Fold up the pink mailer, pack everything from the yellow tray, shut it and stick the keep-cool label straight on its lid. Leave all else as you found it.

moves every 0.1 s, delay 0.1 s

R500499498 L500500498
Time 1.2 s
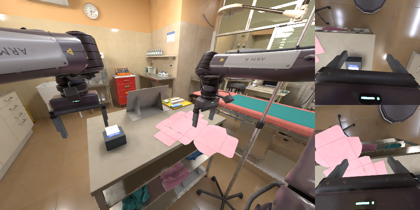C525 R555576358500600500413500450110e581505286 L438559323500600500413500450110e443503245 E470524

R500497498 L500498498
R499493499e498495503 L499494498e501496502
R499488499e499489503 L500489498e499490502
R500484498e499484503 L500484498e500485503
R500479498e498481502 L499480497e502483503
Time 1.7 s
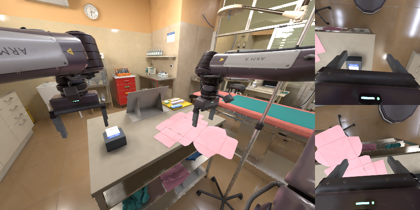C525 R555576358500600500413500450110e581505286 L438559323500600500413500450110e443503245 E470524

R500475498e496478502 L499475498e506481503
R499472498e495477502 L500473498e509480503
R500475498e497478502 L500476498e505481503
R500477498e497479503 L500478498e502481503
R499478499e498479503 L499479498e501481503
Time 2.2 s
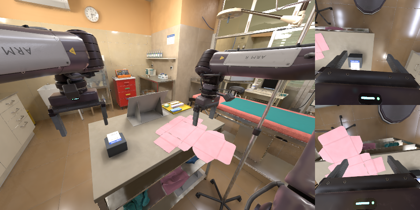C525 R555574358500600500413500450110e580504286 L438558323500600500413500450110e445503245 E470524

R499478499e498479503 L499479498e501481503
R500478498e498479502 L499479498e501481503
R500478498e498479502 L500478497e502481502
R499479498e499480503 L500480497e501481502
R499479498e498480503 L500480498e501482503
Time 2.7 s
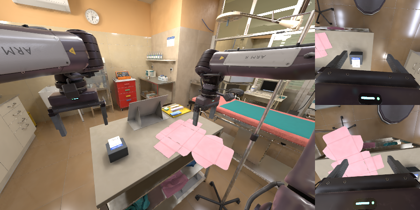C525 R555574358500600500413500450110e580504286 L438558322500600500413500450110e445503244 E470524

R500479498e498480503 L499479498e501482503
R500479498e498480503 L499479498e501482503
R500479498e498480503 L500480498e500482503
R499478498e498479503 L500480497e501481503
R499477498e498479503 L500478497e502481503
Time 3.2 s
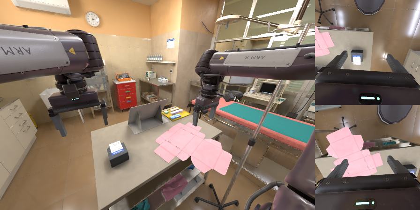C525 R555574358500600500413500450110e580504286 L438558322500600500413500450110e445503244 E470524

R500478498e498479503 L500478498e502481503
R500478498e498479503 L500479498e502481503
R500480498e499480503 L499481497e499481503
R499484498e501482504 L499485497e494482503
R499489498e501487504 L499490498e495487503
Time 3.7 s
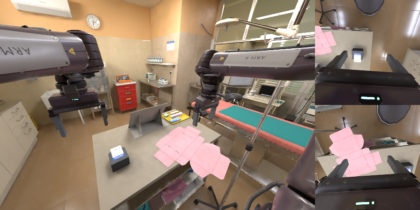C525 R555575358500600500413500450110e581505286 L438559322500600500413500450110e443503244 E470524

L500495498e499496503
hold
hold
hold
L499499497
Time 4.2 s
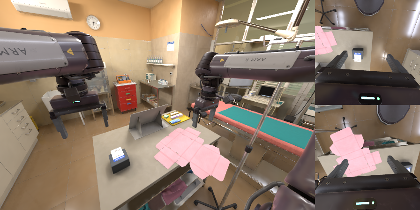C525 R555576358500600500413500450110e581505286 L438560322500600500413500450110e442503244 E470524

hold
R500498498
R504499500501500501500
R509501502502500502500
R514504503503499503500
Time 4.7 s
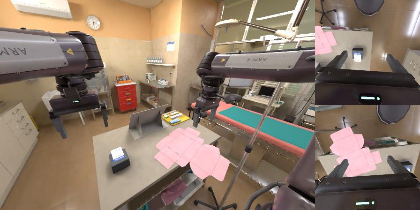C525 R557576359498600501413499450110e584506285 L438560322500600500413500450110e443503245 E470524

R519506504503499503500
R523509506504499504500
R525512507505498505500e523520500
R525517507505497505500e526525501
R525523508505497506500e525528501
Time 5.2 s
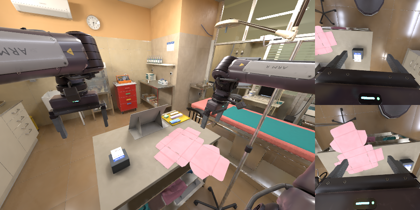C525 R570583363490599508415496447110e595515283 L438559322500600500413500450110e443503245 E470524

R522530509505496506500e525532502
R518536510505494506500e524537504
R510541511506493505500e522542507
R501545511506491505500e518545510
R490548512505489505500e513548514
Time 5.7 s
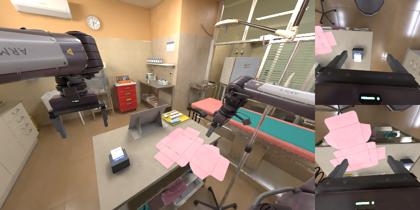C525 R577604370477596516424492436110e608536285 L438559322500600500413500450110e442503245 E470524

R479550513506487504500e507549518
R467550514506485503500e501550522
R456548513506484502500e493548527
R445545510506483500500
R436539508506482499500e480541532
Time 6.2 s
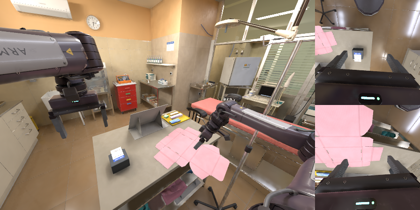C525 R557631378467593517446496416110e607561297 L438559322500600500413500450110e442503244 E470524

R431532506506480498500e473535534
R427523506508479497500e468527534
R425515505510478496500e464521533
R427508504512478494500e461513532
R430501503513479493500e460507529 L500500497
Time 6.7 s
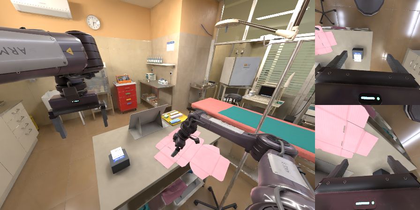C525 R518644382467593518484513402110e590575314 L438559322500600500413500450110e442503244 E470524

R435495502513480493500e459500527
R440491501514481492500e459495524
R446487500514482492500e461493520
R453485499514483492500e464492516
R461485500513486493500e470490512
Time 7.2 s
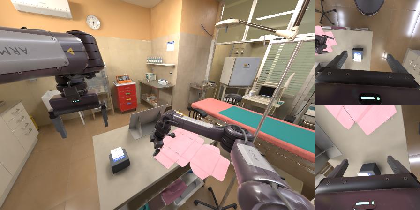C525 R487639383472591530523537410110e571572326 L438559322500600500413500450110e443503244 E470524

R467485500512488494500e471487510
R473486500511490494500e476488508 Le501502502
R479488499509492495500e480492505
R484490499506494497500e484495503
R490494499504497498500e490496503
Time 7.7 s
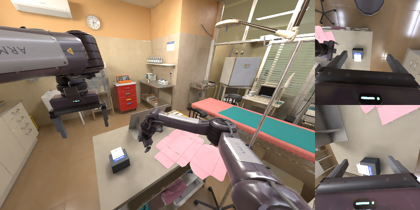C525 R473633384475587542542549423110e560567330 L439560322500600500413500450110e443503244 E470524

R496497499502499499500
R499498498
hold
hold
R500499498
hold
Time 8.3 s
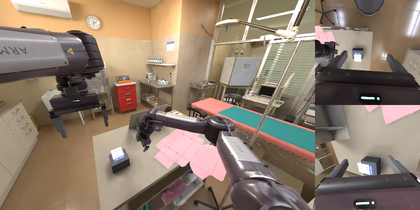C525 R472632384475587543543550425110e559566330 L439559322500600500413500450110e443503244 E470524

R500499498
R500498497
hold
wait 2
L499502497500501500500
L495511497498506502500
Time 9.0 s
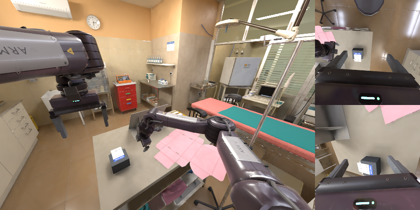C525 R472632384475587543543550425110e559565330 L439560322500600500413500451110e443503244 E470524

L489527496496513504500
L485543494494522505500
L483557493492530505500
L487568492492537505500
L495574490494543503500
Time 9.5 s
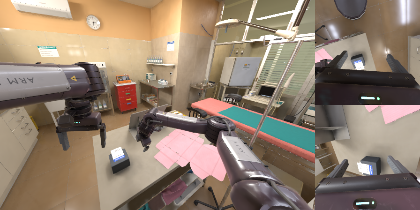C525 R472632384475587543543549425110e559565330 L432585320488599490401488496110e435507248 E470524

L506576488496546500500
L517574486498546497500
L527567483500544494500
R500499498 L534556482503539492500e478520508
L535543482504532492500e479519507
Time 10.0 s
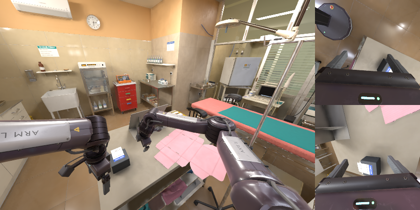C525 R472632384475587543543550425110e559565330 L442624313489599498430494571110e422516252 E470524

L530530484504524493500
L521518488503515495500
L510508493502507497500
hold
hold
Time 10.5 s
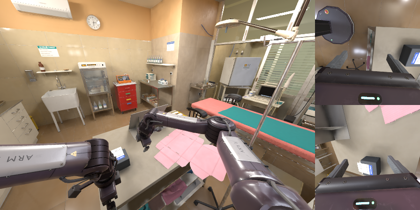C525 R472632384475587543543550425110e559566330 L452633308497600505451495587110e417520254 E470524

L499499499
hold
B502499498
B506496493
B513492486
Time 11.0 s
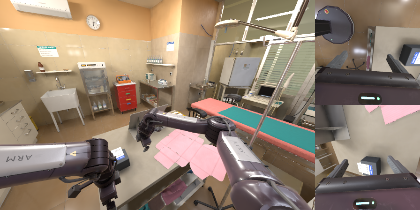C525 R472632384475587543543550425110e559566331 L452633309497600505450495587110e417520255 E470524

B519488478
B525484471
B531481465
B536478460
B539475455
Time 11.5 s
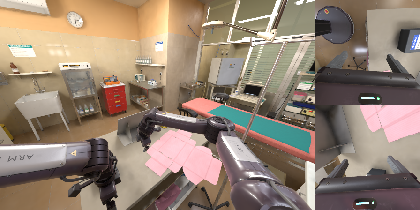C525 R472632384475587543543549425110e559566330 L452633309497600504450495587110e417521254 E470524

B541473452
B543472450
B544471450
B544471450
B543472451
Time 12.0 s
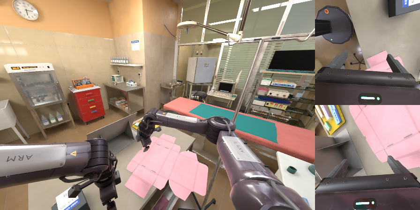C525 R472632384475587543543549425110e560566329 L452633309497600504450495587110e417520253 E470524

B540474453
B537476457
B533479462
B528482468
B523486474
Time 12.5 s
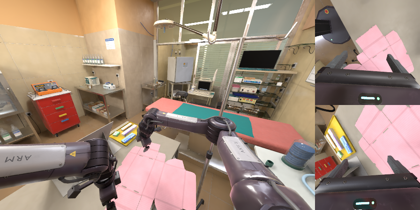C525 R472632383475587543543549425110e559565329 L452633308497600504450495587110e417520252 E470524

B517490481
B510494488
hold
hold
hold
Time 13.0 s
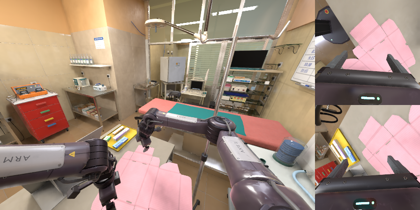C525 R472632383475587543543550425110e559565329 L452633308497600504450495587110e417520252 E470524

hold
hold
hold
L500500499
hold
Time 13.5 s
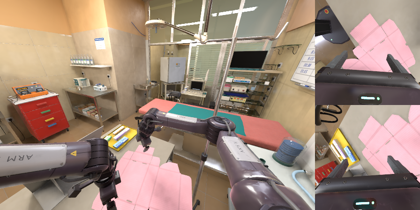C525 R472632384475587543543549425110e559566329 L452633308497600504450495587110e417520253 E470524

hold
hold
E503503
E519522
E546552
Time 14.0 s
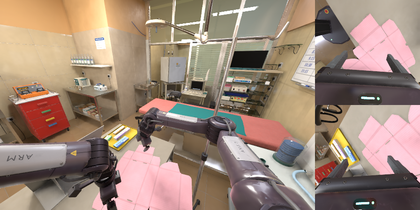C526 R475631385476587543542550424110e561565328 L453633310497600505452495588110e418520255 E471525

E573581
E586595
E580588
E555561
hold
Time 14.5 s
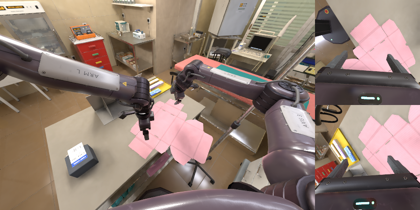C551 R537621385494587549510550414110e596555300 L489623323499600505489495599110e435510287 E493550

hold
hold
hold
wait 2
R499518505500500500460 L499519505500500500460
R500538512500500500460 L499538512500500500460
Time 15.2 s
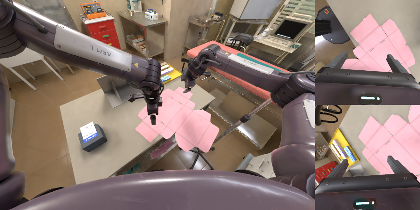C554 R543621384496587550506550413110e598555298 L492622325500600505492495600110e438511291 E495553

R500547515500500500460 L500546516500500500460e507540522
R500545516500500500460 L500544516500500499460e499548522
R500544514500500500460 L499544513500500499460e497552519
R499543513501500500460 L498544513501500500460e499550514
R499543512501500500460 L498543513501500500460e505547510
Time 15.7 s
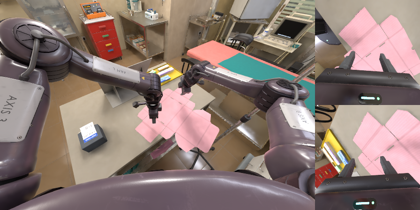C554 R544646392496587549506549413056e589566301 L492647333500600504492496600054e439535301 E495553

R500540512500500500460 L499540512501500500460
R500524507500500500466 L500525507501500500468
R499507502
L499499498
hold
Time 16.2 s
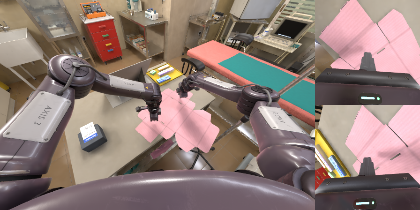C554 R544660397496587549506549413000e583571302 L492661337499600505493495600000e442545302 E495553

R499498498
hold
hold
L498499499
hold
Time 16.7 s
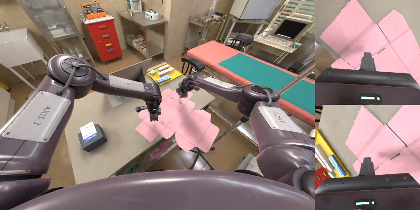C554 R544660397496587549506549413000e583571303 L492661338499600505492495600000e442545303 E495553

hold
hold
R499514499 L499514499e500518502
R499528499 L499528499e504530502
R499527498 L499527499
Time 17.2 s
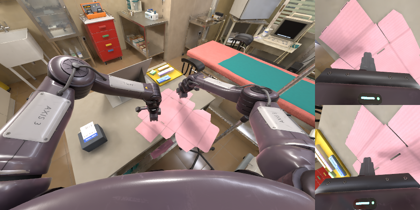C554 R544665397496587549506549413000e580574303 L492666338499600505492495600000e442552303 E495553

R499515499 L500516499
R500506498 L499506498
R500502496 L498503498
R499503493499500499500 L494503499
R498503488497500499500 L489503500e492508500
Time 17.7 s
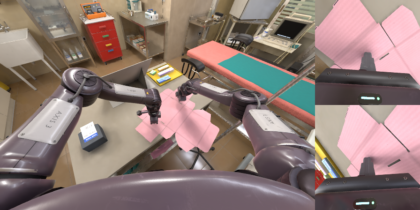C554 R544670398496587549506550413000e579576303 L492671338500600506493494600000e442554303 E495553

R496503482495499499500 L482503502e486508499
R495504477494499499500 L477503504e485506499
R493504474493500499500 L473503505e485503499
R492504471492500499500 L470503506e486500499
R491504470492499500500 L467503508501500501500e483501498
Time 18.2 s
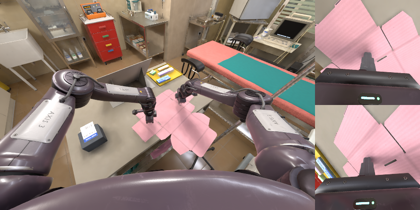C554 R541670389497590543507543410000e582575303 L483671340500600505493495600000e433555303 E495553

R490504469492499500500 L464503510502499501500e477506496
R489504469492500499500 L464502511503499501500e477504495
R488504470492500499500 L465502513504500501500
R488504470492500499500 L466502514505500501500
R488504471492499499500 L465502514505500501500e478507493
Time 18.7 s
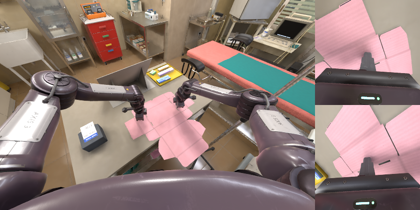C554 R536670375498595531507531405000e584575302 L466671347500600510493490599000e421555301 E495553

R487504471492499499500 L465502515505500501500e474514490
R487503473493500499500e494500503 L468502515505500501500e480512491
R491503482495500500500 L479502509
R497503491
R500503496
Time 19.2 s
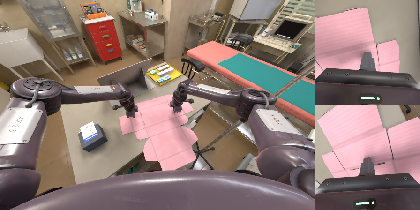C554 R531670364498598522507522403000e584574302 L453671353499599516493484598000e413558297 E495553

hold
L499502500
R500502495499502499500 L498501503501502500500
R500502493499504499500 L497501507501504500500
R500503492500506500500 L497502510501505500500
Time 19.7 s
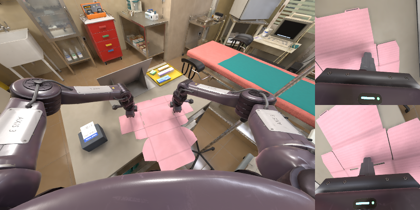C554 R531671364499598521505521402000e583575302 L453671354499599517495483598000e412558297 E495553

R499503491500506500500 L498502511500506500500
R499503490499507500500 L499502513500507500500
R499503490499507500500 L499502514500508500500
R498503490499508500500 L498502515501508500500
R498503490499508500500 L498502514501507500500
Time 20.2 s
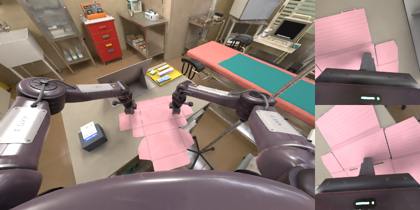C554 R531671360502598522493522403000e584576302 L452671361501599516508484598000e416559299 E495553

L499502508501505500500
hold
R500502497
hold
R500500497500500500540 L500498500500498499540
R500487499500502500540 L499481502501487496540
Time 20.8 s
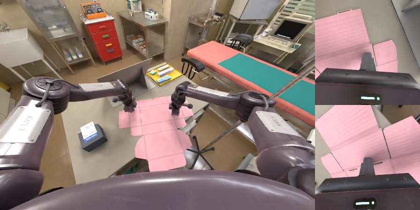C554 R530671358503598521487521403000e584576301 L451671363502599517513483598000e417559299 E495553

R501474502500505502540 L499465504503476494540
R501471507501509504540 L499470503503475493540
R501480509501512505540 L499486502502479494540e494499497
R502489515501516507540 L499496503502480494537e497504498
R502495519502518508534 L500497504502478494500e496508497
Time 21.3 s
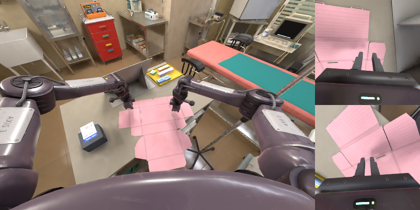C554 R531660362500598522471521407028e587573301 L451660366505597522473480594039e410556296 E495553

R502497520502520509500 L499498504502476493500e495510497
R502497520502522509500 L498497505503474492500e495508497
R503497520502522510500 L497497504503472492500
R502498520502522510500 L497497504503470492500
R503498521502522509500 L497498505503470491500
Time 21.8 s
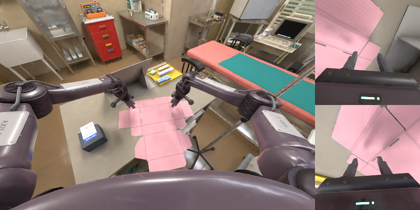C554 R532659373492596527434515427055e586576300 L450659369506595530429483568055e405560293 E495553

R502497521502522509500 L497499505503471491500
R502498521503522510500 L497499504503473492500
R503499520503521509500 L498499504503476493500e502506500
R504500519502520509500 L498499503502478494500
R503504517502518508500 L498501503502478494500
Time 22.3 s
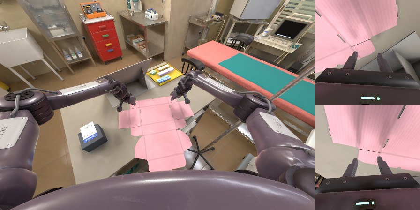C554 R534659385488593535408503461055e583579300 L448659372503593537403494523055e404564291 E495553

R502511514502514506500 L497510504503473492500
R501515510501511505500 L496517505503469491500
R500511504501506503500 L497513503502479494500
L499504500
hold
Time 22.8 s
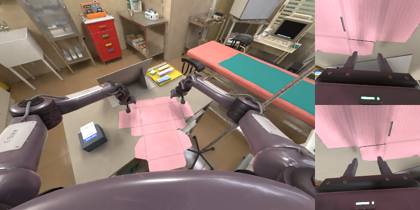C554 R534664391487591539402494480055e580583300 L447664374498591541402506481055e405572290 E495553

R501498498
hold
hold
hold
L501499499
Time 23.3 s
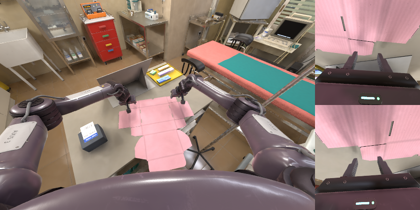C554 R534664391487591539402495480055e580583300 L447664374498591541402506481055e405571290 E495553

L502499499
hold
R501499499 L500499498
hold
hold
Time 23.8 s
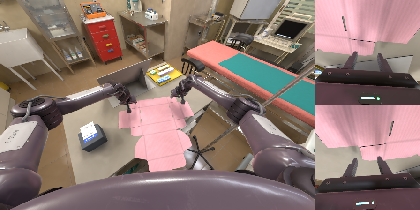C554 R535664392487591539402495480055e580582300 L447664374498591541402506481055e405572290 E495553

R499509498 L500509499
R499518498 L500518499
R498516497 L501516499
R497507498500501500500 L503508499
R494501497 L506502499
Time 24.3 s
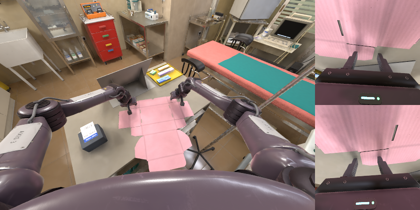C554 R534670391487591539402495480055e577585300 L448670374498591541402506481055e408575290 E495553

R491500496e491498504 L508500500e511500506
R490500497 L509500501
R491500497 L509499501
R493500498 L508499500
R493499497 L508498500
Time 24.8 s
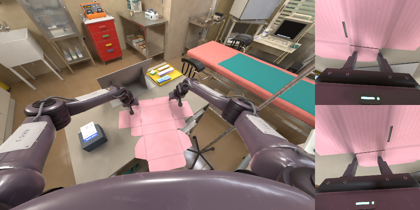C554 R532670391489591539402496482055e576584301 L450670375496591541402505480056e411575292 E495553

R492494497500499502500 L508493500
R492488497499499504500 L509487501501501496500
R490480497499499507500 L511480501502500492500
R486475495498499511500 L514475500502500488500
R480472494496499516500 L519471501502501484500
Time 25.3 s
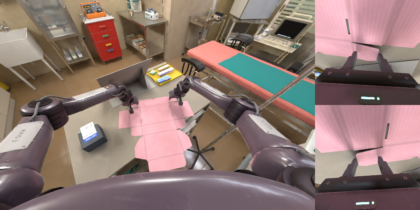C554 R531665391484591538402491482057e579583300 L451665375500591542403510480057e406572290 E495553

R474473493494498520500 L525472502503502479500e485496492
R468479492493497522500 L531478504502502477500
R464488491493498522500 L536487505501502477500
R460503491493498518500 L541501506501503481500
R461512493495499513500 L538509510501502486500
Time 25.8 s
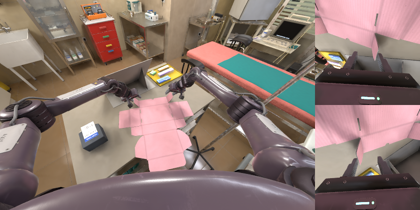C553 R518653390455584529411458483055e577583302 L464653378531584544411542482055e402574289 E495553

R463513492496499511500 L535510507501501488500
R470516490497499510500 L530514502501501489500
R481519491498499507500 L520520499
R491522494 L510523499501500498500e519511505
R497517497 L504518499
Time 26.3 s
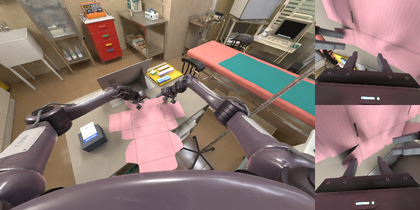C554 R503663385441577523419443484055e567587301 L479662380546577544419557484055e411582289 E495553

R499506498 L500506500
R501482498502501497500 L498481499500499503500
R504460498503501493500e523490501 L495460498499499507500
R509450498503501492500 L492450495499499509500
R515456495502500491500 L488457490499500509500
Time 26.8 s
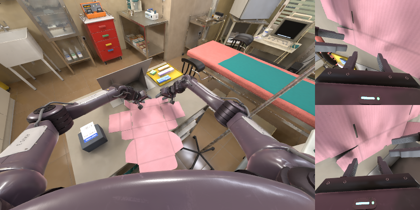C554 R503655385446580526416449483055e575585300 L478655380540580544416552483055e407575290 E495553

R530476491500499489500 L475475481497501510500e486479499
R544494488499499488500 L463495472494501511500e482483494
R552505485498499487500 L457505466493501512500
R554507484498498487500 L456508464493502512500
R553510484498498487500 L455510465493502511500
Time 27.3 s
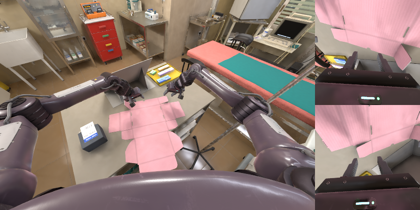C554 R524647380465590525407468482055e587580298 L461647367524590537407532481055e396567285 E495553

R552514484497498488500 L457514465492502510500
R549520484497499489500 L459521466492501510500
R547527484496499489500 L462527467492501509500e492501492
R544530484496499489500 L464530468492501508500e494502493
R541527486497500490500 L467528471493500507500e495504493
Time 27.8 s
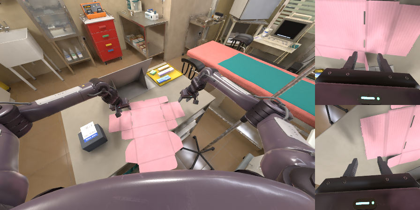C554 R551659372484597518403488481055e595579293 L439658350508597523403512481055e388567279 E495553

R525516491498500494500 L479518481496500505500
R508505495
R500500498
hold
R496498499 L500497500
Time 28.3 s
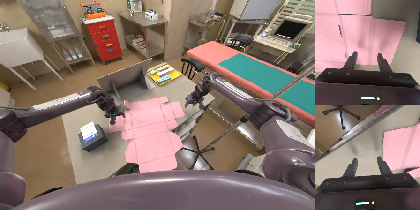C554 R560665369492598516402495481055e596580292 L432665344502598518402505481055e387568277 E495553

R477495496500499501500 L500489499
R456492492500499502500 L500481499
R447491490500499503500e482502512 L499477499
R446491490499499503500 L500477499
R447492490499499502500 L502479501501500500500
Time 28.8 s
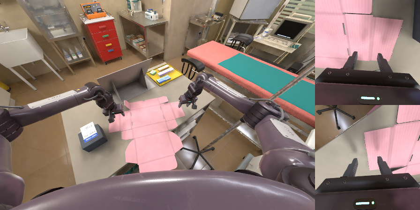C554 R542662366488598515403491479055e590581296 L432657344502598518402506481055e386564276 E495553

R447494490500499502500 L504482504
R447497491500499503500 L504483506502499500500
R448501491499499503500 L506484506502499501500
R448503490499499503500 L508487510503499501500
R447504490500499503500 L511491515505499501500
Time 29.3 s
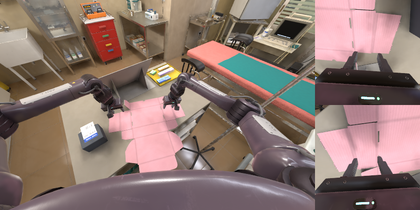C554 R513661362483598513403487478055e575585301 L434647347501598521402505480055e387562278 E495553

R450506491500499503500 L512494517506499501500e511497512
R456508492 L513494517506498502500
R474513494500500501500 L513493518506498502500
R491518497500500501500 L513494518506498501500
R501516498 L514494518506498501500
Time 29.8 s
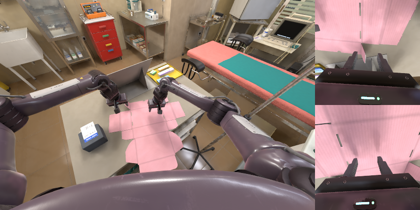C554 R491667358480597513404484477055e562588302 L441644357498595532403505478055e393561283 E495553

R502510498 L515495517506499501500
R506504500 L514498514504499501500
R510504501 L511503511
R517504502 L512506511
R523504503e512497500 L513506510
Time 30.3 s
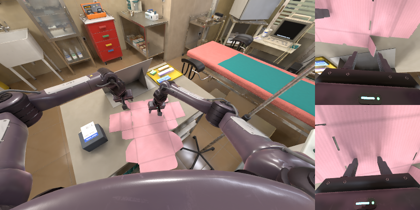C554 R493669359480597513404483476054e563589302 L447644366496593538403506476055e400563289 E495553

R527505503 L514505510
R528505503 L514504509
R528505503 L513505509
R527505502 L511504509
R519504500 L507502505
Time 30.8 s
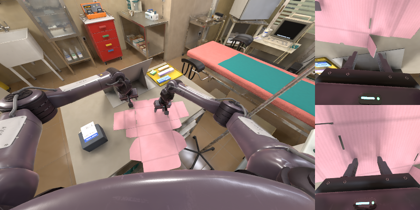C554 R504669362479597513404483476053e571588301 L454648372496593538403506476055e407565294 E495553

L503500501
hold
hold
L493500504502503500500
L488502508503504501500
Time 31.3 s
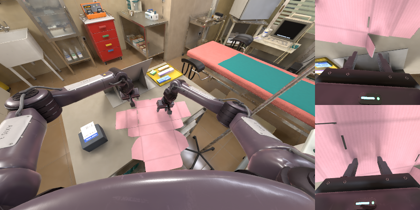C554 R507670362480597513404483477054e572588300 L455648373496592538403506477055e407565293 E495553

R504505499 L491509505502503501500
R504507499 L499514501
L503517500e509506504
L505517501
L510510502
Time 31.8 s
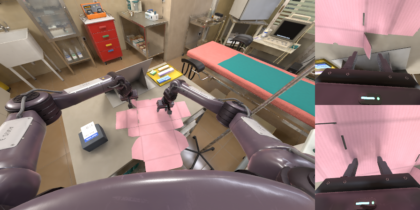C554 R507670362480597513404483477054e572588301 L452655375497591540402505480055e408567294 E495553

L516503502500500498500
L512498502501500489500
L505496500502500480500
L500495499503501476500
L503494501503501476500
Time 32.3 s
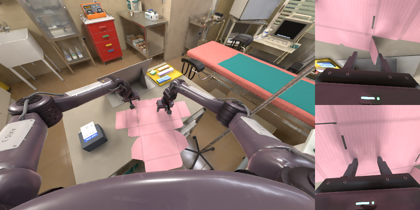C554 R506670362480597513404483477054e571588301 L456656376515589542405525481055e401571288 E495553

L517496504502501481500e493508492
L532499506501501486500e508508503
L539507507501501488500e517514507
L536516506501501489500e521518507
L524523504500501493500
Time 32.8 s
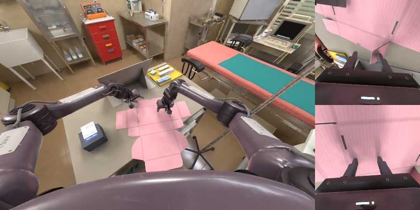C554 R507670362480597513404484477054e572587301 L469657379542579544417554483055e404577288 E495553

L513525502
L506519501501500499500
L501507500500500500500
L499485499499500504500
L497464498499499507500
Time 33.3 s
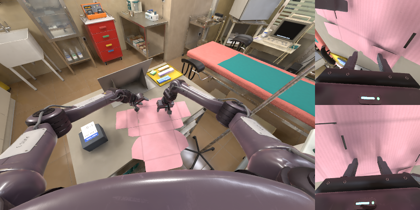C554 R507670363480597513404484477054e572588301 L474664380546578544419557484054e408580290 E495553

L493452497500499508500e486473503
L488457491499500509500e487472503
L476475482496501511500
L464495472494501512500
L457505467493501512500
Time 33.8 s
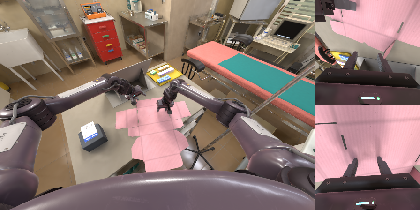C554 R507669362480597513404484477054e571587301 L465646374531586541411541482055e398568287 E495553

L455507465493502511500
L456510465493502511500e482492486
L458514466492501511500e486491489
L461520467492501510500
L464526468492501509500
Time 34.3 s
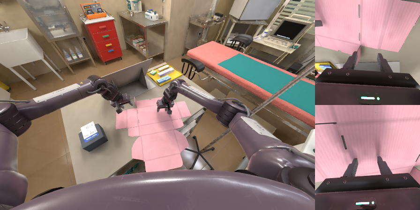C554 R507669362480597513404484477054e572588301 L442652356514595528404520480055e388565279 E495553

L465530469492501508500
L468529472493501507500
L480518482496500505500
L494505494
hold
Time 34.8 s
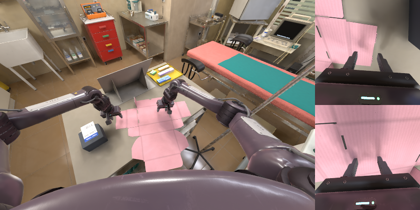C554 R507669362480597513404484477054e572587301 L427665343503598518402506480055e385567275 E495553

hold
hold
hold
L502499501
hold
hold
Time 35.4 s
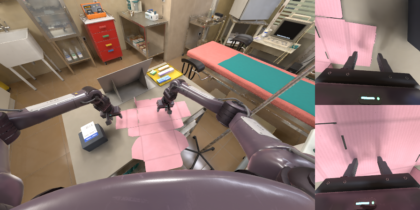C554 R507669362480597513404484477054e572587301 L427665343502598518402506480055e385567275 E495553

hold
L502510499
L502519499
L503516500
L504508501
L507502501
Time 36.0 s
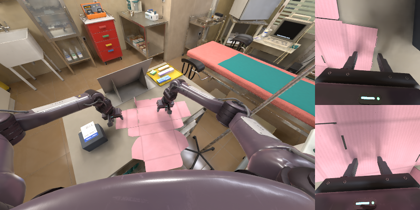C554 R507669362480597513404484477054e572587301 L427671343502598517402506480055e387570276 E495553

L509500501
L511500502
L510500502
L507500501
L507498501
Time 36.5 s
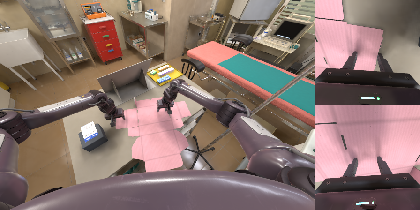C554 R507669363481597513404484477054e572587301 L430671344501598517402505480056e389571278 E495553

L507493501500500498500
L508487501501500496500e497493499
L509480502502500493500
L512475502502501490500
L518471503503501485500
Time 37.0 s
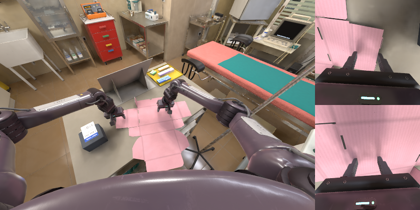C554 R508670363481597513404484477055e572587301 L432665344507598519403511480056e386568276 E495553

L525470505503500480500
L531475506503501478500
L537484507504501479500
L543497508503501482500
L546510508502501486500e511515510
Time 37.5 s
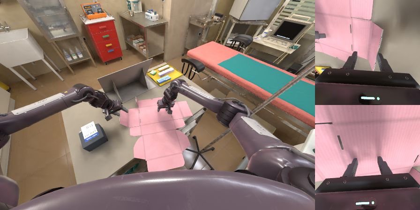C553 R508670364481597514404485477055e572588302 L444652348538589524411542482055e382568271 E495553

L542527507501501490500e515518513
L527536504500500494500
L509505503501500498500
L490479497500500505500
L489471497500499508500
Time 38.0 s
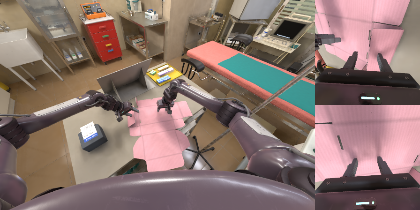C554 R507670362481597513404485477055e572587301 L457657349547585524416551483055e385571273 E495553

R501503498 L497474499499499509500
R503487501 L505480503499500510500
R506469507 L513486506499500511500
R513463516503500501500 L523496507499500511500
R519471522506501499500 L531505508500499510500e534499532
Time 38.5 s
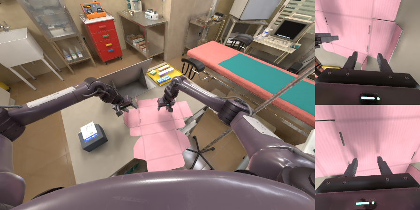C554 R509661364480597513404484477055e575583301 L458647350530593523408535481055e391566281 E495553

R526483530508502498500 L533510509500499510500
R529492536510503498500 L529513509500500509500
R531496539511503498500 L525517508500500507500
R530498538511503498500 L521522506500500506500
R523508529509502498500e498497502 L515528504
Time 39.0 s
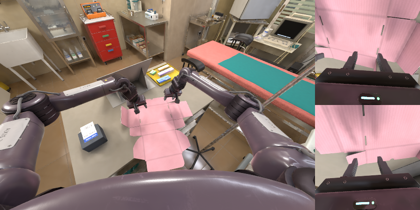C554 R523655383484594531403491479055e578580302 L474654355515596522404520481055e410569294 E495553

R515518518507501498500 L509531501501500501500
R506513508504501499500 L503520499
R501505501
L499499499
hold
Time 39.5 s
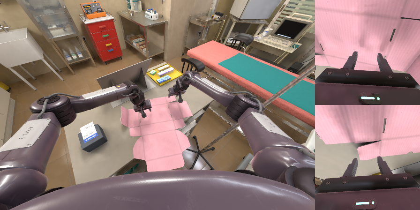C554 R529660391487592538402494480055e578580301 L477664356513596523403518481055e414573294 E495553

hold
R500499498
L499499498
hold
hold
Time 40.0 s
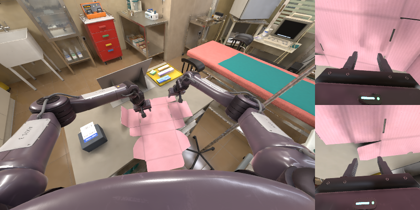C554 R529660391487592538402494480055e578580301 L477664356513596523403518481055e414573294 E495553

L499500498
hold
hold
R506499499
R512501500501501500500 L501500499
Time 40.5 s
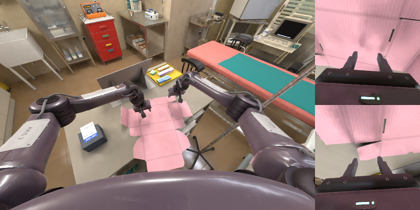C554 R530660391487592538402494480055e579580301 L477665356513596523403518481055e414573294 E495553

R509507499 L506507500
R501514498500500500500 L511513501
R498518498 L508515501
R496516498 L502512500
R490509496 L499507499
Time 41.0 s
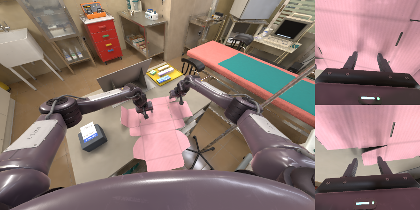C554 R532668391487591539402494481055e577583301 L480670357513597523403517481055e418576295 E495553

R483501496500500501500 Le505500502
R483490497498500507500
R486480497496500514500
R481475495495499518500
R476475494494499519500
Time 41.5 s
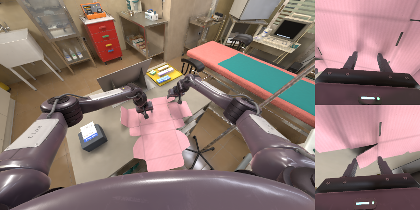C554 R525661390472590535404478482056e577583301 L480670358512597523403516481055e419575297 E495553

R472479493494499519500
R470484494495499517500
R467492493496499514500
R465500492496499511500
R467510492496498509500
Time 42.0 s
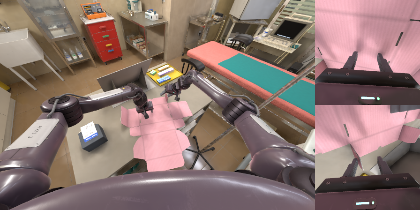C554 R508655387447581526415450484055e574585302 L480670358512597523403516481055e419575297 E495553

R471517494497499508500
R481522496498500505500
R491523497
R497517498
R500506498
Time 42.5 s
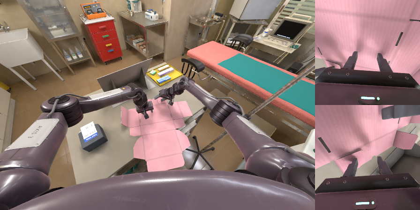C554 R500664386441577523419443484054e564588303 L480670358512597523403517481055e420575297 E495553

R502486499501500497500e510495501
R504465499502500493500e523489501
R508452499503501492500
R515457496502501491500
R529476493501499490500
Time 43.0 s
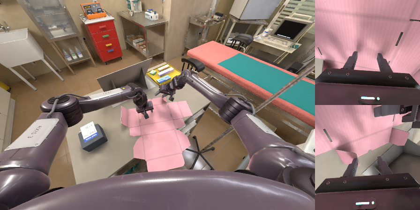C554 R504647385451583527413454483055e575583302 L480669358512597523403516481055e419575297 E495553

R544495488499498488500
R553505486498498487500
R554507485498499487500
R553511485497499487500
R551514485497498487500
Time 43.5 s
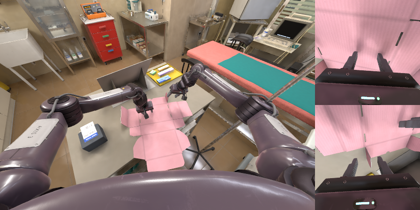C554 R531649378471593523405475482055e588579298 L480669358512597523403516481055e419575297 E495553

R548520485497498488500e513495494
R546527485496499489500
R544530486496500490500
R541529486496500491500
R525517491498499494500
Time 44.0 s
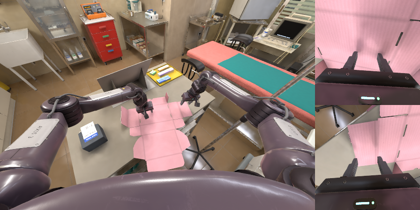C554 R556664370489598516402493481055e595580294 L480670358512597523403516481055e419575297 E495553

R508505496
hold
hold
R499499500
hold
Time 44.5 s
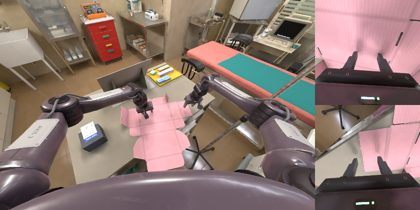C554 R558665369491598516402495480055e595580293 L480670358512597523403516481055e419575297 E495553

R499499500
hold
R499500500
R499500500
hold
R499499500
R499504500
R498514500
R497518499
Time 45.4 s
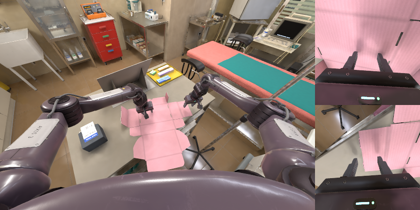C554 R558667370491598516402494480055e594581294 L480670358512597523403516481055e419575297 E495553

R497512499
R495505499
R493501498
R490500497
R489500497
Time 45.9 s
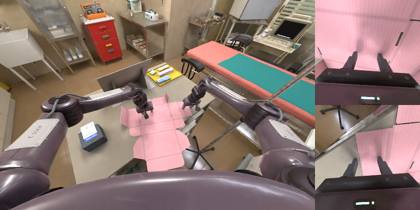C554 R556671369491598516402495480055e592583294 L480670358512597523403516481055e419575297 E495553

R491500497
hold
R493496498
R493491498499499502500
R491483498498500505500
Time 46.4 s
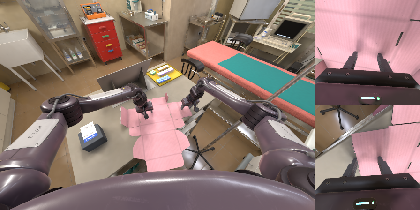C554 R554670369492598516402495481056e592582294 L480670358511597523403516481055e419575296 E495553

R488477497498500509500
R483473497497499513500
R478471496496499518500
R471473494495499521500
R464481493495499522500
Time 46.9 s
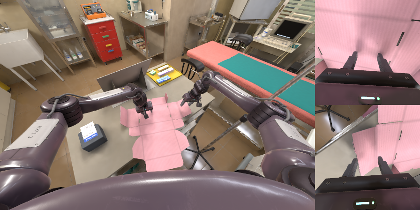C554 R549657368472595511405475481056e595580293 L479670358511597523403516481055e419575297 E495553

R458492491495499520500e494506502
R458502492496500515500
R462509492497500510500
R465520492498499508500
R482509496500500503500
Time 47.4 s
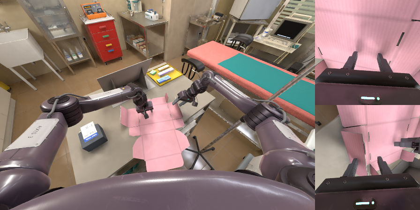C554 R529657364448585504416449483055e591585294 L480670358512597523403516481055e419575297 E495553

R508482501502500496500
R523468499502500491500
R524474491500499489500
R520484485499499489500e512482500 L501494496
R517489482499499489500e512480500 L501473492
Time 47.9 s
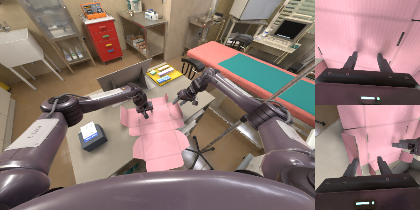C554 R535648361458590505411459482055e597578292 L480669358512597523403516481055e419574296 E495553

R514493478499499488500e510483499 L498460483499500500500
R510499473500499488500e508487499 L492466469497501501500
R507505472500499488500e506489499 L487479458495501502500
R505508473500500489500e503491501 L483488451493500504500
R504511476500500489500e500494502 L480493449492500504500
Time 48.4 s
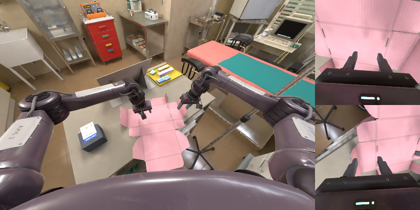C554 R541648348478598504404480481055e603571290 L477655343510598517403513481055e407568293 E495553

R504514478500499490500e498493504 L477496451492501504500
R502517481500500492500e497496504 L471501459493501503500
R501521486500500495500e495501504 L463508470496500502500
R498525492500500497500e493506504 L462518481498500501500
R497527495 L471531490
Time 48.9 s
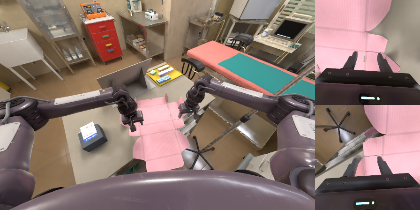C554 R543658339493600504402493480055e602570291 L461656322505600507402506480055e394568284 E495553

R498522497 L483529496
R500510499 L493514498
hold
R500499498
hold
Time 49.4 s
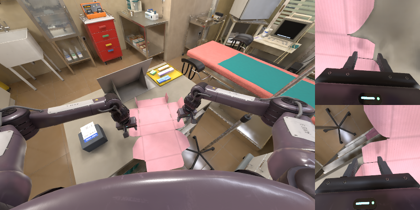C554 R542665338493600504402494481055e601573291 L455665320504600506402506481055e392571281 E495553

hold
hold
R500500498
hold
R500499498
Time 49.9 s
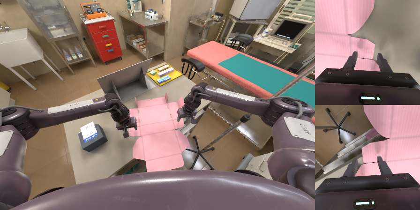C554 R543665338493600504402494481055e602573291 L455665320504600506402506481055e392571281 E495553

hold
hold
R498510499 L498510499
R496519499 L497519499
R496516498 L499516499
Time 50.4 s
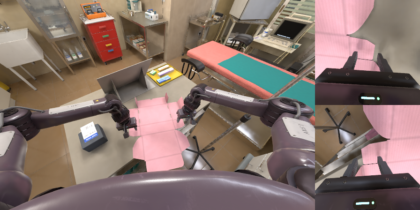C554 R542670338493600503402494480055e600575292 L454669320504600506402505481055e392573281 E495553

R496507499 L502508500
R495502497 L505502500
R492500497 L508500500
R490500497 L510500501
R490500497 L509500501
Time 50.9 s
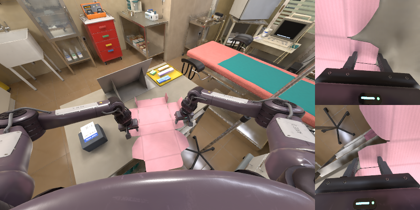C554 R539672338494600504402495481056e598576293 L457672321504600506402505481056e395574283 E495553

L508500501
R493499498 L508498501
R492494498 L508494501501500497500
R492488497500500504500 L509488501501500496500
R489481497499500508500 L511480501502500492500
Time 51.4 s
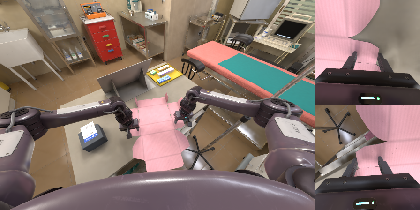C554 R539669337494600504402495481057e599576292 L457670321504600506402505480057e395574282 E495553

R486476496498499511500 L514475502503500488500
R480472495497499516500 L520471503503500483500
R474472494496499521500e513494491 L525471504504500479500e482493483
R468478492495499523500 L532477505505501477500
R463487492495499523500 L537486506504501477500
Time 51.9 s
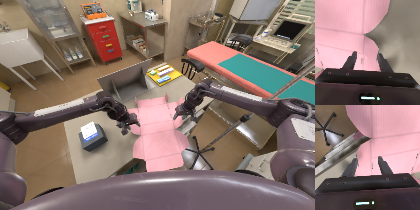C553 R531655337469595499407469482056e605572289 L464655324529595511407531482057e385570276 E495553

R459502491495499519500 L541500508503500480500
R461512493496500515500 L541512510503500485500
R465511494498500513500 L537512508503500487500
R471515491499500510500 L531515503502500489500
R480520491500500506500 L520520499502500493500e511514504
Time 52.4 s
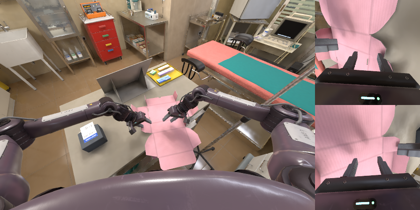C554 R511659332445583493418445483055e602580287 L484659326553583514418555484055e389578274 E495553

R490523495500501503500 L510523499
R496518499 L503518500
R499506500500500500500 L500506500
R501483500501500497500e501490505 L498483499500499503500
R503463501502500494500e505480507 L496462499499499507500
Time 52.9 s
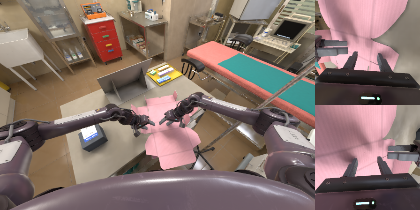C554 R509664331445583493418444484055e600582288 L487664327554583515419556484055e391580276 E495553

R505450501502500492500 L495450498499500508500
R503452498502500491500 L492451496499500507500
R489468496502500491500 L478463494499500505500
R474486493501500490500 L462477491e477479482
R466495493501499489500 L453484490e473483472
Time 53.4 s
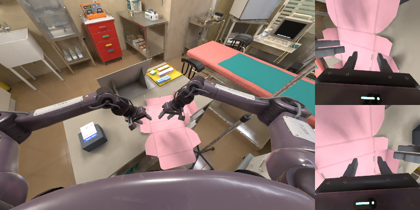C554 R504645331459591496411459483055e595574295 L477642325545588514413547483055e384568274 E495553

R465496493501499489500 L451484490e474484468
R466497492501500489500e453491526 L453485490
R468498492501500489500e453482524 L455486491
R469499492502500489500e448476522 L455488493
R470501492502500489500e447480516 L454490495
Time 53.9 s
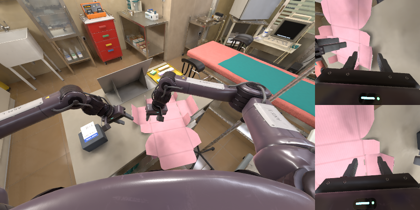C554 R487644327479598498404479481055e571567309 L451635321545588514413547483055e372560255 E495553

R469504492501500490500e443481511 L453491496
R468505492501499490500e442484505 L452492497
R469505493501499490500e437483500 L452492497
R472505493501500490500e440484494 L457492497
R484502496e462489495 L475495498
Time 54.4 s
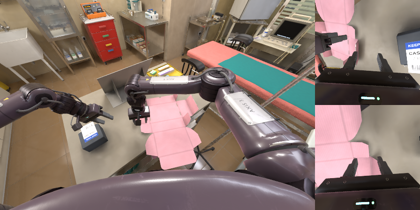C554 R470647324499600500402499481055e540557310 L426630319545588514414547483055e369555240 E495553

R496500497 L493498499
hold
R503499500500500500500
hold
hold
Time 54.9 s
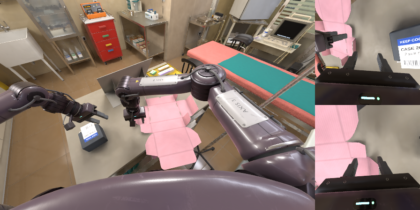C554 R468647324500600500402500481055e537556310 L423630319545588514413547483055e368555240 E495553

hold
hold
R503499498 L503499499
R504499498
hold
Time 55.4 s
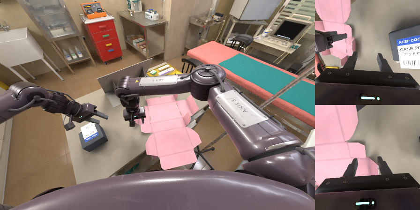C554 R469647323500600500402500481055e538556310 L424630319545588514413547483055e369555240 E495553

R502500499 L501499498
hold
hold
R518498514502500503500 L507501499499500503500
R536497529504500505500 L513502499499500505500
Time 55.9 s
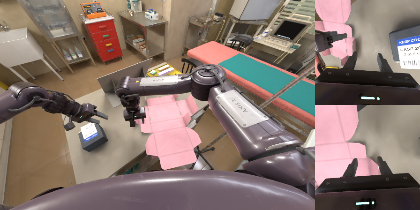C554 R472647326499600501402499481055e542556311 L425631319544589513413546482055e370555241 E495553

R544497536505500506500 L517502499499500506500
R544497535505501506500 L517502498499500507500
R542496533505501506500e542495499 L514503498499500507500
R540496533505500505500e539494496 L513503498499500506500
R540497533505500505500e537498494 L513503497499500506500
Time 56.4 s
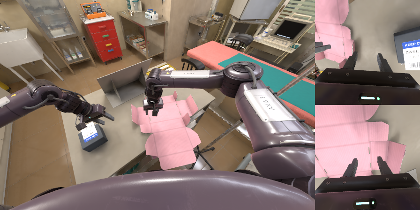C554 R494646345488599510402491481055e567554311 L432633319533594512408534482055e370557248 E495553

R541498533505500506500e537500492 L514503498499500506500
R541499533505501506500e532500492 L515502498499500506500
R539505530505501505500e525502492 L515502498499500506500
R535517524503500503500e517510493 L514502498499500506500
R530529518502500502500e508514496 L514503498499500507500
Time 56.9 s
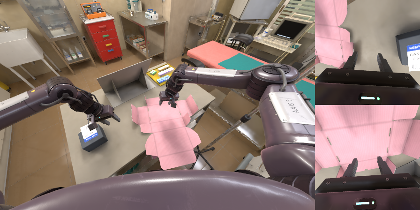C554 R514648362480596518403483480055e583554306 L439634318522597510405524481055e373558258 E495553

R525538513e501518498 L514503498499500507500
R520540510 L514502499499500506500e513498524
R513536504 L513503498498499506500e514494525
R505525501 L514502498499499506500e515491525
R501517498 L514502498499500506500e518490526
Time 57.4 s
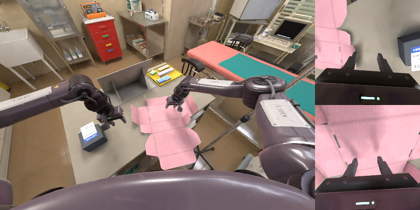C554 R523668367479596519404483480055e582563305 L446636318510599507403511480055e380556271 E495553

R499510498 L513503498499500506500e517488524
R496505498 L511510500e516491520
R492505497 L510517503
R486505495 L509519506
R480505494 L508521505
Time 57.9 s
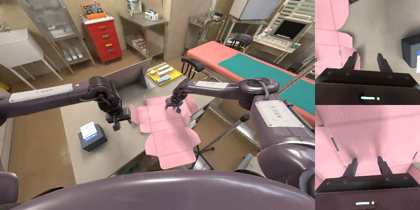C554 R521669367480596520403484481055e579565307 L452643319505600506402506480055e387554281 E495553

R477505493 L508520505
R475505491 L508519504
R474505491 L506520503
R473505491 L504521502
R474505491 L502521501
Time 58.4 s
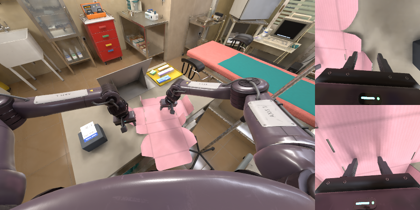C554 R510669365481596520403485481055e573566308 L456654321505600506402506480055e392560284 E495553

R476505491 L501519500
R483505493 L500512500
hold
hold
hold
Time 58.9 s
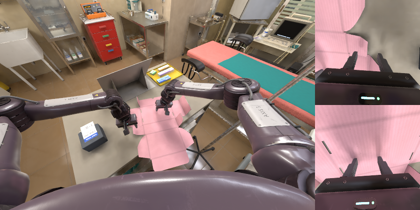C554 R505669364481596520403485480055e570567309 L457660322505600506402506480055e393563285 E495553

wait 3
L499500500
hold
hold
L500499500
hold
L504503499500499500500
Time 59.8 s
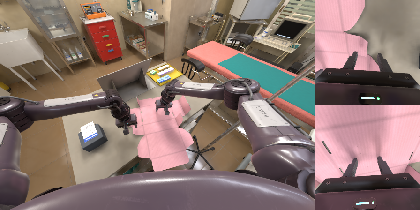C554 R504669364481596520403485480055e570567309 L456660322505600506402506480055e393563285 E495553

L511510498500497500500
L513517498500496500500
L508521499
L507518501
L513509502
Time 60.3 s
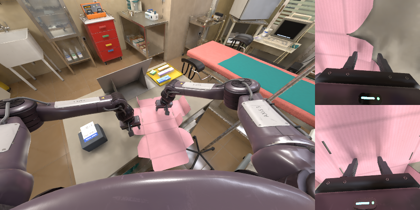C554 R504669364481596520403484480055e570567309 L460667322504600506403506476055e398568287 E495553

L516496503501500496500
L514483503503500489500
L516475504505500482500
L520473506505501480500
L525476507505501481500
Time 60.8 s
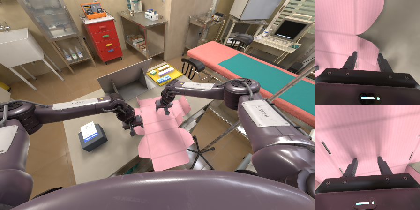C554 R505669364481596520403485480055e570567309 L468661323522597511406524476055e392568282 E495553

L528481507504500482500
L530489507503500485500e497505495
L533496508503500488500e506508503
L533505508503500490500e512513507
L530514507502500491500e513517506
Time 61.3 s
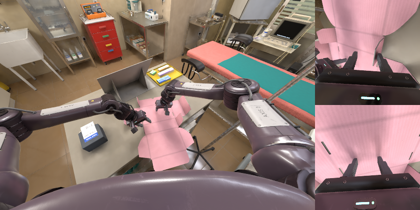C554 R504670364481596520403484480055e570568309 L484655328547586516416550479055e391572280 E495553

L523521505502500493500e512518504
L513524502501500496500e511516503
L505521500
L501513500
L500509499
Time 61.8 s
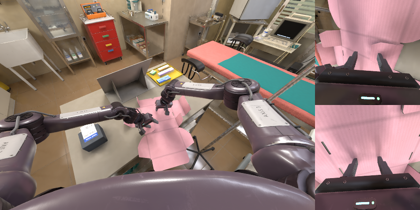C554 R504669364480596520403484480055e570568309 L493665330555582518421557480054e396578282 E495553

hold
L500508499500500500500
hold
hold
R497483497e504489501
R498462496e510478502
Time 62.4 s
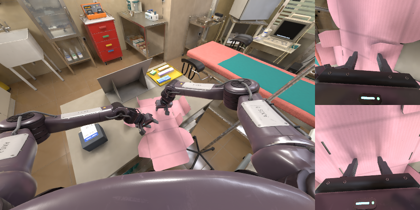C554 R504667363480596519403484480055e571566310 L493665330554582518420557480053e396578282 E495553

R505452496499500501500e515474501
R513459491498499499500
R526471484497499497500
R537483477495498495500
R543490472494498495500
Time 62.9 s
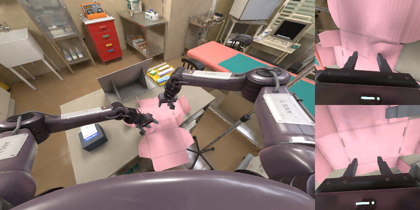C554 R514648357483597515403487479055e583555307 L493665330554582518420557480053e396578282 E495553

R544492471494498495500
R545497471494498494500e526490486
R543504473494497494500
R531512479496498496500
R517518487497499497500
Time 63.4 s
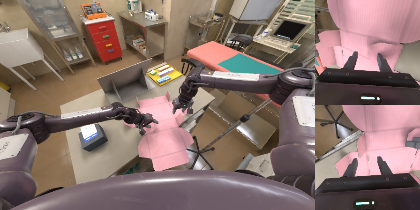C554 R536649342492600505403493476055e597552299 L493665330554582518420557480054e396578282 E495553

R507522494
R499522498
R491514497
R485505496500500502500
R488499497498500511500
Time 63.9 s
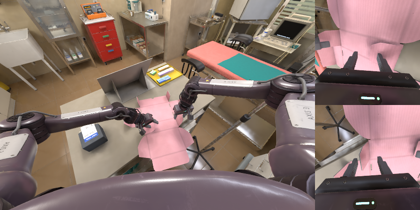C554 R534658340492600504403494476055e595556301 L493665330554582518420557480053e396578282 E495553

R496496498495500520500e522503485
R500495499493500524500
R497494500494500523500
R483496496495500518500
R469499492497500514500
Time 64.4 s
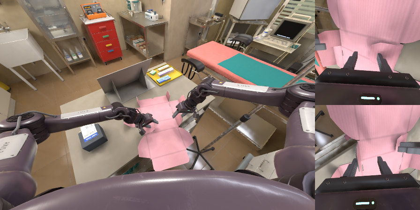C554 R529655339456590494413456478055e604560293 L492665330554582518420557480054e395578282 E495553

R463507491497500511500
R466516491497500510500
R477523494498500507500
R488526497e487513507
R496520498
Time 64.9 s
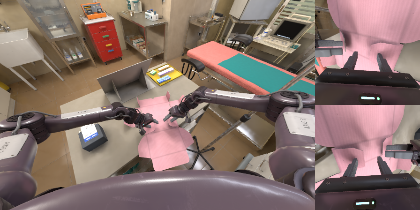C554 R515664335444582490420443480054e599568295 L493665330554582518420557480054e396578282 E495553

R499507499 L500504499500500500500
R501488499501500497500 L498487499499500503500
R503467500501500494500 L497466498498500506500
R504451501502500493500 L496450499499500507500e497472509
R502451497503500492500 L492450495499500507500e497470508
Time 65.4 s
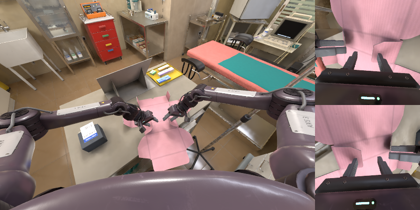C554 R516653335450586492416449479055e602562293 L492653329548586516416550479055e395572283 E495553

R489467493502500491500 L478462491e487477495
R475485492502500490500 L462476489
R466495492502500489500 L453484489
R465497492501499489500e459493526 L452485489
R467497491501499489500 L454486490
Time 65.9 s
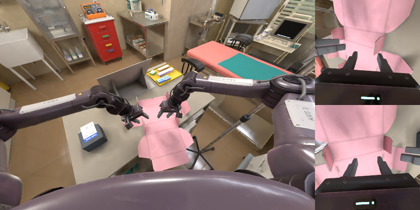C554 R503644332467594495409467477055e590556303 L473639324545588516415548479055e382562272 E495553

R469498490502500489500 L455487492e479486469
R470500490502500490500 L455491495
R470502490502500490500 L454495500
R469504491502500489500 L454499504
R468505492502500489500 L453500506
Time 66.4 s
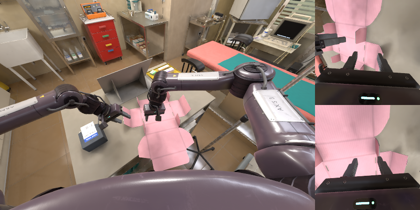C554 R486645327487599498404487476055e563554312 L447635324545588516415548479055e372557255 E495553

R469506492502499490500 L453500506
R472505491502499491500 L457500506
R484502493501500494500 L475499503500500501500
L493499500
hold
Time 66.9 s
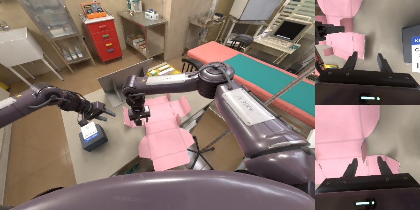C554 R475647324501600500403501476055e544554311 L430635327545588516415548479055e371556248 E495553

R503500500
hold
hold
hold
L500500498
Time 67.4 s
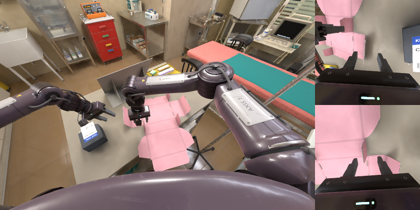C554 R475647324500600500403500476055e543555311 L430635326545588516414547479055e370556248 E495553

R501500499
hold
hold
L501499498
R501499499
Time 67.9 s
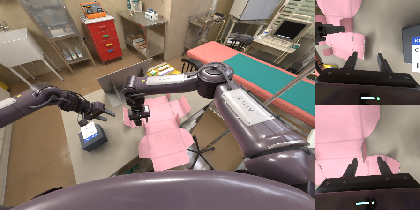C554 R474647325500600500403500476055e543555311 L430635326544588516414547479055e370556248 E495553

R501504499
R502513499e495504499
R503520499
R503521499
R503521499
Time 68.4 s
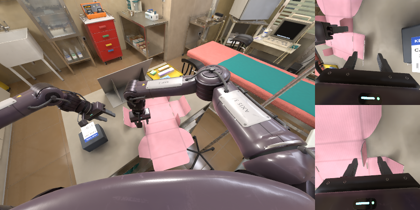C554 R475655325500600500403500476055e542558311 L430636326545588516414547479055e370556248 E495553

R502521499
R502516499 L501499499
R502507499
hold
hold
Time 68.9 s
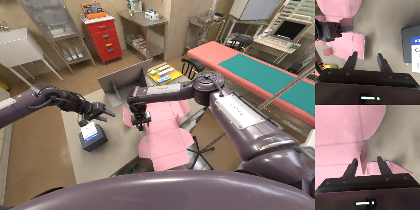C554 R475662325500600500403500476055e541562310 L430636326544588516414547479055e370556248 E495553

hold
hold
hold
R502499499
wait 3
R501499499500500500460
R501499499500500500460
R501499499500500500460
hold
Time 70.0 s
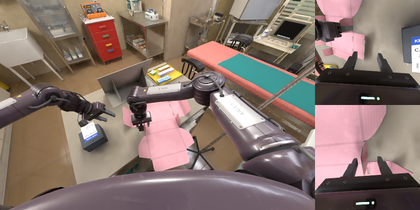C554 R476662325500600500403500476043e541562310 L430636326545588516414547479055e370556248 E495553

R502499499500500500460
R502499499501500500471
hold
hold
hold
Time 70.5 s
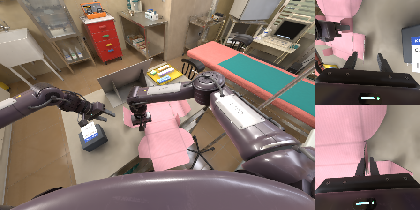C554 R476662325501600501403501476003e542562310 L430636326544588516414547479055e370556248 E495553

hold
R501499499 L501499498501504500500
L502499497504510500500
R504498495500497500500 L502499496506515500500
R510498489500492500500 L502499495506516500500
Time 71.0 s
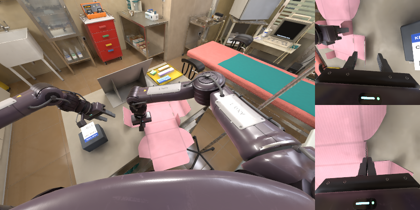C554 R476661324501600501403501474002e542562310 L430636325547587514413548493055e370556248 E495553

R518499484499486500500 L502498495506516500500
R525499481499480500500e522491503 L502498495507516501500
R529499479500477501500e525490503 L502499496507516500500
R531499478500476500500e525491502 L502499496506516500500
R531499481500476500500e524491501 L502499496506516500500
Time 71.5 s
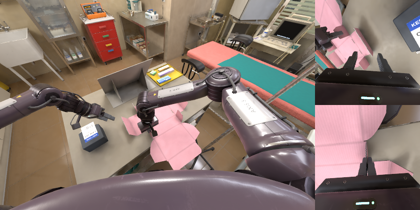C554 R489662314500600501419500441002e555558312 L430636324550586510415547525055e370556248 E495553

R531499486499476499500e523490500 L502498496507515500500
R531499489499476499500e521490499 L501499495507515500500
R531500490500476500500e522489498 L501499495506516500500
R531500494500476500500e522488497 L501499495506516501500e502496507
R530499498500476500500 L502499495506516501500
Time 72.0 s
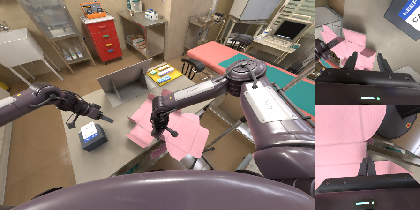C554 R505661309500600500455500411002e568551311 L431635321552585505427542555055e370555249 E495553

R529499501500476499500 L502498496506516500500
R529499504500476499500 L501499495506516500500
R526499506500476500500e524498493 L501499495506515500500
R524499509500476500500e522503493 L501499495506515500500
R522500511500476500500e520505493 L502499496507516500500
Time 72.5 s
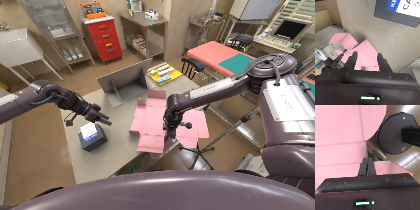C554 R520660312500600500500500400002e580548307 L431634319553585499448534578055e371554251 E495553

R521500514500476500500e515503494 L502499496507516500500
R518500515500476499500e513501495 L501500495506516501500
R514498518501476499500e510502496 L500499495506516501500
R511499518501476500500 L500499495506516500500
R510500519500476500500 L501500495506515500500
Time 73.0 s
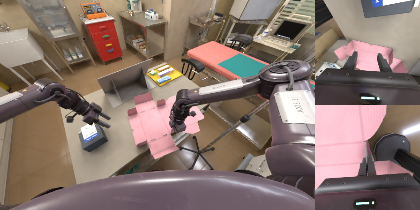C554 R528661321500600500545500411002e587549304 L430635317552585493475523594055e371554254 E495553

R507499521500476499500e499502501 L501499496507515500500
R503499522501476499500e494504503 L501499495506516500500
R500499521501476500500 L501499495506516500500
R497499522501476500500 L501499496506516500500
R495499520500478500500 L500499495506516501500
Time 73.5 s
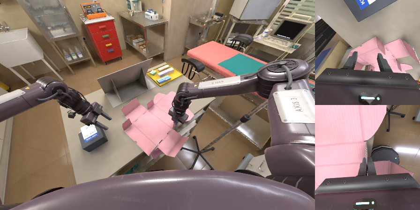C554 R529661333500600500581500441002e584549306 L430635316549586488504511599055e372553256 E495553

R494499516500482500500 L500499495507516501500
R494499513501485500500 L501499495507516500500
R494499511501486500500 L501499495506515500500
R495499507500490500500 L501499496504512500500
R498499503501495500500 L501500498502506500500
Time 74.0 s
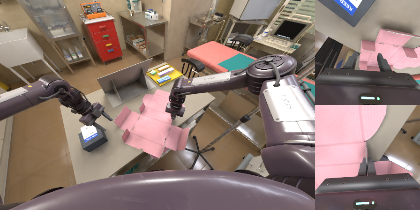C554 R525661340500600500594500466002e577548308 L430635314545588484532501595055e373552257 E495553

hold
R502499499500500500500
hold
hold
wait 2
L503498499
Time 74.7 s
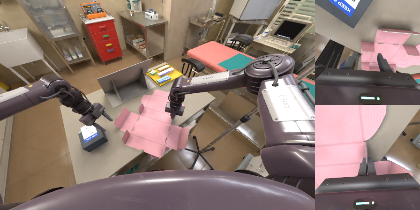C554 R525661341501600500594500467002e577548308 L430635314545588484533500594055e373552257 E495553

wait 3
R501500499500500500540
R501500499500500500540
R501499499500500500540
R501499499500500500540
R501499499500500501540
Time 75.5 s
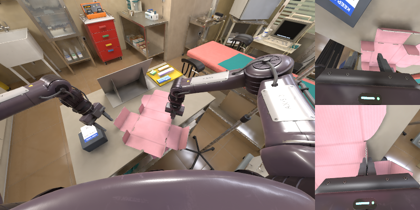C554 R525661341501600500594499467011e577548308 L431635314545588484533500594055e373552258 E495553

R501499499500500501540
R501500498500500500528
hold
hold
hold
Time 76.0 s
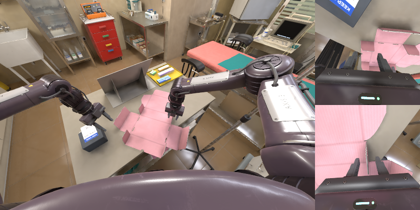C554 R525661341500600500594500467058e577548308 L431635314545588484533500594055e373552258 E495553

R501499499
hold
R501488499 L512500501
R501469499 L531503506
R500462494500505501500e508479495 L545505509
R497471485500513501500 L549506510e517503533
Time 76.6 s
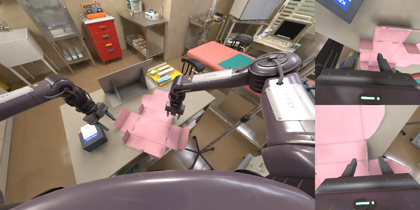C554 R525653340500600500594500466060e580542307 L439636316545588484533500594055e377553264 E495553

R494482475499520502500 L549505510
R491490469499525502500 L548505509
R489494465499528502500 L548505509
R488497463498530503500 L548506510
R489499463498531503500e507507498 L547506510
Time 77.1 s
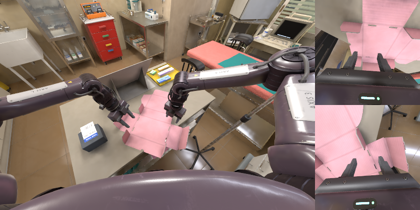C554 R520645325496600500571503429060e586543304 L466639322544588484533500594055e388556281 E495553

R489500463498532503500 L547507509
R488501462498532503500 L545510505
R488502463498531503500 L542516500
R488503463499531503500 L538523496e529513517
R488504463499531503500 L534529492
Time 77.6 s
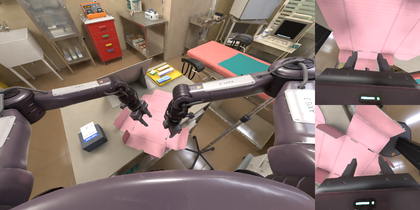C554 R513646306490600501518503402060e588549304 L490646325544588484533500594055e404563292 E495553

R488504463498531503500e491511505 L532532489
R488505463498532502500 L532534487
R491503472499525502500 L524526490
R495501486 L511511495
hold
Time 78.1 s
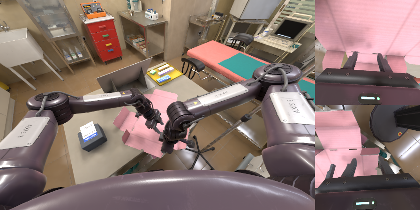C554 R508647289487599505467501405060e582554306 L506661320544588484533500594055e415571296 E495553

hold
hold
R500499499500501500500
hold
R500499499500500500500 L499499499
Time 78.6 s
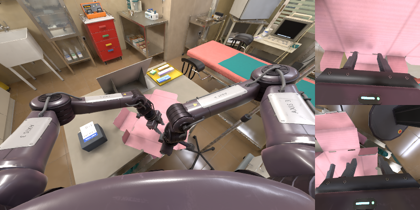C554 R508647288487599505467500406060e582554306 L506661320544588484533500594055e415571296 E495553

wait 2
L499500499
hold
R500500499500500500530
L500506499
R500501499 L500512499
R499502499 L499515498
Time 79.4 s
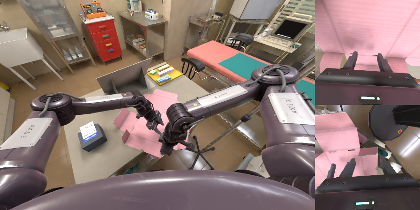C554 R508647289487599505467500406082e583554306 L505664320544588484533500594055e416572296 E495553

R499502499 L500515498
R500502499 L500512499
R500502499 L500508499
R500502499 L499507499
R500504499 L499508499
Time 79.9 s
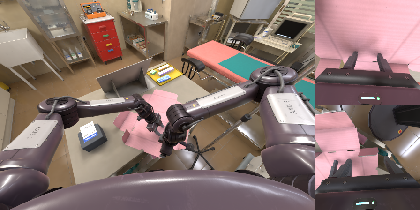C554 R508649289487599505467500406090e582555307 L505669320545588484533500594055e417575295 E495553

R501514499
R501524500
R500529501
R501529501
R502518504
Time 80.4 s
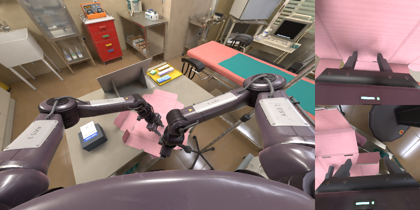C554 R508661289487599505467500406090e582563307 L506669321545588484533500594055e417575296 E495553

R503504507
R503495509e504491500
R503491510
R504487514
R505485516
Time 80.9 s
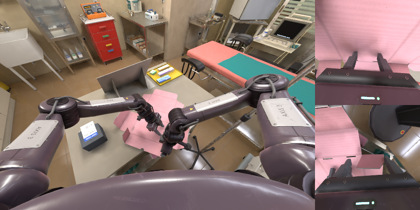C553 R509659294487599504467499406091e585560306 L506669321545588485533500594054e418575296 E495553

R506485519
R508487522
R509489524
R508492525
R509496525
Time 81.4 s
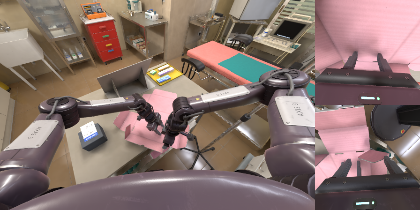C553 R512652303486599503467498406091e590554304 L506669322545588485533500595054e417575296 E495553

R509499525
R509502525
R509506524
R508509521e500498501
R508511518e499500501
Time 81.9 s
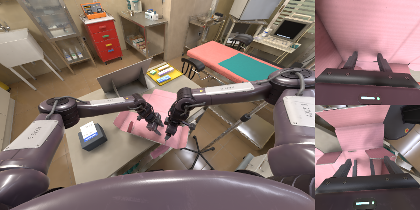C554 R516652315486599503467498406090e592553302 L506669321545588485533500595054e417575296 E495553

R506512513
R504511508
R503509503
hold
R503508503503500498500
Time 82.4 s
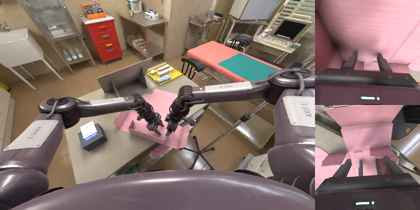C553 R517654319485599502467497406091e592553303 L506669322545588485533500595054e417575296 E495553

hold
L498505496
L492489497
L485469497
L483454500
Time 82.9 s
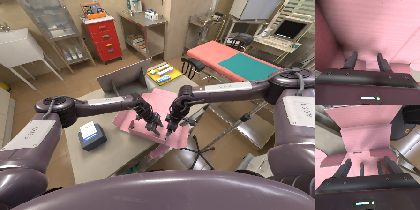C554 R517654319486599501468497405091e592553302 L502663320544588484533500594055e413572295 E495553

L482454498e479473497
R500505500 L483462490501500503500
L482473480502500506500
L482487469503499509500
L482499463503499510500
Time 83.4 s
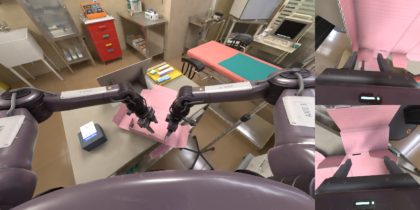C554 R518654319486599502468498405091e592553302 L493646313537592488532499595055e402561292 E495553

L487511471502499508500
L493520484501500505500
L497526493
L499527498
L500517499
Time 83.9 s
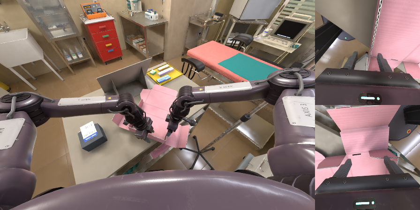C554 R518654319486599502468498405091e592553302 L489657304529595490532500595055e402566291 E495553

L500505500
hold
hold
L499500500500500500460
L499500500500500500460
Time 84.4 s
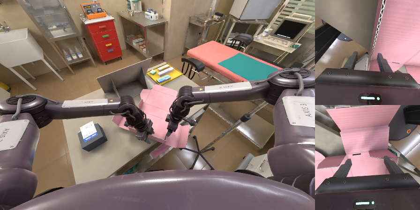C554 R518654319486599502468498405091e592553302 L489658304529595490532500595055e402567291 E495553

L499500500500500500460
hold
L500500499500500500460
L500500499500500500462
hold
hold
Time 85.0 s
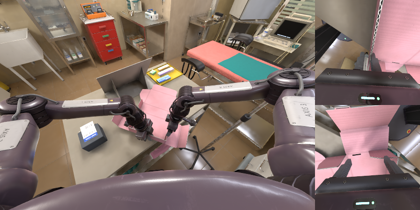C554 R518654319486599502468498405091e592553302 L489658304529595490532500595015e402567291 E495553

hold
L499500498500500500500
hold
L499501495
hold
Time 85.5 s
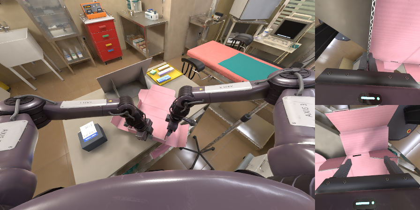C554 R517654319486599502468498405090e592553302 L489658305531595493530497595003e401567290 E495553

hold
R501490502504501498500
R502476506506501498500
R503477514509500497500 L498502498498501500500
R506489520511499496500 L497503498498500497500
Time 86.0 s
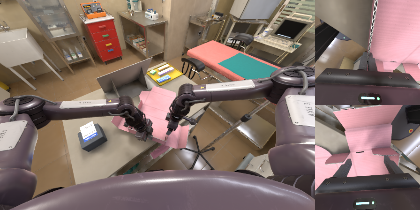C554 R518648321488599508467503406090e593550301 L489658304532594491531499595003e400567289 E495553

R507496525513499495500 L496504499498501496500
R508498528514500495500e493495504 L496504499498501496500
R508498528515500495500e493495504 L496504499497500496500e496500497
R508497526514499495500 L496504499498500497500
R505498515508499497500 L497503499499500499500
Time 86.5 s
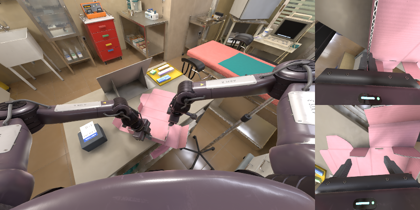C554 R522646335497595532470530409090e590547302 L488659304541590487531499595003e396568285 E495553

hold
hold
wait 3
R499500499
R498501499
hold
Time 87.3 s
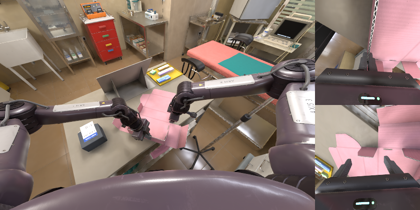C554 R523646338498593536471534411090e590548303 L487659305542590487531499595003e395568285 E495553

hold
R499499499
hold
R500506502
R502519506
R503529508
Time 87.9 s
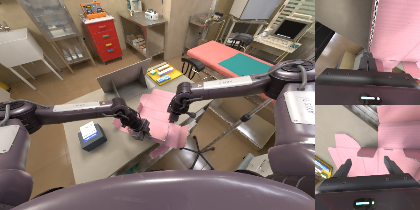C554 R523650340498593536471534411090e589550304 L487659305542590487531499595003e395568286 E495553

R503532509
R503530507e492513503
R502527504
R500520500
R498509494
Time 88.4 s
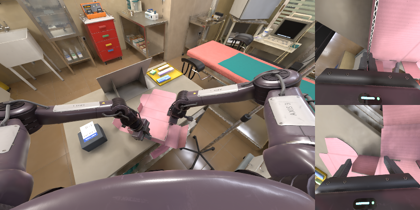C554 R524666343498593536471534411090e586557305 L487659305542590487531499595003e395568285 E495553

R497499490500500500500
R495493486497500501500
R494487484495500502500
R494482482494499502500
R493481480494499502500
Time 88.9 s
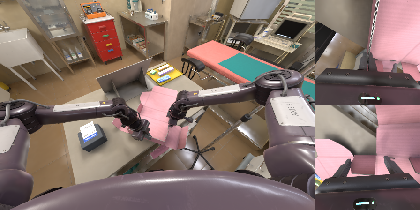C554 R523661338496595531470529409091e588555304 L487659304541590486533500595003e396568285 E495553

R492483477493500502500
R491485474492500503500
R491489471490499503500e502494500
R490493470488499504500e500496499
R490496469486499504500
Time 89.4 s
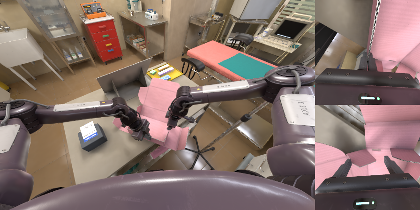C554 R518652327491598519469515406091e590551303 L487659304541590485533500594003e396568286 E495553

R491500469486499504500
R492505470486500504500
R495508476489500503500 L501502504
R501508491493500501500 L503501508
R505506505 L504500513
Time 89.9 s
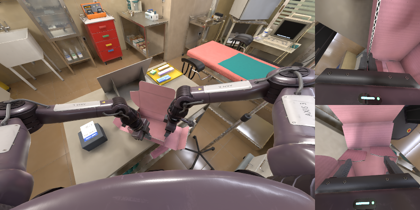C553 R515652317486599503469499405090e591553304 L488659306541590485533500594003e397568287 E495553

R507505513 L506500518
R508505515 L507500520
R509505515 L507500521
R509505516 L507500521
R508505516e496499503 L506500521
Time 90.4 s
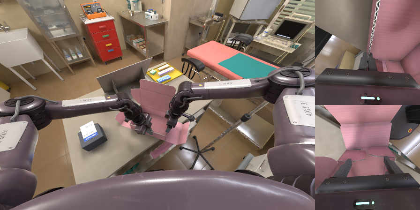C554 R517652326486599503469498405090e592552303 L490659314541590485533501594003e402568291 E495553

R507505514 L506500519
R506505510 L505500515
R505506505 L503500510
R503507499
R502509496 L501501503
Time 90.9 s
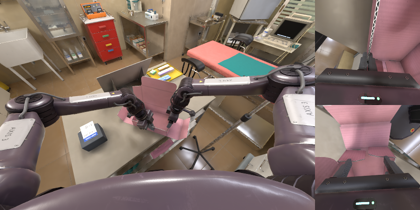C554 R519652331486599503469498405090e591551303 L492659320541590485533500595003e405568293 E495553

R501511495
R502511495 L501502503
hold
R503510497
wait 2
L501502503500498500510
hold
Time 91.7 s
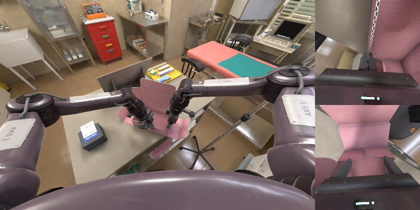C553 R519653331485599503469499405089e591552304 L492659320541590486533500595003e406568293 E495553

hold
hold
hold
hold
L500489501
L500467501
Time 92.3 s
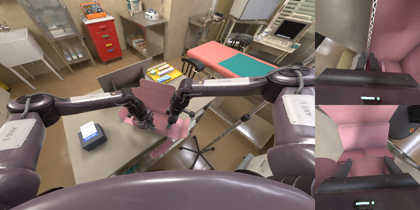C554 R519652330485599502469498405089e591552303 L492659320542590486531500595013e405568293 E495553

L494459506499495499500e488479497
L481470516497486498500
L469485525494478497500
L461495531493473495500
L458499534493470495500
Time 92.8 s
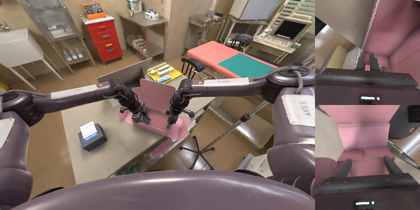C554 R518653330485599502469498405089e591552303 L482645329548588492507505600013e394563286 E495553

L458499535493470495500
L459499535493470495500
L458500535493470496500
L457501535493470496500
L457502535493470495500
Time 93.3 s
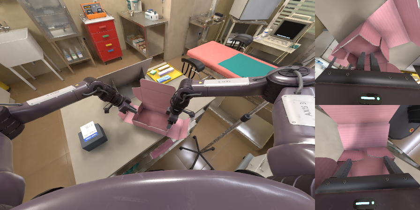C554 R519653330485599502469497405089e591552303 L459645348555583511453520586013e386566277 E495553

L457503535494470495500e496502495
L458504535494470496500
L459505534493471496500
L463509530494474496500
L474518522495480496500
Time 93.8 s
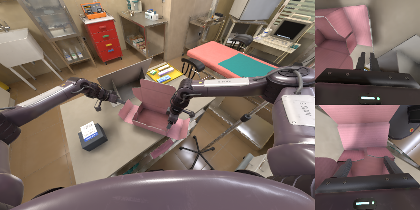C554 R519653330485599502469497405089e591552303 L435647367550581530418535545013e386569276 E495553

L491529510497489497500
L505537501499496497500
L511539497499499498500
L518531494
L528515491501500501500
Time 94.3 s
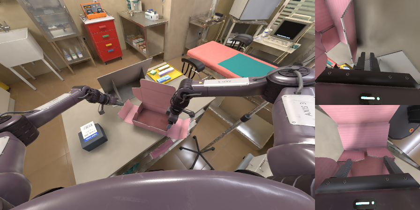C554 R519653330485599502469497405089e591552303 L433665370550580533414542530013e392578278 E495553

L529503490500500499500
L518497493498500493500
L510495496496500488500
L509492497495501486500
L513487496496501489500
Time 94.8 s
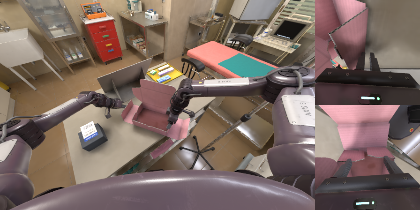C554 R519653330485599502469497405089e591552303 L443665367560574531420553528012e393581278 E495553

L517480494e494494498
L522476492
L528476491
L531479490
L531483490500500501500
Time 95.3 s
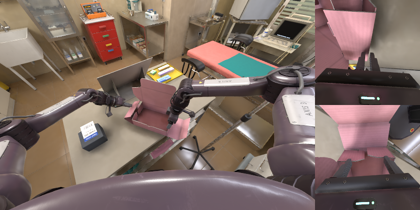C554 R519653330485599502469498405089e592552303 L453654363565571529424559527012e389578275 E495553

L525488492500500502500
L514494496
hold
hold
hold
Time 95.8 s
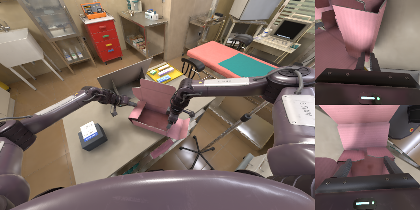C554 R519653330485599502469497405089e591552303 L460650361563572529423557527013e388578274 E495553

L502500500
hold
L502500500500500500540
L502500500500500500540
L501500500500500500540
L501500500500500500540
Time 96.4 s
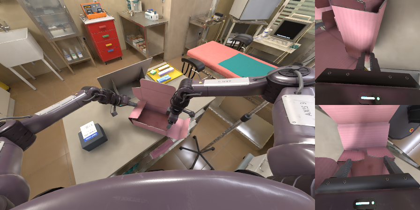C554 R519653330485599502469497405089e591552303 L460650361564572529423557527018e388578274 E495553

L501501500500500500529
hold
L502500500
hold
L507501498
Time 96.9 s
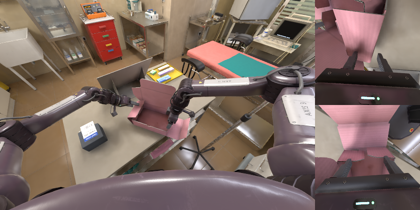C554 R519653330485599502469497405089e591552303 L460650361564571529423558527055e388578274 E495553

L518503494501500501500
L526505492502500504500
L523506493503500510500
L516507494504500515500e507497509
L510509496506500517500e508496511
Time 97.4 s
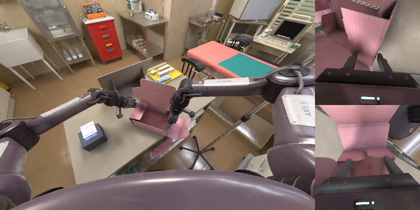C554 R519653330485599502469497405089e591552303 L469652358556576532418548529055e390579276 E495553

L505513498506500517500
L503516499506500517500
L502516500506500518500
L502516500506500518500
L497516502505500515500
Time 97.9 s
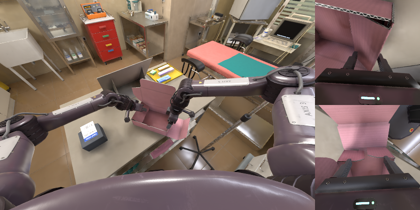C554 R519653330485599502469497405089e591552303 L471659357529586541407516533055e396579282 E495553

L487515504503500511500
L483511506502500507500
L489505504
L496500502501499501500
hold
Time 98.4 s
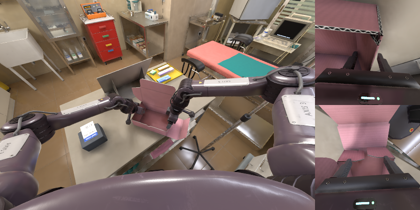C554 R519653330485599502469497405089e591552303 L466665359517587545406501534055e397580282 E495553

hold
L500500501500500501460
L500500501500500501460
L500500500500500500460
hold
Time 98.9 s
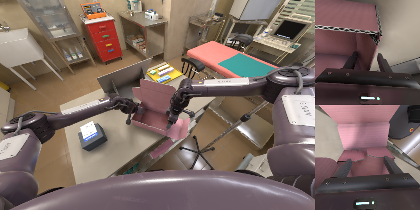C554 R518653330485599502469497405089e591552303 L466665359516587546406500534055e397580283 E495553

L498500501500500500461
hold
hold
hold
hold
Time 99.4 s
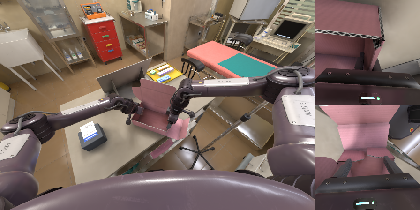C554 R518653330485599502469497405089e591552304 L466665358517587545406501534016e397580283 E495553

L498499501500499501495
hold
hold
L498500501
L499504501
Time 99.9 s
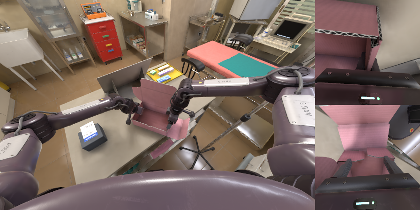C554 R519653330485599502469497405089e591552303 L466665359516588545406500534010e398580283 E495553

L499508501e502501501
L499509500e502501501
L499511500e503503501
L499514500
L499518500
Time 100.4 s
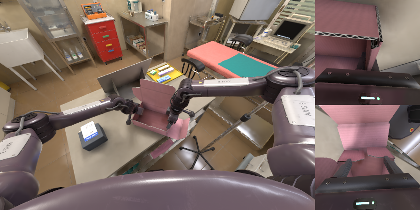C553 R518653331485599502469497405089e591553304 L466667360517587546406500534009e398580284 E495553

L499521500499500500496
L499522499499500500508
L499521499
hold
L500520500
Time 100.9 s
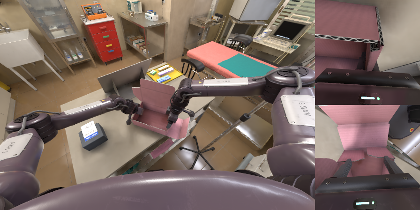C553 R518653332485599502469497405090e590553305 L466668360517588545406500534009e399581285 E495553

hold
hold
hold
hold
L500520500
hold
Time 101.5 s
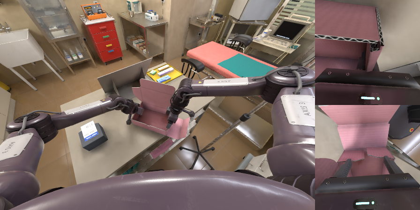C553 R518653332485599502469497405090e590553305 L466668360516588545406500534009e399581285 E495553

hold
R507494498498505501460
R511479497499511502460
R515479499502518506460
R521490498503525508500
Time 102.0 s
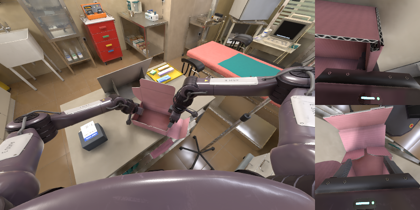C553 R523647330481598505455496411075e599551299 L466668360516588544406500534009e399581285 E495553

R524497499503529510460e539505466
R525499499503531510460e536503464
R526500499503532510462
R526500499504531510500
R527501499504531510500
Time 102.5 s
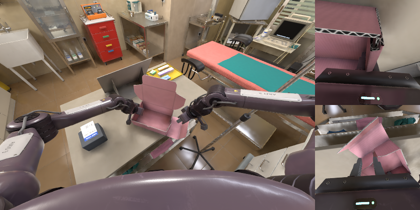C553 R537646328472592526414488450016e617554279 L465668360516588544406500534009e399581285 E495553

R527502499504531510500
R526503499503530510500
R526504499503529509500
R526505499504529509500
R525506499504528509500
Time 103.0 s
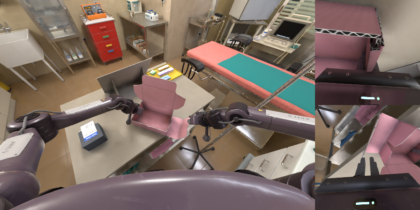C553 R551647327477585548404473503012e626556258 L465668360516588544406500534009e399581285 E495553

R522510499503525508500
R516515500502521507500
R506527503502513506500
R496537505502505505500
R489538505501501503500e490514531
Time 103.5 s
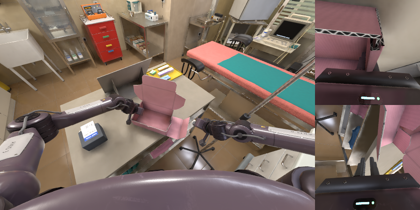C553 R558658327483580558414460531012e626559257 L465668360516589544406500534009e399581285 E495553

R483532506
R475518511
R469508511
R476500509501500505500
R487497505504500511500
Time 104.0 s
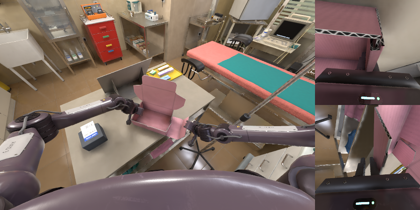C553 R547667331480579559416456531012e620566271 L465668360516589544406500534009e399581285 E495553

R492493504505500513500
R490489504504499512500
R485483506502499507500
R480478508
R473477510e496495512
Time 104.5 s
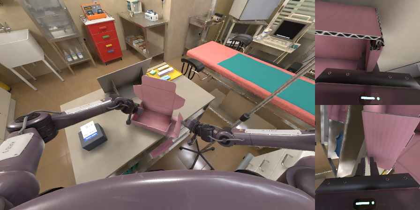C553 R540660333468571563424442528012e621565269 L465668360515589544406500534009e398581285 E495553

R469479511
R468482512
R471487511499500498500
R482493507
hold
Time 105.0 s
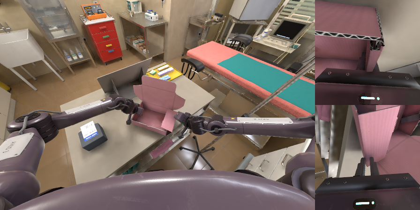C553 R528650338470571563423443528013e617564277 L465668360516589544406500534009e399581285 E495553

R498501501
hold
hold
R499501501500499500540
R499501501500499500540
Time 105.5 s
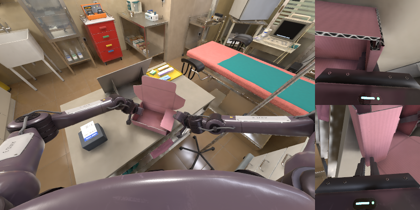C553 R528650338469571563423443528013e617564278 L465668360515589544406500534009e399581285 E495553

R499502501500500500540
R498502501499500500540
R499501502499500500527
R499500502500500500500
R497501503
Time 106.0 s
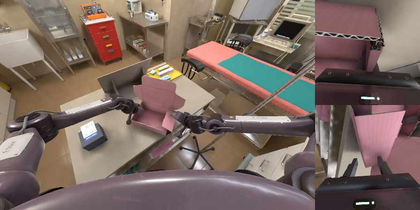C553 R528650338469571563423442528055e617565278 L465668360516589544406500534009e399581285 E495553

R486504506500500499500
R475506509499500498500e479506527
R475507509496500492500e474506532
R482507508495500486500e471510530
R490509506494500483500e470519524
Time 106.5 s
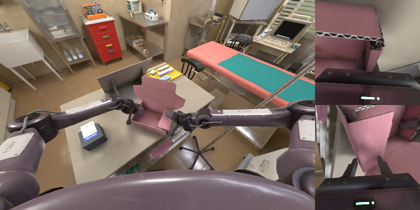C553 R518653341477577560417453530056e606568290 L465669360515589544406500534009e399581285 E495553

R495512504494500482500e469527519
R498514502494501482500e466531516
R498517502493501483500e462534512
R499518502493500483497e461539504 L500517501503500499500
R501518501494500483500e463541497
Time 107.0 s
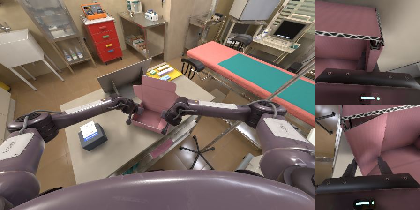C553 R517659342504586550407485533056e588585297 L465668360515589543406500534009e399581285 E495553

R510517497495500487500e479528493
R519514494497500492500e496513492
R516508496498500495500
R509503498
hold
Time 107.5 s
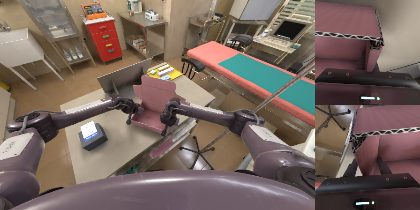C553 R521665340516587546406500533054e583593294 L466668359516589543406501534009e399581285 E495553

hold
hold
hold
R504500500500500500460
R504500500500500500460
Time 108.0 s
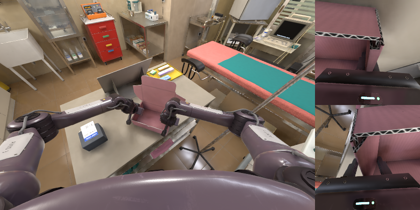C553 R521665340516588546406499534054e583593294 L466668359516589543406501534010e399581284 E495553

R504500500500500499460
hold
R505501501500501499469
hold
hold
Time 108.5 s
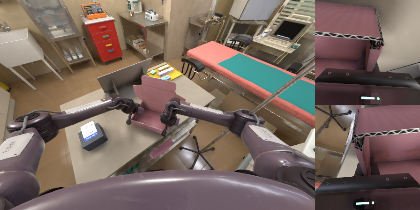C553 R522665340516588545406500534012e583593294 L465668359516589543406501534009e399581285 E495553

hold
R502502501
R502506501500500500497
R501509501e502506494
R501510501e502508492 L500517500
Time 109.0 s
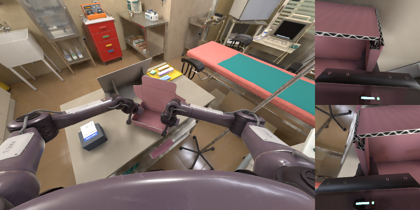C553 R522666340516587546406500534010e583594294 L465668360515589543406500534009e399581285 E495553

R501514501500500499500e502507493
R500517501e502506495
R500519501e504506494
R500521501499499500496e506505494
R500521501500499500508e505503495
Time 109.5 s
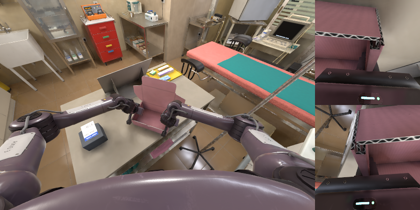C553 R522668341516588545406500534010e583598292 L465669361515589543406500534009e400581287 E495553

R501520502
hold
hold
hold
hold
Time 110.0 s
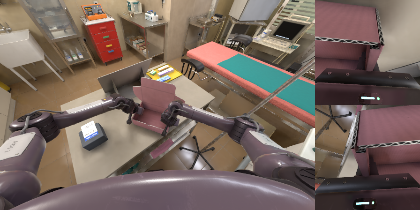C553 R522669341516588544406500534010e584598291 L466669361515589544406500534010e400581287 E495553

hold
hold
R500510503e503503496 L500508500
R500502505502498498500e502507493 L499500500503498499500
R498500515503492499500e508499495 L493498498503492499500
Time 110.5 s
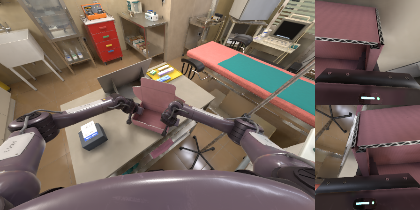C553 R522668339515589543406500533010e583600287 L465668359515589544406500533010e399581284 E495553

R495500525504486499500e514486503 L488499495503486499500
R494500527503483499500e513479510 L488499491503483499500
R493501528503482500500e509478512 L489499490502482499500
R492501529502482500500e504481512 L490500491501482500500
R490502530502483500500e499485512 L491501492501482500500
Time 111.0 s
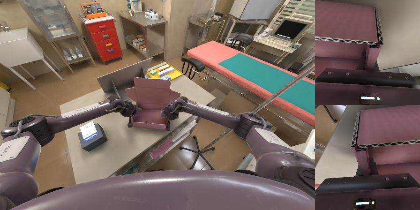C554 R518668353502588547400500503010e588592291 L458667355502588548400500503009e397583280 E495553

R489501530502483500500 L492501492501482500500
R487501528502482500500 L493500492501482500500
R486501528502482501500 L494500491501482500500
R485501527502483501500 L495500491501482500500
R484501526502483500500 L496500491501482501500e513510504
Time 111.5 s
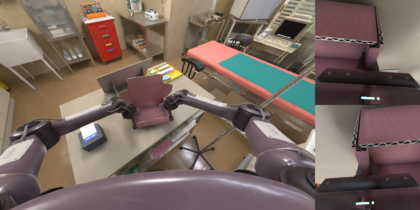C554 R511667369486588545405500470010e584586297 L454667351486588546405501470009e400588279 E495553

R483502525501483500500 L497501492501482501500e516511504
R481502525501483501500 L499501492501482501500e518517500
R482501522501484501500 L500500493501484501500e520521497
R489501513502490500500 L500500495501490501500
R496501504
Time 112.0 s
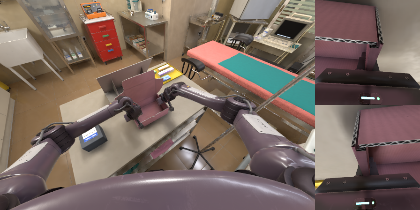C554 R503668381474588539417500444010e573583302 L453667347473588540417500444009e408596278 E495553

hold
R500501499
R500502499501500501530 L500501499500500501540
hold
hold
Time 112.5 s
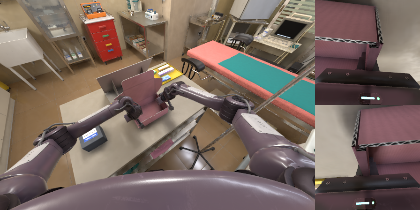C554 R503668381473588539418500443010e572583303 L453667347473588540417500444009e408596278 E495553

hold
hold
L500501499501500500500
hold
hold
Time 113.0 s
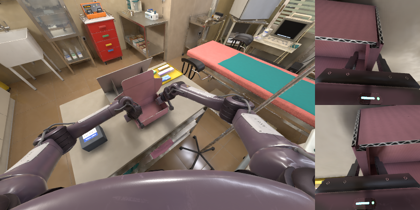C554 R502667381473588540418500443040e573583303 L453667347473588540418501443049e408596278 E495553

R501499498 L500500499
R503480496500501500500 L501497499501500497500e495503495
R506460495 L501493500502501493500e488504488
R513454493502497499500 L501491500503501491500
R519461491504492496500 L501489499503501491500
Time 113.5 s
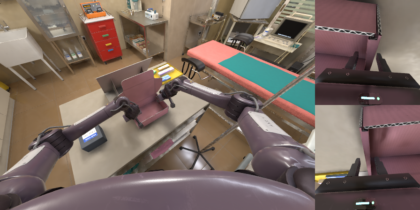C554 R506654379473587540418502442040e580578302 L453665347481589542418509444049e403597273 E495553

R520476499506486493500e516482500 L501490499502501492500
R517490508508481490500 L501490501502501491500
R516497514509477488500 L501490501502501491500
R516498515510475488500 L500489500502501491500
R517497515511475487500 L500487499502501491500
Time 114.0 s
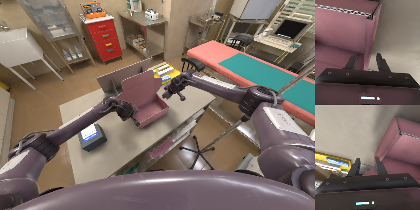C554 R515647384474586544447525419040e586570302 L454659347497589546419525446049e395594268 E495553

R517497514512475487500 L499486498502502491500
R516497514511474487500 L499486498502502491500
R516498515511474487500 L499485499501502491500
R516499516511474487500e497488504 L499485498501502491500
R517499516511475487500 L498485497501502491500
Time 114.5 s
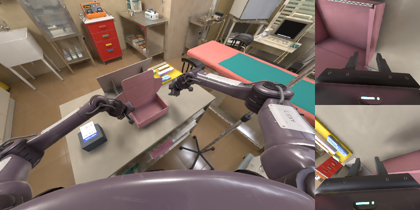C554 R524647393472583548499550414040e588564303 L453652347513587548423539450049e387591262 E495553

R516497515511475487500 L496485496501503492500
R516497514511474487500 L494485493501505494500
R516497514511474487500 L492486491501506495500
R516498514511475487500 L490487490501507496500
R516498515512475487500 L487488488501509498500
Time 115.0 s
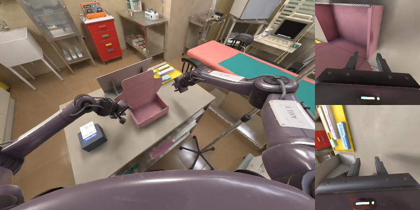C554 R533646402468580551551560438040e587560304 L449644344527584547424549458049e380585254 E495553

R516498515512474487500 L485488485502511500500e486482485
R516498514511474487500 L484489483502512501500e486480484
R515498512510477488500 L484490483502512501500
R509498507506486493500 L490494489
R503498502502495497500 L497498495500502500500
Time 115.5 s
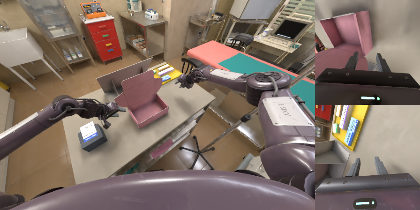C554 R541646409464578550581553476040e583559306 L442639337535583544417549474049e373576246 E495553

hold
hold
hold
hold
R501499497
R502499497
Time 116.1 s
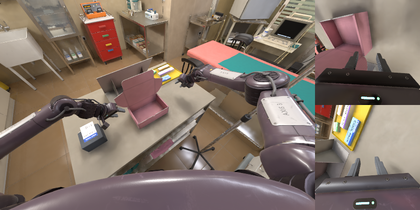C554 R541646409464578550582552477040e583559306 L442639336536583544417549474049e373576245 E495553

hold
hold
hold
R501499498 L501499500
R502499497 B500500501
R504499497501501500500 L502499500500501500500 B500499503
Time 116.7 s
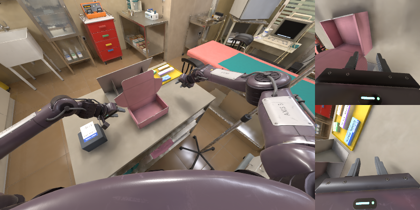C554 R541646409464578550582552477040e584559305 L442639337536583544417549474049e373576246 E495553

R505498497 L503499500 B500499504
R507499496500501500500 L504500500500501500500 B501499505
R509499495500501500500 L504500500500501500500 B501498507
R509499495500502500500 L505499501500502500500 B501498508
R511499495500502501500 L506499502 B501498509
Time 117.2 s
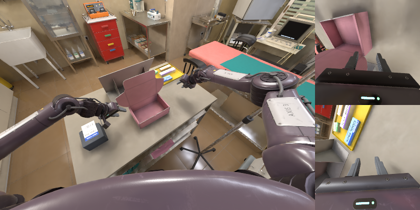C554 R545646407465578552581553475040e587558304 L444639338537583542416549476049e374577247 E495553

R512499494500502500500 L507499502500502500500 B501497511
R513500493500502500500 L507500502500503500500 B501497512
R515499492500503500500 L509499502501503500500 B501497513
R516500492500503500500 L510499502501503500500 B501496514
R516499492500503500500 L509499502500503500500 B501496515
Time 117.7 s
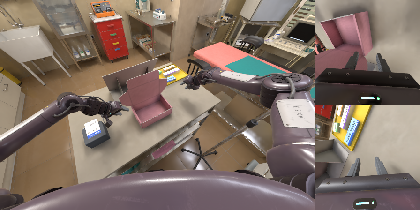C554 R552646404467578553580553472040e594557301 L448639339539582541415550481049e376579251 E495553

R518499490500503500500 L510500503500503500500 B502496516
R519499490500503500500 L511500503500503500500 B502496518
R519499490500504500500 L512499503500504500500 B502495519
R520499489500504500500e510496493 L512499503500504500500 B502495519
R521499487500504500500 L513499503500504500500 B502495520
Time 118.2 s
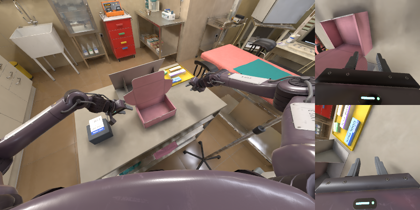C554 R563646399471578555578553466040e601555295 L454639342542583538414550487049e379582256 E495553

R522499486500504500500 L513499503500504500500 B502495521
R521498486500504500500 L513499503500504500500 B502495521
R522499486500504500500 L514499502500504500500 B502495522
R522499485500505500500 L514499503500504500500 B502494523
R522499484500505500500 L515499503500505500500 B502494523
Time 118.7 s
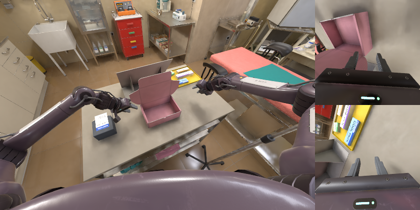C554 R575645392476578558575553460040e610554287 L462639344545583534413550493049e384585262 E495553

R523499484500505500500 L515499502500505500500 B502494523
R523500483500505500500 L515500501501505500500 B502494524
R522499482500505500500 L515500501501505500500 B502494525
R522499481500504500500 L515499501500505500500 B502494524
R522499481500504500500 L515499501500504500500 B503494524
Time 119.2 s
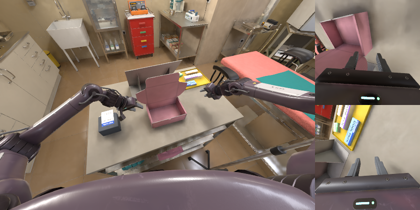C554 R587645383481578560571553453040e617553277 L470639345548583530413549502049e389587268 E495553

R522499481500505500500 L516499501500505500500 B503494524
R521499481500505500500 L515500501500505500500 B502494525
R520499481500505500500 L515499500500505500500 B502494525
R520498479500505500500 L515499499500505500500e510498513 B502494524
R519498479500505500500 L515499499500505500500 B502494523
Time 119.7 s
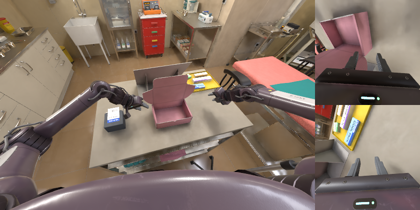C554 R599645373487578561566553447040e623553265 L479639346550583526414549510049e394587274 E495553

R519499480500504500500 L515499500500504500500 B502494523
R518499480500504500500 L515499499500504500500 B503494524
R517500480500505500500 L514500499500504500500 B503494523
R516499480500505500500 L513499499500505500500 B502495522
R516499480500504500500 L513499498500505500500 B502495521
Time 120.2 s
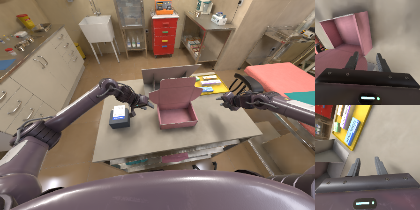C554 R609645362492578562561553441040e627554253 L487639346552583521415549517049e399587279 E495553

R514498480500504500500 L512499497501504499500 B502495521
R514499481500504500500 L512499497501503499500 B502495520
R513499482500503500500 L512499498500503500500 B502495519
R512499483500503499500 L511499498500504500500 B502495518
R511499484500504500500 L510500498500504500500 B501496517
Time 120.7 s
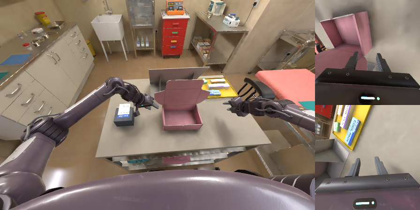C554 R617645353497578562557553437040e628554243 L495639346554583517416549524049e404588283 E495553

R511499484500504500500 L509500497500503500500 B501496516
R509498484500503500500 L509499497500503500500 B501496515
R508498485500502500500 L508499497500503500500 B501497514
R508499487500502500500e499501491 L507499497500502500500 B501497513
R506499488500502500500e499504490 L506499498500502500500 B502497512
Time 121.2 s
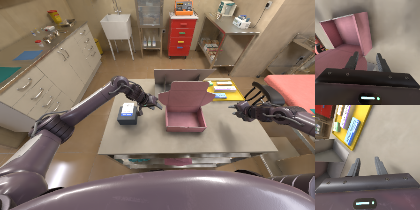C554 R623645345500578562553553434040e628554235 L500639345554583514418549528049e407588285 E495553

R505499489500502500500 L506499498500502500500 B501497511
R505500490500502500500 L506499498500502500500 B501498509
R504499491500502500500 L504499497 B501498508
R504498492 L503499497501501500500 B501498506
R502499494500501499500 L502500498500501500500 B500499505
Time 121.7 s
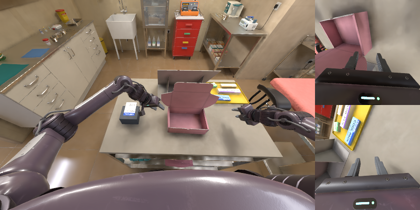C554 R626646341502578562551553432040e628555230 L503639344555583513418549531049e410588286 E495553

R501499495 L502499499500501500500 B500499504
R500499496
hold
hold
hold
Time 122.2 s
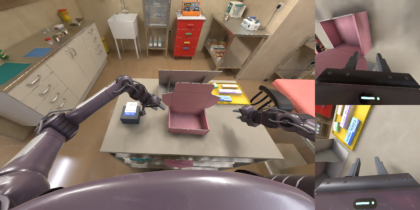C554 R626646339503578562550553432040e628555229 L503639345555583512419549531049e410587287 E495553

R507503515500491493520
R515507531499482486500
R517509538499479484500
R518509538499480484500
R518508536499480483500
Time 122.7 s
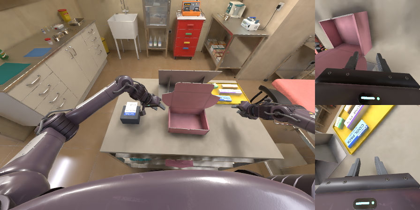C554 R634650355502579562578537450048e628554247 L503639345555583512419549531049e410587287 E495553

R517507535500479483500
R517508535500479484500
R517508536499480484500
R518508537499480483500e476516547
R516507534500481484500e474521543
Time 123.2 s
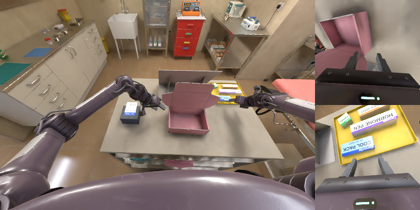C554 R644655376502579561599508486060e619558272 L503639344555583512419549531049e410587287 E495553

R509504519500489491500e481516527
R502499505500497497500
hold
hold
hold
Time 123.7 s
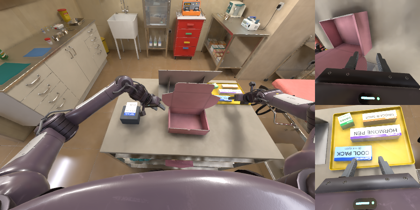C554 R647657381503579561600500496060e615562278 L503639344555583512419549531049e410588286 E495553

R499499499
R498499500
R497498500
hold
R498498498
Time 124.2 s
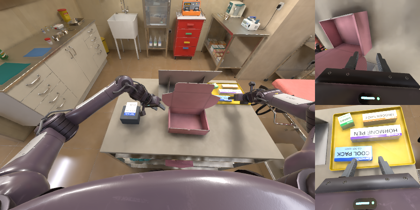C554 R646657381503579561600500495060e615562278 L503639344555583512419549531049e410587286 E495553

hold
hold
R499507499
R499516499
R499519498
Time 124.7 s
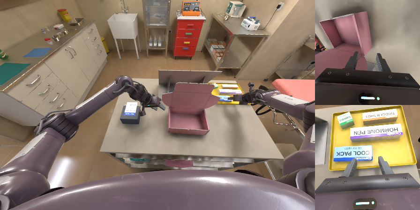C554 R646661381502579561600500495060e613565280 L503639344555583512419549531049e410587286 E495553

R499516498
R499512498
R498508497
R498503493
R499499487500499499500
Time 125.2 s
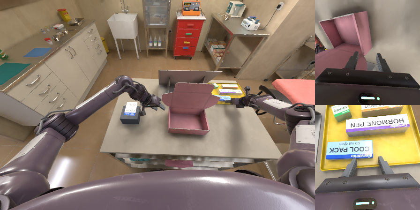C554 R646668380502579561600500495060e611570281 L503639344555583512419549531049e410587286 E495553

R499498479499499499500
R499498472498500500500
R498499469497500500500
R498499469496500500500
R496499464495500501500
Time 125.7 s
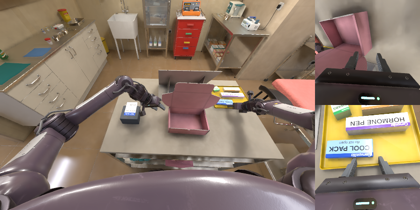C554 R646668367503581558600499496060e619563271 L503639344555583512419549531049e410588286 E495553

R496499460495500501500
R496499457495500500500
R496500457495500500500
R496500457495500501500
R496500457495500501500
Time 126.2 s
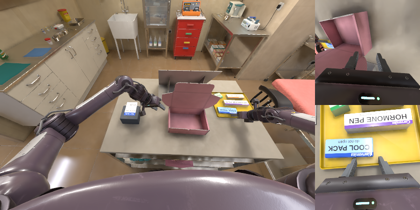C554 R644668345502586550600500496060e626557254 L503639344555583512419549531049e410587287 E495553

R495499458495500500500
R496499458494500500500
R496500458494500501500
R496500457495500501500
R496500457495500500500
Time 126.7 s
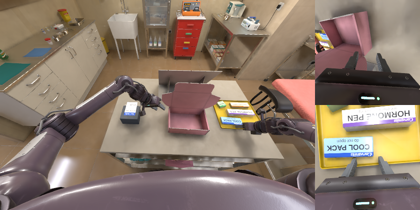C554 R642668322502591542600500496060e628553238 L503639344555583512419549531049e410587287 E495553

R496500458495499500500
R496500464496500500500
R496499471497500500500
R497499476498500501500e499499485
R497499478498500501500
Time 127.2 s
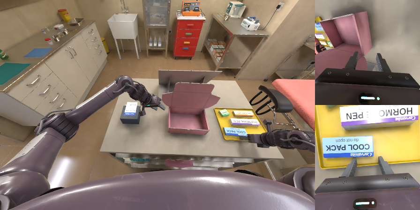C554 R640668304502593536600500496060e628550226 L503639345555583512419549531049e410587287 E495553

R497500485
hold
hold
hold
R499499500 L498499499
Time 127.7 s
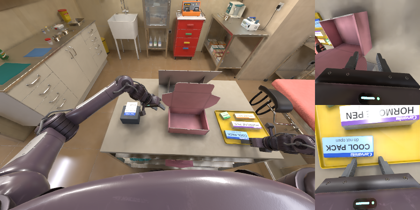C554 R640668301501594534600500496060e627550224 L503639345555583512419549531049e410588287 E495553

R498499502500499500500 L497499499 B500500497
R497499505 L495499499500499500500 B500501494
R495499508500498499500 L492499498500498500500 B500502491
R494498510500497499500 L490499499500497500500 B500502489
R492498513500497500500 L488499499500497500500 B500502486
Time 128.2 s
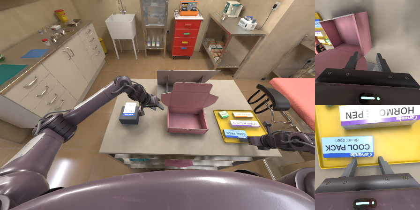C554 R638668305501594534600500499060e628550227 L500639345554583514418549529049e408588286 E495553

R492499515500497500500 L487499499500497500500 B501502484
R491499516500497500500 L486500499500496500500 B501503482
R489499518500496500500 L485500498500496500500 B500503480
R488499519501496500500 L483500498500496500500 B500503478
R487498518501496500500 L483499497501496500500 B501503478
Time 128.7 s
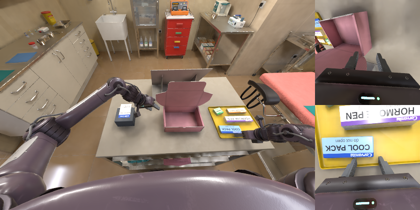C554 R633668314498594534600500506060e628552234 L493639344553583517416549523049e403588281 E495553

R487499518500496500500 L483499497501496500500 B501503478
R487499519500495500500 L483499497500496500500 B500503478
R487499519500495500500 L483499497500496500500 B500504478
R487499517500496500500 L484500496500496500500 B500504478
R487498516500496500500 L485500497500496499500 B501503480
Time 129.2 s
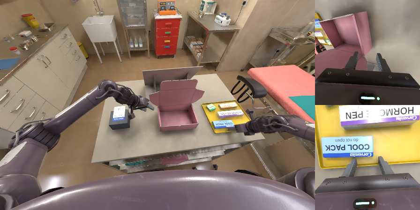C554 R626668325495594534599500514060e628554243 L484640343551583522414548517049e396588276 E495553

R488499514500496500500 L486499497500496499500 B501502481
R489499513500497500500 L487499497500496500500 B500502483
R491499511500498500500 L490500497 B500502485
R492499508500498499500 L491499497500498500500 B500502488
R493499505500498499500 L493499497500498500500 B500502491
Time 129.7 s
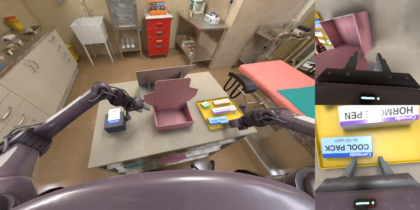C554 R621668332493594533598500520060e627555250 L478639342550583525414549512049e392588272 E495553

R495499503 L494499498 B500501494
R497499501
hold
hold
hold
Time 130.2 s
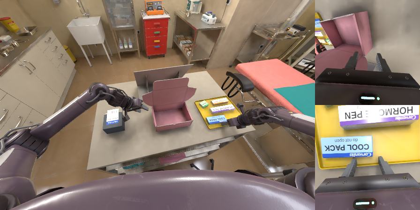C554 R620668334493594533598500521060e627556251 L477639342550583525413549511049e391588271 E495553

hold
R498499491498500499500
R498499483495500499500
R497499476494500499500
R497499473494500499500
R497500470493500499500
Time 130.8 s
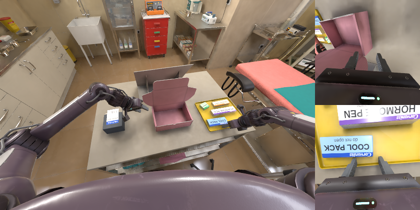C554 R619668326495596526598500521060e628555247 L477639342550583525413549511049e391588271 E495553

R497500471493500498500
R496500471493500498500
R497497473493501499500
R496484484495505500500
R496471496497510501500
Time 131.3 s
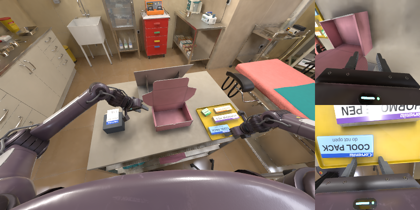C554 R618668312497599514598500519060e629553241 L477639342550583525413549511049e391588271 E495553

R495476501497515501500
R493488503497518502500
R492495504496523503500
R491497504495527503500
R490497504495529503500
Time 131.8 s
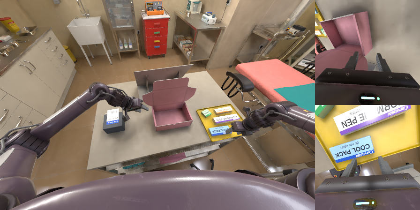C554 R615659313497600509599504484060e628553244 L477639342550583525413549511049e391588271 E495553

R490497503496529503500
R490497503496530503500
R490497503495530503500
R489497504495530503500
R489497504495530503500
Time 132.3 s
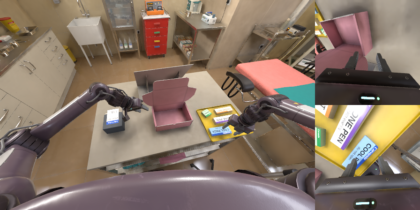C554 R610658316494600502574506433060e628554250 L477639342550583525413549511049e391588271 E495553

R489497504495530503500
R490497504495530504500
R490497504496530503500
R490496503496528503500
R493497501497517502500
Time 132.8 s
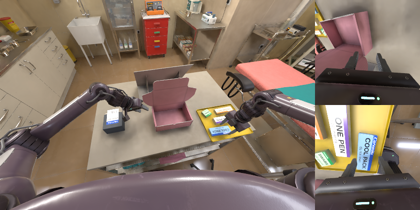C554 R605657318488599498526502403060e627555254 L477639342550583525413549511049e391588271 E495553

hold
R499499499500501500500
R499499499
hold
R499500499500499500508
R500503500500500500500
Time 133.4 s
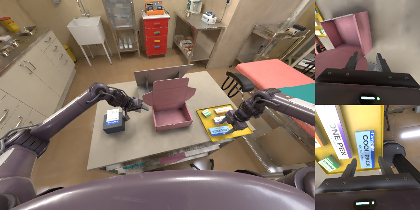C554 R604657319486599497516500401060e626555255 L477639342550583525413549511049e391588271 E495553

R500506500
R500507499
R501508499
R500511499501501500500
R499514499
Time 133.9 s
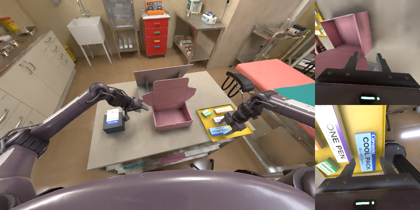C554 R604662319486599498515500401068e626556256 L477639342550583525413549511049e391588271 E495553

R500517499
R500518499
R499511499
hold
hold
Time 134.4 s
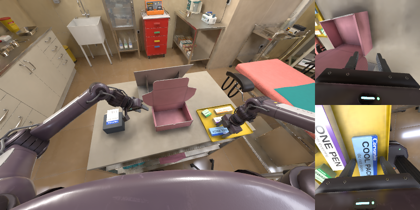C554 R604669319486599498515500401068e625558259 L477639342550583525413549511049e391588271 E495553

hold
hold
hold
R499499499500500499494
R499499499
R499499499500500500500
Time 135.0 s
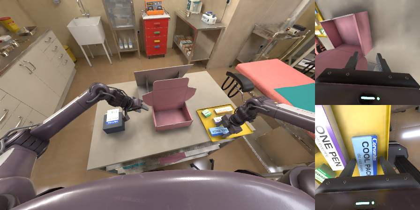C554 R604669319487599498515500401068e625558259 L477639342550583525413549511049e391588271 E495553

R499499499500500500494
hold
R499499499500500500494
hold
R500499499500500500494
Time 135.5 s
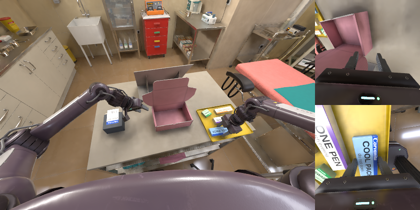C554 R604669319487599498514500401056e625559259 L477639342550583525413549511049e391588271 E495553

R498486499
R496462500500501500500
R484452503500508500500
R465461506500517500500
R450473510500523500500
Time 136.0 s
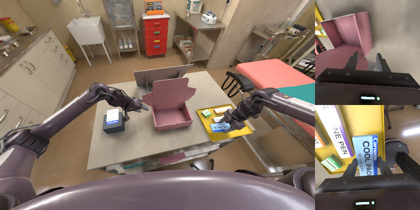C554 R596653321486599500501500400056e626555256 L477639342550583525413549511049e391588271 E495553

R444478512500526500500
R442481512500527501500
R442484511500528501500e488502532
R442488510500528500500
R441492510500527500500
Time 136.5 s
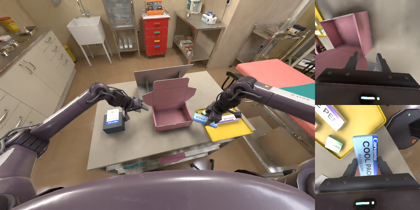C554 R566644328488599507452501412056e621557269 L477639342550583525413549511049e391588271 E495553

R440497510500527501500
R440499511500527501500e466509546
R439500511500527501500e459502548
R440500511500527500500e452493548
R441499511500527500500e446486545
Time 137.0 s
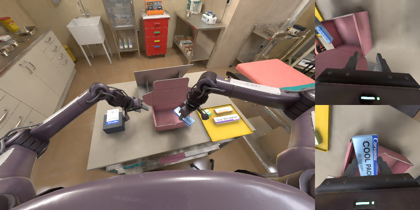C554 R533644334493599511415500447056e602559294 L477639342550583525413549511049e392588271 E495553

R443499511500526500500e444490538
R448502512501523500500e446500529
R455505514501518500500e450507521
R469505512500512501500e463506513
R487502505e484502505
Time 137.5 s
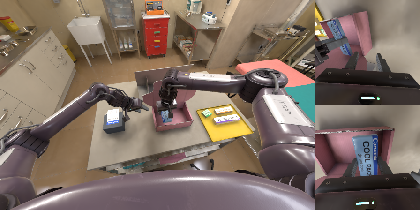C554 R508646342498599513402501482056e576558308 L478639342550583525413549511049e392588271 E495553

Re496501501
hold
hold
hold
hold
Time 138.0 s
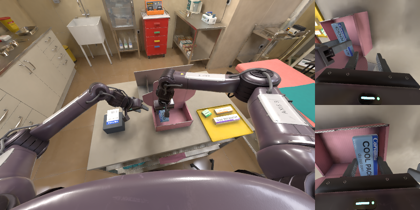C554 R507646342497599513402500483056e575558309 L477639342550583525413549511049e392588271 E495553

R502499499
hold
hold
hold
hold
R500517499
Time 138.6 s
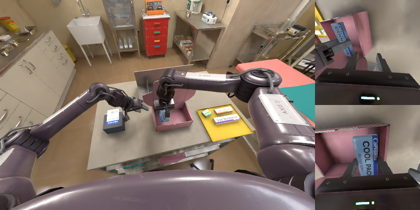C554 R508646342497599513402500483056e576558308 L478639342550583525413549511049e392588271 E495553

R500536499
R501543499
R501540500
R501531499501499500500
R501521498
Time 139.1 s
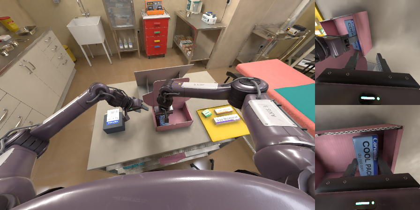C554 R508665342498599513402500482056e573568307 L478639342550583525413549511049e392588271 E495553

R500510498
R500502499
hold
hold
R501499499500500500512
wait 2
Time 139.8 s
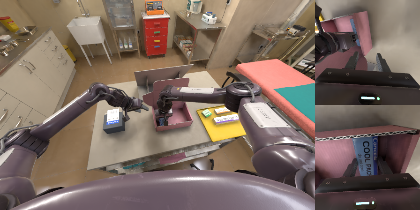C554 R508669342498599514402500482056e572570307 L478639342550583525413549511049e392588271 E495553

hold
hold
hold
R500485499e500491502
R500460499e504477504
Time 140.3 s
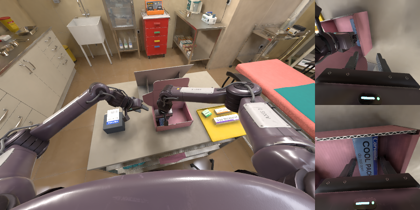C554 R508667342498599514402500482068e573568308 L478639342550583525413549511049e392588271 E495553

R504445500
R511446500
R524456502501498500500
R542470505502497501500
R555480507502496501500
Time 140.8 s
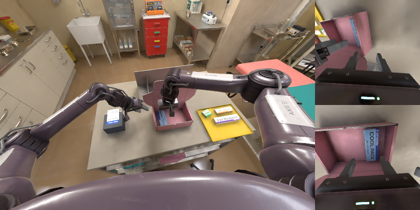C554 R518642344497599516402500479068e586556305 L478639342550583525414549511049e392588271 E495553

R559484507503496501500e547487474
R559487507503496501500
R558492507503495500500
R557499507503495500500
R556505507503496501500
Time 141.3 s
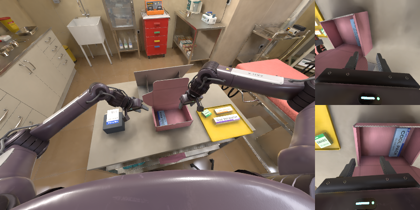C554 R549637348494598521404500471068e609552288 L477639342550583525413549511049e392588271 E495553

R556511507503496501500
R556515508503496501500
R555519507503496501500e514501479
R554521507503496500500e510501483
R547524506503497500500
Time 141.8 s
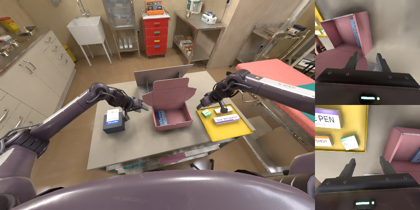C554 R580646353490596525407500463068e620554273 L477639342550583525413549511049e391588271 E495553

R535529503502498500500
R521523502502498500500
R508510500
R501501499
hold
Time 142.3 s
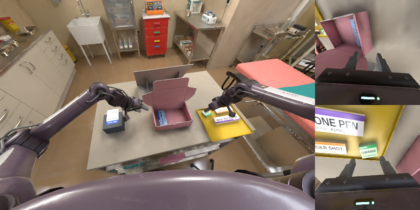C554 R591655354489596527408500461068e620556271 L477639342550583525413549511049e391588271 E495553

hold
hold
R499499499
R498499499
hold
hold
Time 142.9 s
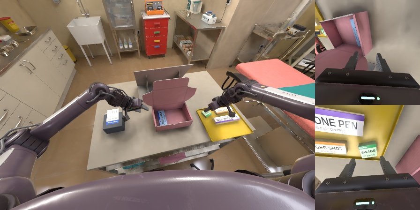C554 R591655354489596527408500461068e620556271 L477639342550583525413549511049e391588271 E495553

hold
R499507496500494500497
R499515494500489500500
R499519495500492500500
R499518498500496500500
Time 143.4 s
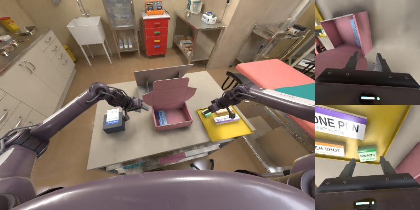C554 R590661353486596526413500451068e620558272 L477639342550583525413549511049e391588271 E495553

R499517498
R499515498
R499509498
R500502499
hold
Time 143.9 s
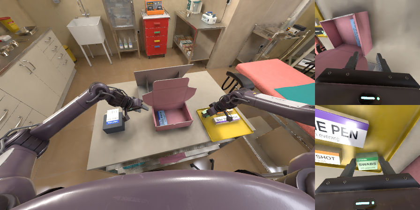C554 R590668353486596525413500450065e618560274 L477639342550583525413549511049e391588271 E495553

hold
R499499499500500500494
hold
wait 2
R499498499500500500494
hold
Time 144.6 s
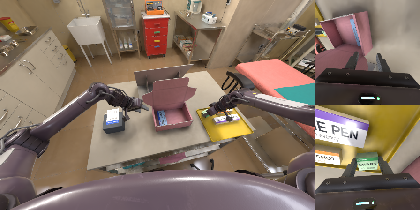C554 R590668353486596525413500450055e618560274 L477639342550583525413549511049e391588271 E495553

R499499499500500500494
hold
R498486499501500500494
R497462499
R487452498500502500500
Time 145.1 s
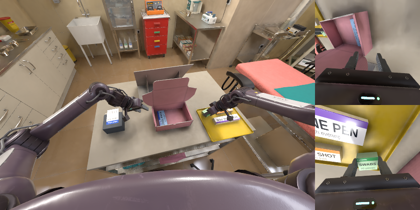C554 R590660353485595526413500450053e620558271 L477639342550583525413549511049e391588271 E495553

R469458497499505500500e499488504
R454468497499507499500e494492512
R446474498500508499500e490495519
R444481497500508500500e486497524
R445487497500508500500e481499529
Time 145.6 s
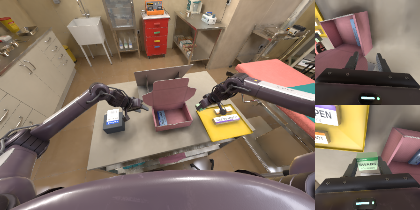C554 R567644352489596527408500462053e617554277 L477640342550583525413549511049e392588271 E495553

R444493496500508500500e475503533
R442497496500509500500e472505535
R441500497500509501500e464503537
R442501498500508501500
R448503501500506500500
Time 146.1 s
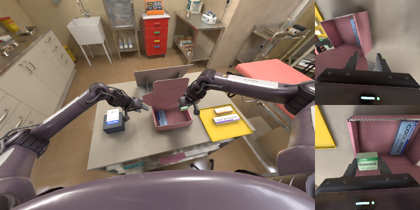C554 R535643351493596528403500477053e601556295 L477639342550583525413549511049e392588271 E495553

R456506507500505500500
R470505509
R487502504
hold
hold
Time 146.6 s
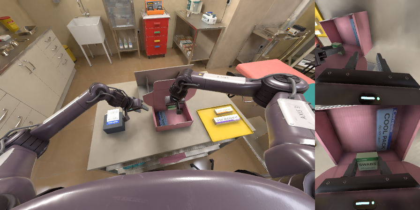C554 R522645354495596529402500482053e590558302 L478640342550583525413549511049e392588271 E495553

hold
hold
hold
R501500500
hold
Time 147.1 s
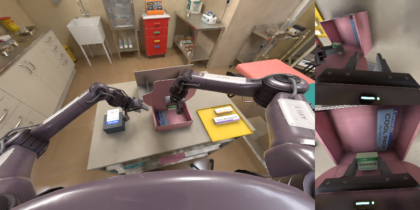C554 R522645354495596529402500481053e590558302 L478640342550583525413549511049e392588271 E495553

hold
hold
R501517499
R501535499e492515502
R501543499e491518502
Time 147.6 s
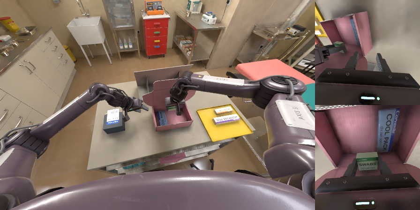C554 R523653354495596528402500482053e589562303 L477639342550583525413549511049e392588271 E495553

R500540499e491519501
R501532498e493516500
R501520498
R500510498
hold
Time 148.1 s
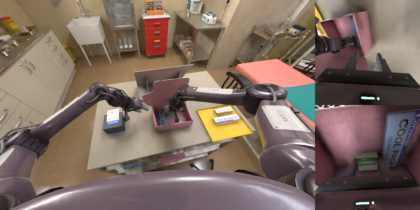C554 R523668354495596529402500481053e586568302 L477639342550583525413549511049e392588271 E495553

R500499499
R501499499500501500500
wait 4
R500499498
hold
hold
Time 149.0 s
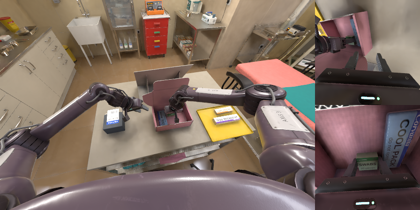C554 R523668354495596529402500482053e586568302 L477639342550583525413549511049e392588271 E495553

hold
R500499499500500500511
hold
hold
hold
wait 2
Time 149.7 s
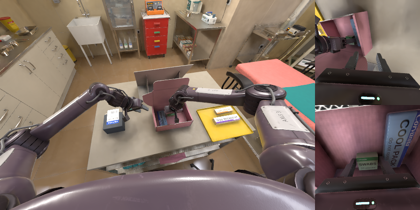C554 R523668354495596528402500482064e586568302 L478639342550583525413549511049e392588271 E495553

R500484499
R500457499
R506444499500499500500e512473499
R516449499500497499500
R532465501500495499500
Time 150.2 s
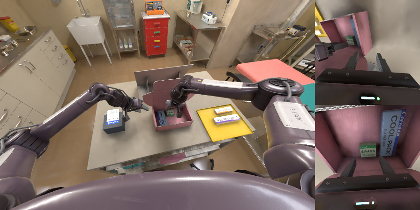C554 R526648354495596529402500480064e593559301 L478639342550583525413549511049e392588271 E495553

R551485503499493499500
R563498504498490499500
R566501505499488498500e532494472
R566501504499485498500e526492474
R565502503498481497500e520494478
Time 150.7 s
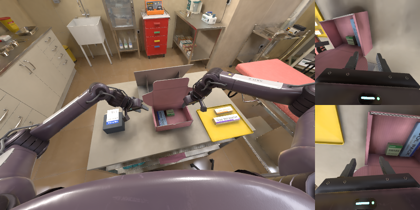C554 R558645356492596525408502461064e610554286 L477639342550583525413549511049e391588271 E495553

R559502502498478496500e514496482
R550503502498478496500e507497489
R544503502498477497500e502496496
R542503501498475496500
R541502501498473496500
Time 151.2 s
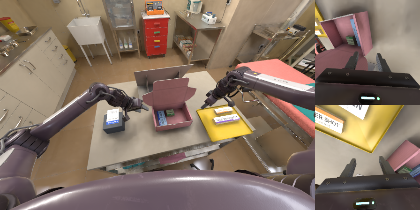C554 R586647358488598517434505425064e616552280 L477639342550583525413549511049e391588271 E495553

R541503501497471495500
R541504500497469495500
R541504500497468495500
R541503500497468495500
R540503501498468495500
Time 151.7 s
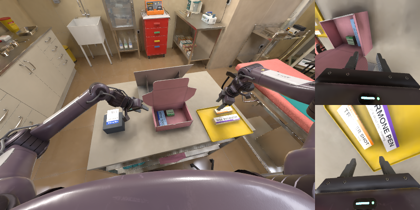C554 R609650359490599504486503401064e610552286 L477639342550583525413549511049e391588271 E495553

R536508501498471495500
R528516500498478496500
R517516499499486497500
R507508499
hold
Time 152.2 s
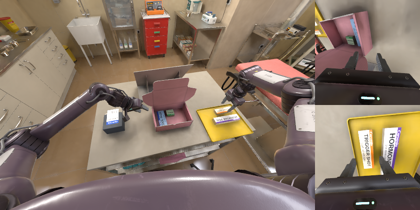C554 R622656359495600499521500402064e602556294 L477640342550583525413549511049e391588270 E495553

R499498497500500500500
hold
hold
R498503498500500499490
R498507498
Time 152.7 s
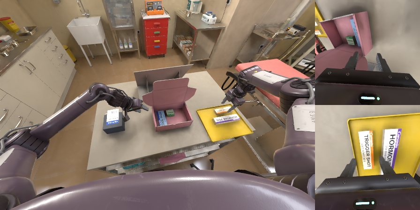C554 R623657360495600499521500402064e602556294 L477640342550583525413549511049e391588271 E495553

R498509497
R498508498
R499511498
R499514498
R499517497
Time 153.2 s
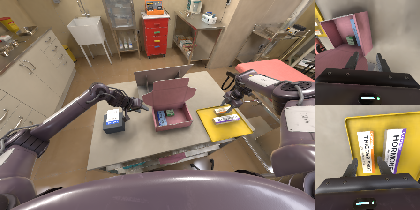C554 R623664359495600498521500402054e599561296 L477639342550583525413549511049e391588271 E495553

R498517498
R499510498
hold
hold
hold
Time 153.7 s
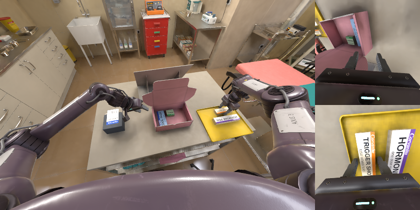C554 R622669359495600499522500402054e597565297 L477639342550583525413549511049e391588271 E495553

hold
hold
R497498497
hold
hold
hold
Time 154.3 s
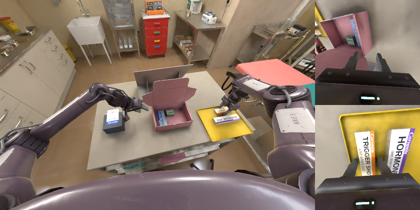C554 R622669359495600499521500402054e597565296 L477639342550583525413549511049e391588271 E495553

R498498498500500500494
hold
hold
R499499497
R499499497501500500494
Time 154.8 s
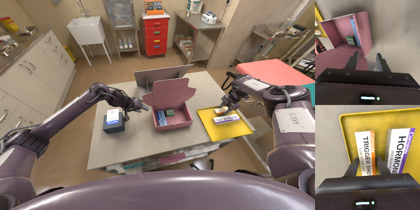C554 R622669359495600498522500402048e597565296 L477639342550583525413549511049e391588271 E495553

hold
R499498498500500500494
hold
R498498498500500500494
hold
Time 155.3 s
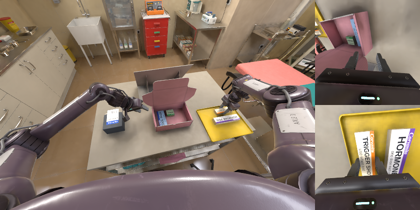C554 R622669359495600499522500402039e598565296 L477640342550583525413549511049e391588271 E495553

R498494497500500500494
R497473497500502500500
R491452495500505500500
R475455490500515500500
R458469486500525500500
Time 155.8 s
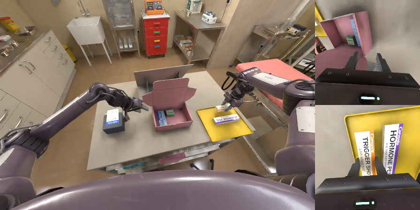C554 R617654358495600500511500401038e607554289 L477639342550583525413549511049e391588270 E495553

R449477485499530500500
R446480486499532500500
R445484487500532501500
R445486487500532501500
R444490488499532500500
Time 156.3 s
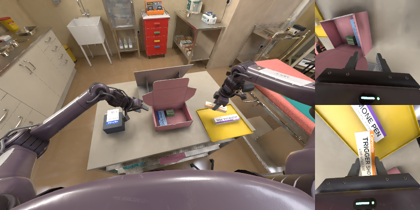C554 R589644351496600503453501412038e614552282 L477640342550583525413549511049e391588271 E495553

R442494490500533500500
R440498492500533500500e484502518
R440501493500532501500
R441501494500532501500
R444502495500531500500e471501526
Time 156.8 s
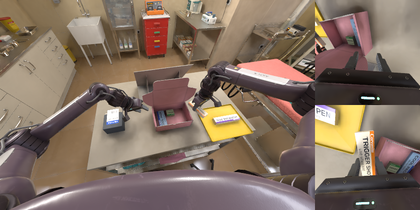C554 R557643347498600505411500455038e606554291 L477639342550583525413549511049e392588271 E495553

R450504502500525500500e465498529
R458505509500518501500
R476504506500510501500
R492500502
hold
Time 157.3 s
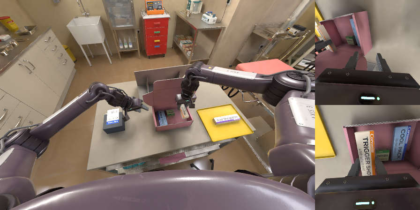C554 R539645350499600505402500482038e594554300 L478639342550583525413549511049e392588270 E495553

R502499498
hold
hold
R500500500
R501500501
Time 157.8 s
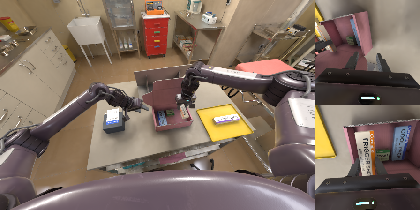C554 R539645350499600505402500482038e594554300 L477639342550583525413549511049e392588271 E495553

hold
hold
hold
R500517499
R500536499
R501543499500501499500
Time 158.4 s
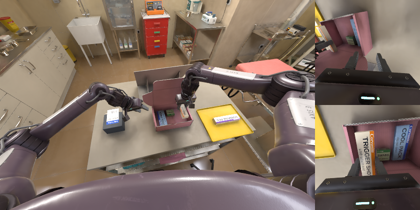C554 R540651351499600505402500482038e592558301 L477639342550583525413549511049e392588271 E495553

R501540499
R500531498e490513503
R501521498
R500510499
hold
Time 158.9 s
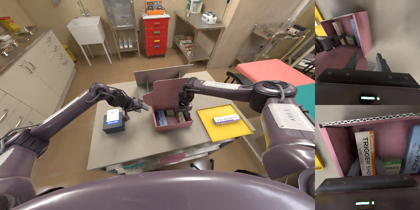C554 R540669350500600505401501483038e589565302 L478639342550583525413549511049e392588271 E495553

R500499499
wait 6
R500499498500500500514
hold
hold
R500499499
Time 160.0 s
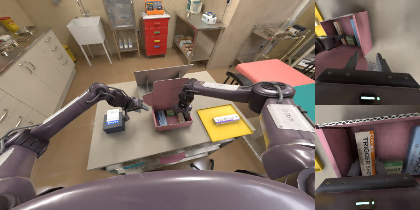C554 R540669350500600505401501483038e589565302 L477639342550583525413549511049e392588271 E495553

hold
hold
R500485499
R500459499
R504446499501498501500
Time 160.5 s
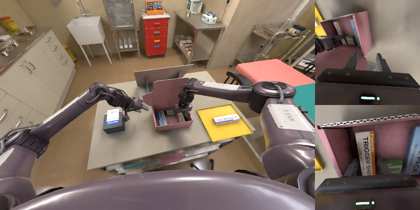C554 R540664350500600505402500483052e591562301 L477639342550583525413549511049e392588271 E495553

R511449497500494501500e514475495
R524463496500487500500
R540482495501478501500
R552496493500472501500
R556500493500470501500
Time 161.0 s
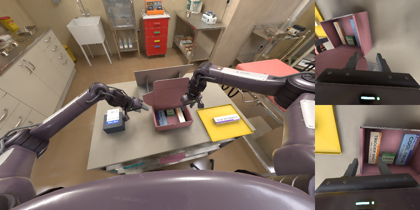C554 R554645349497600506409499458052e606552292 L478639342550583525413549511049e392588271 E495553

R556501493501470502500
R556502493501469502500e521495475
R555502493501469501500e516495480
R554503492502469501500e514497481
R555505492502469501500
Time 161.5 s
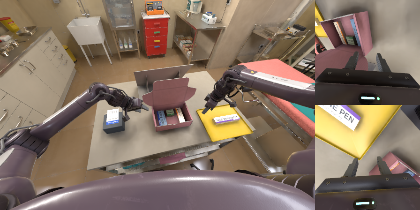C554 R584646346491600503447498415052e617551277 L477639342550583525413549511049e391588271 E495553

R555505492501469501500
R555506492501469501500
R555506493501469501500
R548510493501473501500
R535517494501479501500
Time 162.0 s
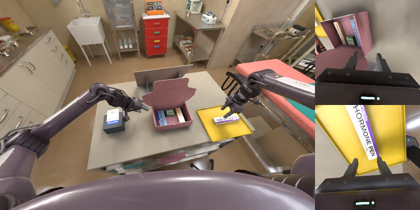C554 R614650342487599499502499400052e619552274 L477640342550583525413549511049e391588271 E495553

R521517496501487500500
hold
R500500499
hold
hold
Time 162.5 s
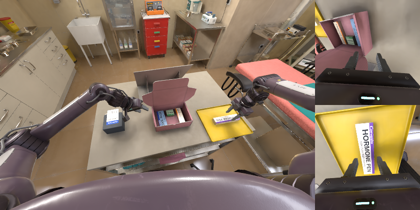C554 R622656341486599498518500402052e618553276 L477640342550583525413549511049e391588271 E495553

hold
hold
R498499499
R497499498
hold
hold
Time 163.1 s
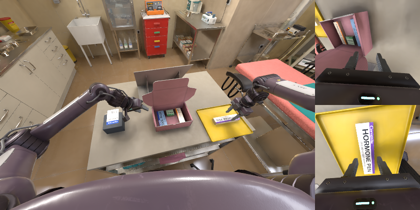C554 R622656341486599498518500402052e618553276 L477640342550583525413549511049e391588271 E495553

R499499499
R499500499500499500507
R501503499
R503506499
R504508499
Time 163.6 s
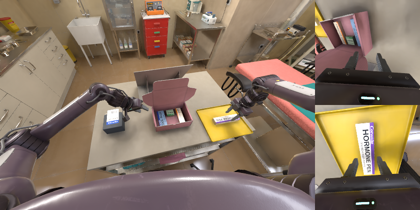C554 R623658341486599497518500402057e617554277 L477640342550583525413549511049e391588271 E495553

R503509499
R502511500
R501514499
R500517499e492507510
R499517499
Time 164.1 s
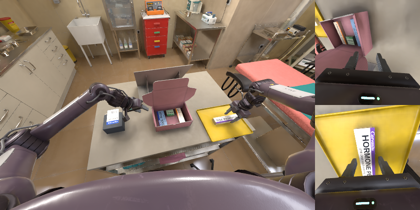C554 R624665341486599497518500402059e615557280 L477639342550583525413549511049e391588271 E495553

R499510499
hold
hold
hold
hold
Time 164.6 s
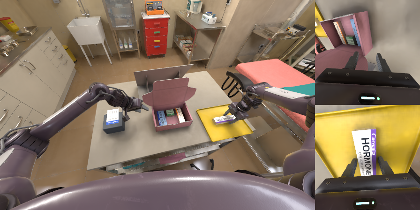C554 R624668341486599497518500402059e614558281 L477639342550583525413549511049e391588271 E495553

R499499499500500500494
hold
hold
R499498498
R499498498500500500494
R499498498500500500494
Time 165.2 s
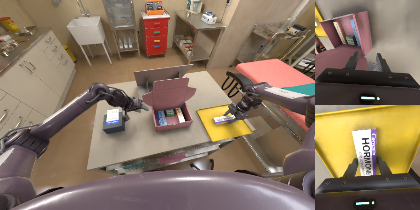C554 R624668341486599497518500402051e614558281 L477639342550583525413549511049e391588271 E495553

R499499499500500500494
R499499499500500499494
R499499499500500499494
hold
R499495498501500500494
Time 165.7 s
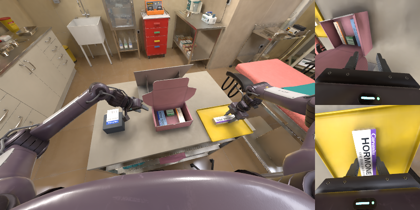C554 R624668341486599497518500402044e614558281 L477639342550583525413549511049e391588271 E495553

R497474498
R492454499
R474455497
R455466496499500500500
R445474497
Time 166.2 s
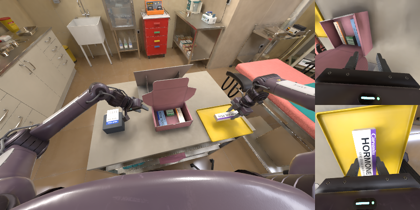C554 R617652341487599498518501402044e619551274 L477639342550583525413549511049e391588271 E495553

R442478498e497492503
R441483498e495492508
R441487497
R440492498
R439496499
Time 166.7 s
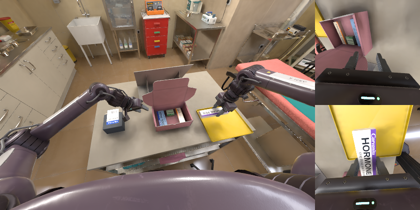C554 R585643340487599498518500402044e617548277 L477639342550583525413549511049e391588271 E495553

R438498500500501501500
R438499500e479499527
R438500499500500500500e474499530
R438500500e471501531
R439500500e466501531
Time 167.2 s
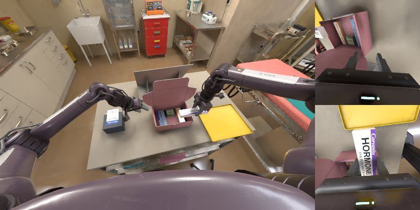C554 R552643341487599497517500402044e605548292 L477639342550583525413549511049e392588271 E495553

R442501502
R450504507
R461506511
R478503508
R493500502
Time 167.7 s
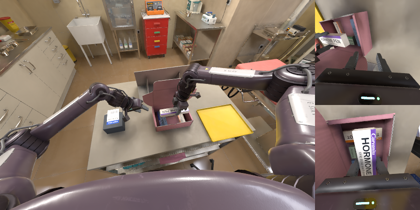C554 R526645345487599497518499402044e589551303 L478640342550583525413549511049e392588271 E495553

hold
hold
hold
hold
hold
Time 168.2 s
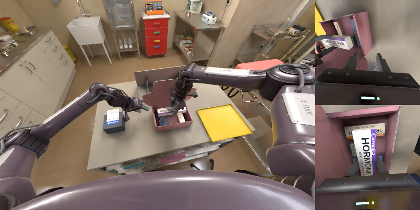C554 R525645345487599498517500402044e589551303 L477640342550583525413549511049e392588271 E495553

R501500499
hold
hold
hold
hold
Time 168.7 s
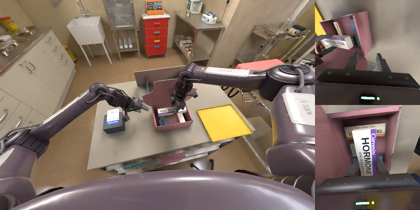C554 R525646345487599497518500402044e589551303 L477640342550583525413549511049e392588271 E495553

R500513499
R500528498
R500533498
R500529499
R500522498
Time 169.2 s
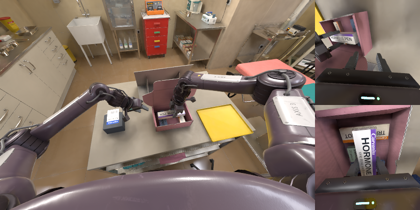C554 R525659345487599497518500402044e587558304 L477640342550583525413549511049e392588271 E495553

R500515498
R500507499
hold
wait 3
R500499499500500500513 L500499499500500500506
hold
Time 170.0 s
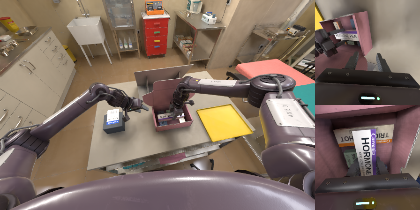C554 R525663345487599497518500402044e586560304 L477640342550583525413549511049e392588271 E495553

hold
hold
hold
hold
R500484498e501488500 L497496501505502500500
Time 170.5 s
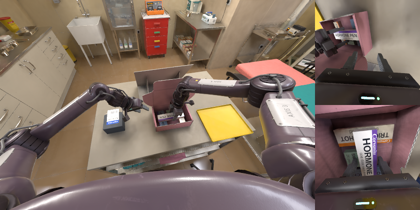C554 R525663345487599497518500402057e586560304 L477640342550583525413549511055e392588271 E495553

R501456498 L492490506513507499500
R508440496500500503500 L488486509519510499500
R518441489498500509500 L487485509521511499500
R531448484497500515500 L488485509522511499500
R541454481496500519500 L489486510522511499500
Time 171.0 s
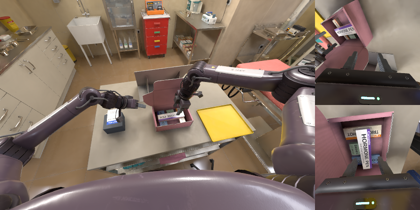C554 R533636341474597496518500402057e603548294 L472633347557571542419542541055e384586261 E495553

R544457482496500521500 L489488510521511499500
R541459486495500522500 L488490510521511499500
R536462496495500523500 L487492510521511499500
R531466507495500524500 L486493510521510499500
R524470522495500525500e496497507 L487495511520510499500
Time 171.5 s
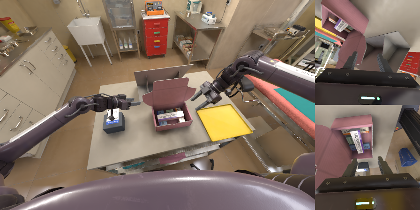C554 R553614338438577489517500402057e619548274 L465628353568551553431520569055e378584253 E495553

R516477537495500525500e479492531 L490498511518509499500
R510481549495500525500e463486549 L493500512515507499500
R506485554496501524500e452493554 L496502514511506499500
R501485552497501521500e452508545 L499503516508505499500
R485490538498499514500 L502506520506503499500
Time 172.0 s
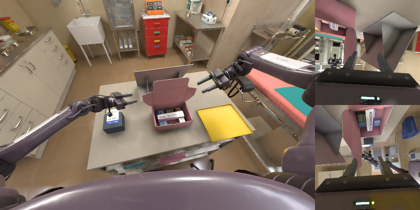C554 R559604363410541485517500401057e601545294 L462628361576536554442502581055e380586253 E495553

R476495522499499508500 L505508520
R481497509 L504504511501500500500
L501500502
L500499498
hold
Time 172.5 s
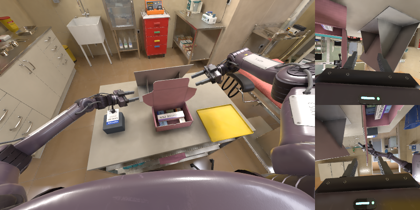C554 R552603370408534483518500402057e595549300 L463631367577534554443500582055e384589258 E495553

hold
hold
R498500499 L500500500
L500500499
L499500499
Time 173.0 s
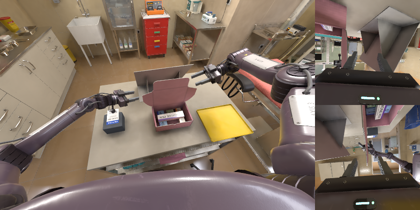C554 R552603370408534483518500402057e594550300 L463631367577534554442500582055e384589258 E495553

hold
hold
R497499498 L502499499
R487499496 L508499500
R475500494 L515499502
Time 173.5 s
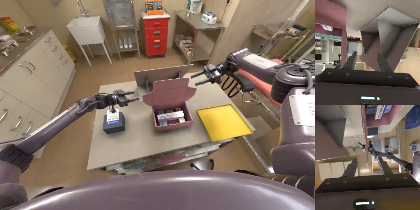C554 R549603369408534483518500402057e595550300 L465631367577534554442500582055e385589259 E495553

R470499493 L519499503
R472499494 L518499503
R483499496 L510499501
R494499497
L500499499
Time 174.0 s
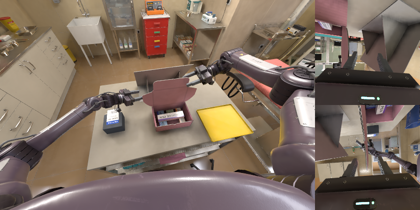C554 R538603368408534483518500402057e596552299 L472631369577534554442500582055e388591262 E495553

hold
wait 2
R499499497 L499498498
hold
R500499497
hold
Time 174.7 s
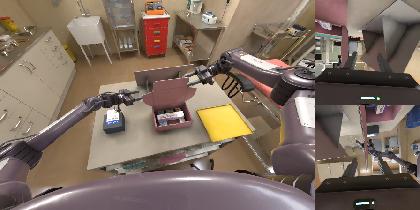C554 R538603368408534483518500402057e597552298 L472631369577534554442500582055e388591262 E495553

L500499499
R499499498
R499499498500500500460
R499499498500500500460
R499499498500500500460
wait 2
R499499498500501500460
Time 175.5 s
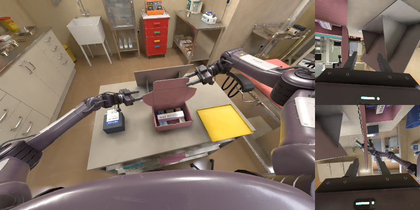C554 R539603368408534483518500402034e596552299 L472631369577534554442500582055e388591262 E495553

hold
R500499497500500500500
hold
hold
R499500496506500501500 L500499495
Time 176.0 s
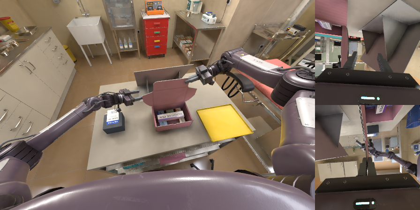C554 R539603367407534484517500402002e597552298 L472631369577534554442500582055e388591262 E495553

R500501492516500503500 L502499490e497497498
R502502489523500504500 L503499486
R502503489526500505500 L505499485500501500500
R502504491526501505500 L505500486500503500500
R501505493526501505500 L507500487500505500500
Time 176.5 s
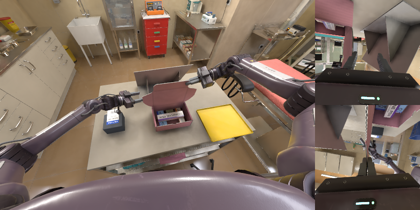C554 R539604364405532494517534408002e610559286 L473631364577534554443500582055e385590260 E495553

R501506494526501505500 L510500487500506500500
R501506494526501505500 L513500488500508500500
R501507493526501505500 L515500488500509500500
R501508494526501505500 L518500488500511500500
R500508495526501504500 L520499490500511500500
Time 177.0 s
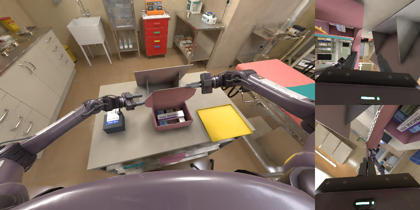C554 R540606360403523508512574434002e618565274 L479631358584534542455500589055e387590262 E495553

R500509495526501504500 L520499494500510500500
R500509496526501505500 L521499497500510500500
R499509496526501504500 L520499498500509500500
R499509497526501504500 L519498498500507499500
R499509498525501504500 L518498499500506499500
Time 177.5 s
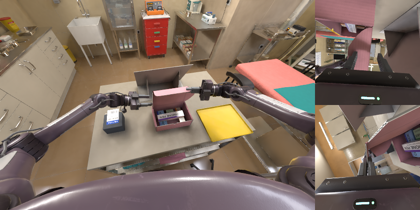C554 R540611358402508515504597477002e619571269 L489631356590534526472500596055e393590271 E495553

R498509499525501504500 L517497499500505500500
R498509499526501505500 L516497500500504500500
R497509499527500505500 L515498501500503500500
R497508499526500504500 L515497501500503500500
R497506499520500503500 L512497500500503500500
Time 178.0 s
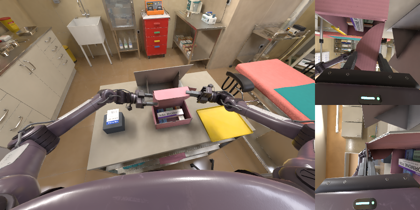C554 R540616358402492517496597524002e615580271 L498630356592534518481500598056e399589277 E495553

R497503499510500502500
hold
L499500498500499500497
L499500499500499500509
L499500499500500500500
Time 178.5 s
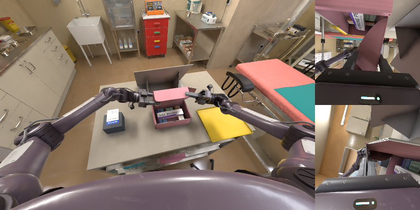C554 R540618358402487515494593536002e613582271 L501630356592534517482500598056e400589278 E495553

R498499499501500500500
hold
L499499498500500500490
hold
hold
R498497498497500499540 L499499501
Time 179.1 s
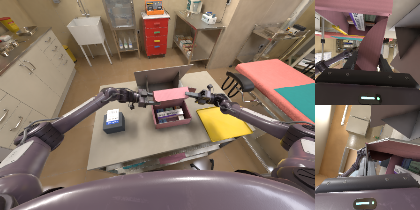C554 R540618358402487515493593536002e613582272 L501630356592534516483500598055e400589278 E495553

R498496498493500498540 L499499503
R499495498492500498540 L500499503500500500490
R499496497492500498540 L499499505500500500460
R499495498492501498540 L499499504500500500490
R503496499490501498540 L499499503500500500490
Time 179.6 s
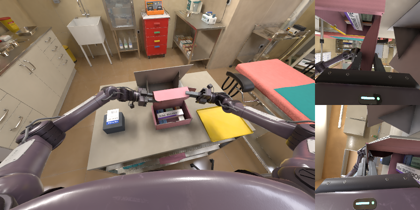C554 R540616357402492516496597524021e616578270 L500630359592535516482500598016e401588280 E495553

R520494502485500497527 L499499502500500499495
R537493505479500497500
R540495509475502498500
R531498510472503499500 L499499499500500500494
R521501511472505499500 L499499498
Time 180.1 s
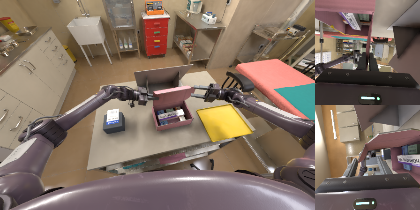C554 R554614361402502519500599486055e618572268 L500630360593534516483500598007e402588280 E495553

R515504511472506500500
R512505511471507501500
R512506512471507501500
R512507512471507501500
R511507511470507501500
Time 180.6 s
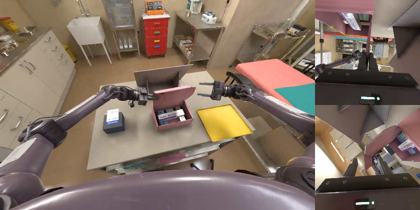C554 R563617368404514526493577436055e617571272 L500630360593534516483500599007e402588280 E495553

R512506511470507501500
R512506511471507501500
R512507510471507500500
R510507510471507500500
R508507511474506501500
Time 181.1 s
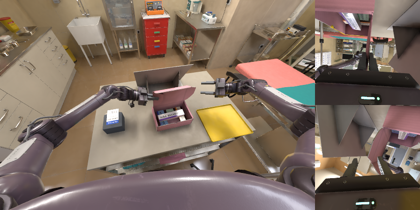C554 R571621374408527527481530407055e612568281 L500630360593534516483500599007e402588280 E495553

R505510513478505501500e472498531
R497516520485504500500e462506535
R489522525492502500500e449518537
R488516517497500500500e458518526
R493506504499500499500
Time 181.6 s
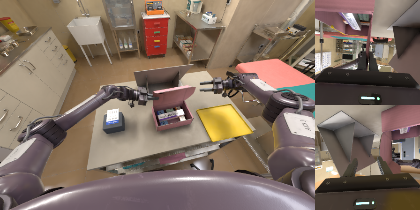C554 R570630385409534524474500403055e593572297 L500629359593534516483500599007e402588280 E495553

R499500498
hold
hold
hold
hold
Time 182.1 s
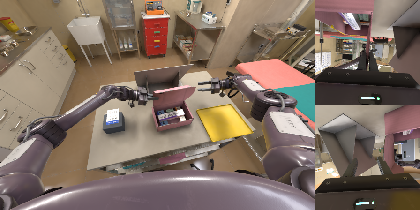C554 R570631386409534524474500403055e593572297 L500629359593534516483500598007e402588280 E495553

R497498496
hold
R497497496
hold
hold
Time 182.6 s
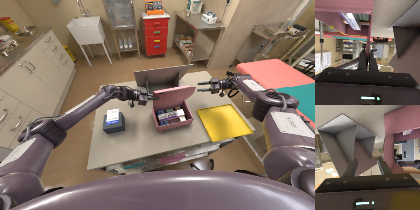C554 R570631386409534524474500403055e594571297 L500629359593534516483500599007e402588280 E495553

R502499492500503500500 L500500500500503500500
R505499487500505500500 L500500501500507500500
R507499484501506500500 L501500501500509501500
R506499484501506500500 L502500500500509501500
R506498485500506500500 L502500500500509500500
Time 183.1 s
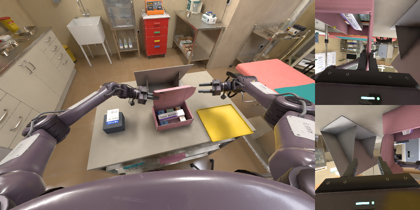C554 R572631382411534531467501406055e607571286 L501629361594534507493500600007e407584286 E495553

R505498486500506500500 L501500500500509500500
R504498486501506500500 L501500500500509500500
R505498486501505500500 L501500500501508501500
R503498491500503500500 L500500500501505501500
R500499496
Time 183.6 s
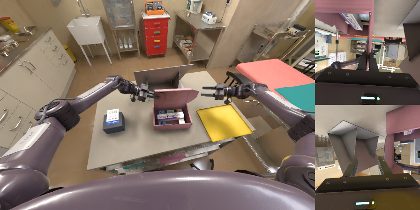C554 R576630375415534541457501410055e616574273 L501629362594534493508500600007e416577294 E495553

hold
hold
hold
hold
hold
R500499499
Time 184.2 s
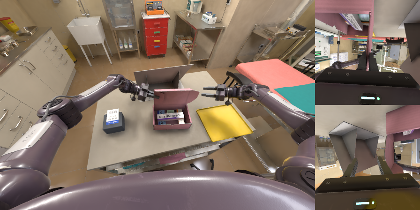C554 R575630375415534541457501410055e615574273 L502629362594534492508500600007e416577294 E495553

hold
hold
hold
R489499500500499500500
R479499503500498500500
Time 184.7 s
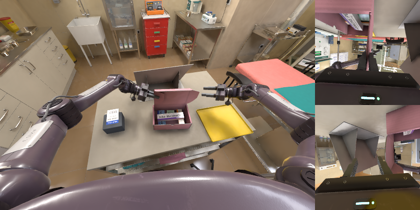C554 R574631375415534540457501410055e615574273 L501629362594534492508500600007e416577294 E495553

R475498504500498500500
R477498502500498500500
R485499492
R494499483 L499501497
R498499478501498500500 L499501497
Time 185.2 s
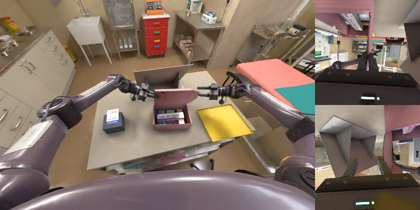C554 R566630374414534538460501408055e616575272 L502629362594534492508500600007e417577294 E495553

R494499476500495500500
R486500477500490500500
R479500478500485500500
R473500482500483500500
R470499485500484500500 L500502499
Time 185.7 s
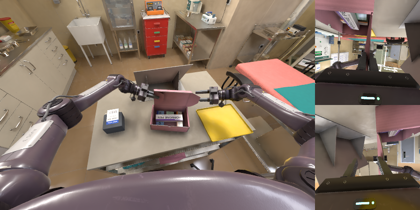C554 R559631363408534520479501402054e615573274 L500629362594534491509500600008e416576295 E495553

R465498489500485500500 L503502499
R465498493500487500500
R470496495500490500500
R474495494501493500500 L504503497501499501500
R484499490507496500500 L504504492507499501500
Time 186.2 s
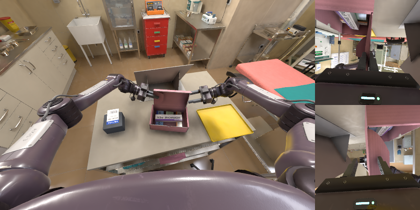C554 R545630359406534499501502400055e609570284 L501629362594534491509499600007e417576295 E495553

R494503486514499500500 L503506487514499501500
R499506483519500500500 L502508483519499501500
R500507483522500501500 L503509481522500502500
R500508485523501501500 L503511482523500502500
R501509486523500501500 L503513483523499502500
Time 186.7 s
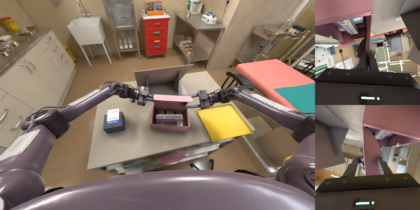C554 R543633351406532510503536407055e618573272 L502631355594535504509465593007e403583285 E495553

R502509486522496499500 L502514484522499502500
R502509487520492495500 L501515486520499502500
R503509488519490493500 L502515488519499502500
R503509489519489491500 L501515489518500502500e493505490
R503509489517489490500 L501515490517500502500e495504492
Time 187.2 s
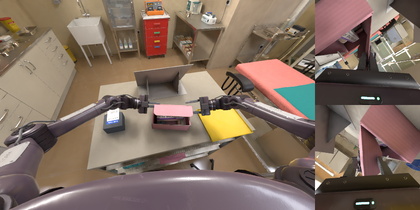C554 R545638344408537509520568430055e620570268 L502636348593531517509432573007e395588276 E495553

R506506489515491491500 L501514492515499502500
R521498489508496494500 L500510495508499502500
R534488489501501497500
R524473490493508497500
R506460491486514495500
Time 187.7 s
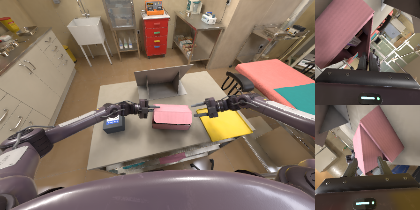C554 R555634339412546510530571437055e624563261 L502639346593529522510422562007e393589273 E495553

R495455491483517494500
R489457492484517494500 L499503499
R476471492487514495500
R464487491490510496500
R455498491492508497500
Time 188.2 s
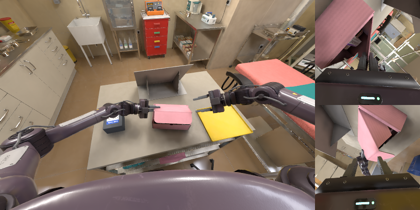C554 R546617334422559519516549414055e628555251 L502639346593529522510422562007e394589273 E495553

R450503491494507498500
R449505490494507498500e494510523
R450505490494507498500
R450504490494507498500
R453505490494506498500
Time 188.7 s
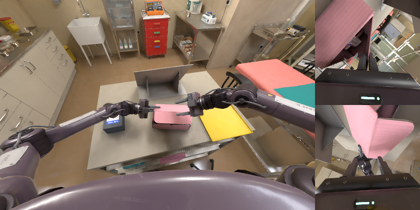C554 R519619329427565522505537407055e624561263 L502639346593529522510422562007e394589273 E495553

R471502494497504498500
hold
R500499499500500500500
hold
R500502499500500500500
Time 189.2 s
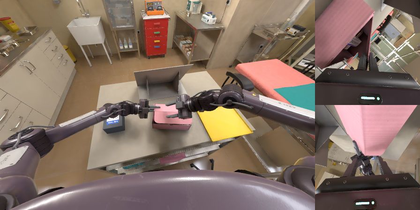C554 R511620328429566523502534406055e621564269 L502639346593529522510422562007e394589273 E495553

R498511499500504500500
R497520499500507500500 L499502500
R497521501500505500500
R499517503 L499502500498500501500
R500514506 L499501500
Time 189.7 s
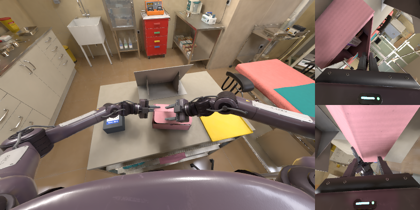C554 R510629329430566527496534406055e620567269 L502639346593530522510422562007e394589273 E495553

R500512509 L499501500498499500500
R500511511 L499501501497499500500
R500510512
R501509510 L499502499500500500500
R501508508 L499503498502500500500
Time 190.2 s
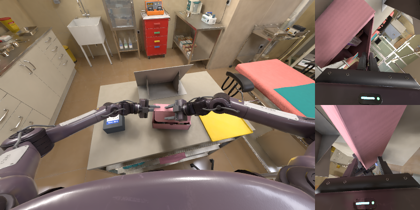C554 R511634334430566527496534406055e618570272 L502639346593530522510423563007e394589273 E495553

R500507507 L499503497502500500500
R500507506 L499503497502500500500
R500508506 L499504496503500500500
R500508506 L499503496502500500500
L499502497501500500500
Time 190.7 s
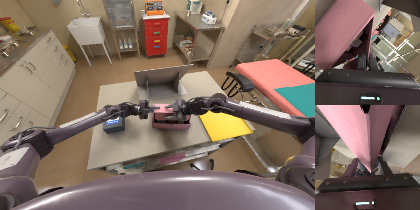C554 R511638337430566527496533406055e616572274 L502641346593528525510419557007e394590272 E495553

R500502502
hold
L500500497
L500500497498501500540
L500500497498501500540
L500500497499500500540
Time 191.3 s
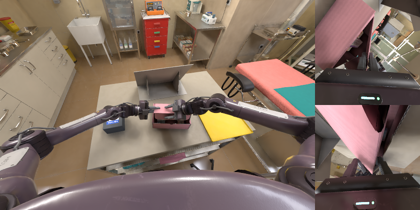C554 R511639337430567527496533406055e616572274 L502641346593528525510418557007e394590272 E495553

L500500497499500500540
L500500497498500499540
L500498499499500499535
hold
hold
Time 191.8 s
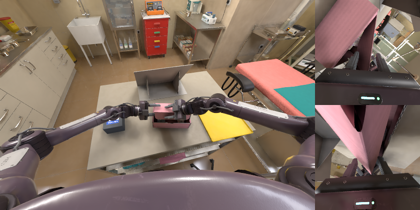C554 R511639338430567527496534406056e616572273 L502641345593528524509419558050e394590271 E495553

L500499499
hold
L499500499500502502500
L496502501499509509500
L491503503498517517500
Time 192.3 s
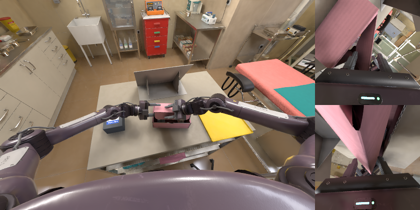C554 R511639338431567527496534406056e617572274 L502642345592534519518420557055e395588275 E495553

L487503504497520521500
L487503504497519521500
L491505502498512513500
R500500499 L496507500500505505500
L498510498
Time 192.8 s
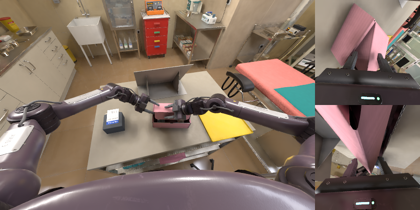C554 R511639337430566527496534406056e616572273 L497644347582557494552431551055e403574288 E495553

L498510499500500501500
R499505499 L498510499
R499510498
R498513496
R498513494 L498508499
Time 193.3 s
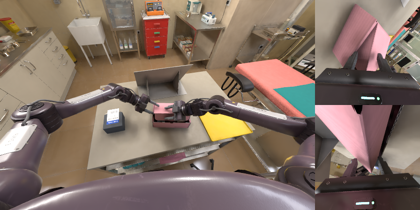C553 R511642337430566528496535406056e616573274 L497645348582557494552431551054e404575290 E495553

R498508490498501500500 L498501499
R498503486496500500500e502497499 L496494499
R498501481494500500500 L486487500
R498501479493500500500 L477481499
R498507483492500500500 L481480498
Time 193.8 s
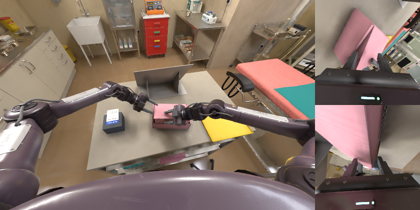C554 R510644329430568523495528404055e617572271 L492640347581558494553432551055e399572286 E495553

R499514490492500500500 L489482498
R500517495493499500500 L495484499
R500515498495500500500 L495485501
R500511498 L495485500
R500509498 L494485499
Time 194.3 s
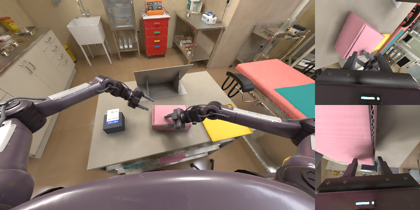C554 R510652326430570516495517402055e615575273 L488632347581558494553432551055e396568285 E495553

L496490498
R500503498
hold
hold
hold
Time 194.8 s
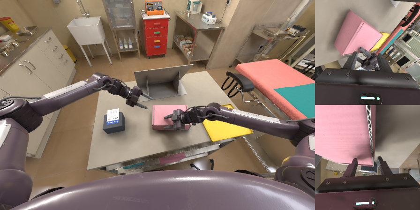C554 R510652327430569517495518402055e615576273 L487630348581558494553432551055e395567285 E495553

hold
R501492499499500499485 L475490493501500499475
R501481499 L451482488502501499500
R503472500499501500500 L444484487506502497500e471485474
R509472499498502499500 L449493486509504495500e477490475
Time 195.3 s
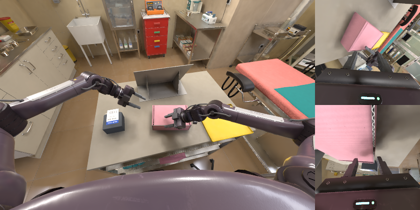C554 R511645326430570516494517402040e617573272 L471624344582557495552429547048e385562276 E495553

R521473500496503498500 L453499486512505493500e480496477
R530475501494505497500 L456502488513506492500
R535476502494506497500 L457504488514506492500
R534477502494505497500 L457504488514506492500
R521486500496503498500 L456505487514506492500
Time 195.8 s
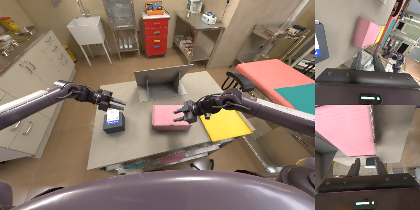C554 R527632327436575515486508401040e623563264 L446626338589545499544413522030e376561264 E495553

R506495499 L456505487513506492500
L455506488511505494500
L455507488509504495500
L454510488506503496500
L453512488504502498500
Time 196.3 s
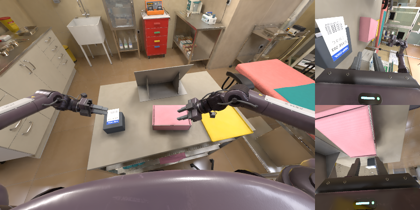C554 R528631328436576515485507401040e624562264 L421630331594535499535406502030e376559263 E495553

L452513488
L456513488
L473507493
L492502497
hold
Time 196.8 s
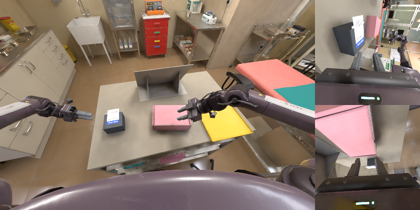C554 R529631328436576515485507401040e624562264 L403635328594534499534406500030e378559267 E495553

hold
hold
hold
R501500500 L501500499
R502500500 L502500499
hold
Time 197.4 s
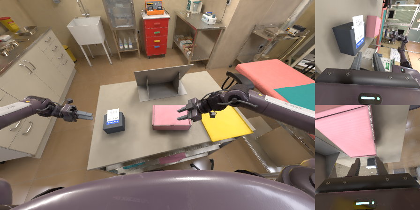C554 R529631328436576515485507401040e624562264 L403635328594534499534406500030e378559267 E495553

hold
hold
hold
B499505501
B498513503
B497522504
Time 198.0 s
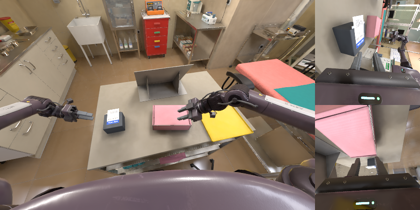C554 R528631328436575515485507401040e621562263 L403635327594535499535406500030e376559266 E495553

B496530506
B495538509
B494545510
B493551511
B492555512
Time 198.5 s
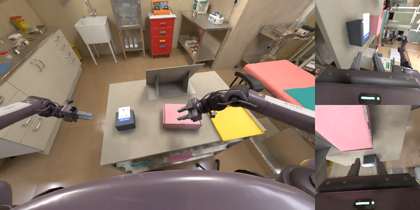C554 R528631328436575515486507401040e620562263 L403635327594534499534406500030e374559265 E495553

B492558513
B492559513
B492559513
B492559513
B492557512
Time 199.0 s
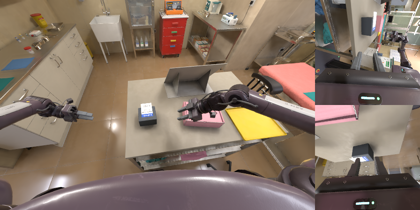C554 R529631328436576515485507401040e621562263 L403635328594534499534406500030e375559266 E495553

B493552511
B493547511
B494541509
B495534507
B497526506
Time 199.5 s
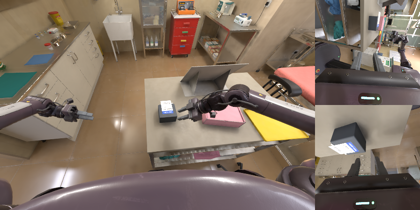C554 R529631328436576515485507401040e623562264 L404636328594534499534406500030e377559266 E495553

B498517504
B499508502
B500503498
B500504492
B500508484
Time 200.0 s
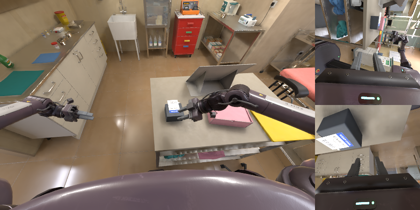C554 R529631328436576515485507401040e624562263 L404635328594534499534406500030e378559267 E495553

B500512477
B501516471
B501520465
B501523458
B501526451
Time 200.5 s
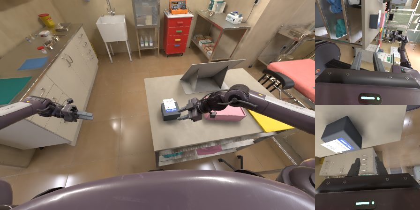C554 R529631328436576515485507401040e623562261 L403635328594534499534406500030e378559269 E495553

B501529445
B501532440
B502535436
B503537432
B503539428
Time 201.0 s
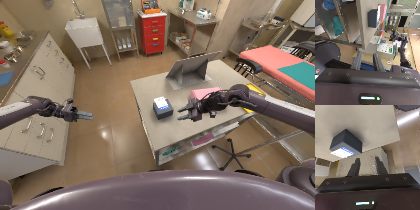C554 R529631328436575515485507401040e622562261 L403635328594534499534406500030e377559271 E495553

B503541424
B503543421
B503543419
B503544418
B503545417
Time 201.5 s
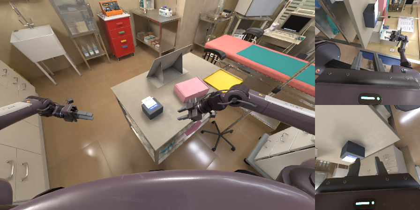C554 R529631328436576515485507401040e623562260 L403635328594534499534406500030e377559271 E495553

B504545417
B504544417
B503544419
B503543420
B503542422
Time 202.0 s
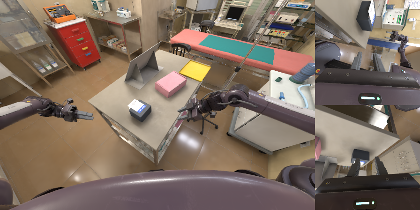C554 R529631328436576515485507401040e623562260 L403635328594534499534406500030e377559271 E495553

B503540425
B503538429
B502536433
B502534437
B502532442
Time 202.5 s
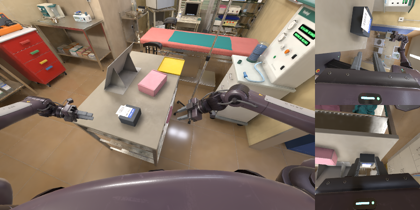C554 R529631328436576515485507401040e623562261 L403635328594534499534406500030e378559270 E495553

B501528447
B501525453
B501522460
B501518467
B500514473
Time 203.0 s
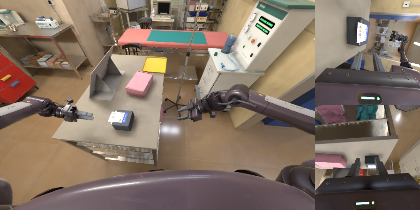C554 R529631328436576515485507401040e624562262 L403635328594534499534406500030e378559268 E495553

B500511480
B500507487
B500503494
hold
hold
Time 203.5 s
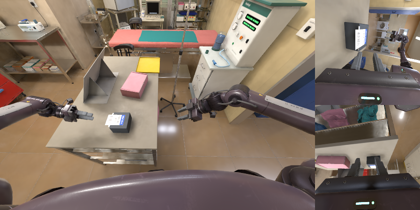C554 R529631328436576515485507401040e624562264 L403635328594534499534406500030e378559267 E495553

L508515506
L514531513
L520533512
L523525508
L522516503
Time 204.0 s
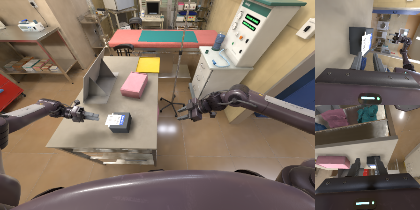C554 R529631328436576515485507401040e624562263 L409647332594534498534406500030e384570272 E495553

L520509499
L519506498
L517505498
L510503499
hold
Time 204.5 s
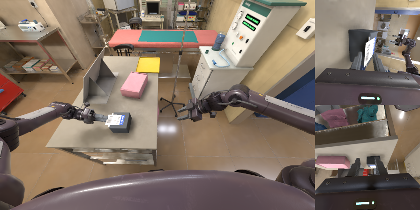C554 R529631328436576515485507401040e624562264 L419652333594534499534406500030e384572272 E495553

hold
hold
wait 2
L501499499500500500494
hold
hold
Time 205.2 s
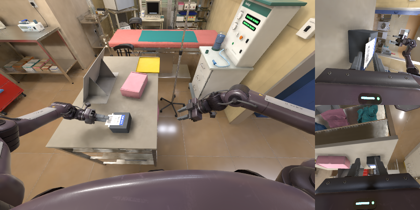C554 R529631328436576515485507401040e624562263 L419652333594534499534406500030e384572272 E495553

hold
L501499498500500500494
hold
L500499499500500500494
L500499499
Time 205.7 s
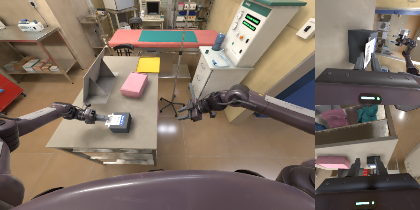C554 R529631328436576515485507401040e624562264 L419652333594534499534406500012e384572272 E495553

L501499499501500500496
hold
L500499498500500500497
hold
hold
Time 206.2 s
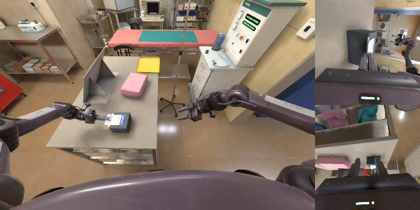C554 R529631328436575515485507401040e623562264 L420651333594533499533406499001e384572272 E495553

hold
L498497499500500502497
L495485499
L491475499
L491470498
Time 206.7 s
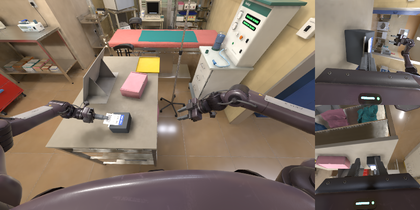C554 R529631328436576515485507401040e624562263 L418645333594534499534406499000e381567269 E495553

L493470498
L493471499
L490467499
L484460499
L485465499
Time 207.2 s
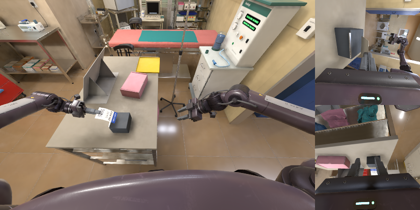C554 R529631328436576515485507401040e624562263 L412628333594535499535406499000e377556266 E495553

L493482499
hold
L501500499
hold
hold
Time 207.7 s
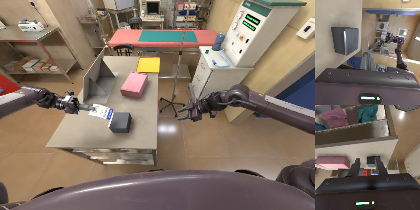C554 R529631328436576515485507401040e624562263 L410623333594535499535406499000e377553265 E495553

hold
B500498503
B500495509
B500491517
B500488524
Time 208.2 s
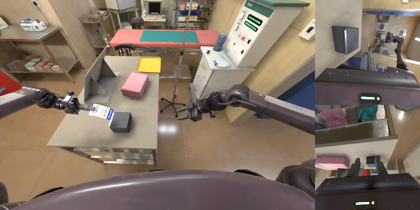C554 R529631328436576515485507401040e624562264 L410624333594534499534406499000e377553265 E495553

B501484531
B501480537
B501477544
B501474550
B501471555
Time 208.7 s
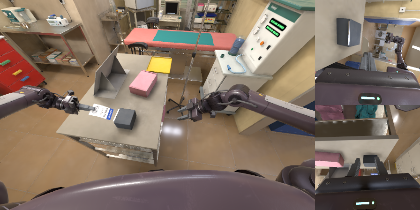C554 R529631328436576515485507401040e624562264 L410623333594535499535406499000e377553265 E495553

B502469560
B502467564
B502464569
B502462573
B503460576
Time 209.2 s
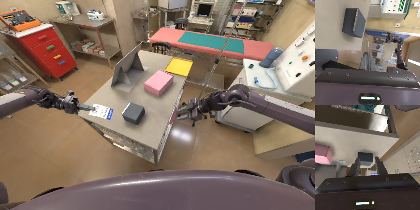C554 R529631328436576515485507401040e624562264 L410624333594534499534406499000e377553266 E495553

B503459578
B503458580
B503458582
B504457583
B504457583
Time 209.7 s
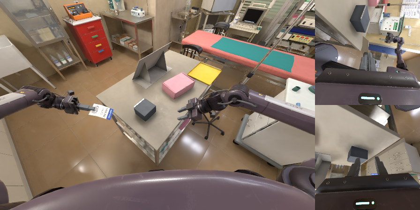C554 R529631328436576515485507401040e624562264 L410623333594535499535406499000e377553266 E495553

L501499499 B503457583
B503457582
B503458580
B503459578
B503461576
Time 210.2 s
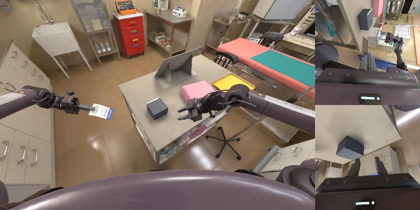C554 R529631328436576515485507401040e623562264 L409623333594535499535406499000e376553266 E495553

B503463573
B502465568
B502466564
B502469559
B501472554
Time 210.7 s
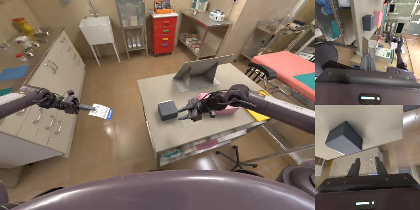C554 R529631328436576515485507401040e623562264 L409623333594535499535406499000e376553266 E495553

B501475549
B501478543
B501481536
B500484530
B500488523
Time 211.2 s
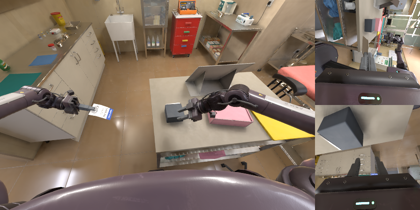C554 R529631328436576515485507401040e624562263 L409623333594535499535406499000e376553265 E495553

B500492516
B500495509
B500497503
B500493501
B500484502
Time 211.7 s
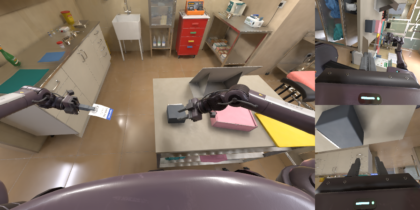C554 R529631328436576515485507401040e625562264 L410624333594534499534406499000e377553265 E495553

B500473504
B499464504
B499456505
B500450506
B500445507
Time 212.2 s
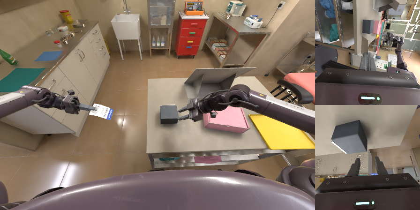C554 R529631328436576515485507401040e624562263 L410623333594535499535406499000e377553266 E495553

B500441507
B500438508
B500437508
B499437508
B499440507
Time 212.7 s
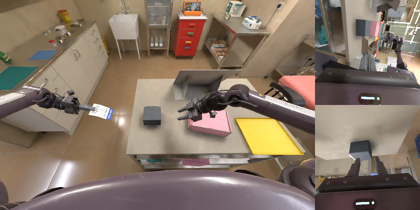C554 R529631328436576515485507401040e624562263 L410623333594535499535406499000e377553265 E495553

B500444507
B500449507
B500455506
B499463504
B499471503
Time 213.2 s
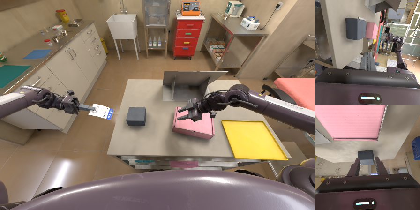C554 R528631328436575515485507401040e623562263 L409623333594535499535406499000e376553265 E495553

B500481503
B500490502
hold
hold
hold
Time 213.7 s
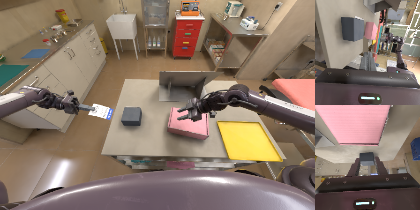C554 R529631328436576515486507401040e624562264 L409624333594535499535406499000e377553265 E495553

hold
hold
hold
hold
hold
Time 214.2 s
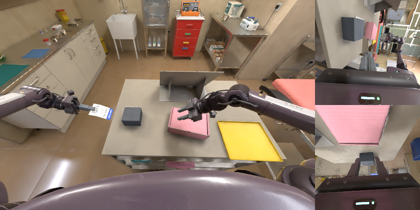C554 R529631328436576515485507401040e623562264 L409623333594535499535406499000e376553265 E495553

R503499499 L504500498500499500500
R520500500499501500500 L526501497499494500500e489508476
R538500501498502499500 L549500497499488501500e482515455
R549500500498503499500 L560497496500483502500e482516450
R553500501498503499500 L564497497500481503500
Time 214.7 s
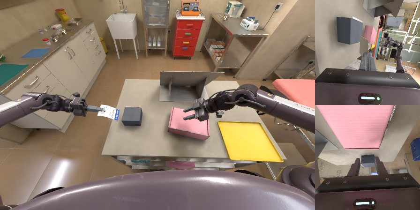C554 R543631328437577515483505402040e627558256 L427624332592536512536407506000e370558249 E495553

R554501503498503499500 L566497499499481502500
R553501504497503499500 L567498500499481501500
R553501504497503499500 L566499499499481501500
R552501503498503499500 L566499497499481501500
R536500501498502499500 L566498496499481501500
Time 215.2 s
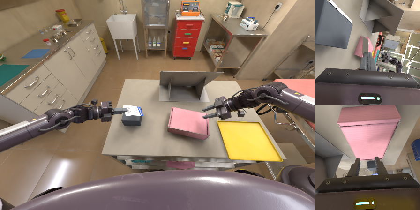C554 R572632331439578515477501403040e628553249 L463624332582540542534408520000e369562244 E495553

R515499499 L565499495499481501500e511519530
L564500496499481501500e519526541
L564501497499481501500e529535548
L565502496499481501500e542544551
L565501495499481502500e556545553
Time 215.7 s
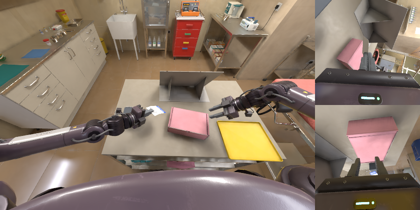C554 R575632331440579514477500403040e628553249 L498624331561542566527409533000e382578265 E495553

L563501494499482502500e568541551
L560502493499482501500e579534547
L557503493499483501500e588519544
L556502493499484502500e594503539
L554502493499484502500
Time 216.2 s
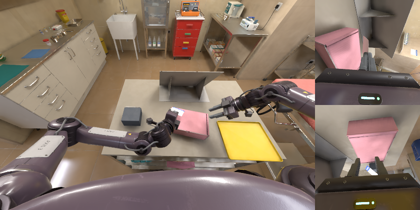C554 R575632331440579514476500403040e628553248 L530626328536546581517411542000e424592290 E495553

L551506493499485501500
L542508494500488501500
L521504495500493501500
L504500497
hold
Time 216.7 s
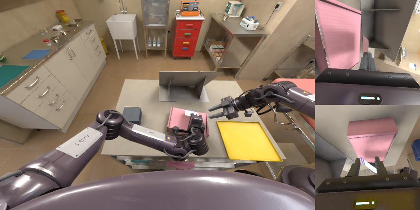C554 R574632331440579514476500403040e627553249 L547629326520547586511412546000e452590292 E495553

hold
hold
hold
L500499497
hold
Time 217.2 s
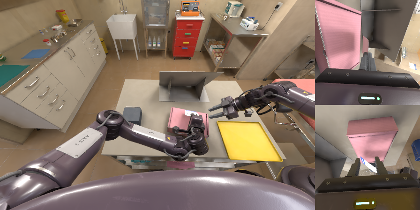C554 R575632331440579514477500403040e627553248 L547629326520547586511412546000e452590292 E495553

hold
hold
hold
R493502501 L498507498
R486504503 L498516498500501500500
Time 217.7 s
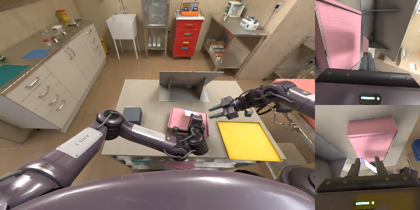C554 R574633331440579514476500403040e627554249 L547630326520547586511412546000e452590292 E495553

R483504503 L498518497
R483503503 L497515497
R484504503 L498511495
R484504503 L498509494
R484504503 L498508493
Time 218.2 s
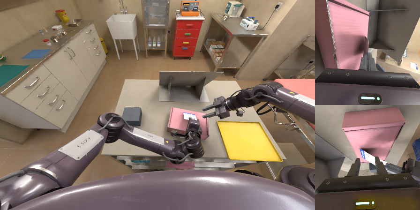C554 R565635333440579514477500403040e626557254 L547638325521547586512412546000e453593290 E495553

R484504503 L498508493
R484504503 L498508494
R484504503 L497509494
R484504502 L497509495
R484504502 L498509495
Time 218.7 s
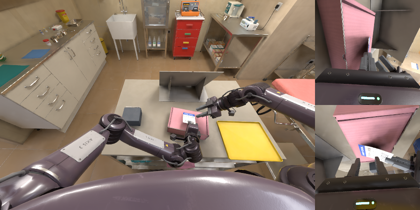C554 R557638336440579514477500403040e625560258 L546643322521547586512412546000e454594289 E495553

R484503503 L499508495
R484503504 L499509495
R484504503 L499509496
R485506503 L498508497
R491512501 L499505497
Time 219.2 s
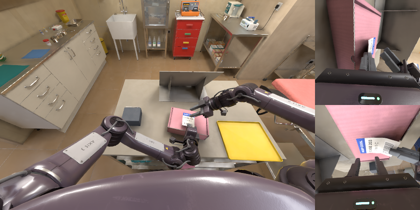C554 R549641338440579514477500403040e622564263 L546649320521547586512412546000e455595288 E495553

R496518499
R499520498 L499499498
R499517499e497504506
R500514499
R500509499
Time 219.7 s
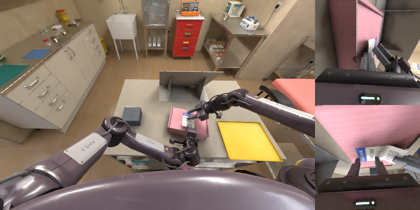C554 R548650338440578514477500403040e621566266 L546649320521547586512412546000e455595288 E495553

R500506498
hold
hold
L499498499500500500514
L499497499
L499496499
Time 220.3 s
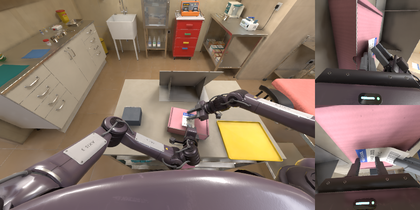C554 R548650339439578515477500403040e621566266 L546649321521547586512412546000e455596288 E495553

L499495497
L497495490
L495495483
L495495483
R499504498 L493495486
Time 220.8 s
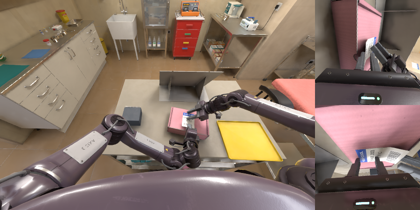C554 R548650339439578515477500403040e621566266 L545647316521547586512412546014e457592291 E495553

R499497496 L480489494
R498490492 L465483503
R495491487 L457480507
R494499482 L458481506
R496508486 L474487503
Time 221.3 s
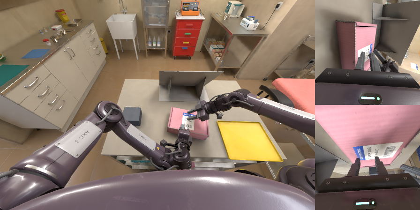C554 R547648334440579514477500403040e623564262 L529639315521547586512412546014e447578298 E495553

R500512495
R501509499
R501504499
R500496497 L499500500
R499489494
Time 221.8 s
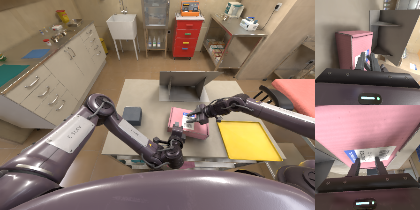C554 R547650333439578515477500403040e623565262 L526638317521547586512412546014e446577300 E495553

R496490487
R495500481
R496509485
R498512494
R499508500
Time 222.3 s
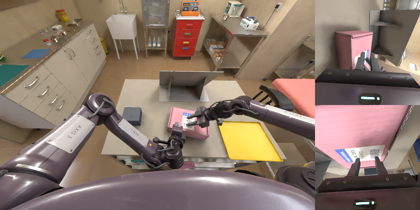C554 R545650327440579514476500403040e624563260 L526637317521547586512412546014e446576300 E495553

hold
hold
R500505499
hold
hold
hold
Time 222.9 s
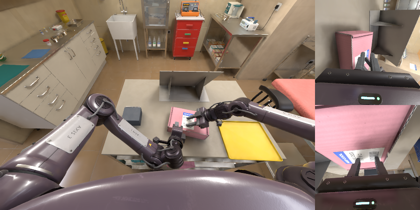C554 R545651327439578515477501403040e624563260 L526637317521547586512412546014e445577300 E495553

hold
L498500500
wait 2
L499499500
hold
R500503499499500499540 L497498500500501499540
R504491499499500499540 L488488504500506500540
R510476498499499499540 L477477509500512500540
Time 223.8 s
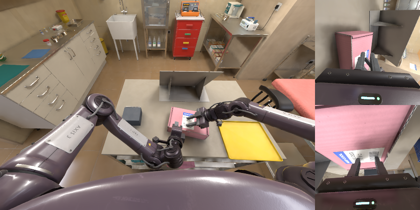C554 R545650327440578515477501403040e624563259 L524637317523547585512412546014e440575300 E495553

R518472493502494497540 L472475510500515499540
R528482484505487493540 L470480509501515499538
R540491479507482491540 L470484509501516500500
R549498476508477489500 L470488509501518500500
R554502475509475488500 L468491510500518500500
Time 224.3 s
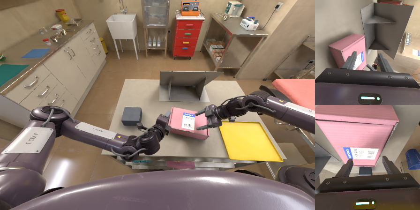C554 R562641320446584509499510401096e628554248 L510625324545547576524412540060e396579281 E495553

R554503476509474487500 L468492510499518500500e454466466
R553504474509474487500 L467492510499518500500
R551506472509474487500 L467491510499518500500
R549508468509474487500 L466491510499517500500
R546510467509474487500e499485475 L466490510500517500500
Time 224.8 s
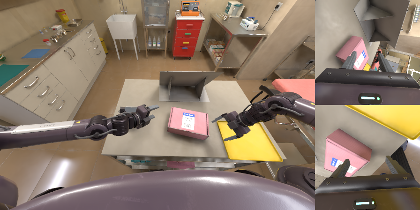C554 R591644306465594503549521415100e628545236 L493621330568547557536412530060e376563263 E495553

R544513465509474487500 L474492508500514500500
R542515464510474487500 L487496503
R542516463510474487500
R542516463510474487500
R541515462509474488500
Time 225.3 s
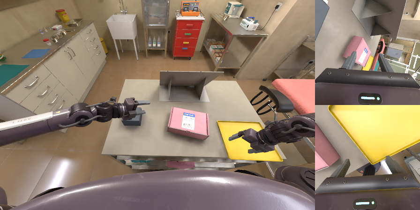C554 R615652287486599508587516454100e625533223 L484618333575547546540412524060e373560259 E495553

R540515463509474487500
R536517468509477488500e495491491
R529519475507482491500e499500497
R520523485504489495500
R511527494
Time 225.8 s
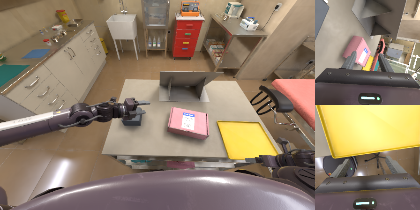C554 R635662271500598520600501494100e624530221 L484618333575547546540412524060e373560260 E495553

R505521500501499499500
R501510500
hold
hold
hold
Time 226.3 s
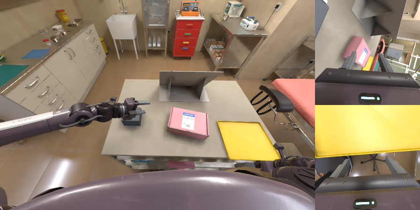C554 R637670270501598521600500496100e625533224 L484618333575547546540412524060e373560259 E495553

hold
hold
R499499500
hold
hold
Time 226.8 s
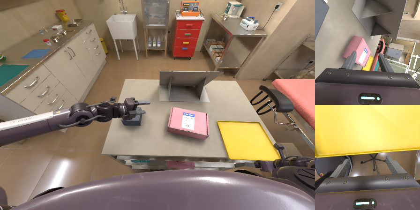C554 R637670270501598521600500496100e625533224 L484618333575547546540412524060e373560260 E495553

hold
R498499505
R497499511
R499499516501500500500
R502499520502500500500
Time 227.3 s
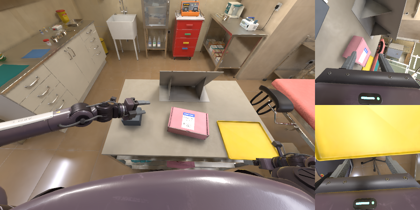C554 R637669275501598522600500496100e626535225 L484618333575547546540412524060e373560260 E495553

R504499524502500500500
R505499528503499500500
R505499531503499500500
R506498532504500500500
R506498532504500500500
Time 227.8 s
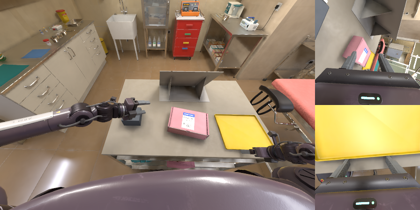C554 R640669290501596527600500496100e627540230 L484618333575547546540412524060e373560260 E495553

R506499531503499499500
R506499531503499499500
R507499531504499500500
R507498531504500500500
R505498529503500500500
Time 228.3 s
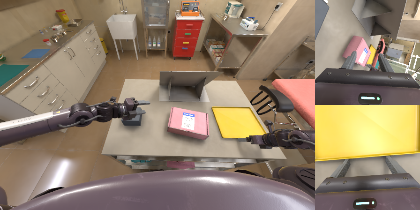C554 R644669308500595533600500498100e628546237 L484618333575547546540412524060e373560259 E495553

R502499518
R500499506501500499500
R500498499501500499500
hold
R499497498
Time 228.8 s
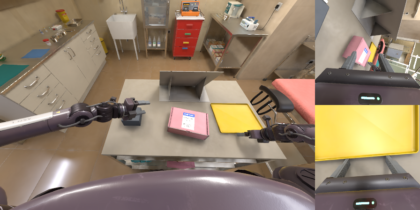C554 R645669313501594534600500498100e629548239 L484618333575547546540412524060e373560259 E495553

R495485498
R490474502
R479479517
R469492532
R465498541
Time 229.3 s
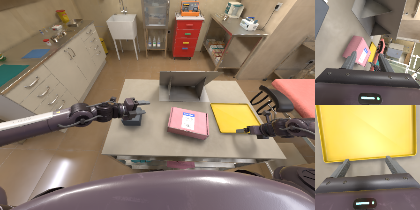C554 R636661321501594535600500498100e629547239 L484618333575547546540412524060e373560260 E495553

R466499543
R465499542
R465498540
R467500538e492519534
R472504533
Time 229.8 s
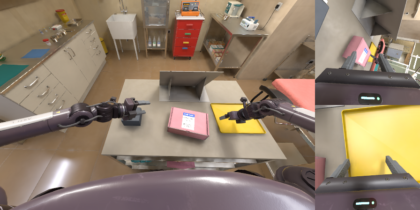C554 R618662343501594534600500498100e626559254 L484618333575547546540412524060e373560259 E495553

R483512522
R495521507
R509514499
R519504498
R524499498
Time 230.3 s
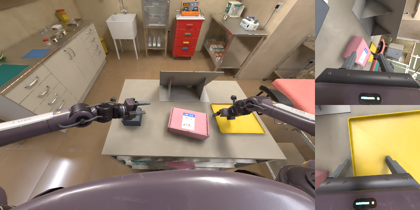C554 R618669349501594534600500498100e624563261 L484618332575547546540412524060e373560259 E495553

R522497497
R513487497
R504478493
R509481477
R521491460
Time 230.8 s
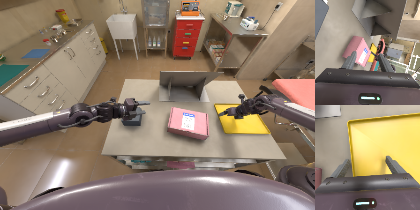C554 R626662344501594534600500498100e626559254 L484618333575547546540412524060e373560259 E495553

R528497452
R529499452
R528500452
R527500453
R526502457e500487479
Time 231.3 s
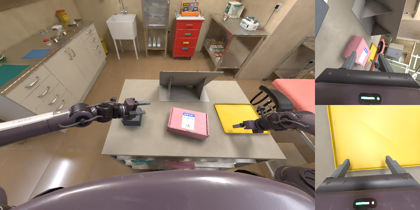C554 R642662319501594534600500498100e628547238 L484618333575547546540412524060e373560259 E495553

R522506464
R513514480
R504521493
R500515500
hold
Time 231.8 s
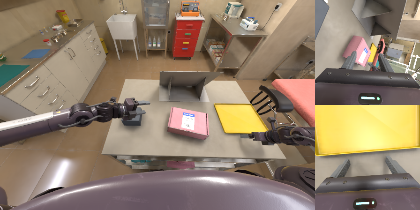C554 R648669310501594534600500498100e628548238 L484618333575547546540412524060e373560259 E495553

hold
hold
L499499498
hold
R500499504
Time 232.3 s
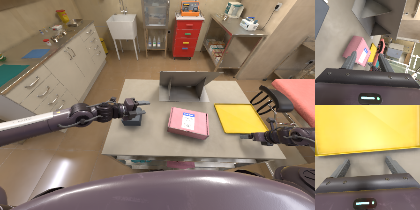C554 R648669309501594534600500498100e629548238 L484618333575547546540412524060e373560260 E495553

R502499510
R502499517501500500500
R501499523502500500500
R499498530504500500500
R500498535505500500500
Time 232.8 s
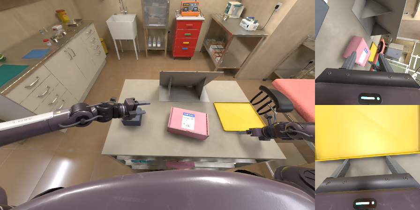C554 R649669320500593537600500498100e628552243 L484618333575547546540412524060e373560260 E495553

R500498537505500500500
R500498538505500499500
R500498538505500499500
R500498539505500500500
R499498538505500500500
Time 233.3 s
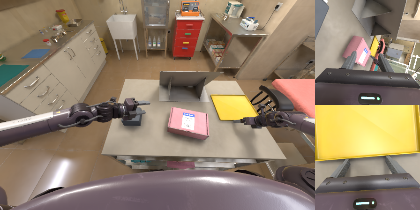C554 R650669341500589545600501498100e626560254 L484618333575547546540412524060e373560259 E495553

R500498538505500499500
R500498537505500499500
R500498538505500500500
R500498537505500500500
R499498535504500499500
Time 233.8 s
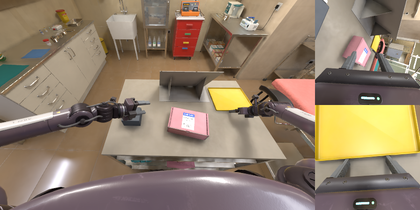C554 R650669363500585553600501499100e620569268 L484618333575547546540412524060e373560259 E495553

R499498531504501499500
R500498526504501500500
R499495509
R496486485
R492476468499500499500
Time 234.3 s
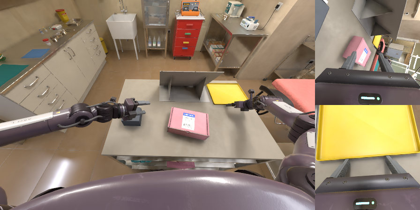C554 R650667370501582557600501498100e617571271 L484619332575547546540412525060e373560258 E495553

R486470464497500499500
R481467466494500500500
R478467468493499501500
R477466470492499501500
R478466469491500500500
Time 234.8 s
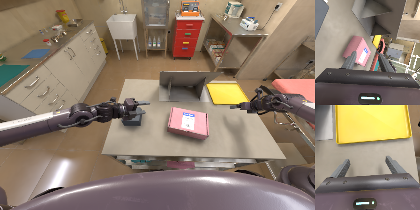C554 R640650354501588548600500498100e627556252 L484618333575547546540412524060e373560259 E495553

R479466468492500500500
R479466467492500501500
R483473475493500501500
R491486488
hold
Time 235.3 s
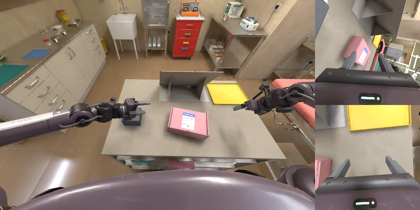C554 R632635341501593538600500498100e629550243 L484618333575547546540412524060e373560260 E495553

hold
R499500499
hold
hold
R498498497
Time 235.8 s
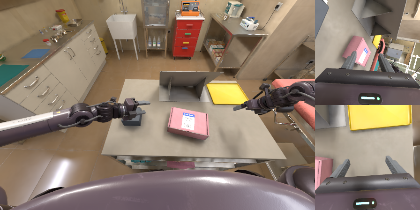C554 R632636341500593537600500498100e628550243 L484618333575547546540412524060e373560259 E495553

R498498497
hold
hold
hold
hold
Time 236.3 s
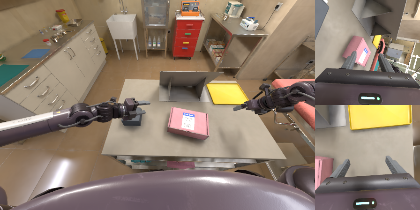C554 R631635340500593537600500498100e629550242 L484618333575547546540412524060e373560259 E495553

hold
hold
hold
hold
hold
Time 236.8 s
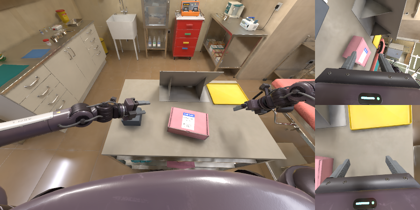C554 R631635340500593537600500498100e629550242 L484618333575547546540412524060e373560259 E495553

done
